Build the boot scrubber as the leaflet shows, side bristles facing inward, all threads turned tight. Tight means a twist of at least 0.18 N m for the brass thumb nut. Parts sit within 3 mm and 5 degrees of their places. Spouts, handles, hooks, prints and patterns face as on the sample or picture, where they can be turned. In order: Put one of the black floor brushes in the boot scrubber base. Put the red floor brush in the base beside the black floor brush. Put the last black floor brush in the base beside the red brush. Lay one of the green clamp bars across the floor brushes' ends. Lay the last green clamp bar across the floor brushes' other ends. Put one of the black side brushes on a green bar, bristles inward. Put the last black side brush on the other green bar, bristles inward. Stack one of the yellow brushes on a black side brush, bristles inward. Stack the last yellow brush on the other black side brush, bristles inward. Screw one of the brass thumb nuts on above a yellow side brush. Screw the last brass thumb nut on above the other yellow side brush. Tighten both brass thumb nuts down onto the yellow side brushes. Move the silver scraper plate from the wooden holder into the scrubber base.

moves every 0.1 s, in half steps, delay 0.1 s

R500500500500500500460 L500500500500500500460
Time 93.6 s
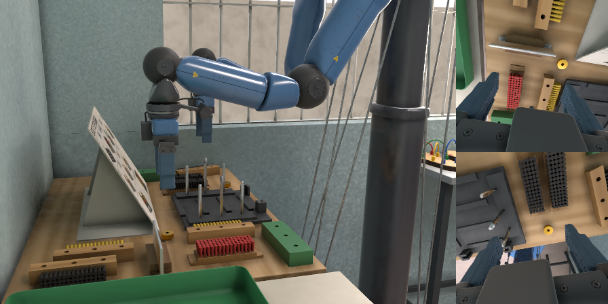C513 R482566583500600500477500597094e554531610 L468566472500600500477500597094e544518496

R493510500500500500460 L514502501
R479528501500498500460 L535504500
R468550501 L557520498
R460572499500498500473 L575542496500498500500
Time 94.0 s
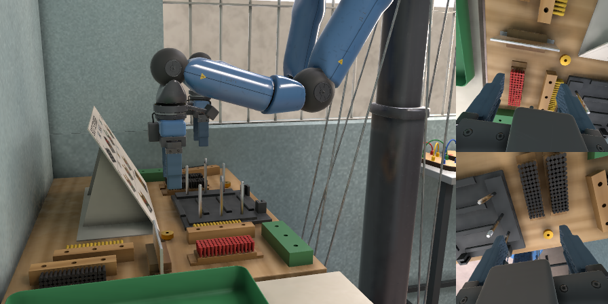C513 R479570583500600500476500597071e552531610 L473567472500600500477500597071e547520496

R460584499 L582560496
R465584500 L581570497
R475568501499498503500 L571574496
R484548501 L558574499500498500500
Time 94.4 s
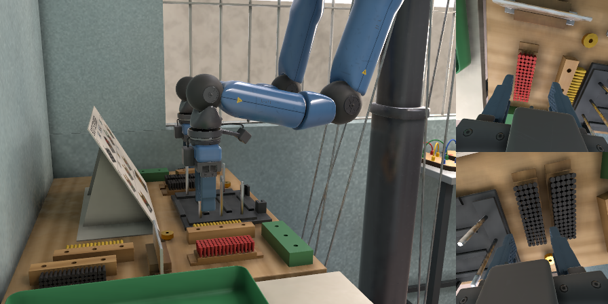C513 R471588583501600500475500597052e547530609 L491581471500600500476500597054e563527500

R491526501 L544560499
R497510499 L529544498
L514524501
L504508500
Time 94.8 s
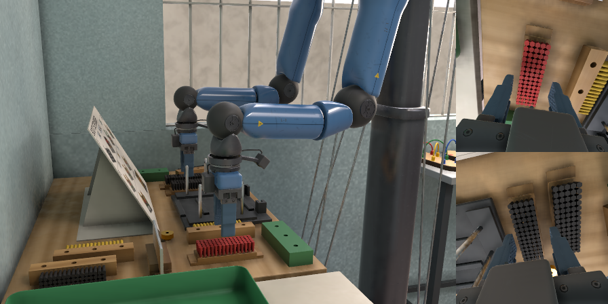C513 R469594583500600500475500597052e545529608 L500593471500600500475500597054e573530502

hold
hold
R503498501500500500503
R506496499
R508492498500498500500
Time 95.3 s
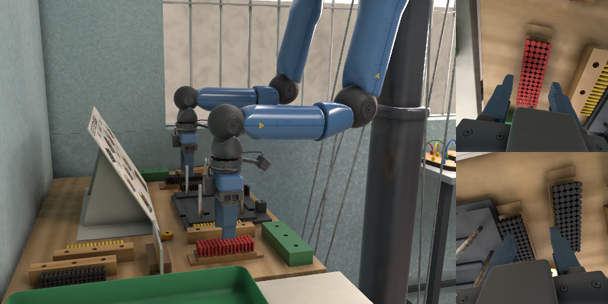C513 R469593583500600500475500597052e545530608 L500593471500600500475500597054e573530503

R510490496
R509490495500498500500
R510490494
R515494493500498500500
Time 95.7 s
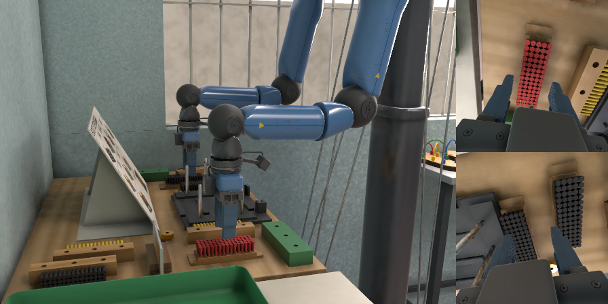C513 R471592582500600500473500596055e547530609 L500593471500600500475500597054e573530503

R529518487500494500500
R542542481500492500500
R534548486500494500500
R517542494
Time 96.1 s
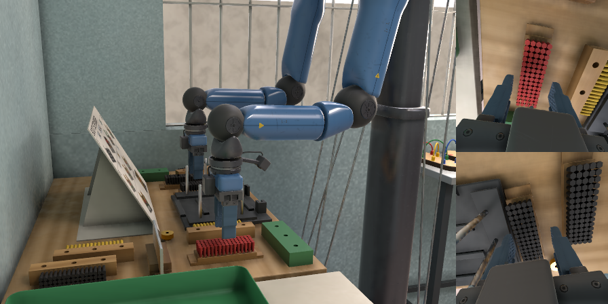C513 R477595579500600500470500595055e552531609 L500593471500600500475500597054e573530503

R505524497
hold
hold
hold
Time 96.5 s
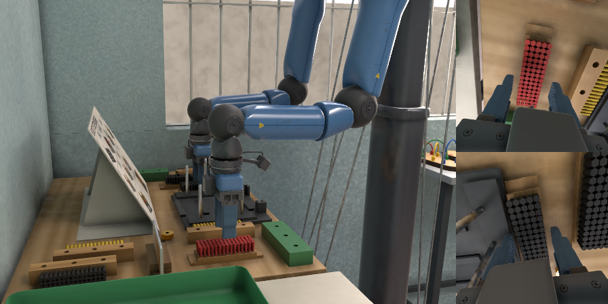C513 R480601579500600500469500595055e553531610 L500593471500600500475500597054e573530503

R500498500500500500460
R500498500500498500460
R500500500500500500460
hold
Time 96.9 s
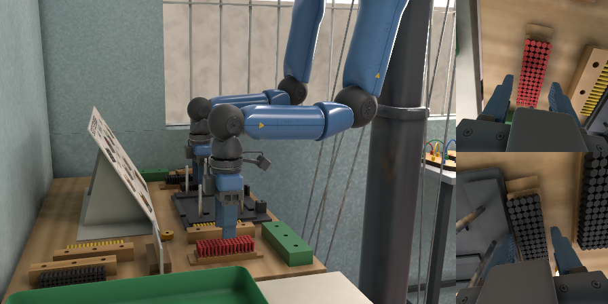C513 R480601579500600500468500595055e553531610 L500593471500600500475500597054e573530503

R500500500500500500460
R500498500500500500460
R500494500
R503472501
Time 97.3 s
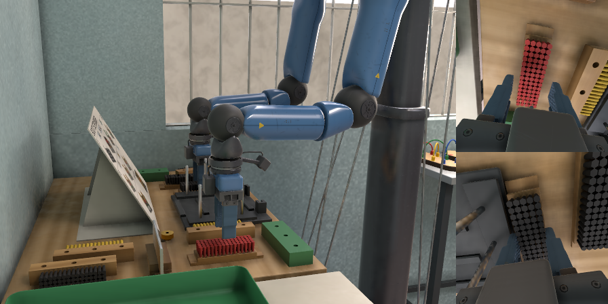C513 R480601579500600500469500595039e553531610 L500593471500600500475500597054e573530503

R506446501500502500500
R522418505499510498500
R542400507499522498500
R555396501500536500500
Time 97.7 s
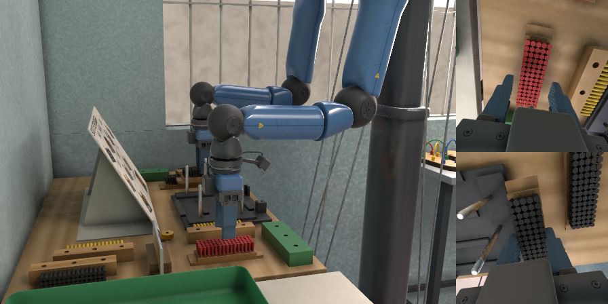C513 R483587579500600499474501597039e555531611 L500594471500600500475500597054e573530503

R564404493502546499500
R563428480501558497500
R554456462499570498500
R543478443500578500500 L500500500
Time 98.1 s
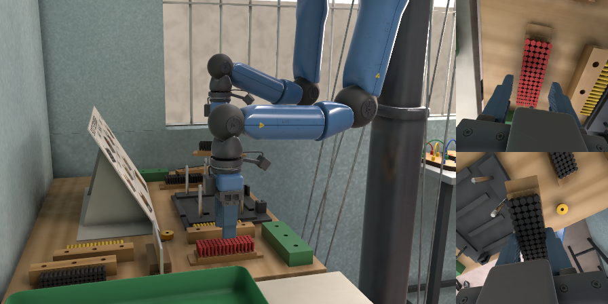C513 R496569576500600500513500599039e563532614 L500593471500600500475500597054e573530503

R535494431499584498500
R528498419499588498500
R521498412500590500500
R514500416500584500500
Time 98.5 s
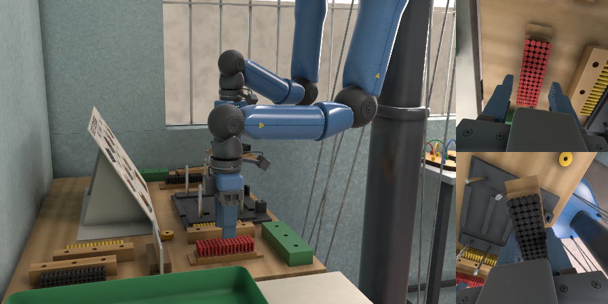C513 R503567561500600500571500571039e561532612 L500593471500600500475500597054e573530503

R511504425497574499500
R509528445497552499500
R503560467498530501500
R502586487498514501500
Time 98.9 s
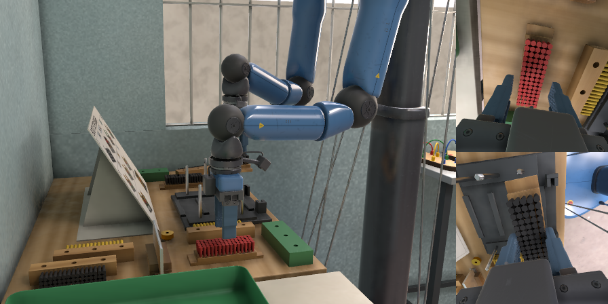C513 R506571546500600500595500530039e556531605 L500594471500600500475500597054e573530503

R502600496
R501588502500500500500
R501562502
R500534500
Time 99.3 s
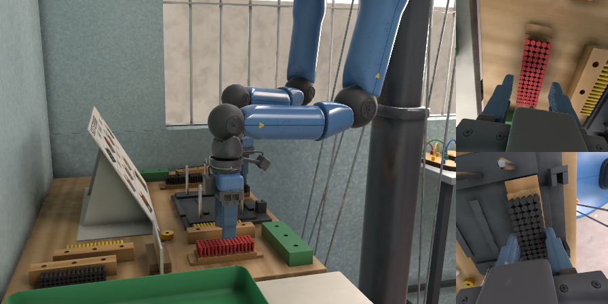C513 R506591545500600500597500526039e557531606 L500593471500600500475500597054e573530503

R500512500
hold
hold
R500508500 L501522502
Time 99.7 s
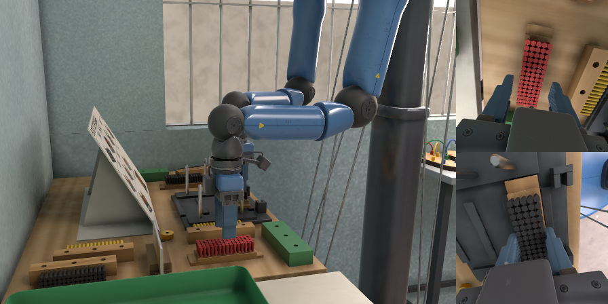C513 R506594545500600500597500526039e557531606 L500593471500600500475500597054e573530503

R500518500 L500544500499498498500
R500518500 L500546500
R498514501 L500534500
R500508500 L500518500
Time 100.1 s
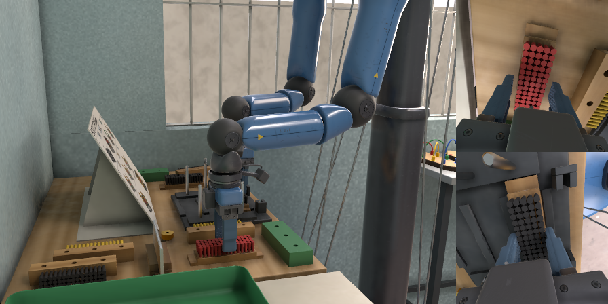C513 R506597545500600500596500526039e557531606 L500602471501600500474500597054e572530502

hold
hold
hold
R500500500500502500512 L500500500500500500460
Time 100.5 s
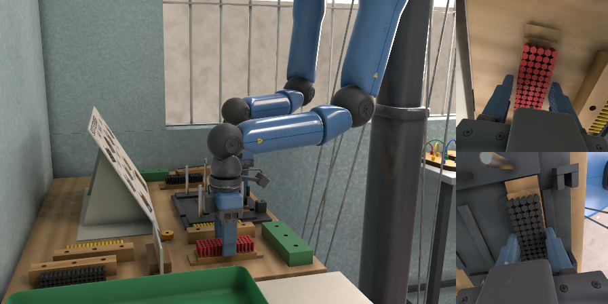C513 R506598545500600500596500526039e557531606 L500603471501600500474500597054e572530502

L500500500500500500460
R500500500500500500500 L500500500500500500460
hold
hold
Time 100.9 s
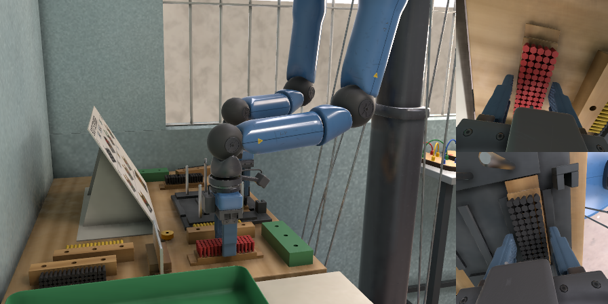C513 R506598545500600500597500526051e557531606 L500603471501600500474500597054e572530502

hold
hold
hold
L500498500500500500460
hold
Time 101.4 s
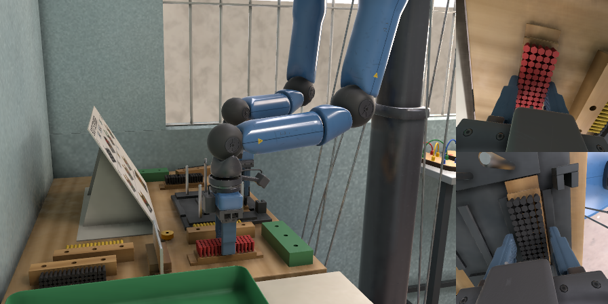C513 R506598545500600500597500526051e557531606 L500603471501600500474500597039e572530502

R501494502 L500496500
R498474504500498500500 L500476507501504502500
R490450506500492500500 L499452517501512502500
R473426517500478500500 L496430540500526500500
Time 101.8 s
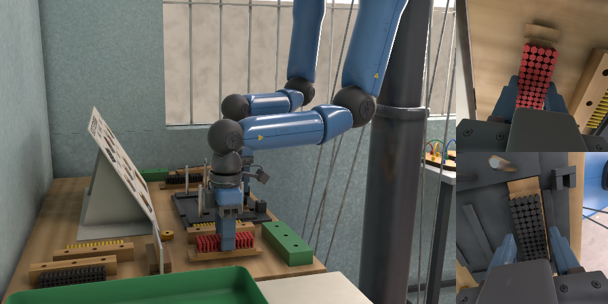C513 R505594546500600500596500527051e557531606 L500600472500600500477500597039e572530503

R456412532500464500500 L494416562500538500500
R439418547500450500500 L491414576502546499500
R429432560500440500500 L489416582501552497500
R422456572502430499500 L488418583500554500500
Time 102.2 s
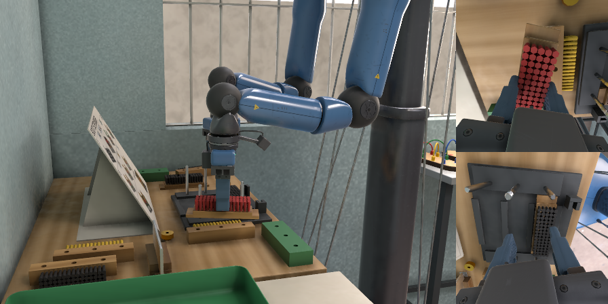C513 R494576554500600499583501556051e555531606 L498582486500600500507500600039e575531506

R421480581502424499500 L489424585502554499500
R425506588501422502500 L488442594502560499500
R433528593501424502500 L486460607502568499500
R443550591501428502500 L486476614500572500500
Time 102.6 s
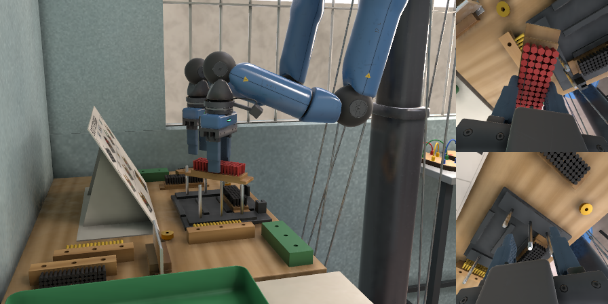C513 R477574572500600499539501592051e549530606 L495567506500600500550500587039e573530509

R453564588501434502500 L487488616500574500500
R461568582501440502500 L486494612502572499500
R470564573501448502500 L486496603502566499500
R478550556503460501500 L488512580502552499500
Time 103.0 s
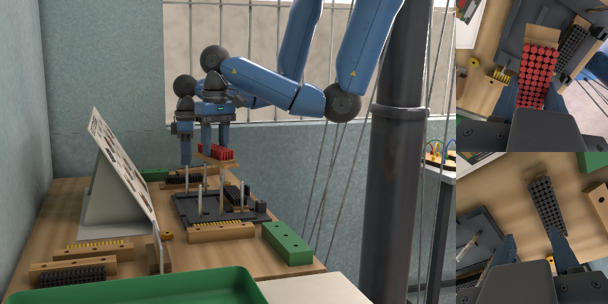C513 R468587591500600499491501600051e546530610 L492564531500600500588500547039e568529514

R487534536503474501500 L491532555501534502500
R494518518501488502500 L496564528501518502500
L501592509
R502500499500500500500 L500602500
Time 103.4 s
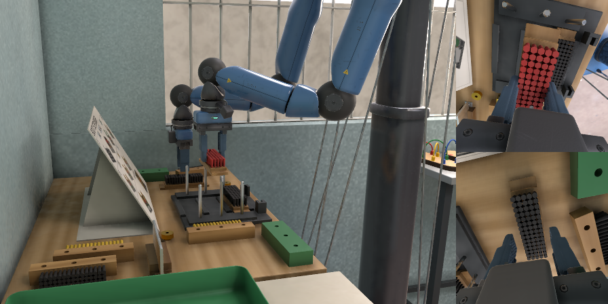C513 R465593598500600500475500597051e544529611 L491575541500600500596500526039e565528517

L500596500501500502500
L500576500
L502550499500500500500
L501524497
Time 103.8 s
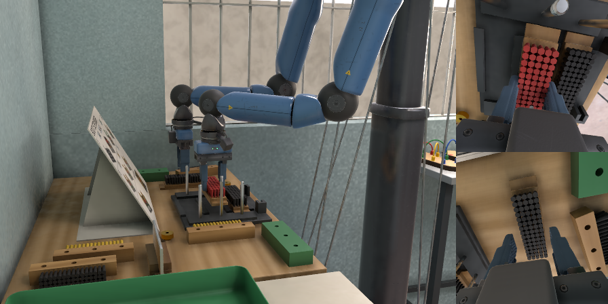C513 R465594598500600500475500597051e544529611 L491594541500600500597500526039e567529517

hold
hold
hold
R500506500500500500503 L500510500
R500514500 L500520500
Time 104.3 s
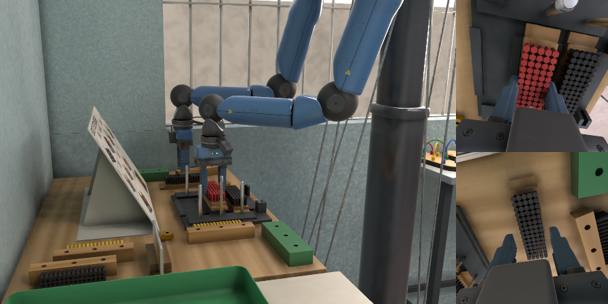C513 R465593598500600500475500597051e544529611 L491595541500600500597500526039e566529517

R500516500 L500518500
R502516499 L500512500
R502516499 L500508500
R500520500
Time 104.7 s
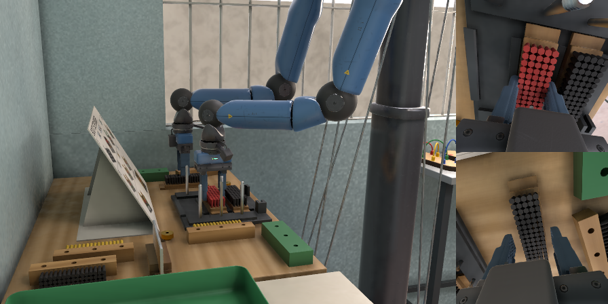C513 R465597598500600500475500597054e543529611 L491599541500600500597500526039e566528517

R500526500
R500528500
R500518500
hold
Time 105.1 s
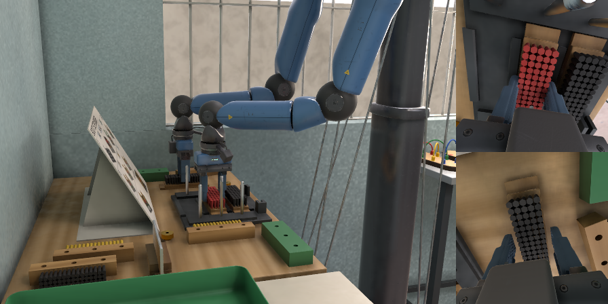C513 R465603598500600500475500597054e542529611 L491600541500600500597500526039e566528517

hold
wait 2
R500500500500500500460 L502500499500500500517
R500500500500500500460
R500498500500500500460
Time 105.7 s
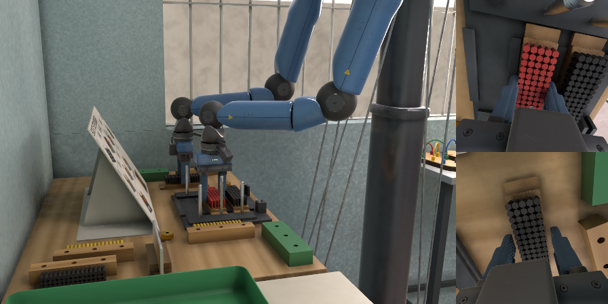C513 R465603598500600500475500597054e542529611 L491600541500600500597500526039e566528517

hold
R503500501500500500460
hold
R500496500500498500500 L501494502
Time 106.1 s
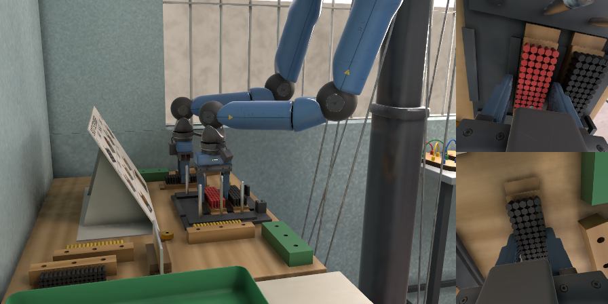C513 R465603598500600500475500597039e542529611 L491600541500600500597500526056e566528517

R498476492500494500500 L501474502
R495452480500486500500 L504452500
R494434456500470500500 L523436491
R492422434500454500500 L544428480
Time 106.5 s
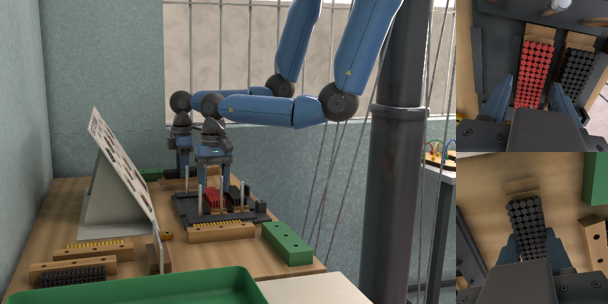C513 R464596595500600500467500594039e543529610 L492592541500600500597500526056e567529517

R495416423500446500500 L566430469
R497416419500442500500 L582436457
R501418417500440500500 L589446446
R505426417500440500500 L585458436
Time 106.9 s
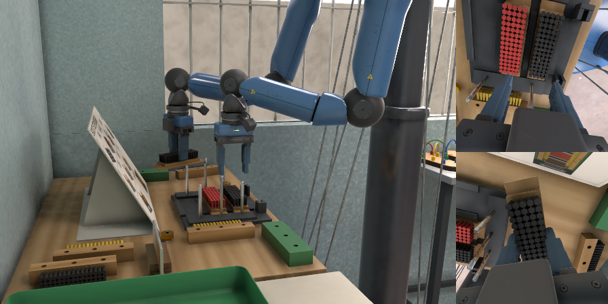C513 R463578577500600500431500572039e539528606 L507577533500600500597500526056e581531512

R513448410499434498500 L580482425
R520470403499426498500 L575506416
R530488397500422500500 L565530411
R538498397500420500500 L551548408500498500500
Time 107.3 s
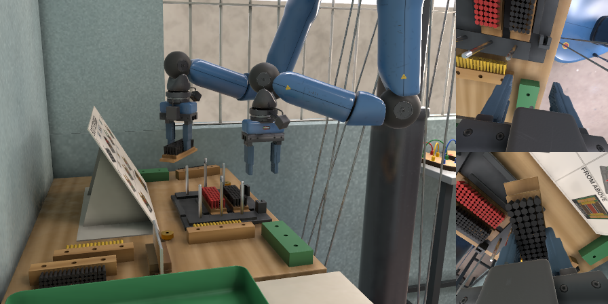C513 R467568557500600500403500526039e534525598 L524575516500600500597500526056e600531508

R540506412500430500500 L540556405
R535520431497446499500 L532558403
R522548459497466499500 L522556409
R510576482500484500500 L512550417
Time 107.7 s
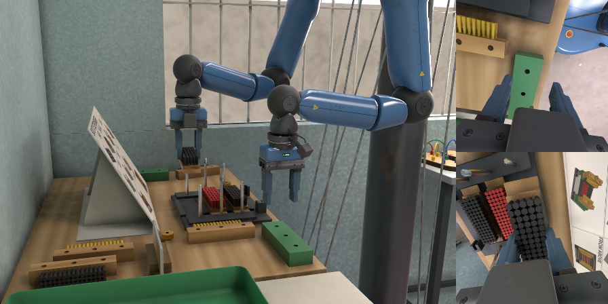C513 R475571538500600500402500478039e535523590 L532587495500600501596500527056e610529514

R502592496 L507540435
R500592500 L503528456
R500572500498500501500 L501514478
R501546502 L500504493
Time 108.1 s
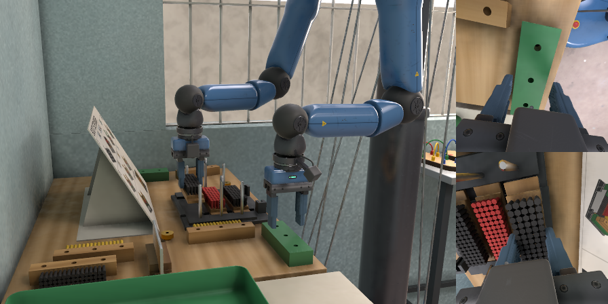C513 R476591537500600501404500474039e536523589 L534595483500600501596500527056e606530518

R499520503
R501504502
hold
hold
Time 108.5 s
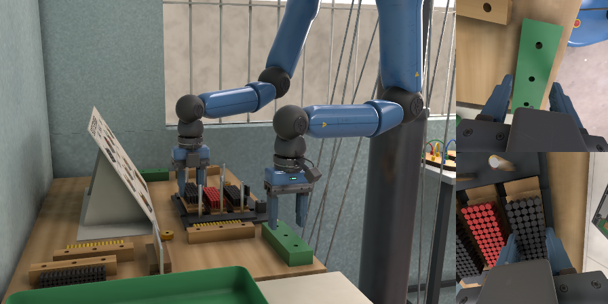C513 R476595537500600500404500473039e535523589 L534595483500600500596500527056e605530518

R500510500 L500504500500500500513
R500520500 L500508500
R500520500 L500510500
R501514502 L500510500
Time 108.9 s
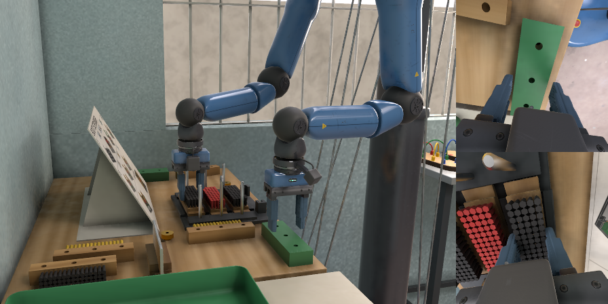C513 R476598537500600500404500474039e535523589 L534596483500600500596500527060e605530517

R501506502 L500512500
L500514500
L500518500
L500520500
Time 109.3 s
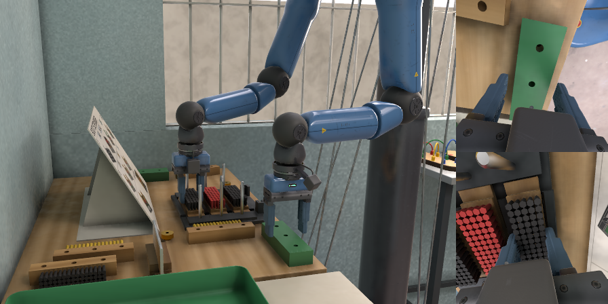C513 R476600537500600500404500474039e535523589 L534599483500600500596500527069e605530517

L500512500
hold
hold
R500500500500502500517 L501500502500500500460
L501500502500500500460
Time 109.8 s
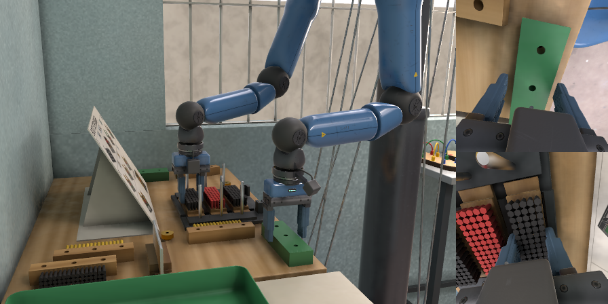C513 R476600537500600500404500474039e535523589 L533602482500600500596500527069e604530517

R500500500500500500500 L503500501499500498460
hold
L500500500500500500500
L500500500500500500460
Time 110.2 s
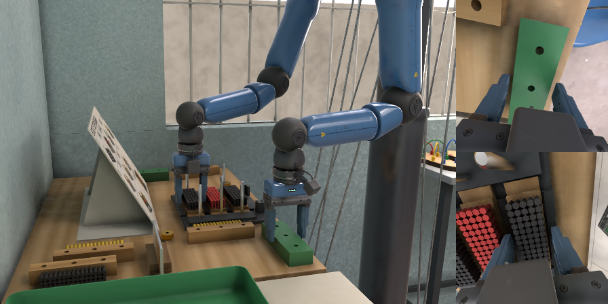C513 R476600537500600500403500474056e535523588 L534602483501600500596500527058e605530517

L500500500500500500490
L500500500500500500490
R500496500 L498496501500502500490
R498472504500502500500 L493478504500508500500
R493446511500508500500 L482454509498516501500
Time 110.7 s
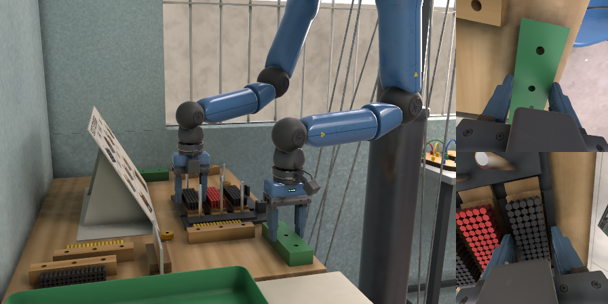C513 R476599537500600500403500474056e535523588 L534602483501600500596499526054e604530517

R480428536500526500500 L468432517499530503500
R468418562500544500500 L456416527500544500500
R458424580500556500500 L440416537502560499500
R451440591501564497500 L428426544502570499500
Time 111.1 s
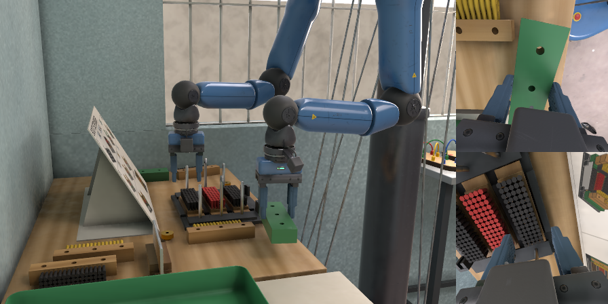C513 R472584545499600500400499493056e536524593 L527588486500600499600500504054e602531514

R443464598501572497500 L424432549500576500500
R440488605500576500500 L425436553500580500500
R441510607501576502500 L429446560500582500500
R443524606502574499500 L435458566501582502500
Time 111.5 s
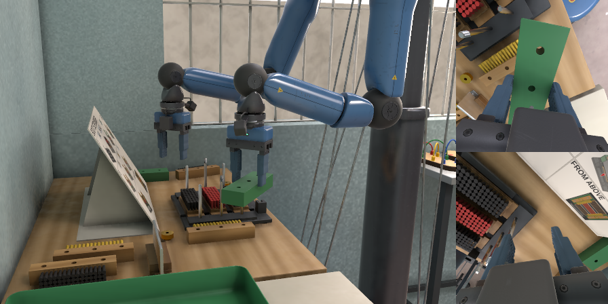C513 R460576566500600499411501545056e532525600 L511572497500600499585499448054e588532509

R443532603502574499500 L446476573503578501500
R443534603501572502500 L460492572502570499500
R443534603501564502500 L476500560500552500500
R445534602501552502500 L486502542501534502500
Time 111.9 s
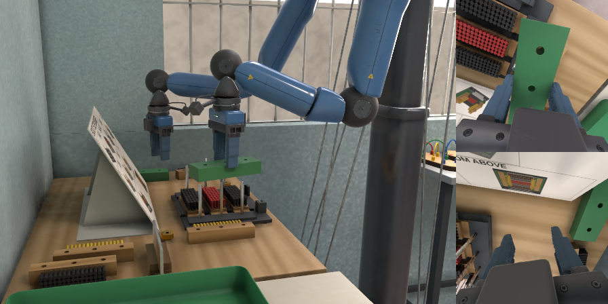C513 R447582590500600500450501587056e525522606 L499567513500600500541500409054e575531510

R448536595501530502500 L495502519501518502500
R454538585500512500500 L500500504
R467536560
R480530536
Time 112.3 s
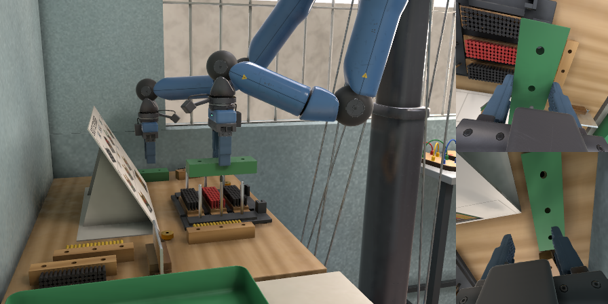C513 R435591611501600499475501597056e513516613 L497567518499600500525500403054e574530511

R491516515
hold
R502498499501500502500
hold
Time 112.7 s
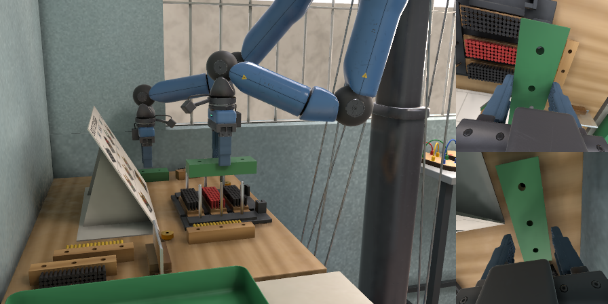C513 R432595616501600499475501597056e509513615 L497568518500600500526500403054e574530511

R500500500
hold
hold
hold
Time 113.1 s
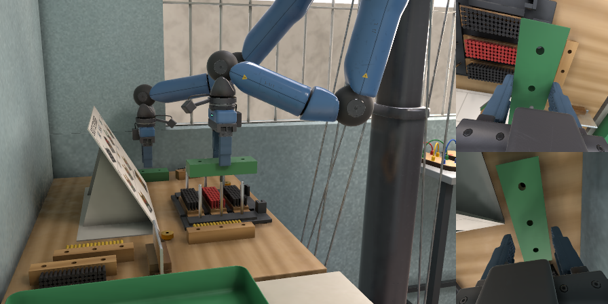C513 R432595616500600500475500597056e509513615 L497568518499600500526500403054e574530511

L501502502
L501506502
L500510500
L500510500
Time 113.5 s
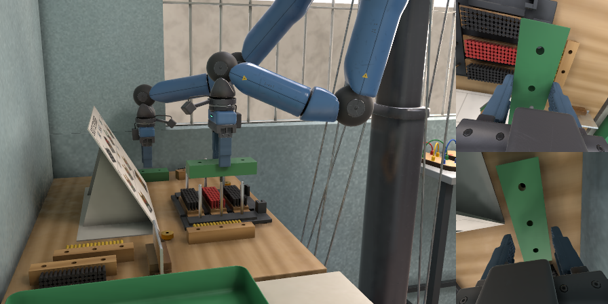C513 R432595616500600500475500597056e509513615 L497568518499600500526500403054e574530511

L502510499
L502510499
L500508500
L500508500
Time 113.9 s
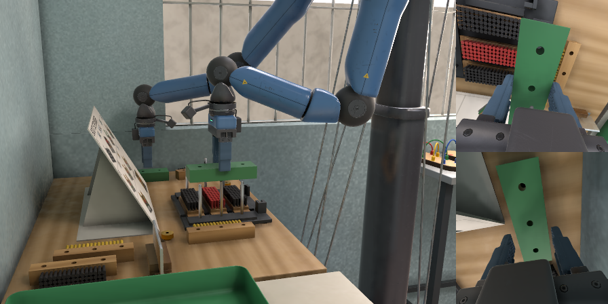C513 R432595616500600500475500597056e509513615 L497571518500600500526500403054e575531511

L501510502
L501510502
L500508500
L500508500
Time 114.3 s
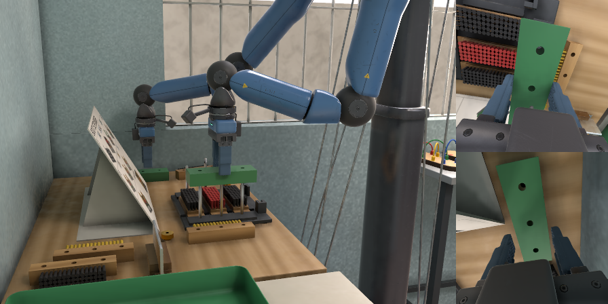C513 R432595616500600500475500597056e509513615 L497574518500600500526500403054e575531511

hold
hold
hold
R500504500500500500510 L502524499
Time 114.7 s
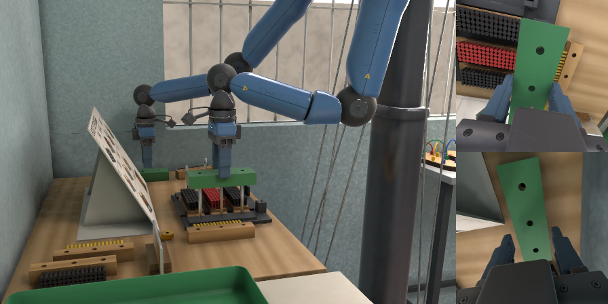C513 R432595616500600500475500597056e509513615 L497575518499600500526500403054e575531511

R500508500 L500550500
R500510500 L500568500
R502512499 L500574500
R500512500 L502562499
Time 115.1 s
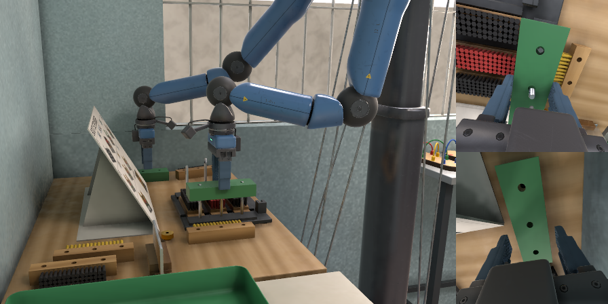C513 R432597616500600500475500597066e508512615 L497585518500600500526500403054e576531511

R500512500 L502540499500500500500
R500516500 L501518502
R500520500 L501504502
R500514500 L500498500
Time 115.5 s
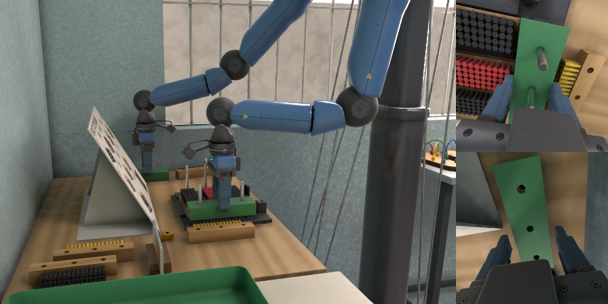C513 R432600616500600500475500597066e506510615 L497595518500600500526500403054e576531511

hold
hold
hold
hold
hold
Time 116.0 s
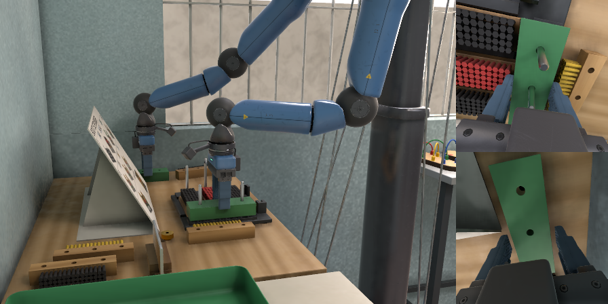C513 R432602616500600500475500597066e505509615 L497595518500600500526500403054e576531511

R501498502500500500460 L500498500500500500518
R500498500500500500460
R500500500500500500460
R500500500500500500460
R500500500500500500490
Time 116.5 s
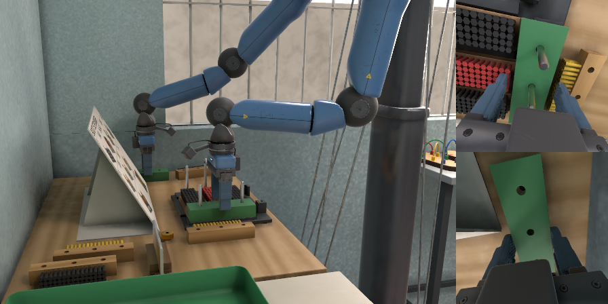C513 R432602616500600500475500597054e505509615 L497595518500600500526500403072e576531511

R502500499500500500490
R503484501500500500490 L502488499500498500500
R509458504 L502464499
R520434506 L504442495500494500500
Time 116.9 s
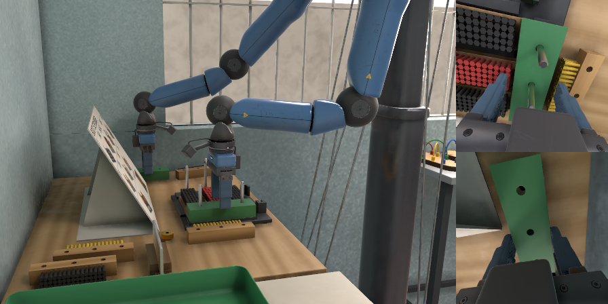C513 R432599616500600500475500597053e506510615 L497593518500600500527500404072e576531511

R537420510 L507424489500488500500
R550416509 L508416483500484500500
R567424494502500499500 L512416474500474500500
R580440474 L515424463500460500500
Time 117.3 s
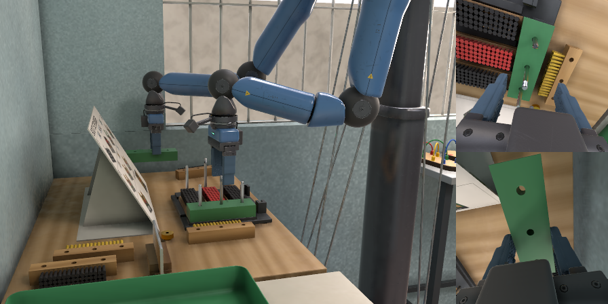C513 R441582618500600500475500597053e520520616 L498576515499600500536500407072e577531511

R581468441 L521452442501442497500
R572492411 L528480427501428497500
R557504397500498500500 L531498417500418500500
R540508398 L532506415498412501500
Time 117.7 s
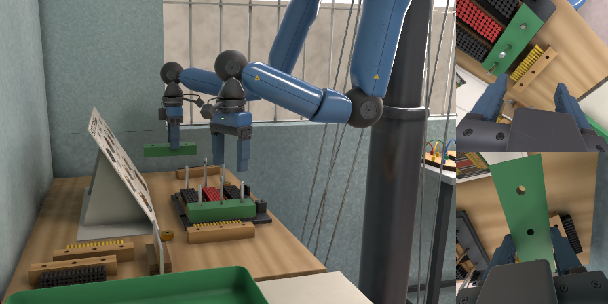C513 R458577603500600501475499597053e536527612 L503567502500600500576500434072e579531509

R526508420 L534510414499412498500
R517506447 L534510414499412498500
R508504474 L533512416499412498500
L533516416499412498500
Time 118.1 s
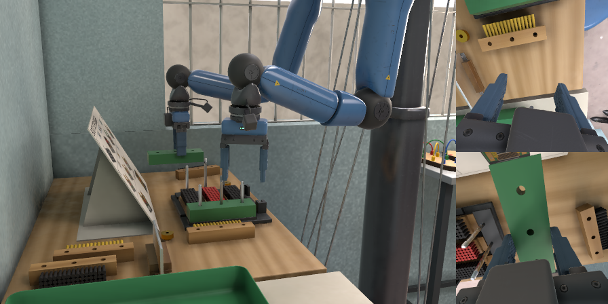C513 R464578588500600501474499597053e540528608 L511569482500600501600500497072e583532508

L531522420498418501500
L528528427498428501500
L520526445499444498500
L513518464499462498500
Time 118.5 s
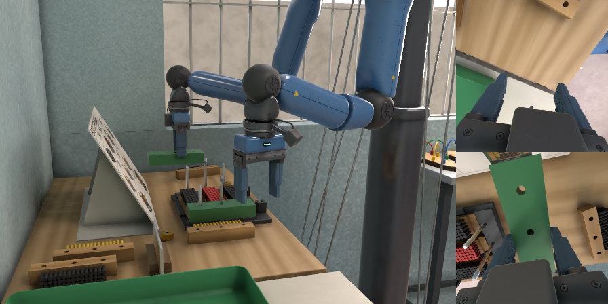C513 R464578588500600500474500597053e540528608 L517574466500600501584500554072e584532507

R500498500 L507510484497482499500
L502502496
hold
hold
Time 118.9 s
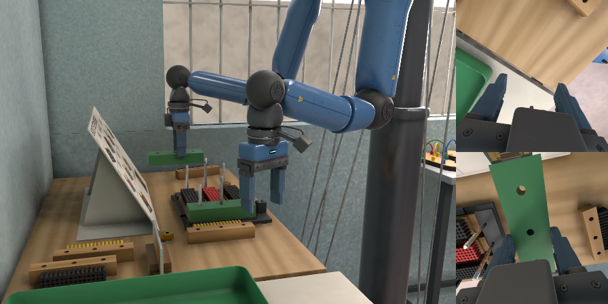C513 R463578588500600500474500597053e540528608 L518576462500600500577500564072e584532506

B500500499
B502502492
B506505478
B511509462
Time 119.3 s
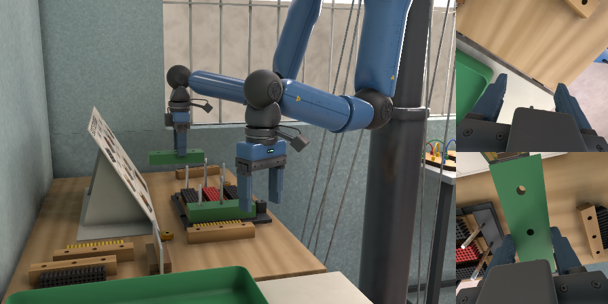C513 R464578589500600500476499597053e541528608 L516576463500600500578500563072e583532506

L497502499 B515511448
B518513439
B519514434
B519514433
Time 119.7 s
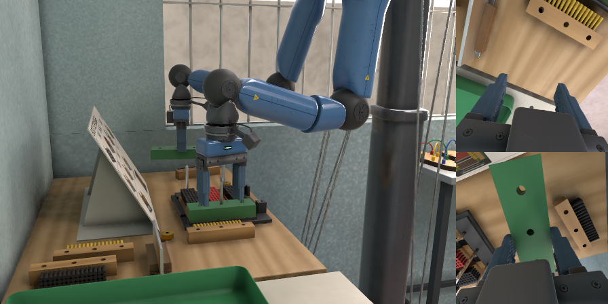C513 R463578605500600501492499600053e542528610 L494576471500600500587500549072e569532503

B518513435
B516512442
B513510453
B510508465
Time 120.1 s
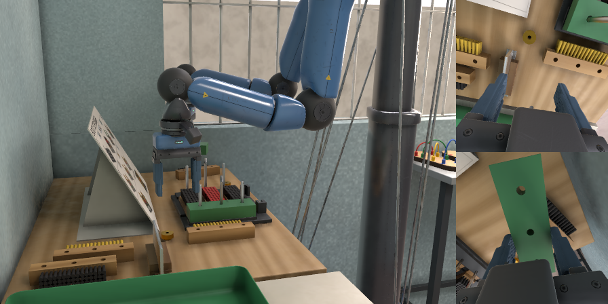C513 R466578622500600500511500599053e545528613 L471576486500600499595500531072e550532502

B505504480
hold
hold
L504496500501500502500
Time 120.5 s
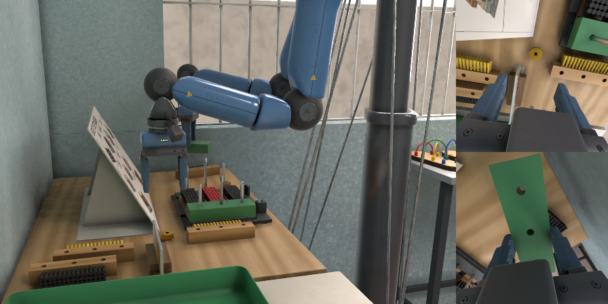C513 R468579627500600500516499599053e546528614 L465576490501600499596500526072e543532503

hold
hold
hold
R504484483500498500500 L486492481500480500500
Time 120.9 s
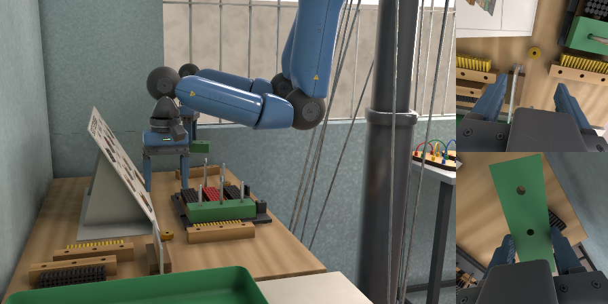C513 R468578627500600500516500599053e547528614 L466576490500600500596500526072e544532503

R512466467500494500500 L471484461500458500500
R521456442500488500500 L456492440500438500500
R527454418500484500500 L444506424500420500500
R530460404500482500500 L437520417500410500500
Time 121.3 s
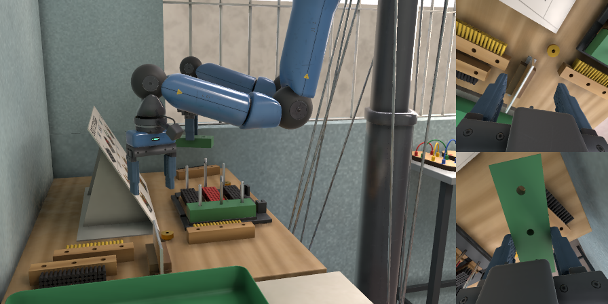C513 R471571617500600501510499600053e549529612 L458575480500600500580500560072e536531500

R531470401499480498500 L436530415500408500500
R534484399499478498500 L436540415498410501500
R533492397498478501500 L438550418498412501500
R535498396498480501500 L446556428498420501500
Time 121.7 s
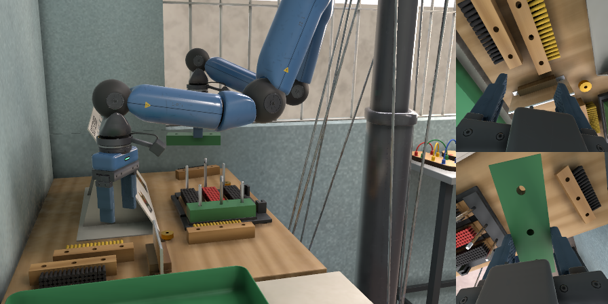C513 R478566595500600501494499600053e553530607 L444583461501600500522500597072e520526492

R535500396499480498500 L455556438498432501500
R532502403499480498500 L466548455498450501500
R526506413498482501500 L478534471499470503500
R520508436498488501500 L490518487499486503500
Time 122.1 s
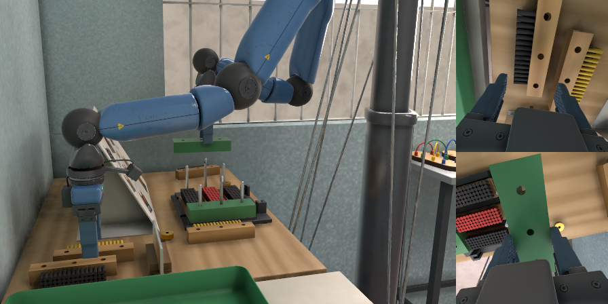C513 R485566573500600501479499598053e556530603 L435594449501600500477500597072e506517483

R513506459499492498500
R507504481
hold
hold
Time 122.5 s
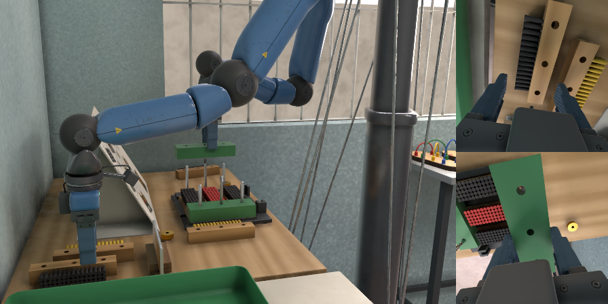C513 R488568565500600500474500597053e556530601 L434595448500600500473500596072e504516481

hold
hold
R502502499
R503508498499500503500
R502510499
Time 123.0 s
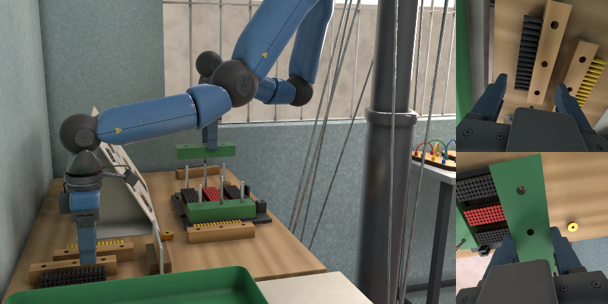C513 R488568565500600500474500597053e556530601 L434596448500600500473500596072e504516482

R501508502
R500508500
R500510500
R500510500
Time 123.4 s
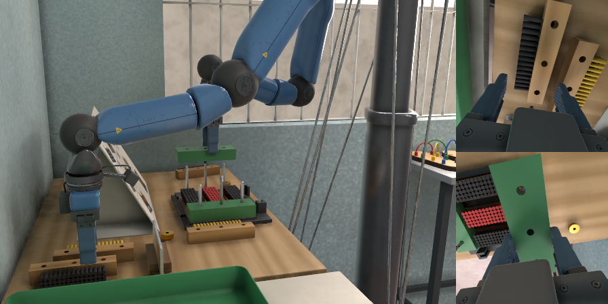C513 R488571565499600500474500597053e557530602 L434595448500600500473500596072e504516482

R500510500
R502508499
R502508499
R500510500
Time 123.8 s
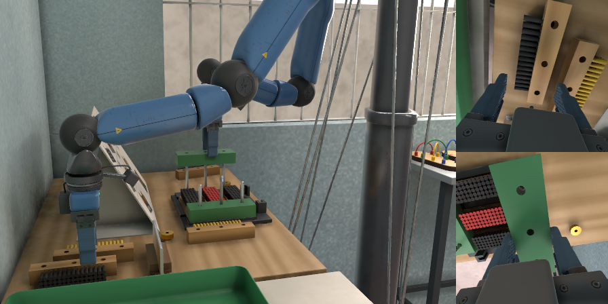C513 R488573565499600500474500597053e557530602 L434596448500600500473500596072e504516482

R501508502
R501504502
hold
hold
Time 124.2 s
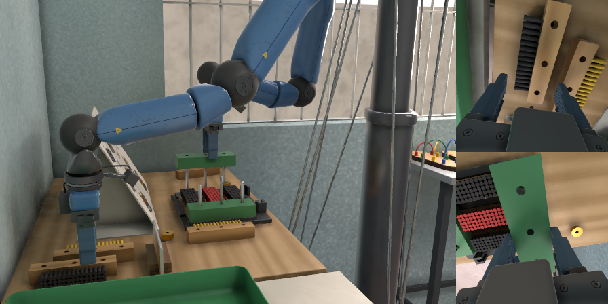C513 R488575565499600500474500597053e558531602 L434595448500600500473500596072e504516482

hold
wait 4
R502522499 L500524500
R502548499 L499546503
R501568502 L499546503
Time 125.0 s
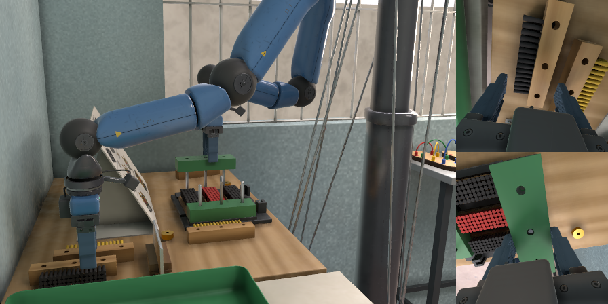C513 R488579565499600500474500597053e558531602 L434599448500600500473500596072e503515481

R500576500 L500536500
R500562500 L500520500
R500538500 L500504500
R501518502
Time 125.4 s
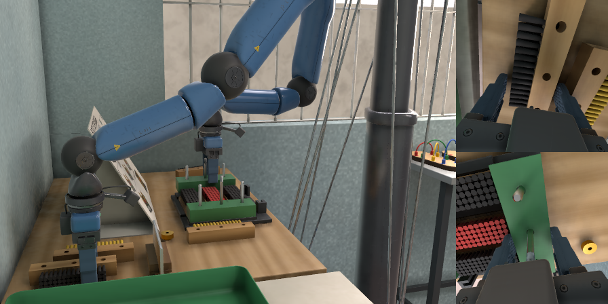C513 R488594565500600500474500597053e559531603 L434606448500600500473500596072e499512479

R503504501500500500500
hold
hold
R500498500500500500518 L500500500500500500460
L500500500500500500460
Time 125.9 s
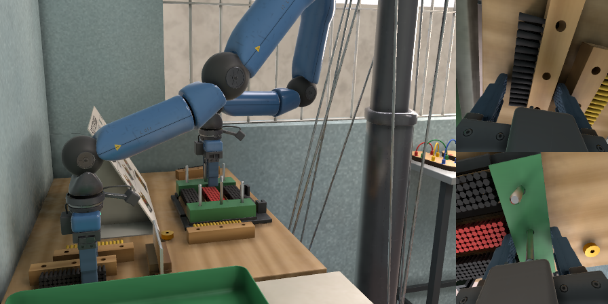C513 R488595565500600500474500597053e559531603 L434606448500600500473500596072e499512479

L500498500500500500460
hold
L500500500500500500460
L500500500500500500460
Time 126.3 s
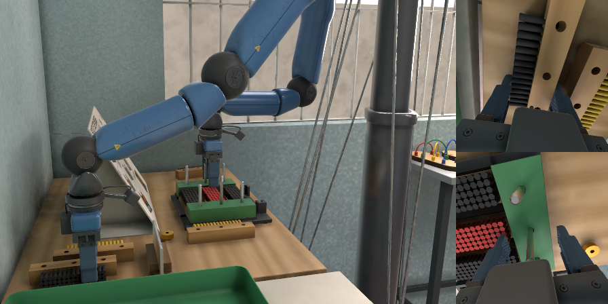C513 R488595565499600500474500597071e559531603 L434606448500600500473500596056e499512479

R500496500 L500496500500502500490
R500476500 L503476501500504500490
R500452504 L509452504502508499490
R499430510 L523436511500522500500
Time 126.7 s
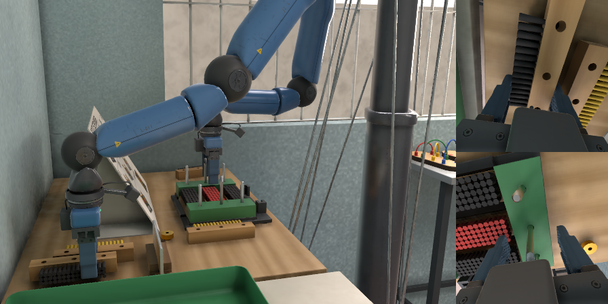C513 R488591565499600500474500597071e559531603 L434602448500600500476500597055e501513480

R498416515 L539426518500538500500
R495414526 L556428529500554500500
R492420540 L572436540499574498500
R487446559500498500500 L580448550499588498500
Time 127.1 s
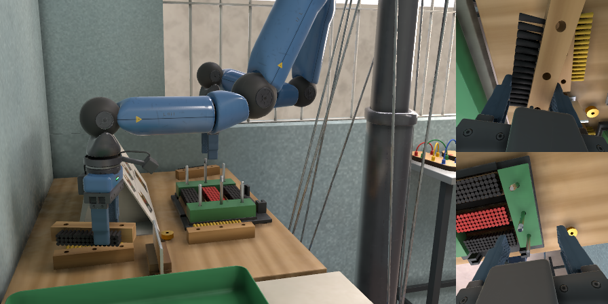C513 R487573570499600500474500597071e559531603 L444587453500600500509500600055e514523487

R482482581502494499500 L578458555501592497500
R480514597502492499500 L574466560501592497500
R477536604500488500500 L571468562500594500500
R477546604500486500500 L566470565500594500500
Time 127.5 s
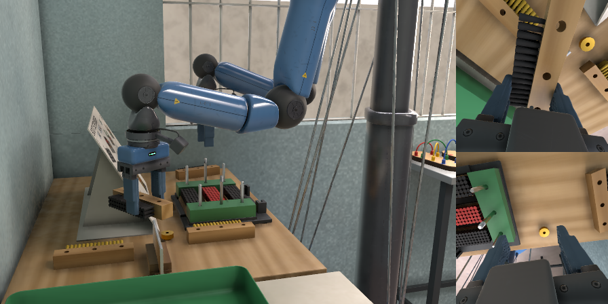C513 R483571589500600500469500595071e559531606 L461578466500600499572500570055e532530496

R477548604502486499500 L561470568502592499500
R477550604503486501500 L556472571501592497500
R477552604501486502500 L552472574500592500500
R479554595501486502500 L547474577502592499500
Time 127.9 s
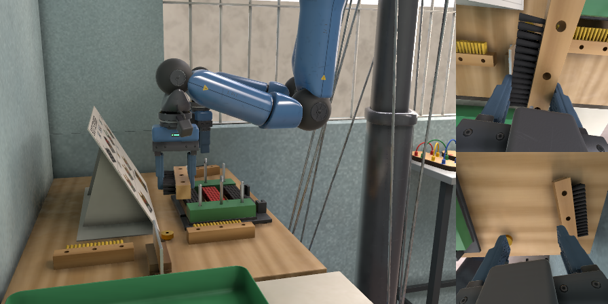C513 R478582612500600499459501591071e558531609 L474571481500600499600500506055e547532503

R481558587503488501500 L543480582502592499500
R485552568503492501500 L537488587502592499500
R489540547501494502500 L534496589500592500500
R494524525 L528506588500588500500
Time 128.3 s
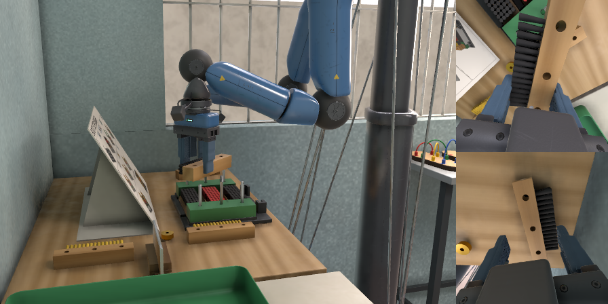C513 R474593629500600500452500588071e553530613 L484567500500600499580500440055e559531505

R498510508 L522514585502584499500
L516518572502570499500
R500500500 L512520554502550499500
L505516532502528499500
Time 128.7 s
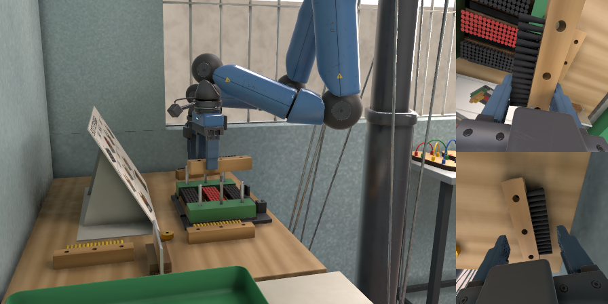C513 R474595631499600500451500587071e552530614 L489570517499600499534499406055e564531501

L501508513502512499500
hold
hold
L500500500
L499504503
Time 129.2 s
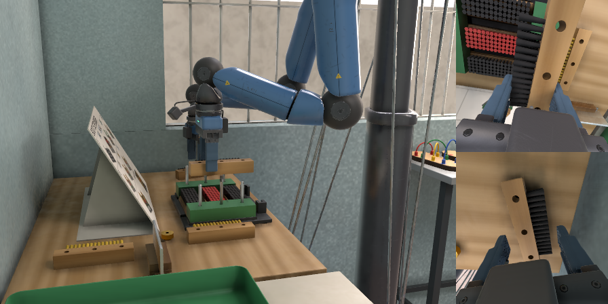C513 R473596631499600500451500587071e552530614 L489571519500600500525500403055e564531500

L499508503500498500500
L500510500
L500510500
L500510500
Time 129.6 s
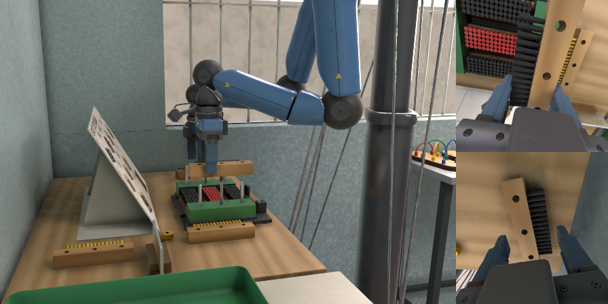C513 R473596631499600500451500587071e552530614 L489573520500600500526500403055e565531500

L500510500
L500510500
L500510500
L500510500
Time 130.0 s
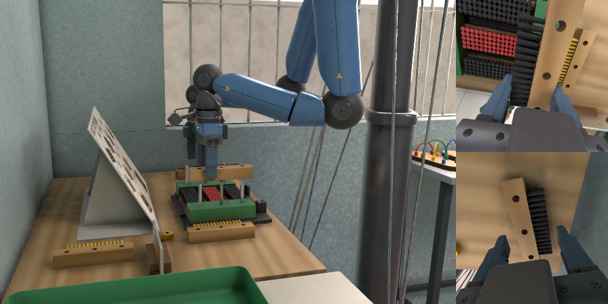C513 R474595631499600500451500587071e552530614 L489576520500600500526500403055e565531500

L500510500
L500510500
L500512500
L500498500
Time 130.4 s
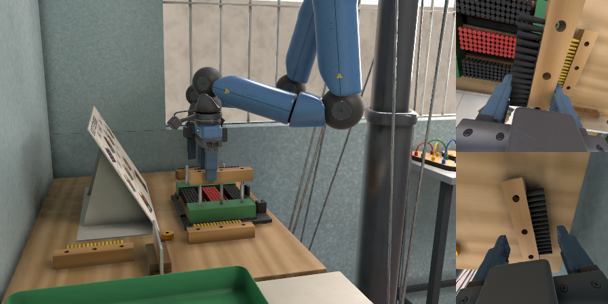C513 R474595631499600500451500587071e552530614 L489577520500600500526500403055e565531500

hold
hold
hold
hold
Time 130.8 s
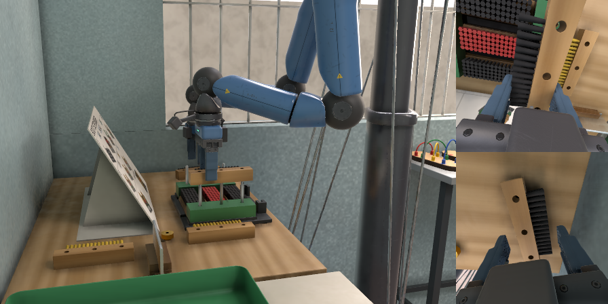C513 R473596631499600500451500587071e552530614 L489577520500600500526500403055e565531500

hold
L502498499
L502496499
L502494499
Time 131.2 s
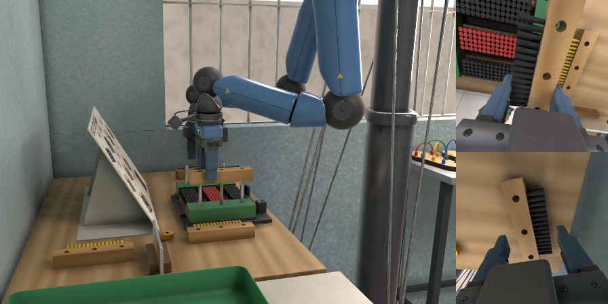C513 R473595631499600500451500587071e552530614 L489577520500600500526500403055e565530500

hold
L503502501
L503506501
L500508500
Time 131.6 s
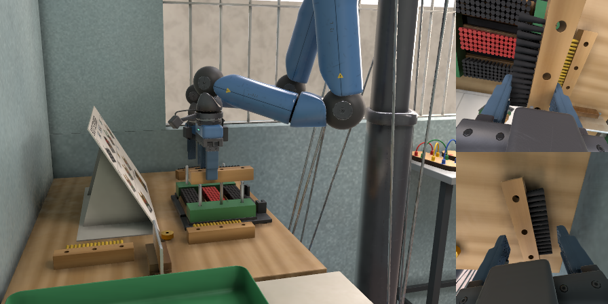C513 R473595631499600500451500587071e552530614 L489577520500600500526500403055e566530500

L500510500
L500508500
hold
hold
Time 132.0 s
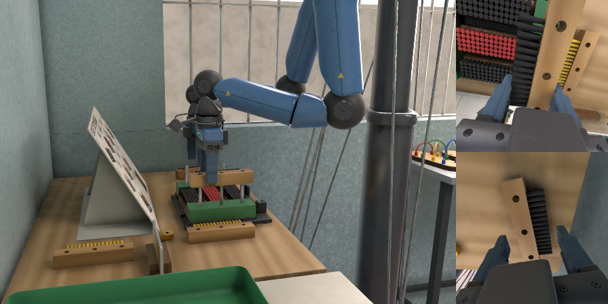C513 R473596631499600500451500587071e552530614 L489579520500600500526500403055e566530500

hold
R500524500 L500516500
R500546500 L500534500
R500548500 L500546500
R498536501 L500550500
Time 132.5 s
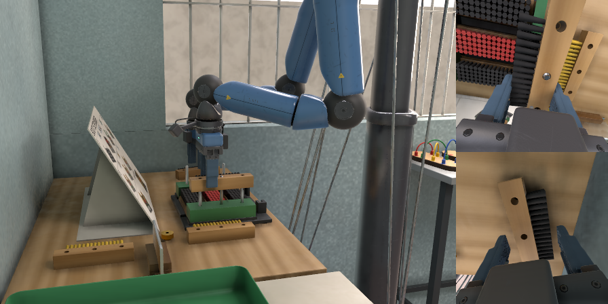C513 R474601631499600500451500587071e551529614 L489583520500600500526500403055e566530500

R500518500 L500540500
R500504500 L500524500
L502510499
hold
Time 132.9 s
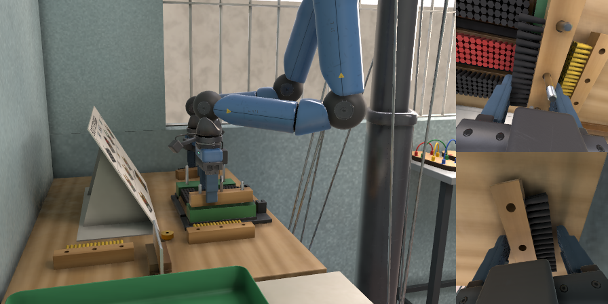C513 R473606631499600500451500587071e550529614 L489592520500600500526500403055e566530500

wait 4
R500500500 L500500500
hold
hold
R499500498500500500460 L501500502500500500516
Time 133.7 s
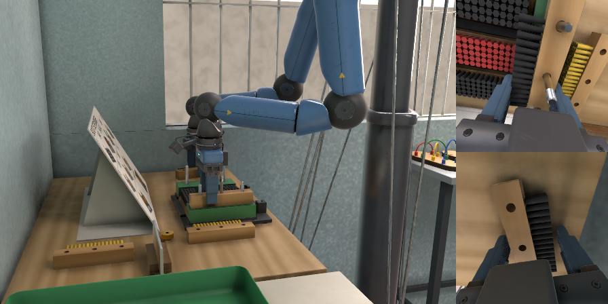C513 R473606631499600500451500587071e550529614 L489592519500600500526500403055e566530500

R499500498500500500460
R500500500500500500460 L500500500
R501498502500500500460
R500500500500500500490
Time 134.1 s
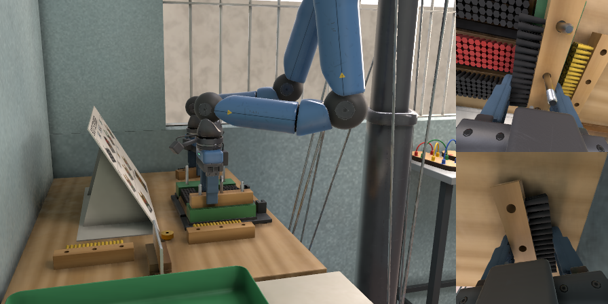C513 R473606631499600500451500587056e550529614 L489592520499600500526500403064e567530499

R500500500500500500490
R501496497500496500490 L500496500
R502478485499480498500 L499474498500498500500
R505456466501460497500 L496452493500492500500
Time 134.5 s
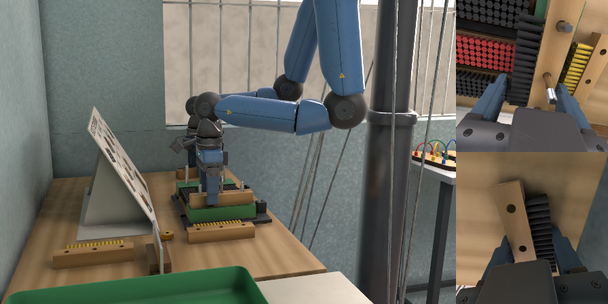C513 R473605630500600500448500586055e550529614 L489591520500600500526500404071e566530499

R510442444502434499500 L487440480500474500500
R514438428500414500500 L478442464500454500500
R515438421500406500500 L469462449500432500500
R515442418499404498500 L458484439500416500500
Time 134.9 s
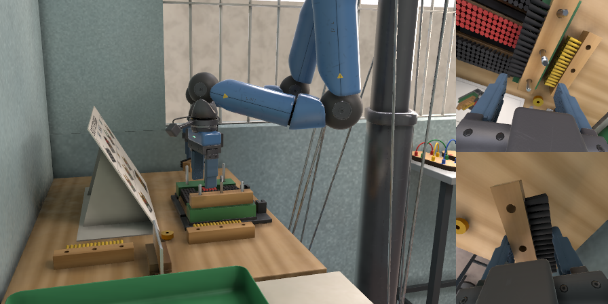C513 R476592617500600501411500546055e555530611 L485579514499600500551500414071e565531501

R512448417499404498500 L451498436500410500500
R512450417499404498500 L448504438500410500500
R514450419499404498500 L447506441499408498500
R514450419497402499500 L447508441499408498500
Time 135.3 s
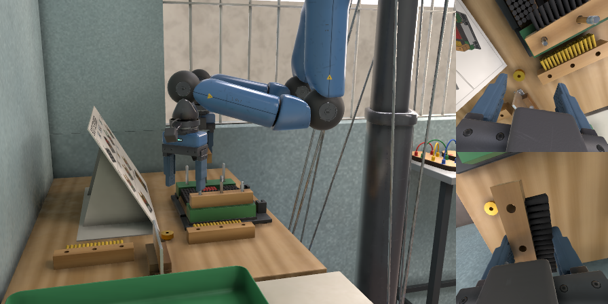C513 R479580599500600501404500474055e557531608 L474579500500600500594500467071e555532504

R514452419498402501500 L446508442498410501500
R514454419500404500500 L443508446498410501500
R514462419499404498500 L441508450498408501500
R514474419499404498500 L439508451500408500500
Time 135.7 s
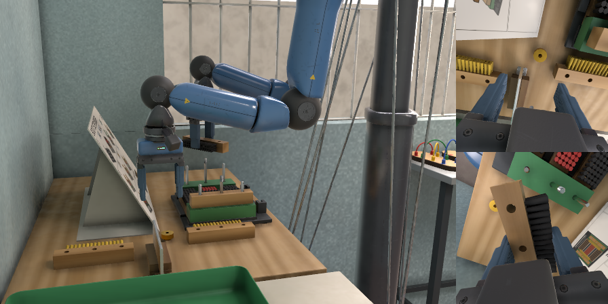C513 R482570581500600501448500415055e556530605 L462581487500600500593500536071e541531502

R513492422500408500500 L437510454500408500500
R513508429500416500500 L435512455498408501500
R510516447499436498500 L433518456498408501500
R507516465497458499500 L433526459500408500500
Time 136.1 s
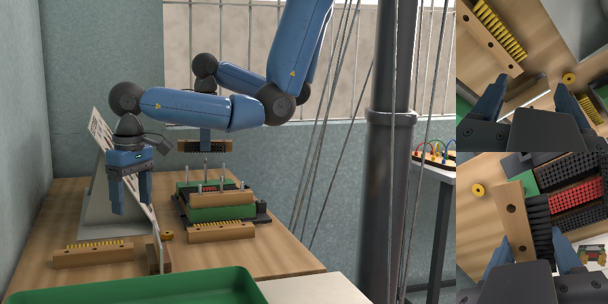C513 R485569564500600501512501401055e554530601 L447584477501600500547500588071e526528498

R502510485498478501500 L434536465500414500500
R501504497 L439544469498422501500
L454540479498442501500
L471530487499462503500
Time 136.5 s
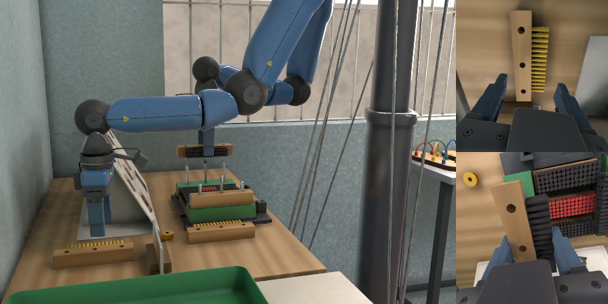C513 R485572561500600500527500404055e553529599 L433593469501600500486500599071e510522492

L487516494499482503500
hold
L503498501500500500500
hold
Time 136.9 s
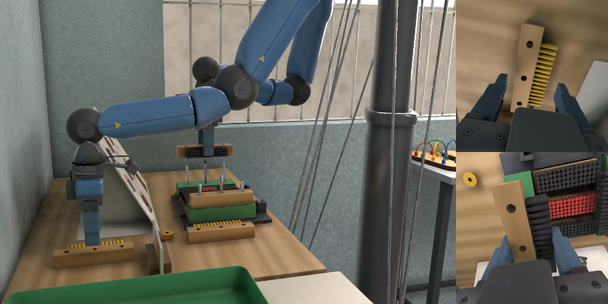C513 R485572561500600500526500404055e553529599 L431596468500600500474500597071e505519490

hold
R500502500
R502506499 L500500500
R503510501500502500500
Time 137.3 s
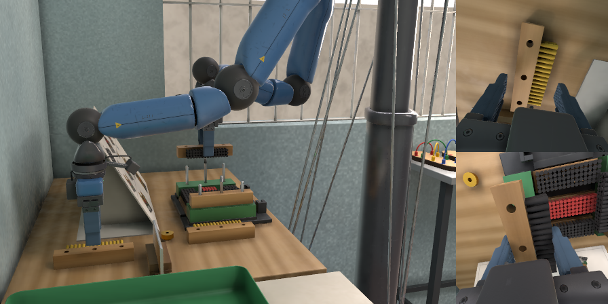C513 R485572561500600500526500403055e553530599 L431596468500600500474500597071e505519490

R503508501
R500508500
R500508500
R500508500
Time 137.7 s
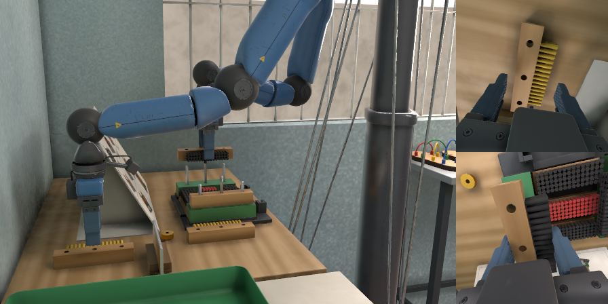C513 R485574561500600500525500403055e554530600 L431596468500600500474500597071e505519490

R500508500
R500508500
R502508499
R502508499
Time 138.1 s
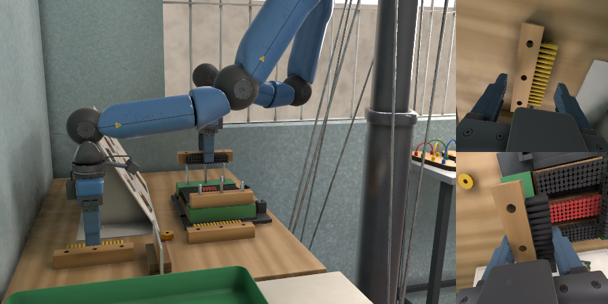C513 R485576561500600500525500403055e554530600 L431596468500600500474500597071e505519490

R500508500
R500508500
R500508500
hold
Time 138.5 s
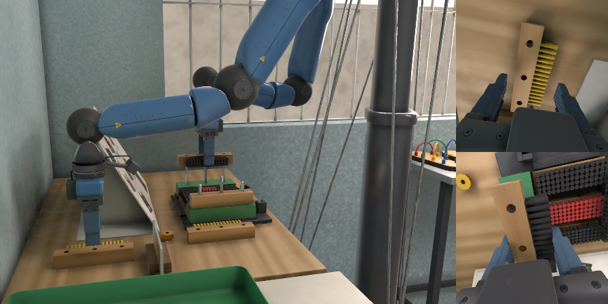C513 R485579561500600500525500403055e555530600 L431596468500600500474500597071e505519490

hold
hold
R501516502 L500524500
R501534502 L500546500
R500546500 L500546500
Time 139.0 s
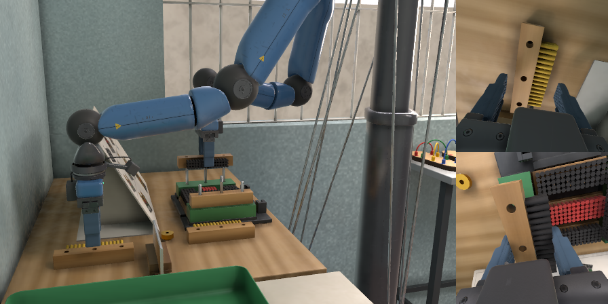C513 R485580561500600500525500403055e555530600 L431598468500600500474500597071e504518490

R499550498 L499536498
R500540500 L500520500
R500526500 L500504500
R500512500
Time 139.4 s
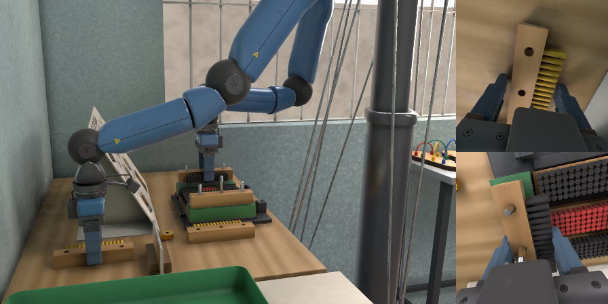C513 R485591561500600500525500403055e555530600 L431606468501600500474500597071e501516489

hold
hold
hold
R502500499500500500510 L500500500501500502460
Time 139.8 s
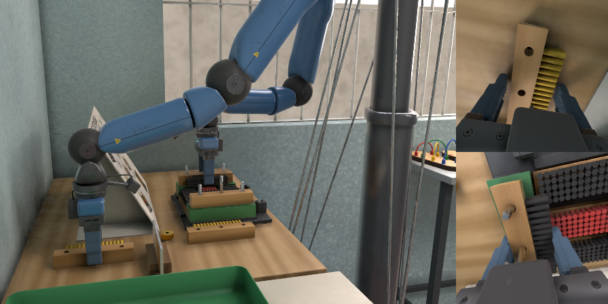C513 R485592561500600500525500403055e555530600 L431606468500600500474500597071e501516489

R502500499500500500509 L500500500501500502460
L500498500500500500460
hold
L500498500500500500460
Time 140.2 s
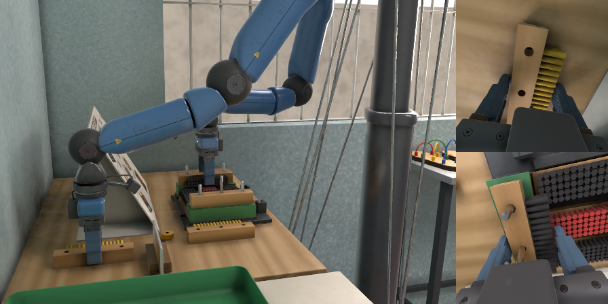C513 R485592561500600500525500403064e555530600 L431606468500600500474500597057e501516489

L500500500500500500490
R501486502 L504486502500502500490
R504462502500502500500 L512464504500508500490
R515442509500514500500 L523438507500514500500
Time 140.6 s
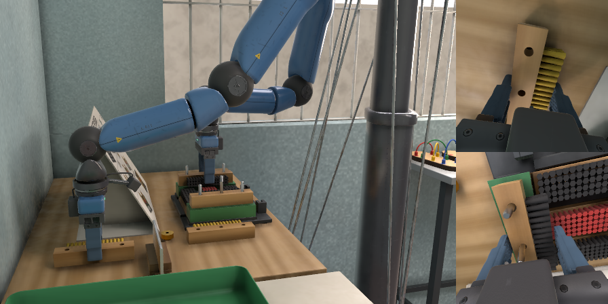C513 R485590561500600500525500403064e555530600 L431604468500600500476500597055e502517489

R531432521500534500500 L534418510500522500500
R542434533500554500500 L548410517500532500500
R545446550500572500500 L567418529500546500500
R542464564500586500500 L582432539500560500500
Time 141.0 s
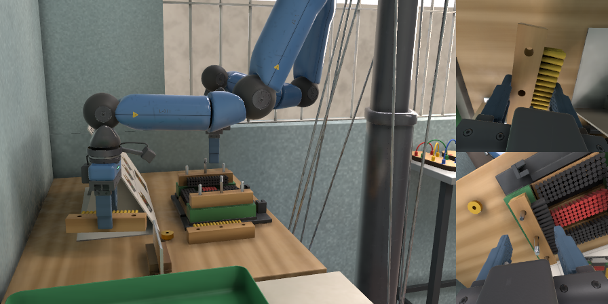C513 R492576566499600500494500400064e561531604 L440586471499600500496500600055e515524493

R532488572501590497500 L592448547499572498500
R520516575501590497500 L597460555501580497500
R512552573500586500500 L595468563501584497500
R509576567500578500500 L588472570499588498500
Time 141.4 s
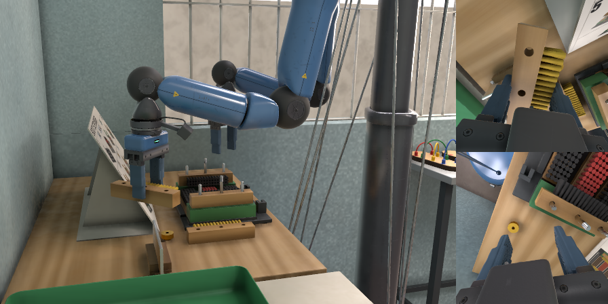C513 R498576582500600499432500427064e571532609 L460575482499600500550500587055e534530500

R507582561502568499500 L583478578500592500500
R505574551503558501500 L576484585502594499500
R503556536501542502500 L564486592501594497500
R502534522501526502500 L554488596501592497500
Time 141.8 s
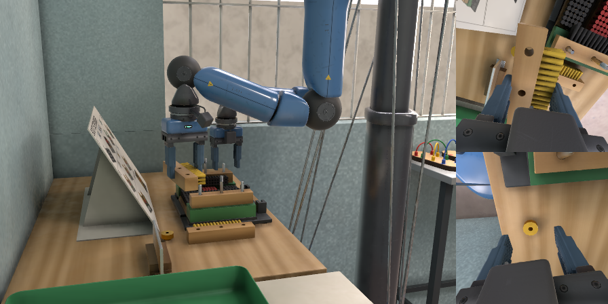C513 R500593595500600500405500468064e577532611 L478570500499600500594501534055e553532504

R499514510 L544492602502592499500
L534494608502594499500
R500498500500500500500 L524496615502592499500
L514498618502590499500
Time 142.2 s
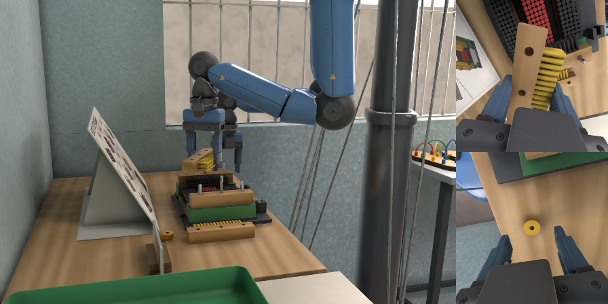C513 R500596597500600500403500475064e578532611 L487568523500600499593500464055e561531501

L505500619502588499500
L497504617502582499500
L490510610502574499500
L488514594502562499500
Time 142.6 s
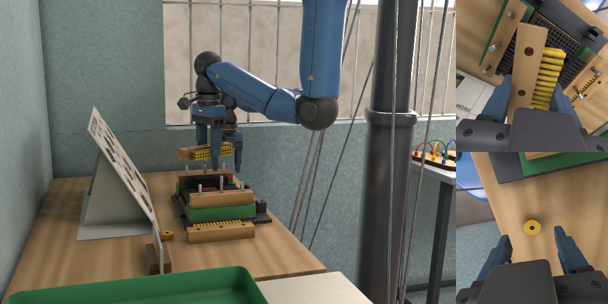C513 R500596597500600500403500475064e578532611 L488568548500600499553499415055e551532503

L489516570503544501500
L493514542501526502500
L497506518500512500500
hold
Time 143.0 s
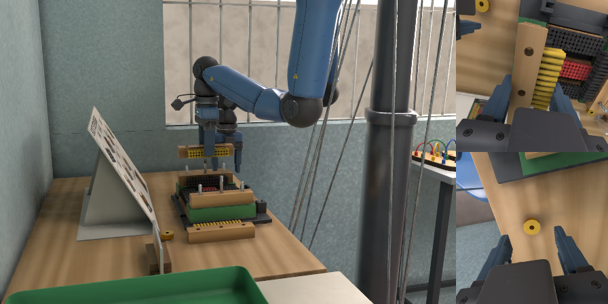C513 R500596597500600500403500475064e578532611 L486572561500600499526499404055e544531509

hold
hold
L500502500
L498506501
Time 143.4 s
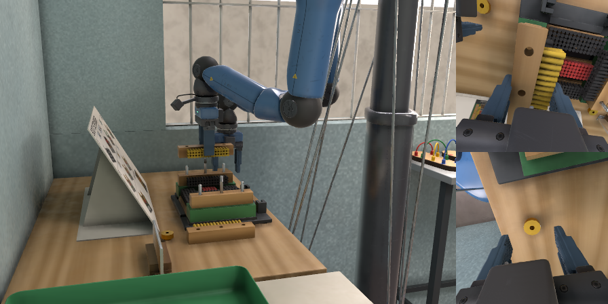C513 R500596597500600500403500475064e578532611 L486571561500600500526500403055e543531510

L500510500501500502500
L500510500
L500510500
L500508500
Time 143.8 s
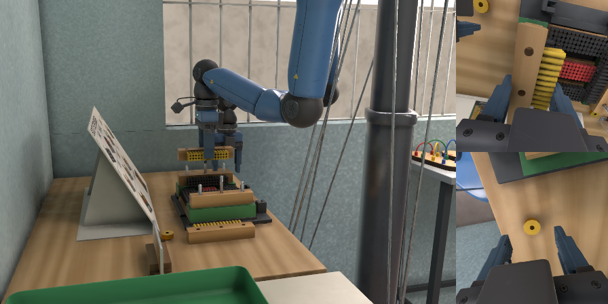C513 R500596597500600500403500475064e578532611 L485574561500600500526500403055e544531509

L500510500
L500510500
L500508500
L500510500
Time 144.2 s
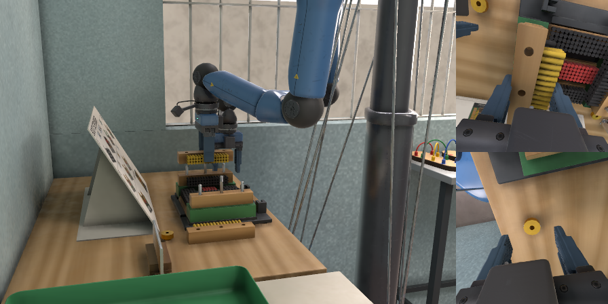C513 R500596597500600500403500475064e578532611 L485576561500600500526500403055e544531509

L500510500
L500510500
L500510500
L502510499
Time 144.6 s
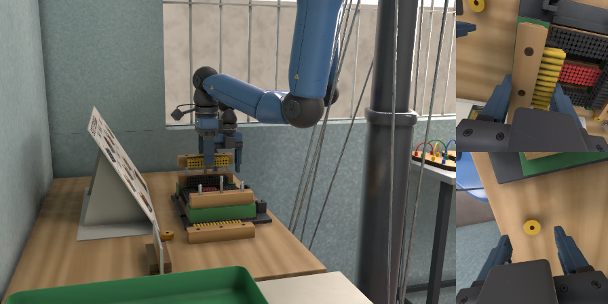C513 R500596597500600500403500475064e578532611 L485579561500600500526500403055e545531509

L502508499
L500508500
L500510500
L500510500
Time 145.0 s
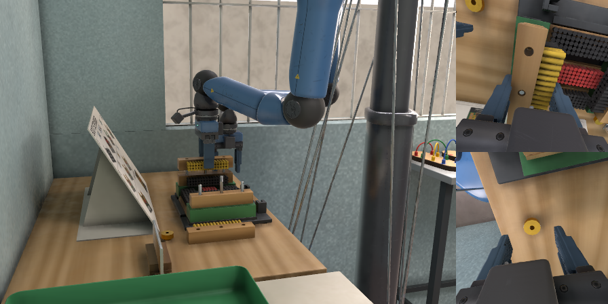C513 R500596597500600500403500475064e578532611 L485581561500600500526500403055e545532508

L500510500
L500510500
L502510499
L502510499
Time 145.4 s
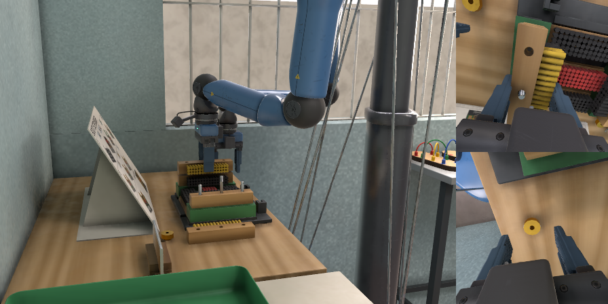C513 R500596597500600500403500475064e578532611 L485584561500600500526500403055e545532508

L500508500
hold
L500498500
hold
hold
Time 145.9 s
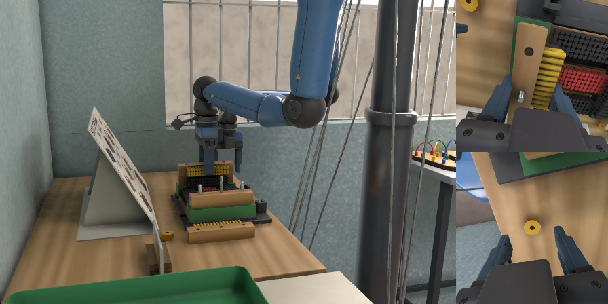C513 R500596597500600500403500475064e578532611 L485585561500600500526500403055e545532508

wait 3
L500500500500500500510
L500500500500500500509
hold
hold
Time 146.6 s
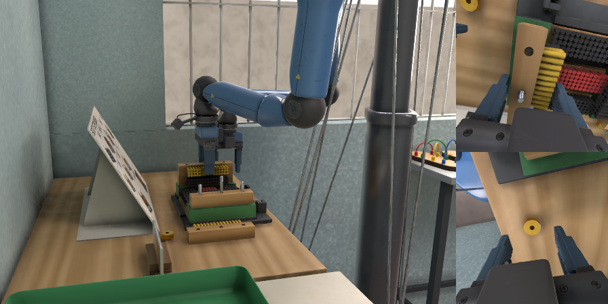C513 R500596597500600500403500475064e578532611 L485585561500600500526500403065e545532508

L500494500
L500470500500498500500
L500446496500494500500
L499436487500482500500
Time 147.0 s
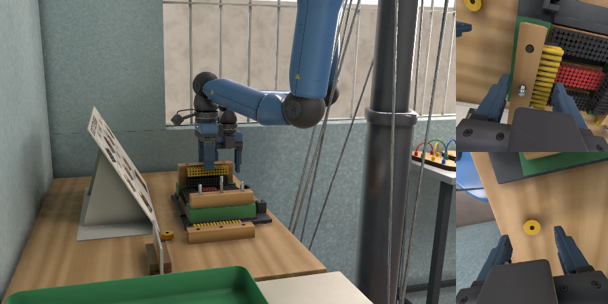C513 R500596597500600500403500475064e578532611 L485580561500600500527500404064e545532508

L496442474500466500500
L492464456499442498500
L488486442499422498500
L487500433500412500500
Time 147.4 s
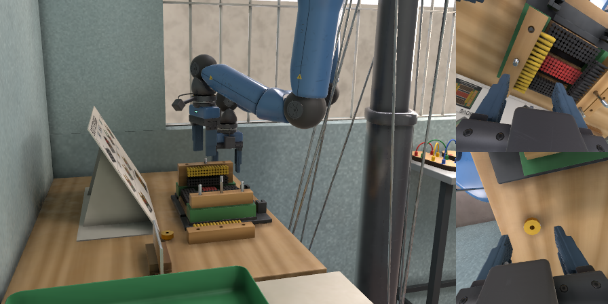C513 R500596597500600500403500475064e578532611 L484570553500600500558500419064e545532508

L486504431500406500500
L488506430500404500500
L490506431498404501500
L492508430498404501500
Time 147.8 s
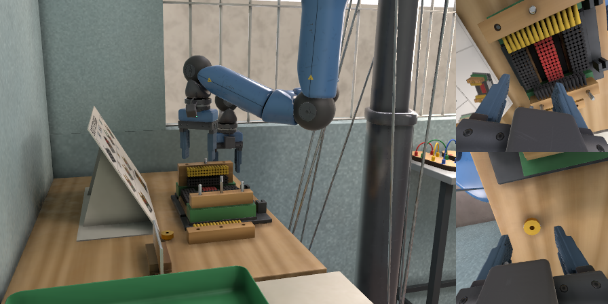C513 R500596597500600500403500475064e578532611 L481571538500600501598500478064e550532504

L493506431500404500500
L499506433500406500500
L501506433497406499500
L507506432497404499500
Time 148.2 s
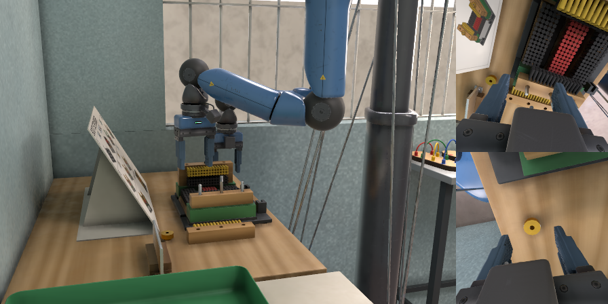C513 R500596597500600500403500475064e578532611 L480572523500600501587500550064e555532502

L516506434500404500500
L527506437500406500500
L536510440498406501500
L547526447498412501500
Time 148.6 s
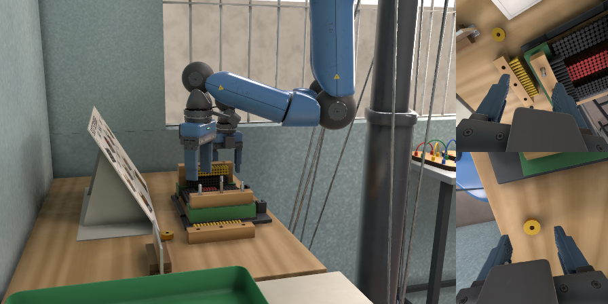C513 R500596597500600500403500475064e578532611 L485574508500600500531500595064e561531503

L553546456500424500500
L544570468500446500500
L531584481499466498500
L518572491499482498500
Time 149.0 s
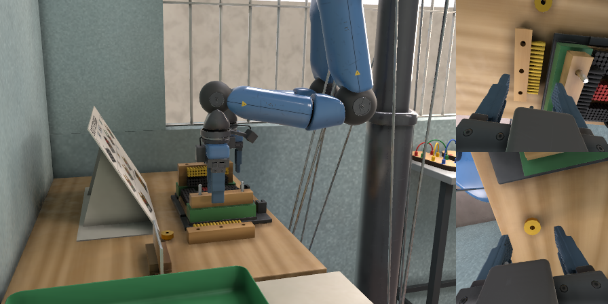C513 R500596597500600500403500475064e578532611 L495587499500600500480500598064e573529505

L509550495498492501500
L503524498
hold
hold
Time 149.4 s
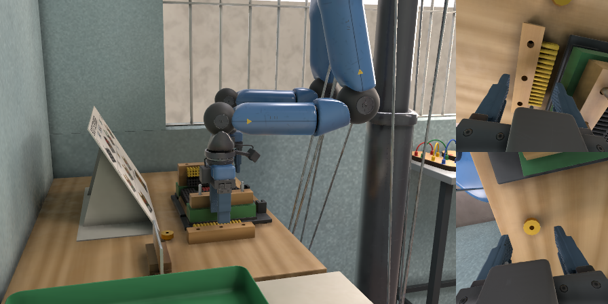C513 R500596597500600500403500475064e578532611 L496596498500600500474500597064e576528506

hold
L498504501
L498524501
L498542501502500499500
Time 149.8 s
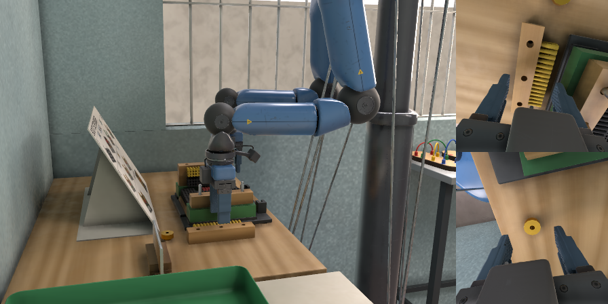C513 R500596597500600500403500475064e578532611 L496597499500600500474500597064e575528506

L500544500
L500536500
L500520500
hold
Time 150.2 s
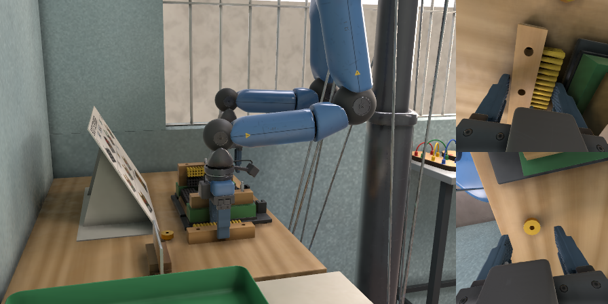C513 R500596597500600500403500475064e578532611 L496606499500600500474500597064e573529506

hold
L502500499500500500460
L500500500500500500460
L500500500500500500460
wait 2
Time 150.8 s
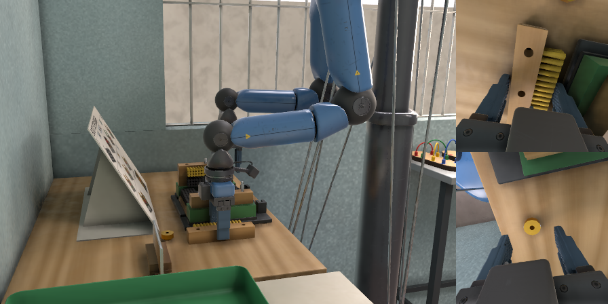C513 R500596597500600500403500475064e578532611 L496606499500600500474500597063e573529506

L500498500500500500490
L500496500500500500490
L500476500500500500490
L501452502
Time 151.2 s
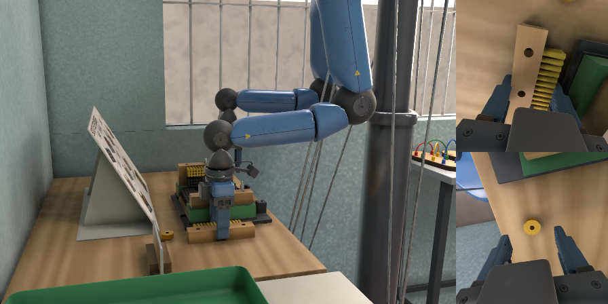C513 R500596597500600500403500475064e578532611 L496606498500600500474500597055e573529506

L500426504
L501406509
L501398516
L500398526500500500500
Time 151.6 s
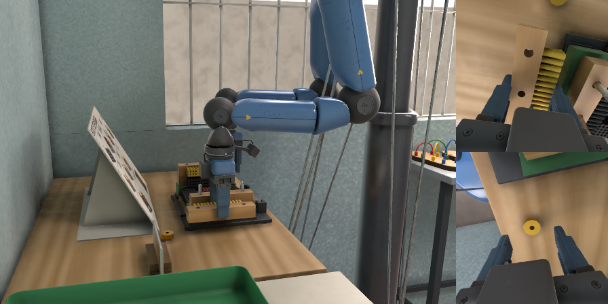C513 R500596597500600500403500475064e578532611 L496590499500600500474500597055e576528506

L498410539
L499432552
L499464567
L498494574
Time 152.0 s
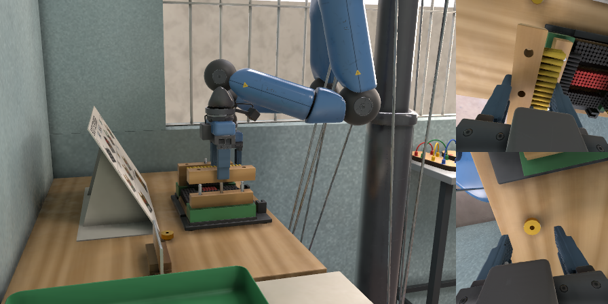C513 R500596597500600500403500475064e578532611 L496571508500600500474500597055e574529502

L498508562
L497512542
L499508522
hold
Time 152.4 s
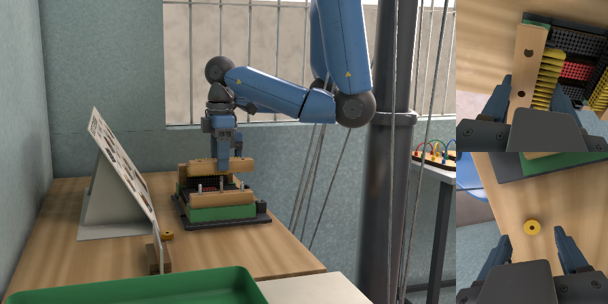C513 R500596597500600500403500475064e578532611 L496571521500600500474500597055e570529497

hold
hold
R500502500500500500480 L500502500
R500506500 L500508500
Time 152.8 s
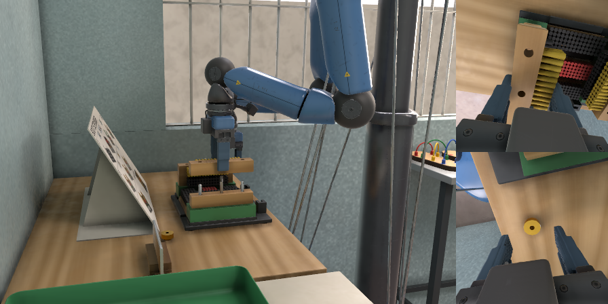C513 R500596597500600500403500475064e578532611 L496572521500600500474500597055e570529497

R500510500 L500510500
R500510500 L500510500
R500510500 L502510499
R500510500 L502510499
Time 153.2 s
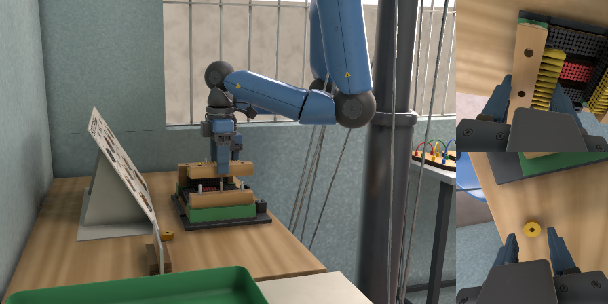C513 R500598597500600500403500475044e578532611 L496574521500600500474500597055e571529497

R500510500 L500510500
R500510500 L500510500
R500510500 L501510502
R500508500 L500508500
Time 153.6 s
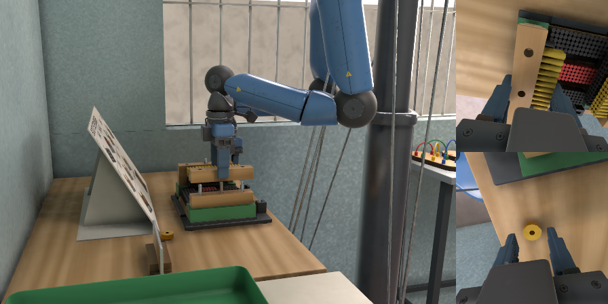C513 R500601597500600500403500475044e578532611 L496576521500600500474500597055e571529497

R500508500 L500508500
R500510500 L500510500
R500510500 L500510500
R500510500 L500510500
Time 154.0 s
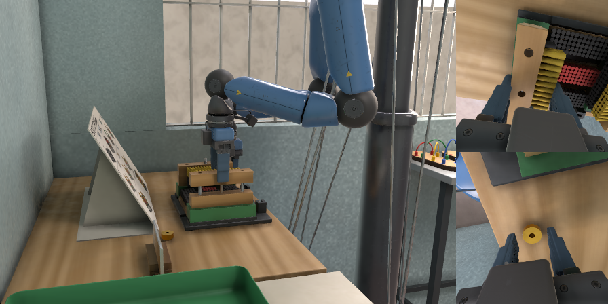C513 R500603597500600500403500475044e578532611 L496579521500600500474500597055e571529497

R500510500 L500510500
R500510500 L500510500
R502510499 L500510500
R502510499 L500510500
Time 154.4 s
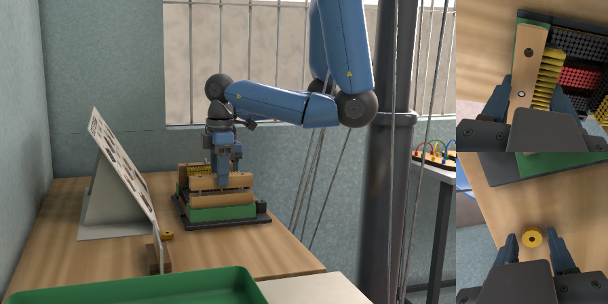C513 R500605597500600500403500475044e577532611 L496581521500600500474500597055e572529497

R501510502 L500508500
R500510500 L500508500
R500508500 L503510501
L503510501
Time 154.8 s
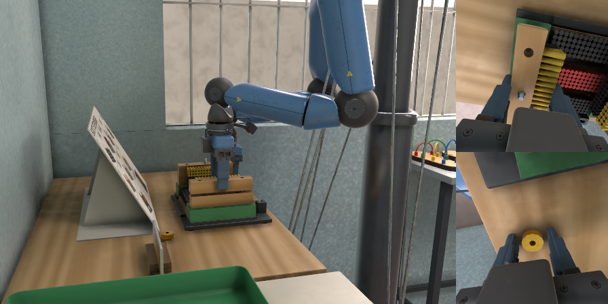C513 R500608597500600500403500475044e577532610 L496584521500600500474500597055e572529497

L500506500
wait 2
L500500500
hold
R500500500500498500460 L500500500498500501510
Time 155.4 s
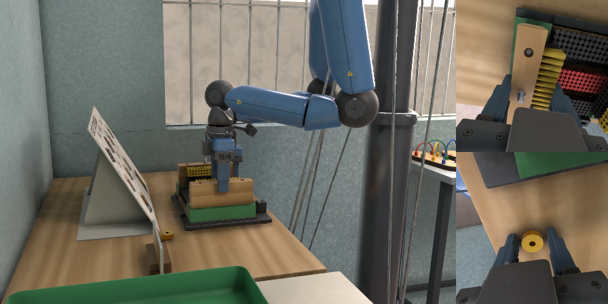C513 R500608597500600500403500475044e577532610 L496585521500600500474500597055e572529497

R500500500500498500460 L500500500498500501509
R500498500500500500460
hold
R500500500500500500463
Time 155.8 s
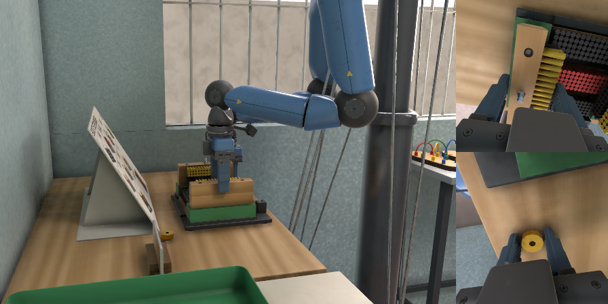C513 R500608597500600500403500475030e577532610 L496585522500600500474500597065e572529497

L500500500
R494490494500492500500 L499486498500498500500
R482470485500474500500 L498462497500494500500
R466444476500454500500 L491444485500482500500
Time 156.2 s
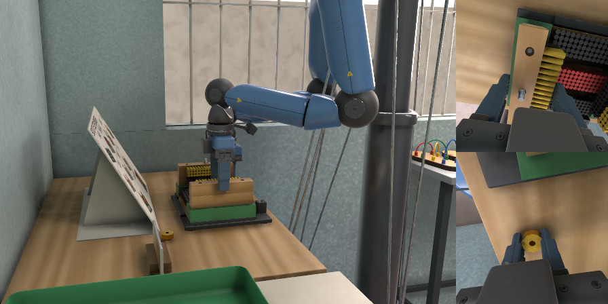C513 R499606596500600500405500469027e576532610 L496583521500600500473500596064e572529497

R456420463500436500500 L480438468500462500500
R453406454500426500500 L470450451500440500500
R459402448499422498500 L460472438500422500500
R466406441499416498500 L454496432500412500500
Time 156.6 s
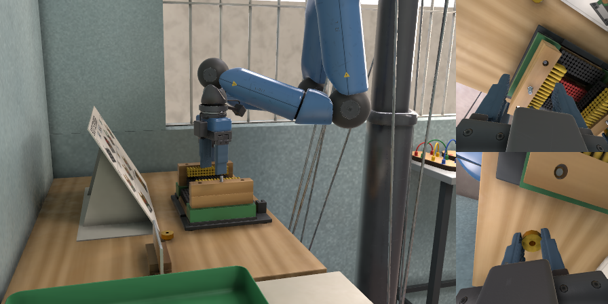C513 R490588587500600500432500427027e568532609 L491571513500600500441500581064e569530500

R474412434500412500500 L449514433500410500500
R481436432500414500500 L446538439500412500500
R490472431500418500500 L444566450500416500500
R498498440499430498500 L442582463498426501500
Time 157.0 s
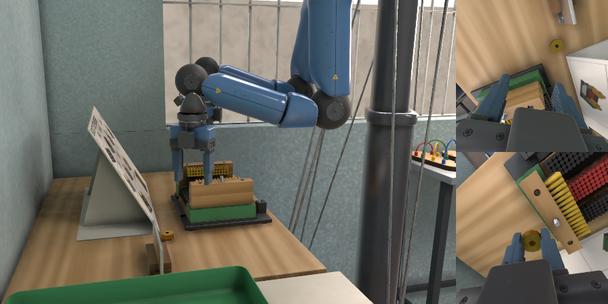C513 R484571573500600500491500400027e557531604 L479577499500600501403500525064e559531504

R502510457499450498500 L441586477498436501500
R503514475498470501500 L449574489498450501500
L464550499498466501500
L479528504500482500500
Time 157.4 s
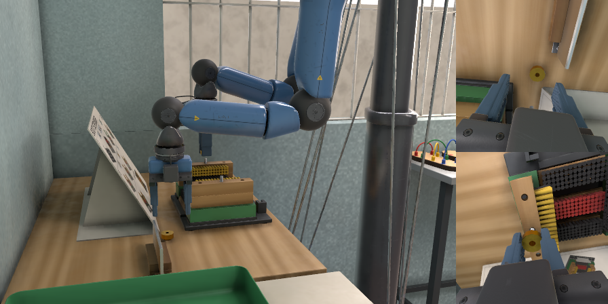C513 R485574564500600500524500403027e554530601 L467594494501600500402501480064e547532503

L492512502500494500500
hold
hold
hold
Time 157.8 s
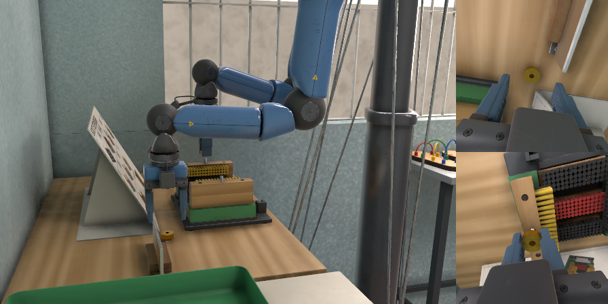C513 R485573564500600500524500403027e554530601 L465596494501600500403501475064e544532503

hold
R499502498
R499506498502500499500
R500508500
R500510500
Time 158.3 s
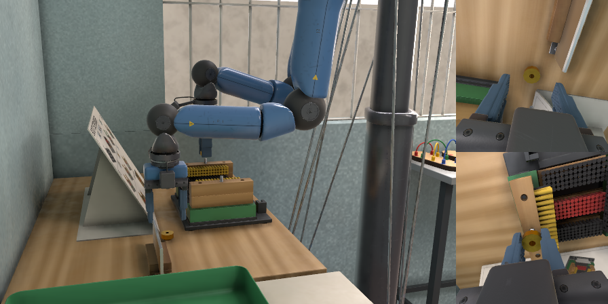C513 R484574564500600500524500403027e554530601 L465596494501600500403501475064e544532503

R500512500
R500510500
R500510500
R502510499
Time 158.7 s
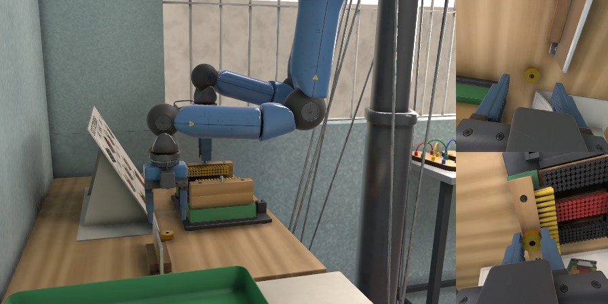C513 R484577564500600500524500403027e554530601 L465596494501600500403501475064e544532503

R503510501
R500510500
R500498500
hold
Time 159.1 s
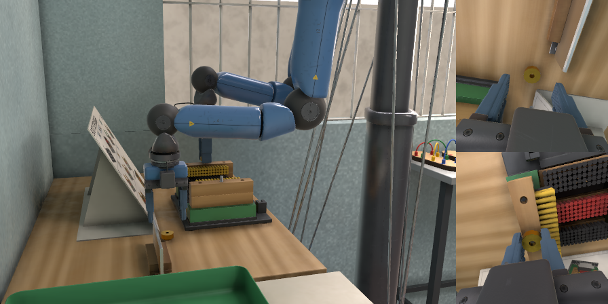C513 R484578564500600501524501403027e554530601 L466596494501600500403501475064e544532503

hold
hold
hold
hold
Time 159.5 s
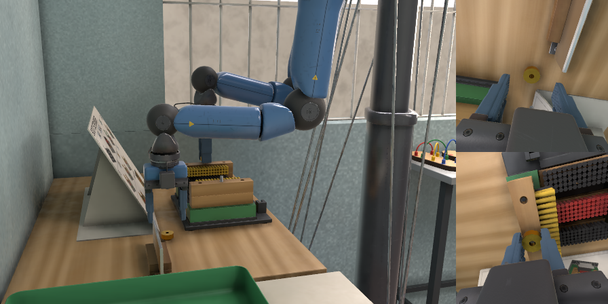C513 R484578564500600501524500403027e555530601 L465596494501600500403501475064e544532503

L500516500500500500480
L500532500
L500540500
L500542500
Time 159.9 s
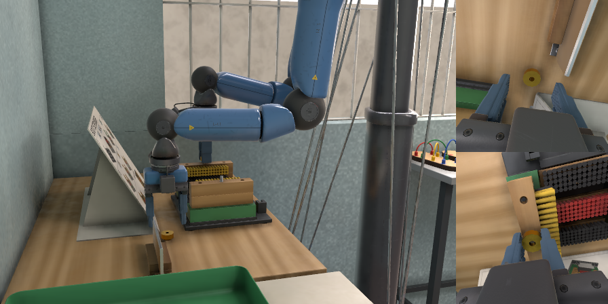C513 R484578564500600501524500403027e555530601 L465600494501600500403501475064e544532503

L502534499
L502522499
L500510500
hold
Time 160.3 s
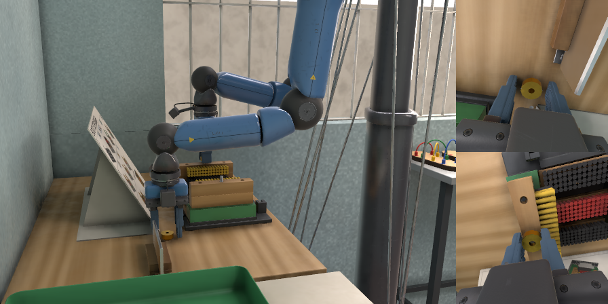C513 R484578564500600501524500403027e555530601 L466607494501600500403501475044e543531503

hold
L500500500500500500460
L501500502500500500460
L500498500501500502460
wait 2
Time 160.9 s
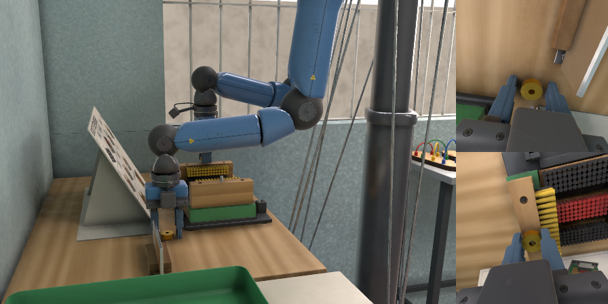C513 R484578564500600501524500403027e555530601 L465608494500600500403500475043e543532503

L501500502500500500471
L503496501500498500500
L515480502500492500500
L528458504500484500500
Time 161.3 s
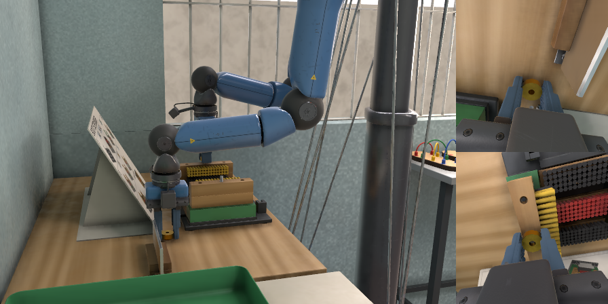C513 R484578564500600501524500403027e555530601 L466607494500600500403500475029e543532503

L544432510500476500500
L556414515500470500500
L562408521499466498500
L560406529499462498500
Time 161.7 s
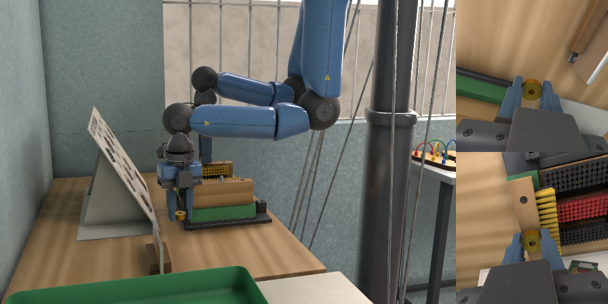C513 R484578564500600501524500403027e555530601 L475593496499600500409499458029e555532504

L560412541500458500500
L562424551502454499500
L558452563501452497500
L551482572501452497500
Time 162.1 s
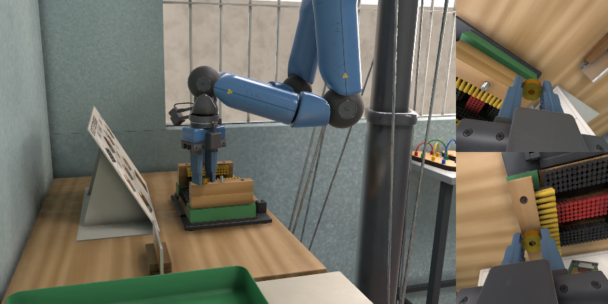C513 R484578564500600501524500403027e555530601 L488574505499600500427499432029e567530503

L538504559502462499500
L522512540502474499500
L511510521500486500500
hold
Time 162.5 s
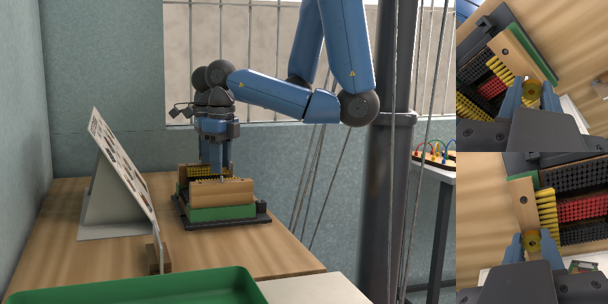C513 R484578564500600501524500403027e554530601 L497573517500600500449500414029e573529498

hold
hold
L500502500
L500506500
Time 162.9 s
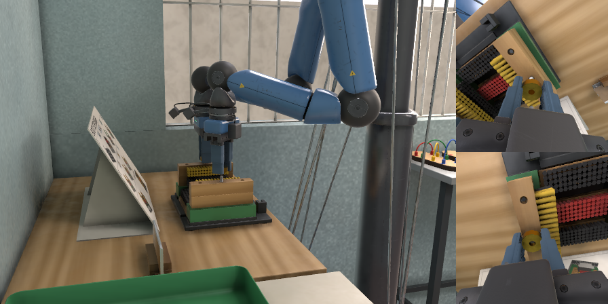C513 R484578564500600501524500403027e555530601 L497574518500600499451500413029e573529497

L500510500
L500510500
L500510500503500501500
L501510502
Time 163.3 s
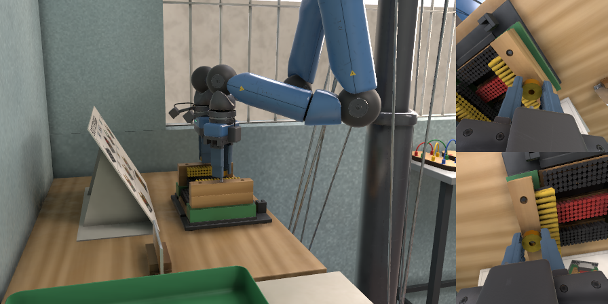C513 R484578564500600501524500403027e555530601 L497576518500600500451500413029e573529497

L501510502500500500500
L500510500
L500510500
L500510500
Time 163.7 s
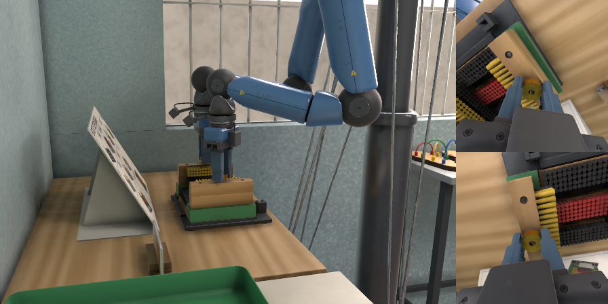C513 R484578564500600501524500403027e555530601 L497578518500600500451500413029e574529497

L500498500
hold
hold
hold
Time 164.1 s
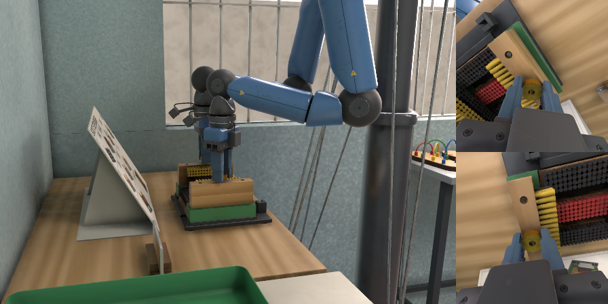C513 R484578564500600501524500403027e555530601 L497578518500600500451500413029e574529497

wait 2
R500500500500508500500 L500500500500508500500
R500500500500550500500 L500500500500550500500
R500500500500594500500 L500500500500594500500
R500500500500612500500 L500500500500612500500
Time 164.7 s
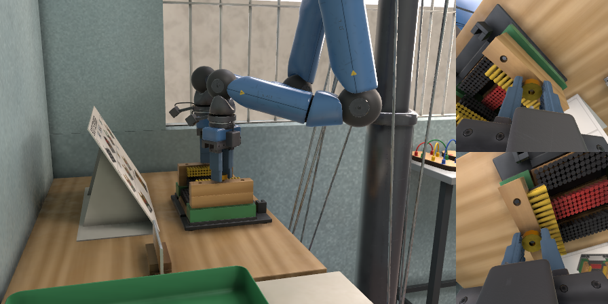C513 R484578564500600500497500400027e554530601 L497578518500600500430500429029e574529497

R500500500500614500500 L501500502500616500500
R500500500500616500500 L501500502500616500500
R500500500500616500500 L501500502500616500500
R500500500500616500500 L503500501500618500500
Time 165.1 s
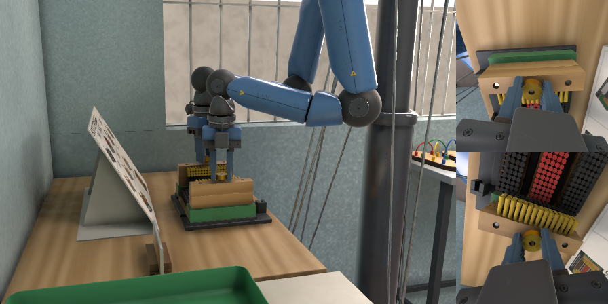C513 R484578564501600500421501439027e555530601 L497578518500600500400500509029e574529497

R499502498500616500500 L503500501500616500500
R499502498500616500500 L503500501500616500500
R499502498500616500500 L503500501500616500500
R499502498500618500500 L503500501500616500500
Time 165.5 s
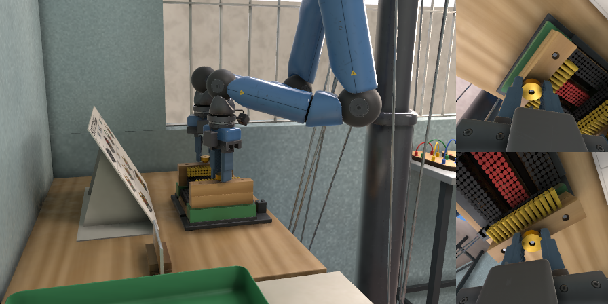C513 R485578564500600499403501523027e555530601 L497578518500600500445500584029e574529497

R499502498500618500500 L503500501500618500500
R499502498500616500500 L503500501499618498500
R499502498500616500500 L503500501499616498500
R499502498500616500500 L503500501499616498500
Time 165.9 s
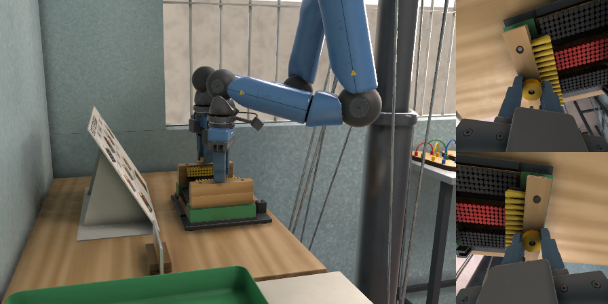C513 R485578564500600499457501590027e555530601 L497578518500600500531500595029e574529497

R497502499500616500500 L502500499499616498500
R497502499500616500500 L502500499500616500500
R498502501500616500500 L502500499500616500500
R498502501500616500500 L502500499499616498500
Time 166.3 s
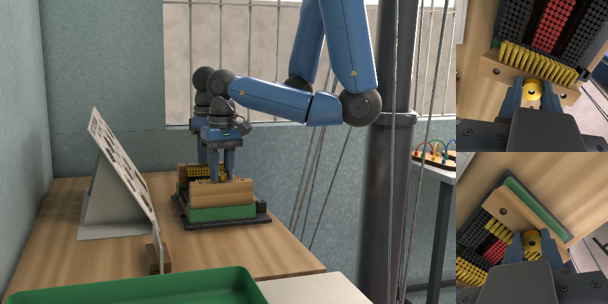C513 R485578564499600500543501590027e555530601 L497578519500600500593500536029e574529497

R498502501500616500500 L502500499498616501500
R498502501500616500500 L502500499498616501500
R498502501500616500500 L502500499500616500500
R498502501500616500500 L502500499500616500500
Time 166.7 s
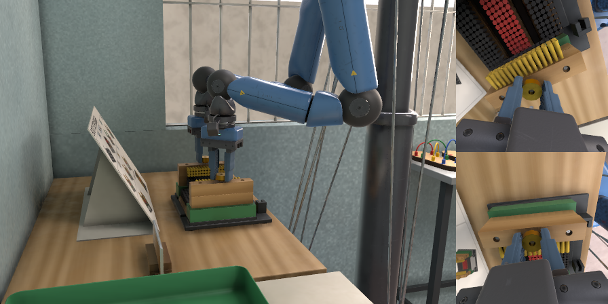C513 R485578564499600500597501523027e555530601 L497579519500600500586500450029e574529497

R498502501500618500500 L502500499500616500500
R500502500500618500500 L502500499500616500500
R500502500500608500500 L502500499500608500500
R500502500500566500500 L500500500500568500500
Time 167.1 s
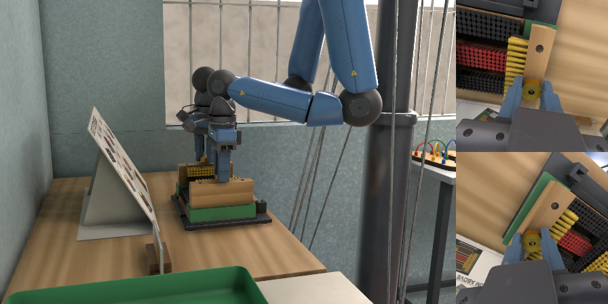C513 R484578564500600501579501439027e555530601 L497579518500600500516500401029e574528497

R500502500500522500500
L500500500500504500500
R500500500500500500500
hold
R500502500500500500511 L500502500500500500510
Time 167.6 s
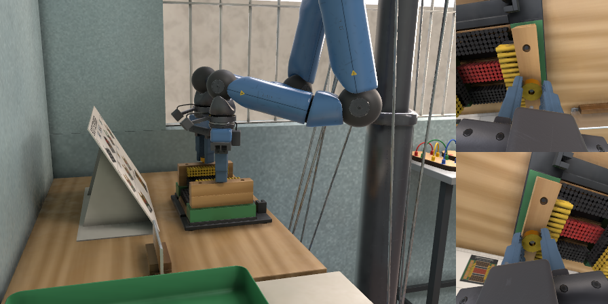C513 R484578564500600501566501425027e555530601 L497579518500600500496500400029e574529497

L500502500500500500509
hold
hold
hold
hold
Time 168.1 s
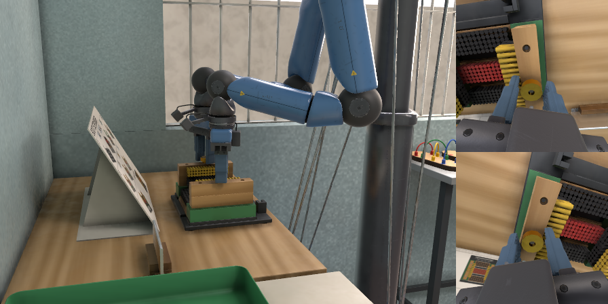C513 R484579564500600501566501424038e555530601 L497579518500600500496500400038e574529497

R501498502500490500500 L502498499500492500500
R501498502500450500500 L502498499500450500500
R500500500500406500500 L500500500500406500500
R500500500500388500500 L498500501500386500500
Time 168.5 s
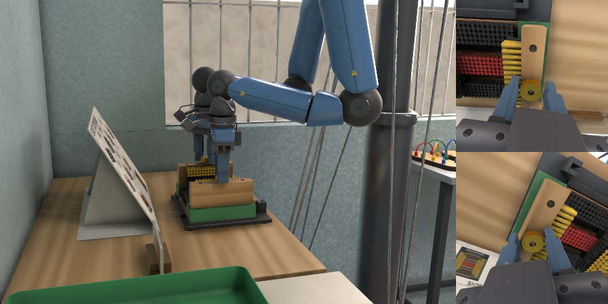C513 R484579564500600501583501445038e555530601 L497579518500600500522500403038e574528497

R500500500500384500500 L500500500500384500500
R500500500500384500500 L500500500500384500500
R500500500500384500500 L500500500500384500500
R500500500500384500500 L500498500500384500500
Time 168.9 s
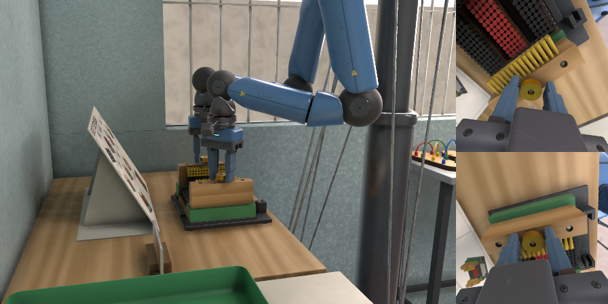C513 R484579564499600500596501530038e555530601 L497579518500600500590500456038e574528497

R500500500500384500500 L500498500500384500500
R500500500500384500500 L500500500500384500500
R500500500500384500500 L500500500500384500500
R502498499500382500500 L500500500500382500500
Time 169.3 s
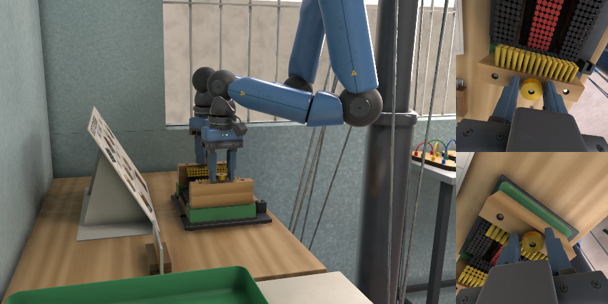C513 R484579564499600499537501593038e555530601 L497579518499600500591501542038e574528497

R502498499500384500500 L500500500500384500500
R500500500500384500500 L501500502502384499500
R500500500502384499500 L501500502502384499500
R500500500500384500500 L500500500500384500500
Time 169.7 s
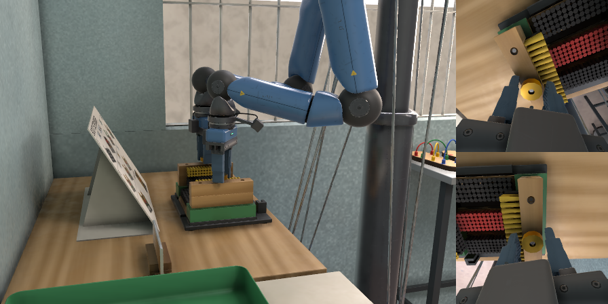C513 R484579564500600499450501587038e555530601 L497579518500600500523500597038e574528497

R500500500500384500500 L500500500500384500500
R500500500500384500500 L502498499500384500500
R500498500500384500500 L502498499500384500500
R500498500500384500500 L500500500500384500500
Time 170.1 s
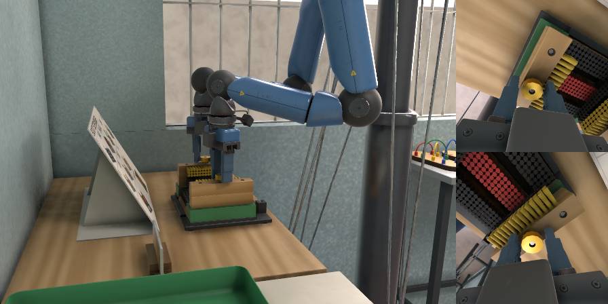C513 R484579564501600499401501516038e555530601 L497579518500600500439500579038e574529497

R500500500500384500500 L500500500500384500500
R500500500500384500500 L500500500500384500500
R500498500498384501500 L500500500500384500500
R500498500498384501500 L500500500500384500500
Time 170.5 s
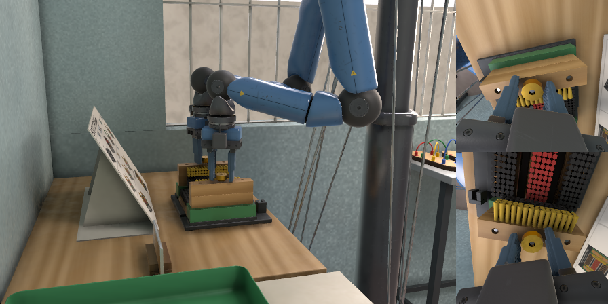C513 R484579564501600500426501433038e554530601 L497579518500600500400500502038e574529497

R500500500500384500500 L500498500500382500500
R500500500500382500500 L500498500500382500500
R500500500500392500500 L500500500500392500500
R500500500500434500500 L500500500500434500500
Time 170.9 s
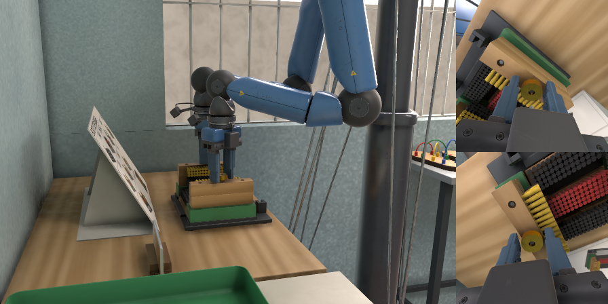C513 R484579564501600501505500400038e554530601 L497579518500600500435500424038e573529497

R500500500500476500500
hold
hold
R500500500500502500462 L501500502500500500462
hold
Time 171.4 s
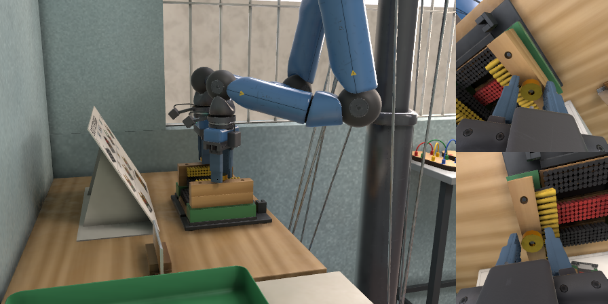C513 R484579564501600501525501403038e554530601 L497579518500600500451500413038e574529497

L500500500
hold
hold
hold
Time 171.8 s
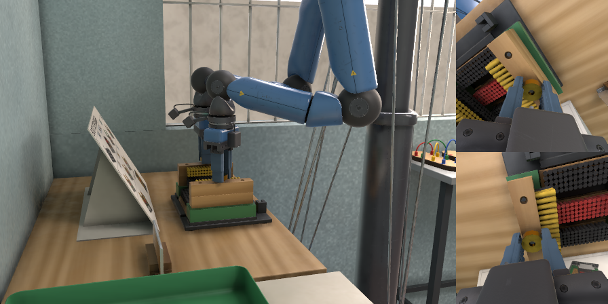C513 R484579564501600501524501403029e554530601 L497579518500600500451500413027e574529497

R500498500500508500500 L500500500500508500500
R500498500500550500500 L500500500500550500500
R500498500500594500500 L500500500501594502500
R502498499500612500500 L500500500501612502500
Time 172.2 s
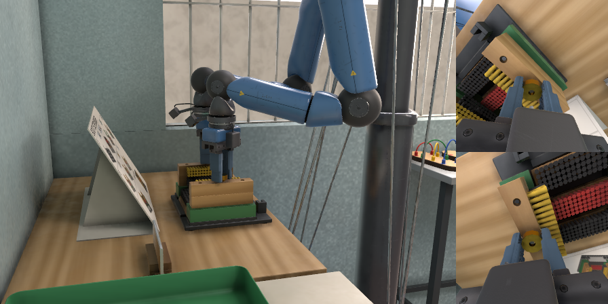C513 R484579564501600501498501400029e554530601 L497579518500600500430500429027e574529497

R502498499501616502500 L501500502500616500500
R502498499500616500500 L501500502500616500500
R502498499500616500500 L501500502500616500500
R502498499500616500500 L501500502500616500500
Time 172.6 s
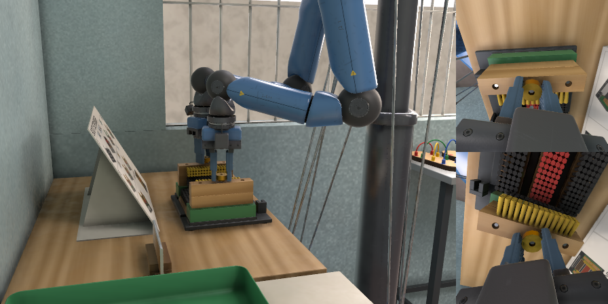C513 R484579564501600500421501438029e555530601 L497579518500600500400500509027e574529497

R501498497500616500500 L503500501500616500500
R499498498500616500500 L503500501500618500500
R499498498500616500500 L503500501500618500500
R499498498500616500500 L503500501500616500500
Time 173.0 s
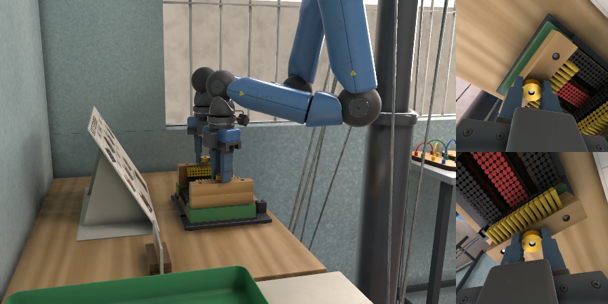C513 R485579564501600500403501523029e555530601 L497579518500600500445500584027e574529497

R499498498500616500500 L503500501500616500500
R499498498500616500500 L503500501500616500500
R499498498500618500500 L503500501500616500500
R497498499500618500500 L503500501500616500500
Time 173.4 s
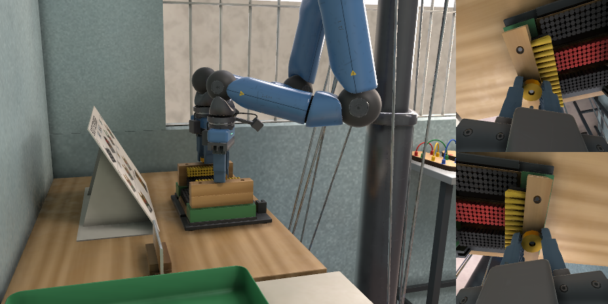C513 R485579564500600499457501590029e555530601 L497579518500600500530500595027e574529497

R497498499500616500500 L502500499500616500500
R497498499500616500500 L502500499500616500500
R497498499501616502500 L502500499500616500500
R498498501501616502500 L502500499500616500500
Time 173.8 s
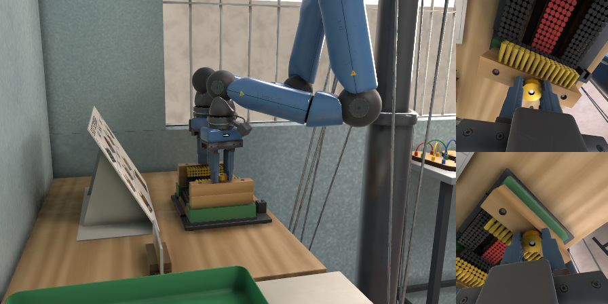C513 R485579564500600499543501590029e555530601 L497579519500600500593500536027e574529497

R498498501500616500500 L502500499500618500500
R498498501500616500500 L502500499500618500500
R498498501500618500500 L502500499500616500500
R498498501500618500500 L502500499500616500500
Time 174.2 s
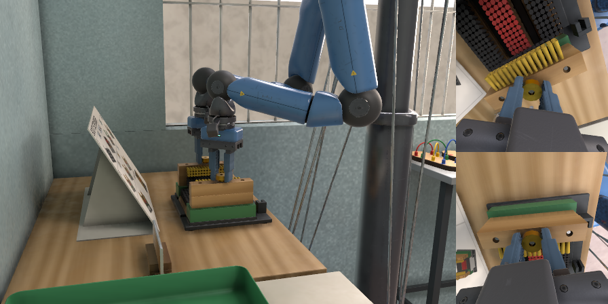C513 R485579564500600500597500523029e555530601 L497579519500600500586500449027e574529497

R498498501502616499500 L502500499500616500500
R499498503502616499500 L502500499500616500500
R501498502500608500500 L500500500500608500500
R501498502500566500500 L500500500500566500500
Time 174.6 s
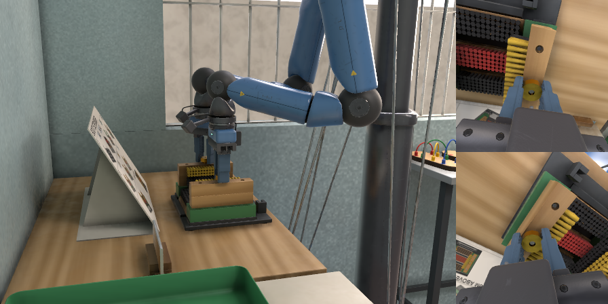C513 R484579564500600500579500439029e555530601 L497579518500600500515500401027e574528497

R501498502500522500500 L500500500500522500500
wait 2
R500498500500500500510 L500500500500500500511
R501498502500500500509
hold
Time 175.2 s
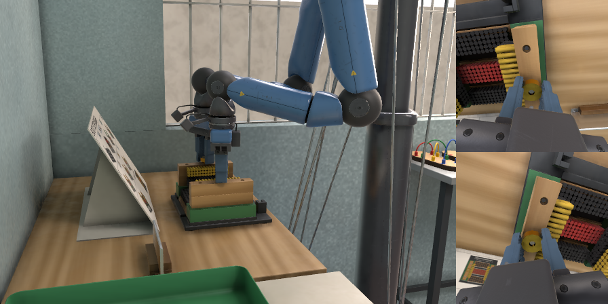C513 R484579564500600500566500425029e555530601 L497579518500600500496500400027e574529497

hold
hold
R500500500
R500500500500492500500 L500500500500492500500
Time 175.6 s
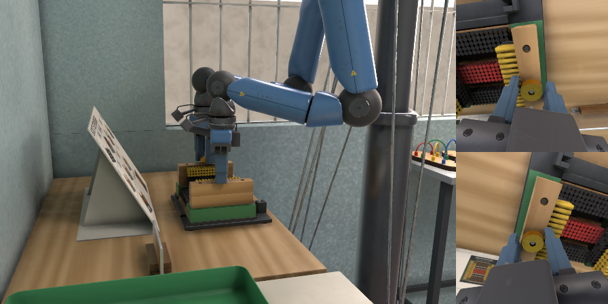C513 R484579564500600500566500425038e555530601 L497579518500600500496500400038e574529497

R500500500500450500500 L500500500500450500500
R500500500500406500500 L500498500500406500500
R500500500500388500500 L500498500500388500500
R500500500500384500500 L502500499500384500500
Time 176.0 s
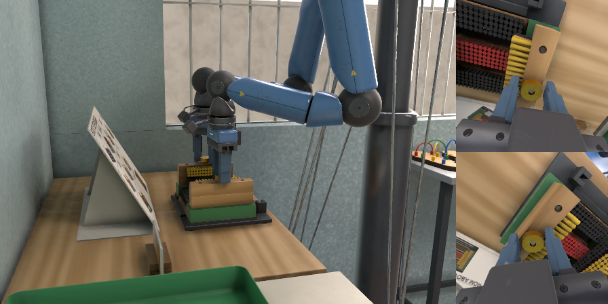C513 R484579564500600500593500464038e555530601 L497579518500600500543500410038e574529497

R500500500500384500500 L502500499500384500500
R502500499500384500500 L500500500500384500500
R502500499500382500500 L500500500500384500500
R500498500500382500500 L500500500500384500500
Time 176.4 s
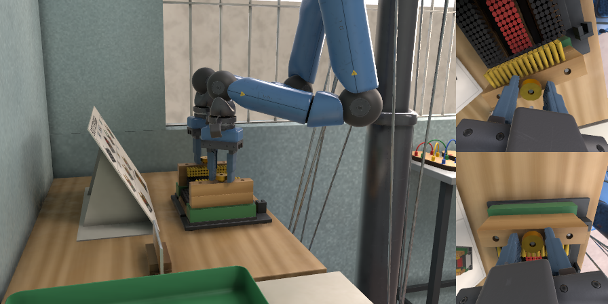C513 R484579564500600500587500550038e555530601 L497579518500600500597500477038e574528497

R500498500500384500500 L500498500500384500500
R500500500500386500500 L500498500499384498500
R500500500500384500500 L501500502500384500500
R500500500500384500500 L501500502500384500500
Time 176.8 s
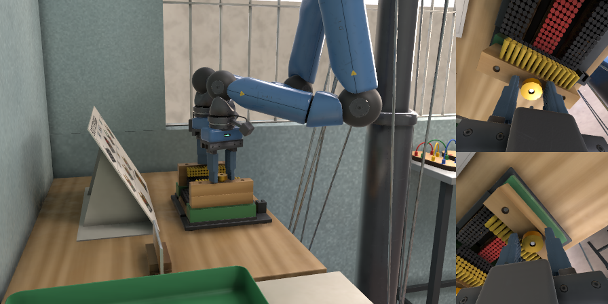C513 R484579564500600500515501599038e555530601 L497579518500600500579500562038e574529497

R500500500500384500500 L500500500500384500500
R500500500500384500500 L500500500500384500500
R500498500500384500500 L500500500500384500500
R500498500500384500500 L500498500500384500500
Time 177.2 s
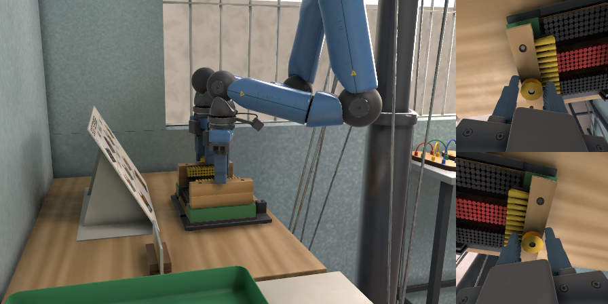C513 R484579564500600499432501574038e555530601 L497579518500600500502500600038e574528497

R500500500500384500500 L500498500500382500500
R500500500500382500500 L500500500500382500500
R500500500500382500500 L500500500500384500500
R500500500500384500500 L500500500501384502500
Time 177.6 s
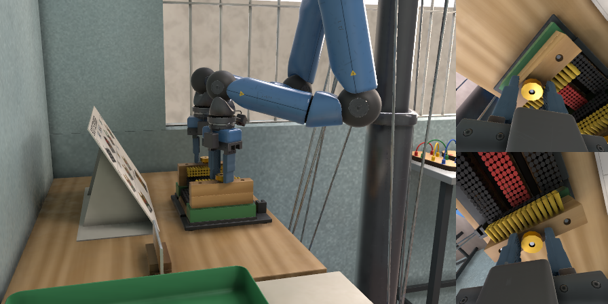C513 R484579564501600500400501493038e555530601 L497579518501600500423501563038e573529497

R500498500500384500500 L500500500501384502500
R501498502500384500500 L500500500500384500500
R500500500498384501500 L500498500500384500500
R500500500498384501500 L500498500500384500500
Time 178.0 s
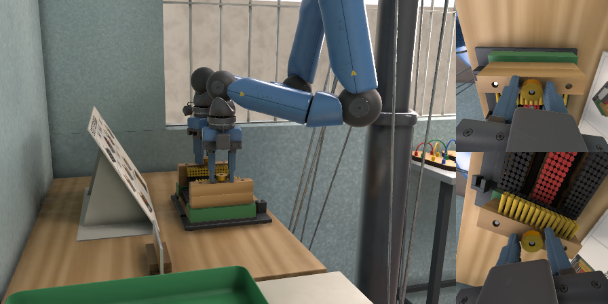C513 R484579564501600500443501418038e554530601 L497579518500600500402500480038e574529497

R500500500500384500500 L500500500500384500500
R500500500500392500500 L500500500500392500500
R500498500500434500500 L500500500500434500500
R500498500500478500500 L500500500500478500500
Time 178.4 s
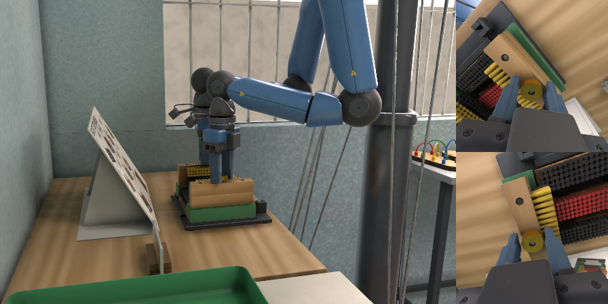C513 R484579564501600500521500402038e554530601 L497579518500600500448500415038e574529497

L500500500500496500500
hold
hold
R500500500500500500462 L503498501500502500462
hold
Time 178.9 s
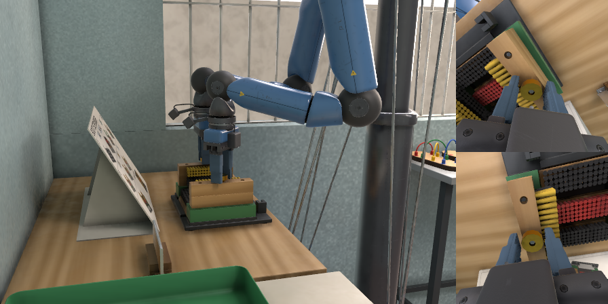C513 R484579564501600500524500403038e554530601 L497579518500600500452500413038e574529497

L500500500500500500500
hold
hold
hold
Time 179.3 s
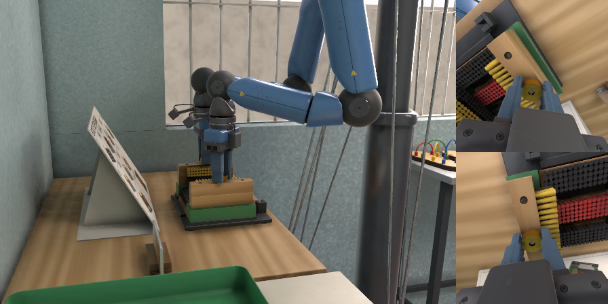C513 R484579564501600500525500403028e554530601 L497579518500600500451500413029e574529497

R503500501500508500500 L500500500500508500500
R503500501500550500500 L500500500500550500500
R503500501500594500500 L500500500500594500500
R502500499500612500500 L500500500500612500500
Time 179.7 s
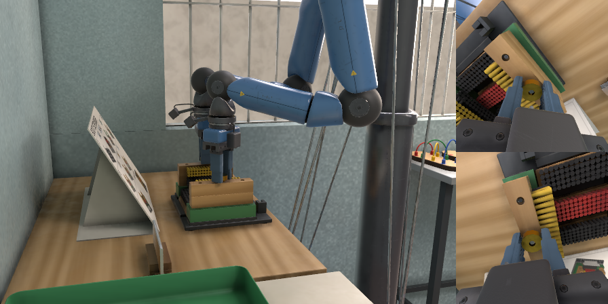C513 R484579564500600500509500400028e554530601 L497579518500600500437500422029e574528497

R502500499500616500500 L501500502500616500500
R502500499500618500500 L501500502500616500500
R502500499500618500500 L501500502500616500500
R502500499500618500500 L501500502500616500500
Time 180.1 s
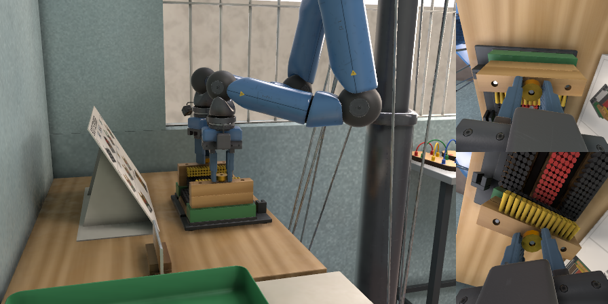C513 R484579564501600500429500430028e555530601 L497579518500600500400500498029e574529497

R501500497500616500500 L501500502500616500500
R501500497500616500500 L503500501500616500500
R501500497500616500500 L503500501500616500500
R499500498500618500500 L503500501500618500500
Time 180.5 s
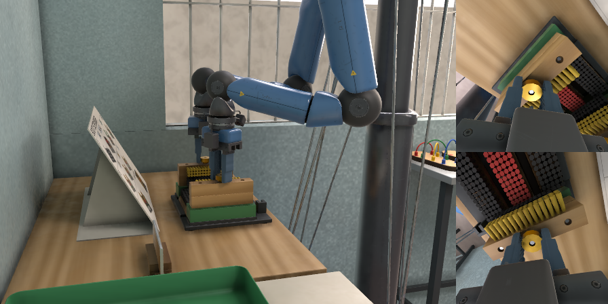C513 R485579565500600500401500511028e555530601 L497579518500600500436500577029e574529497

R499500498498618501500 L503500501499618498500
R499500498498618501500 L503500501499616498500
R499500498500618500500 L503500501499616498500
R497500499500616500500 L504500500499616498500
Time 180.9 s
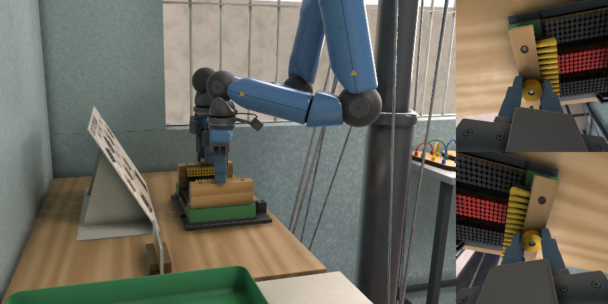C513 R485579564500600499447500585028e555530601 L497579518500600500520500598029e574529497

R497500499500616500500 L503500498499616498500
R497500499501618502500 L503500498499616498500
R497500499501618502500 L503500498500616500500
R497500499500618500500 L502500499498616501500
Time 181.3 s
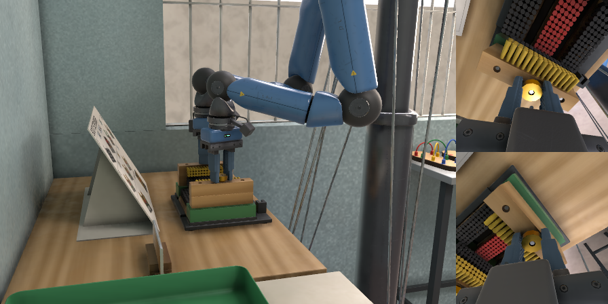C513 R485579564500600500532500595028e555530601 L497579519500600500589500546029e574529497

R498500501500618500500 L502500499498616501500
R498500501501618502500 L502500499498616501500
R498500501501618502500 L502500499498618501500
R498500501500616500500 L502500499500618500500
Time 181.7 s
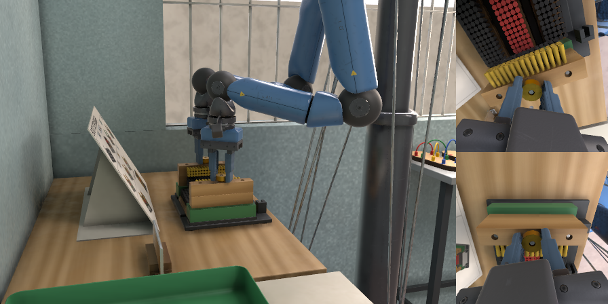C513 R485579564500600500594500533028e555530601 L497579519500600500592500460029e574528497

R498500501500616500500 L502500499500616500500
R498500501501616502500 L502500499500616500500
R500500500501608502500 L500500500500608500500
R501500502500568500500 L500500500500566500500
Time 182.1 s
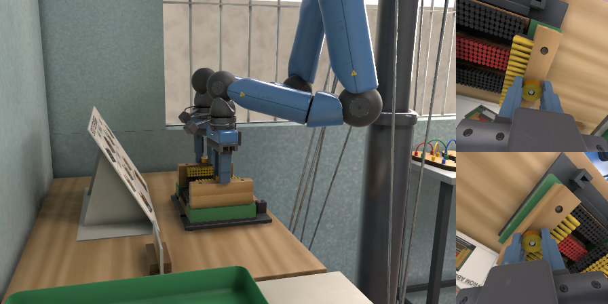C513 R484579564500600500585500448028e555530601 L497579518500600500526500403029e574528497

L500500500500522500500
L500500500500504500500
hold
R500500500500500500510 L500500500500500500510
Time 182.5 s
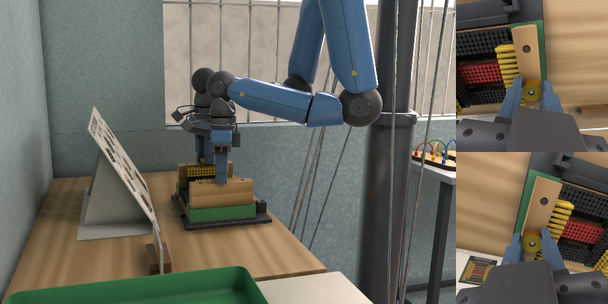C513 R484579564500600500566500425028e555530601 L497579518500600500496500400029e574528497

L500500500500500500509
hold
hold
hold
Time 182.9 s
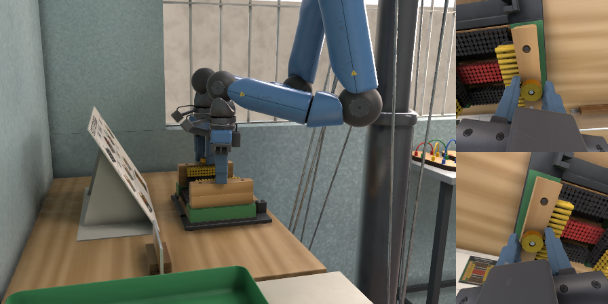C513 R484579564500600500566500425038e555530601 L497579518500600500496500400038e574528497

hold
R500500500500492500500 L500500500500492500500
R500500500500454500500 L500500500500454500500
R500498500500414500500 L500498500500412500500
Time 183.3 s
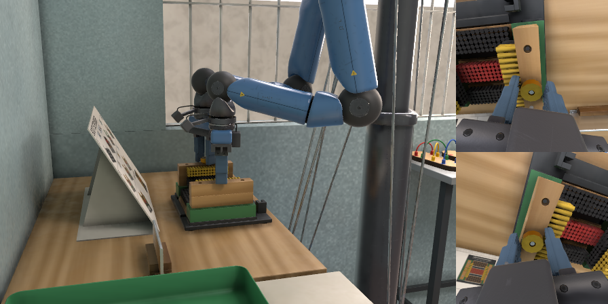C513 R484579564500600500571500430038e555530601 L497580518500600500504500400038e574528497

R500498500500396500500 L500498500500396500500
R500500500500392500500 L500500500500394500500
R500500500500390500500 L500500500500392500500
R500500500500392500500 L502500499500390500500
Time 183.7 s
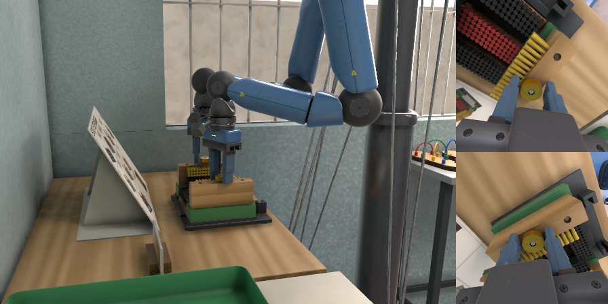C513 R484579564500600500600500502038e555530601 L497579518500600500574500432038e574528497

R500500500500392500500 L502500499500392500500
R500500500500392500500 L500500500500392500500
R500500500500392500500 L500500500500392500500
R500498500500392500500 L500500500500392500500
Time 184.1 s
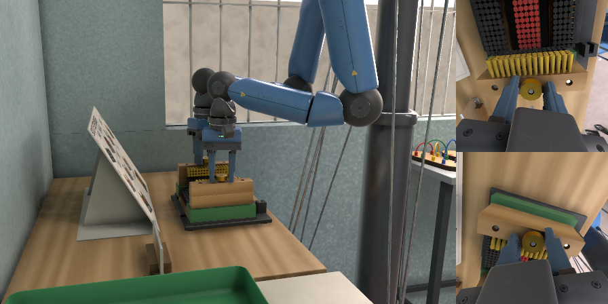C513 R484579564500600500566500575038e555530601 L497580518500600500600500509038e574528497

R500498500500392500500 L500498500500392500500
R502500499500392500500 L500498500500392500500
R502500499500392500500 L501500502500392500500
R500500500500398500500 L501500502500398500500
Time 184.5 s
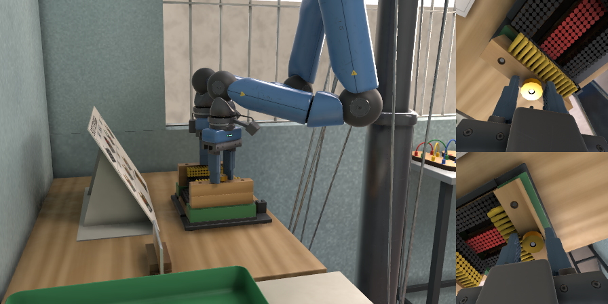C513 R484579564500600500489500599038e555530601 L497579518500600500560501580038e574528497

R501500502500438500500 L500500500502438499500
R500500500500480500500 L500500500502480499500
L500500500500496500500
R500498500500500500500
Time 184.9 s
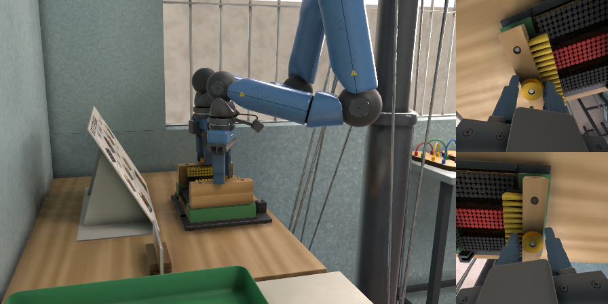C513 R484579564500600499452500588038e555530601 L497580518500600500526500597038e574528497

hold
R500500500500500500462 L500498500500502500462
hold
L500500500500500500500
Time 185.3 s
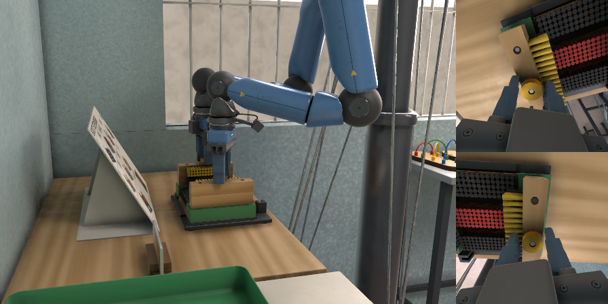C513 R484579564500600499452500588038e555530601 L497579518500600500526500597038e574528497

hold
hold
hold
R500500500500506500500 L500500500500506500500
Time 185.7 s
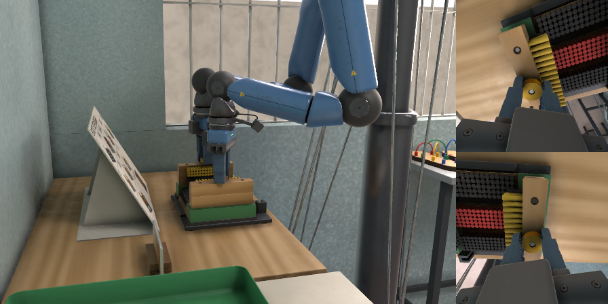C513 R484579564500600499452500588029e555530601 L497579518500600500526500597028e574528497

R500500500500532500500 L500500500500532500500
R500500500500560500500 L500500500500560500500
R500500500500574500500 L500500500500572500500
R500500500500576500500 L500500500500574500500
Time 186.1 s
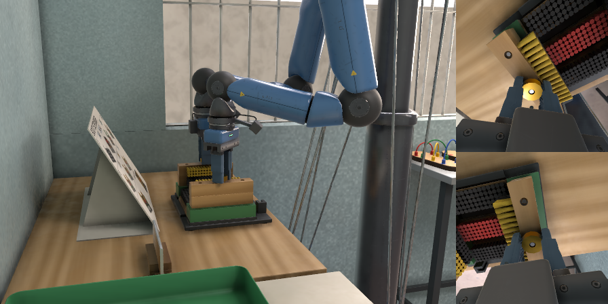C513 R484579564500600500482500598029e555530601 L497579518500600500555500584027e574529497

R500500500500574500500 L500500500500576500500
R500500500500572500500 L500500500500572500500
R502500499500554500500 L501500502500554500500
R502500499500534500500 L501500502500536500500
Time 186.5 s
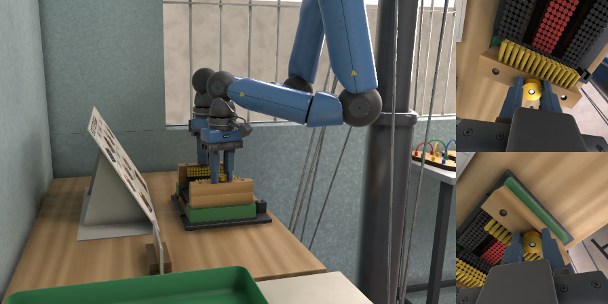C513 R484579564499600500536500593029e555530601 L497580518500600500590500543027e574528497

R502500499500526500500 L501500502500526500500
R502500499500526500500 L501500502500524500500
R502500499500524500500 L501500502500524500500
R502500499500524500500 L501500502500526500500
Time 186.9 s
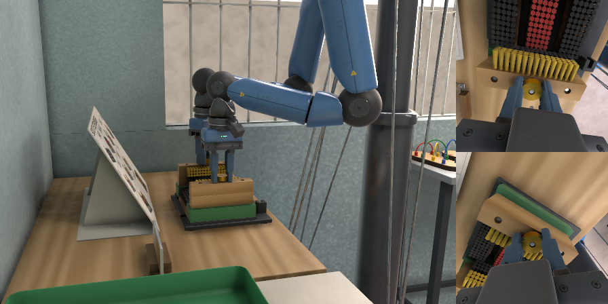C513 R484579564499600500555500583029e555530601 L497580518500600500597500523027e574528497

R502500499500524500500 L501500502500526500500
R501500497500524500500 L501500502500524500500
R499500498500524500500 L501500502500524500500
R499500498500526500500 L501500502500524500500
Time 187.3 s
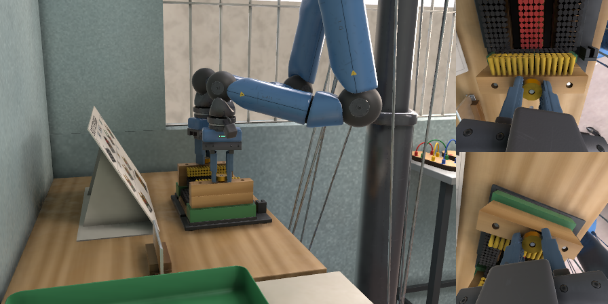C513 R484579564499600500570500572029e555530601 L497580518500600500600500504027e574528497

R499500498498526501500 L501500502500524500500
R499500498498528501500 L501500502500528500500
R499500498500546500500 L503500501500548500500
R499500498500566500500 L503500501500566500500
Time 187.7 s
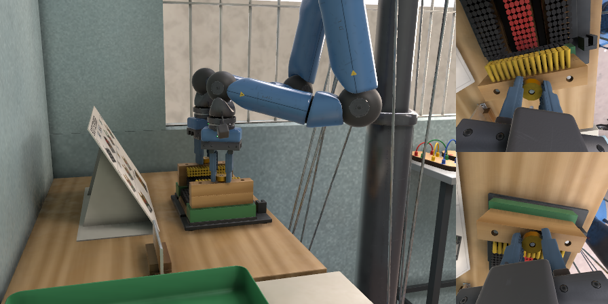C513 R484579564500600500584500554029e555530601 L497580518500600500598500481027e574529497

R499500498498576501500 L503500501500574500500
R499500498498574501500 L503500501500572500500
R499500498500554500500 L503500501500556500500
R500500500500484500500 L500500500500486500500
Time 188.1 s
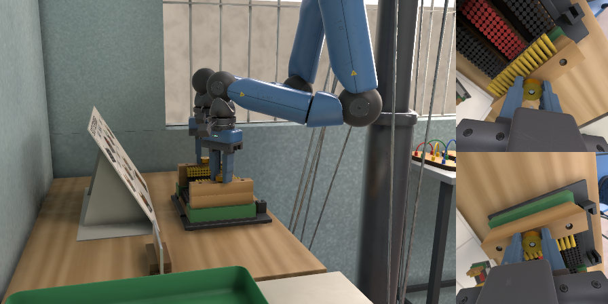C513 R485580564500600500600500504028e555530601 L497580518500600500577500436027e574528497

hold
hold
hold
hold
R500500500500508500500 L500500500500504500500
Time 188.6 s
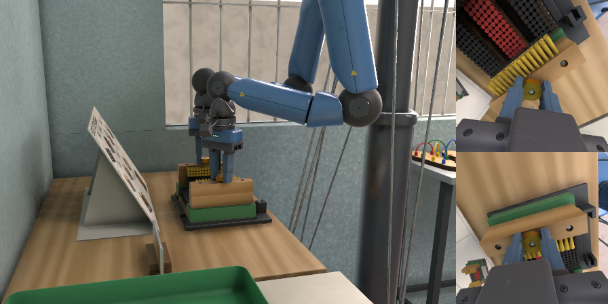C513 R485580564500600500599500515027e555530601 L497580518500600500582500443027e574528497

R500500500500514500500 L500500500500512500500
hold
R500500500500506500500
hold
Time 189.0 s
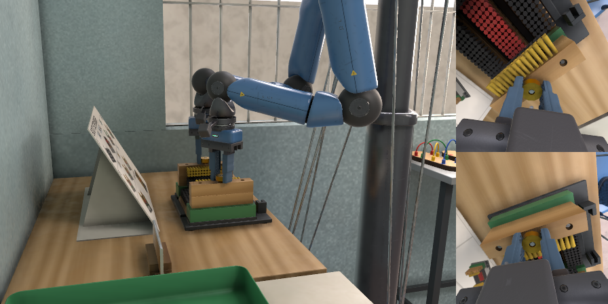C513 R485580564500600500600500510027e555530601 L497580518500600500580500441027e574528497

R500500500500502500500
R500500500500504500500
R500500500500520500500
R500500500500534500500
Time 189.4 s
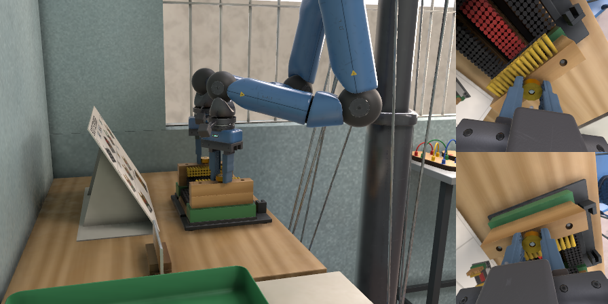C513 R485580564500600500600500507027e555530601 L497580518500600500580500440027e574529497

R500500500500526500500
hold
L500500500500504500500
hold
R500500500500502500514 L500500500500504500514
hold
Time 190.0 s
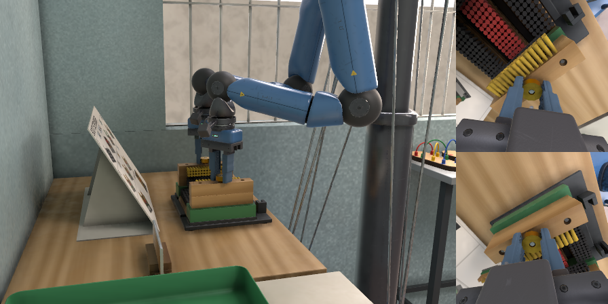C513 R485580564500600500600500493027e555530601 L497580518500600500580500440027e574529497

hold
hold
hold
R500498500500502500500
R500494500 L500494500
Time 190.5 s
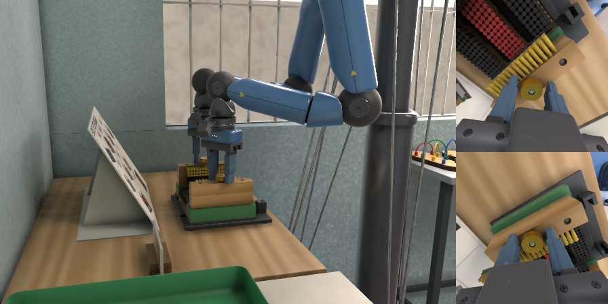C513 R485580564500600500600500493041e555530601 L497580518500600500579500439041e574529497

R499476503 L500472496500498500500
R496454509 L495450489500494500500
R488446526 L483448468500486500500
R479452546 L467462443500474500500
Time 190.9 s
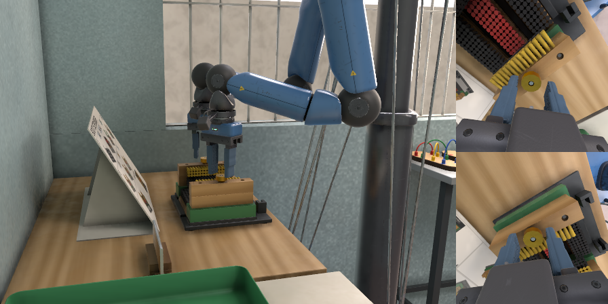C513 R484574565500600500600500492041e554530601 L496574517500600500580500440041e573529498

R469478571 L452488419500460500500
R461508590 L443510399499452498500
R460534588 L440520391499450498500
R464548576 L439522390498448501500
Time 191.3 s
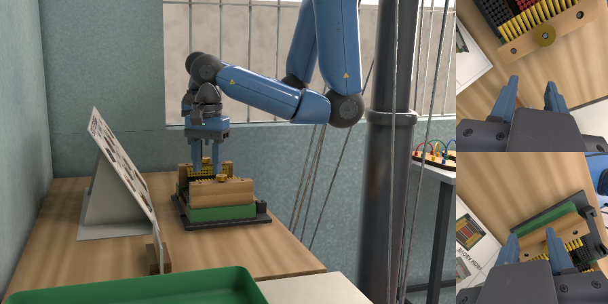C513 R478569580500600500600500492041e552530603 L487570500500600501594500465041e564531505

R477542554 L439526390498448501500
R488530533 L441532393497450499500
R493516516 L448544400497454499500
L454550413498460501500
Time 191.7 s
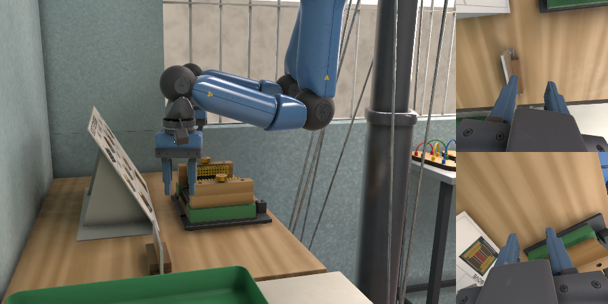C513 R472578593500600500600500492041e550529606 L474576476500600501600500503041e547532503

L467546438498470501500
L479536461498480501500
L490520483
hold
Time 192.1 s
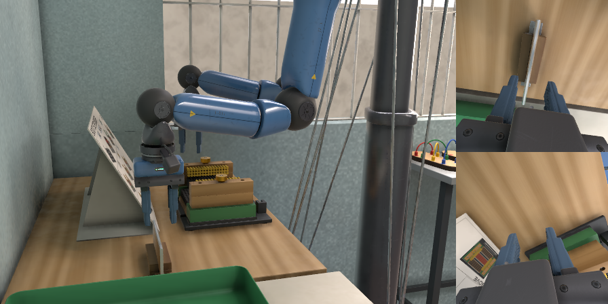C513 R472578593500600500600500492041e550529606 L466586462500600501597500526041e537531497

hold
hold
hold
L500526496500500500486
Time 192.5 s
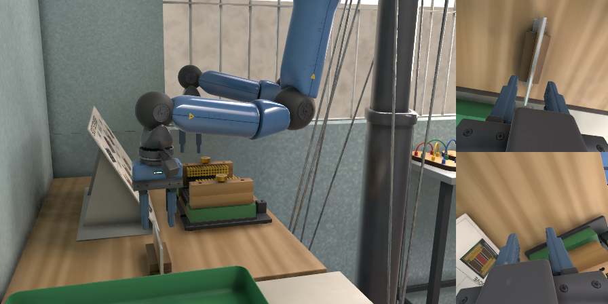C513 R472578593500600500600500492041e550529606 L466586461500600500596500527041e537531497

L500548493500502500500
L502548496
L502536499
L502520499
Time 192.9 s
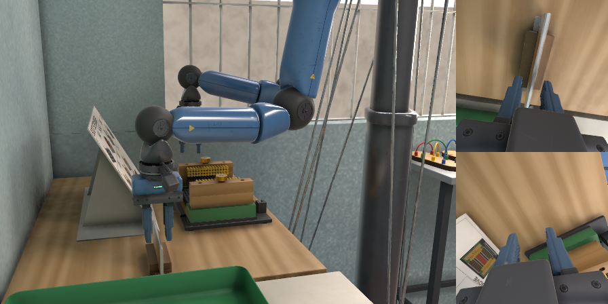C513 R472578593500600500600500492041e550529606 L466594460500600500597500526027e537531497

L500504500
hold
hold
hold
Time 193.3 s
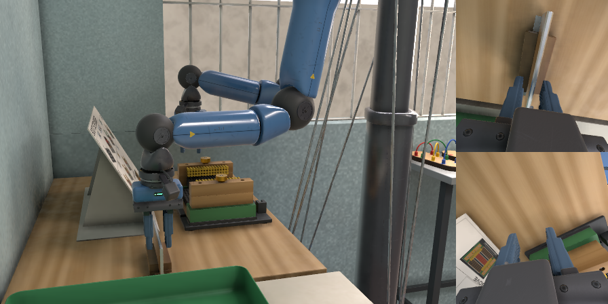C513 R472578593500600500600500492041e550529606 L466597460500600500597500526027e537531497

hold
L500500500500500500473
hold
hold
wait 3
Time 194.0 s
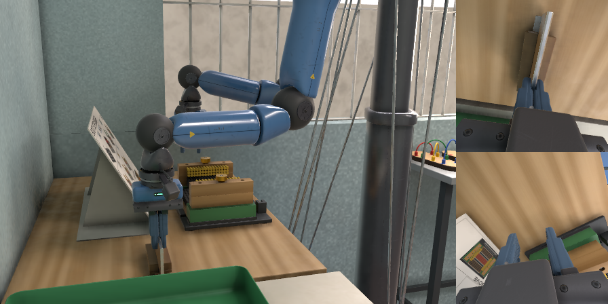C513 R472578593500600500600500492041e550529606 L466597460500600500597500526006e537531497

L500486500
L501464502500502500500
L508442509
L518428522
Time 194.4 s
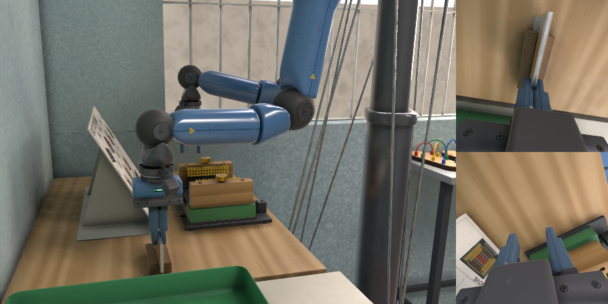C513 R472578593500600500600500492041e550529606 L466593460500600500597500525005e537531497

L529428536
L541438548
L545444554
L546446556
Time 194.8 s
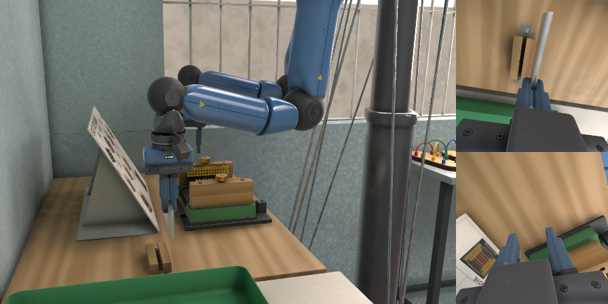C513 R472578593500600500600500492041e550529606 L472578468500600500597500525005e544532501

L547450558
L549458561
L553470566
L556482569
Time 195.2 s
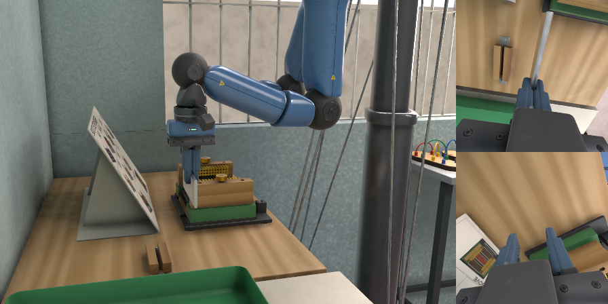C513 R472578593500600500600500492041e550529606 L483568481500600499597500525005e555532505

L557486570
L556486571502498499500
L553486571
L551486572
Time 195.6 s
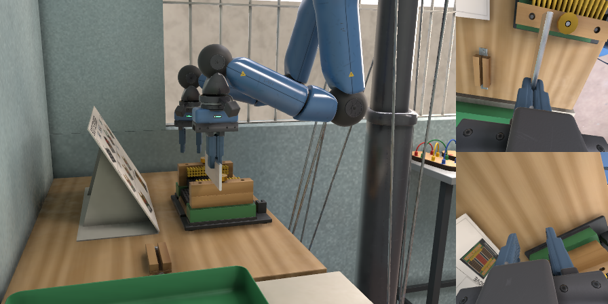C513 R472578593500600500600500492041e550529606 L495564496500600499597500526005e570530506

L552488574
L551488575
L547490577
L545494580
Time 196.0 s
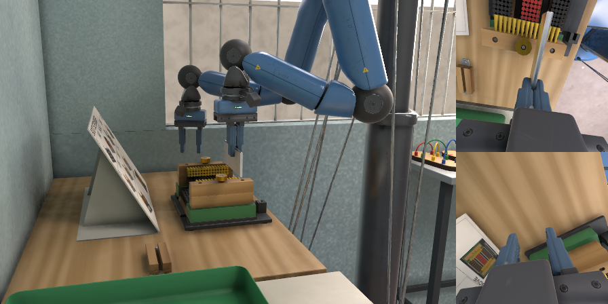C513 R472578593500600500600500492041e550529606 L506561512500600499597500526005e581526497

L542504580
L535520577
L527542570
R500500500 L520562558
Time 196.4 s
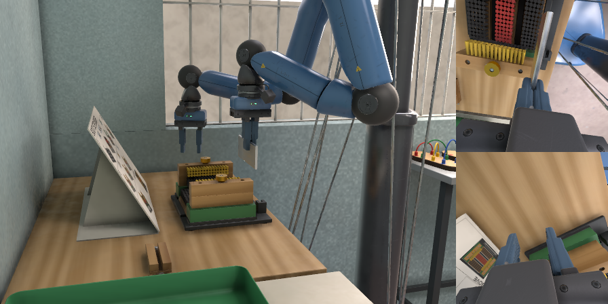C513 R472578593500600500600500492041e550529606 L516562529500600499597500526005e577526484

L513574548
L510578543
L508570540
L504554530
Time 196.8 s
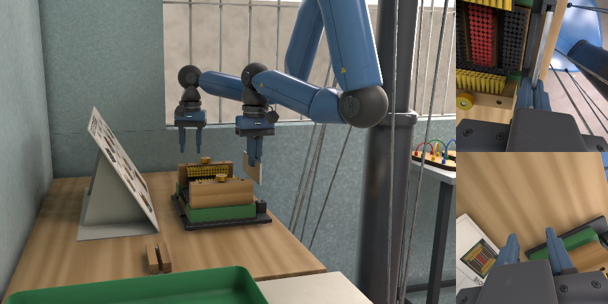C513 R472578593500600500600500492041e550529606 L519577540500600499597500526005e570526480

L503534520
hold
hold
hold
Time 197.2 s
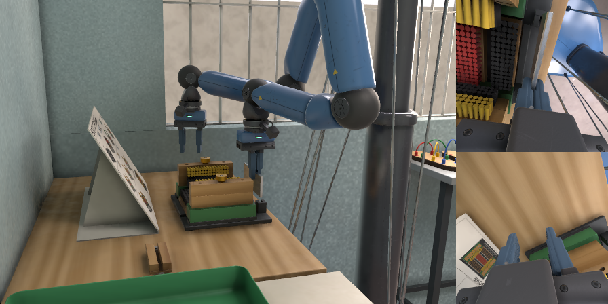C513 R472579593500600500600500492041e550529606 L520585545500600500597500526005e567527481

hold
L498502501
L498506501
L498508501
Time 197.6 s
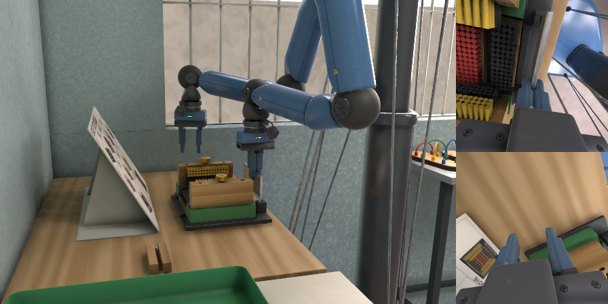C513 R472578593500600500600500492041e550529606 L520586545500600500597500526005e567527481

L500510500
L502510499
L502510499
L500508500
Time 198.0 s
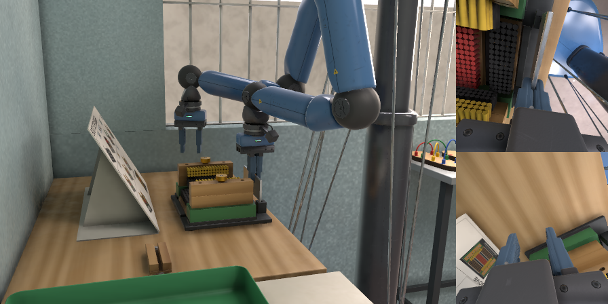C513 R472578593500600500600500492041e550529606 L519588545500600501597500526005e567527481

L500498500
L500496500497500499500
hold
hold
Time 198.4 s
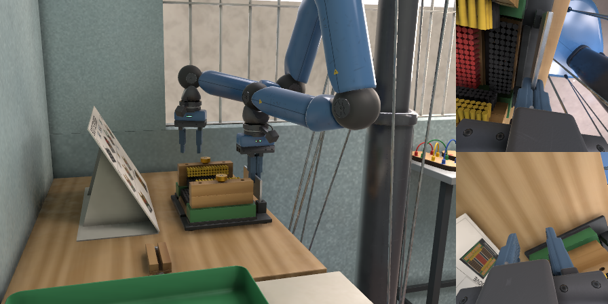C513 R472579593500600500600500492041e550529606 L519588545500600500597500526005e567527481

hold
hold
L502498499
L500494500
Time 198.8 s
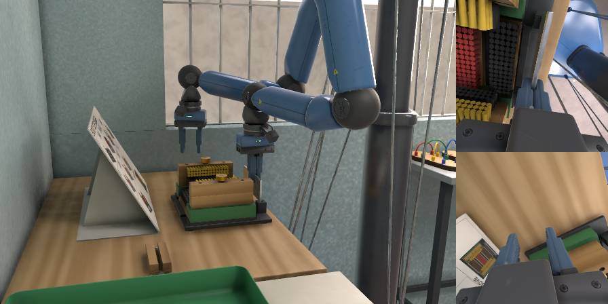C513 R472578593500600500600500492041e550529606 L519588545500600500597500526005e567527481

L500490500
L500488500
hold
L500500500
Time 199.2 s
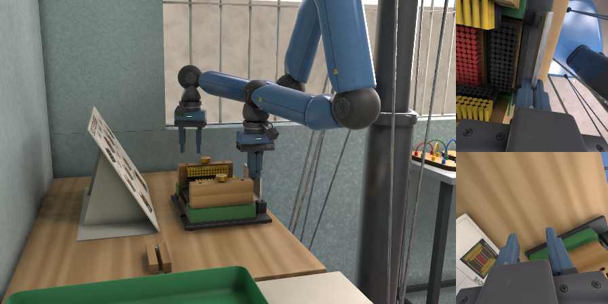C513 R472578593500600500600500492041e550529606 L519586545500600500597500526005e567527481

L500504500
L500506500
L500508500
L500508500
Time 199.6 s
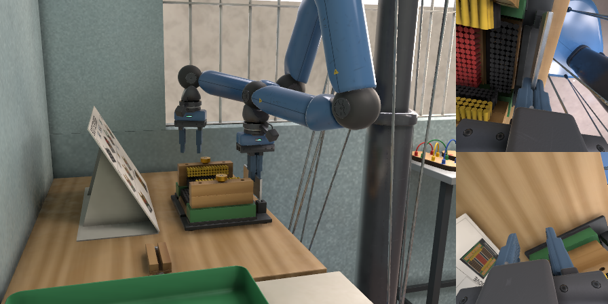C513 R472578593500600500600500492041e550529606 L519587545500600500597500526005e567527481

L500508500
hold
L502498499
hold
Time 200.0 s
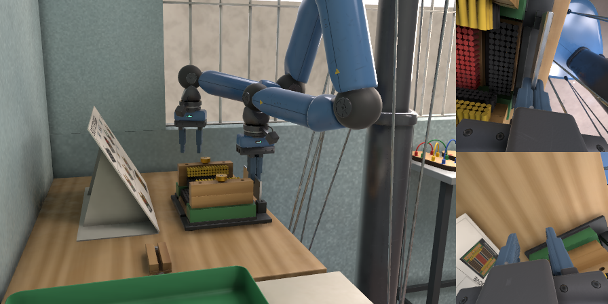C513 R472578593500600500600500492041e550529606 L519588545500600502597500526005e568527481

hold
hold
hold
hold
L500490500
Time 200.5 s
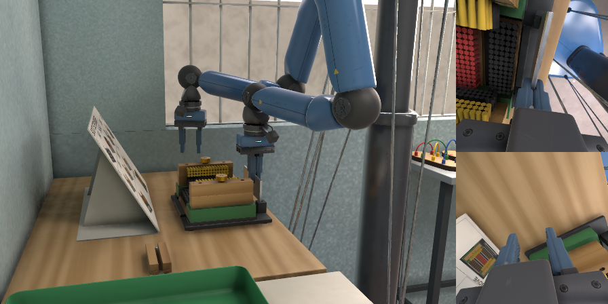C513 R472578593500600500600500492041e550529606 L519588545500600501597500526005e567527481

L502482499
L501484497
L502490492
hold
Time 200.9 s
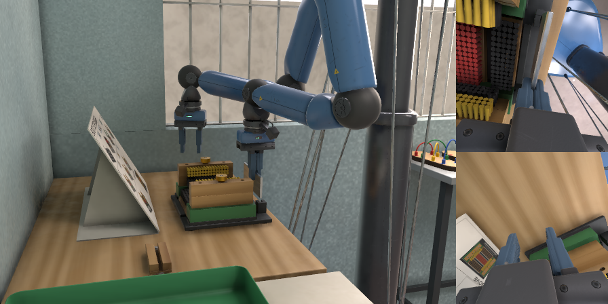C513 R472578593500600500600500492041e550529606 L520585545500600500597500526005e568527481

hold
hold
L500502500
L500506500498498501500
L502508499
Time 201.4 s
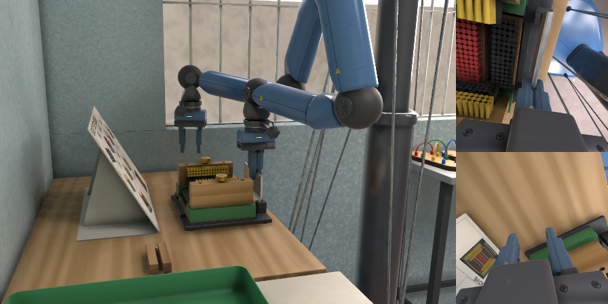C513 R472578593500600500600500492041e550529606 L520585544500600500597500526005e568527480

L502508499500500500500
L500508500
L500510500
L500508500
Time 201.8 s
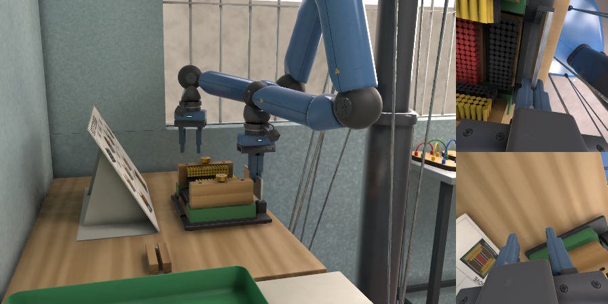C513 R472578593500600500600500492041e550529606 L520587544500600500596500527005e568527480

hold
hold
hold
L500514500
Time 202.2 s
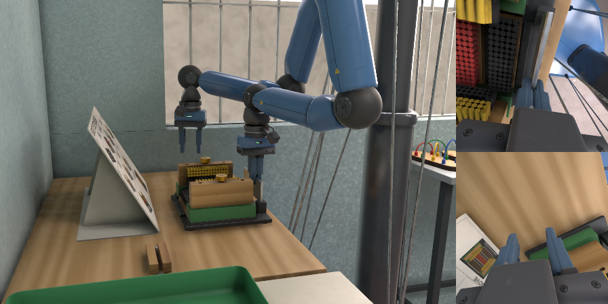C513 R472578593500600500600500492041e550529606 L520589544500600500596500527005e568527480

L500528500
L500528500
L500520500
L500512500
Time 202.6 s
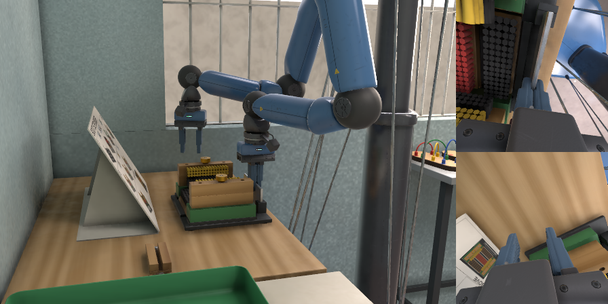C513 R472578593500600500600500492041e550529606 L520594544500600500596500527005e568527480

hold
hold
L501500502500500500513
hold
hold
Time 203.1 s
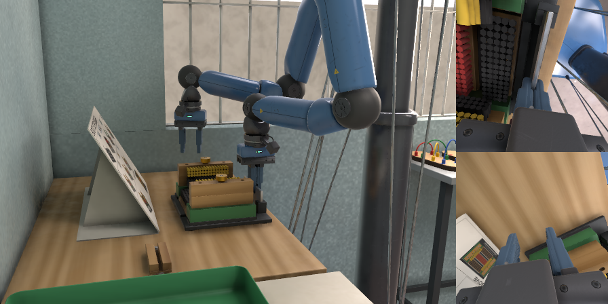C513 R472578593500600500600500492041e550529606 L520595544500600499596500527005e567527481

hold
L499496498
L498476497
L496452493
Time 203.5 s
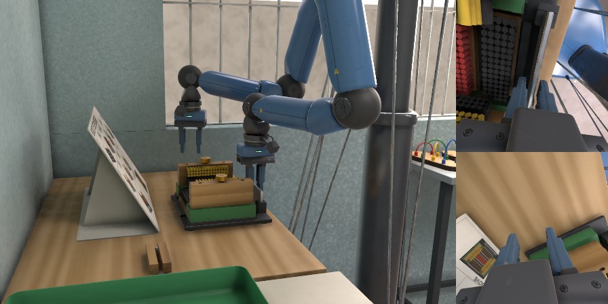C513 R472578593500600500600500492041e550529606 L520594544500600499596500527018e568527481

L486428481
L474414465
L461422444
L449438428
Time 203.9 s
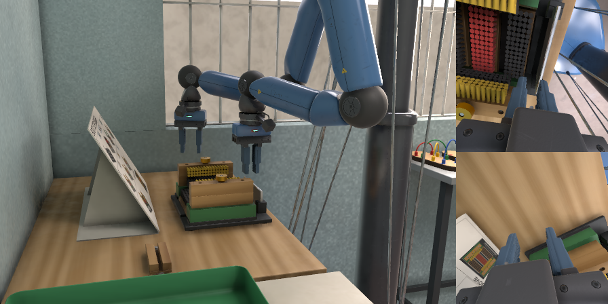C513 R472578593500600500600500492041e550529606 L515578538500600500596500527018e571527481

L440458417
L436476410
L438490407
L440502403
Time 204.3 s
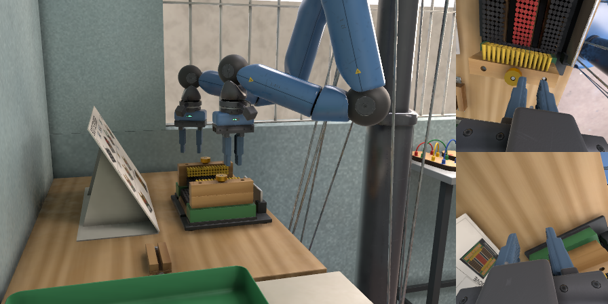C513 R472578593500600500600500492041e550529606 L502570519500600500596500527018e577527493

L448514400
L459524399
L471532403
L483532412
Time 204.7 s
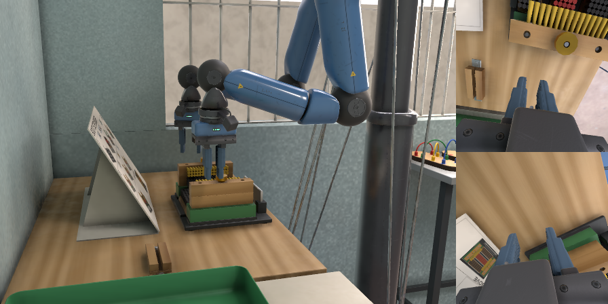C513 R472578593500600500600500492041e550529606 L492573498500600501596500527018e571529505

L494526433
L499518453
L500508477
L500502493
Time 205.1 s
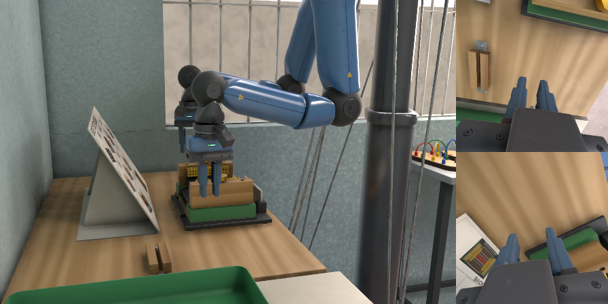C513 R472578593500600500600500492041e550529606 L491578485500600500596500527018e566530509

hold
hold
hold
hold
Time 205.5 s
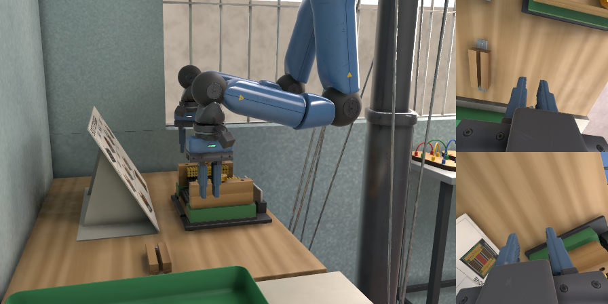C513 R472578593500600500600500492041e550529606 L491578484500600500596500527018e566530509

hold
hold
hold
hold
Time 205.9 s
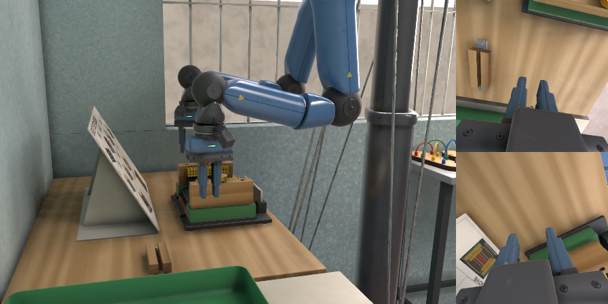C513 R472578593500600500600500492041e550529606 L491578484500600500596500527018e566530509

done
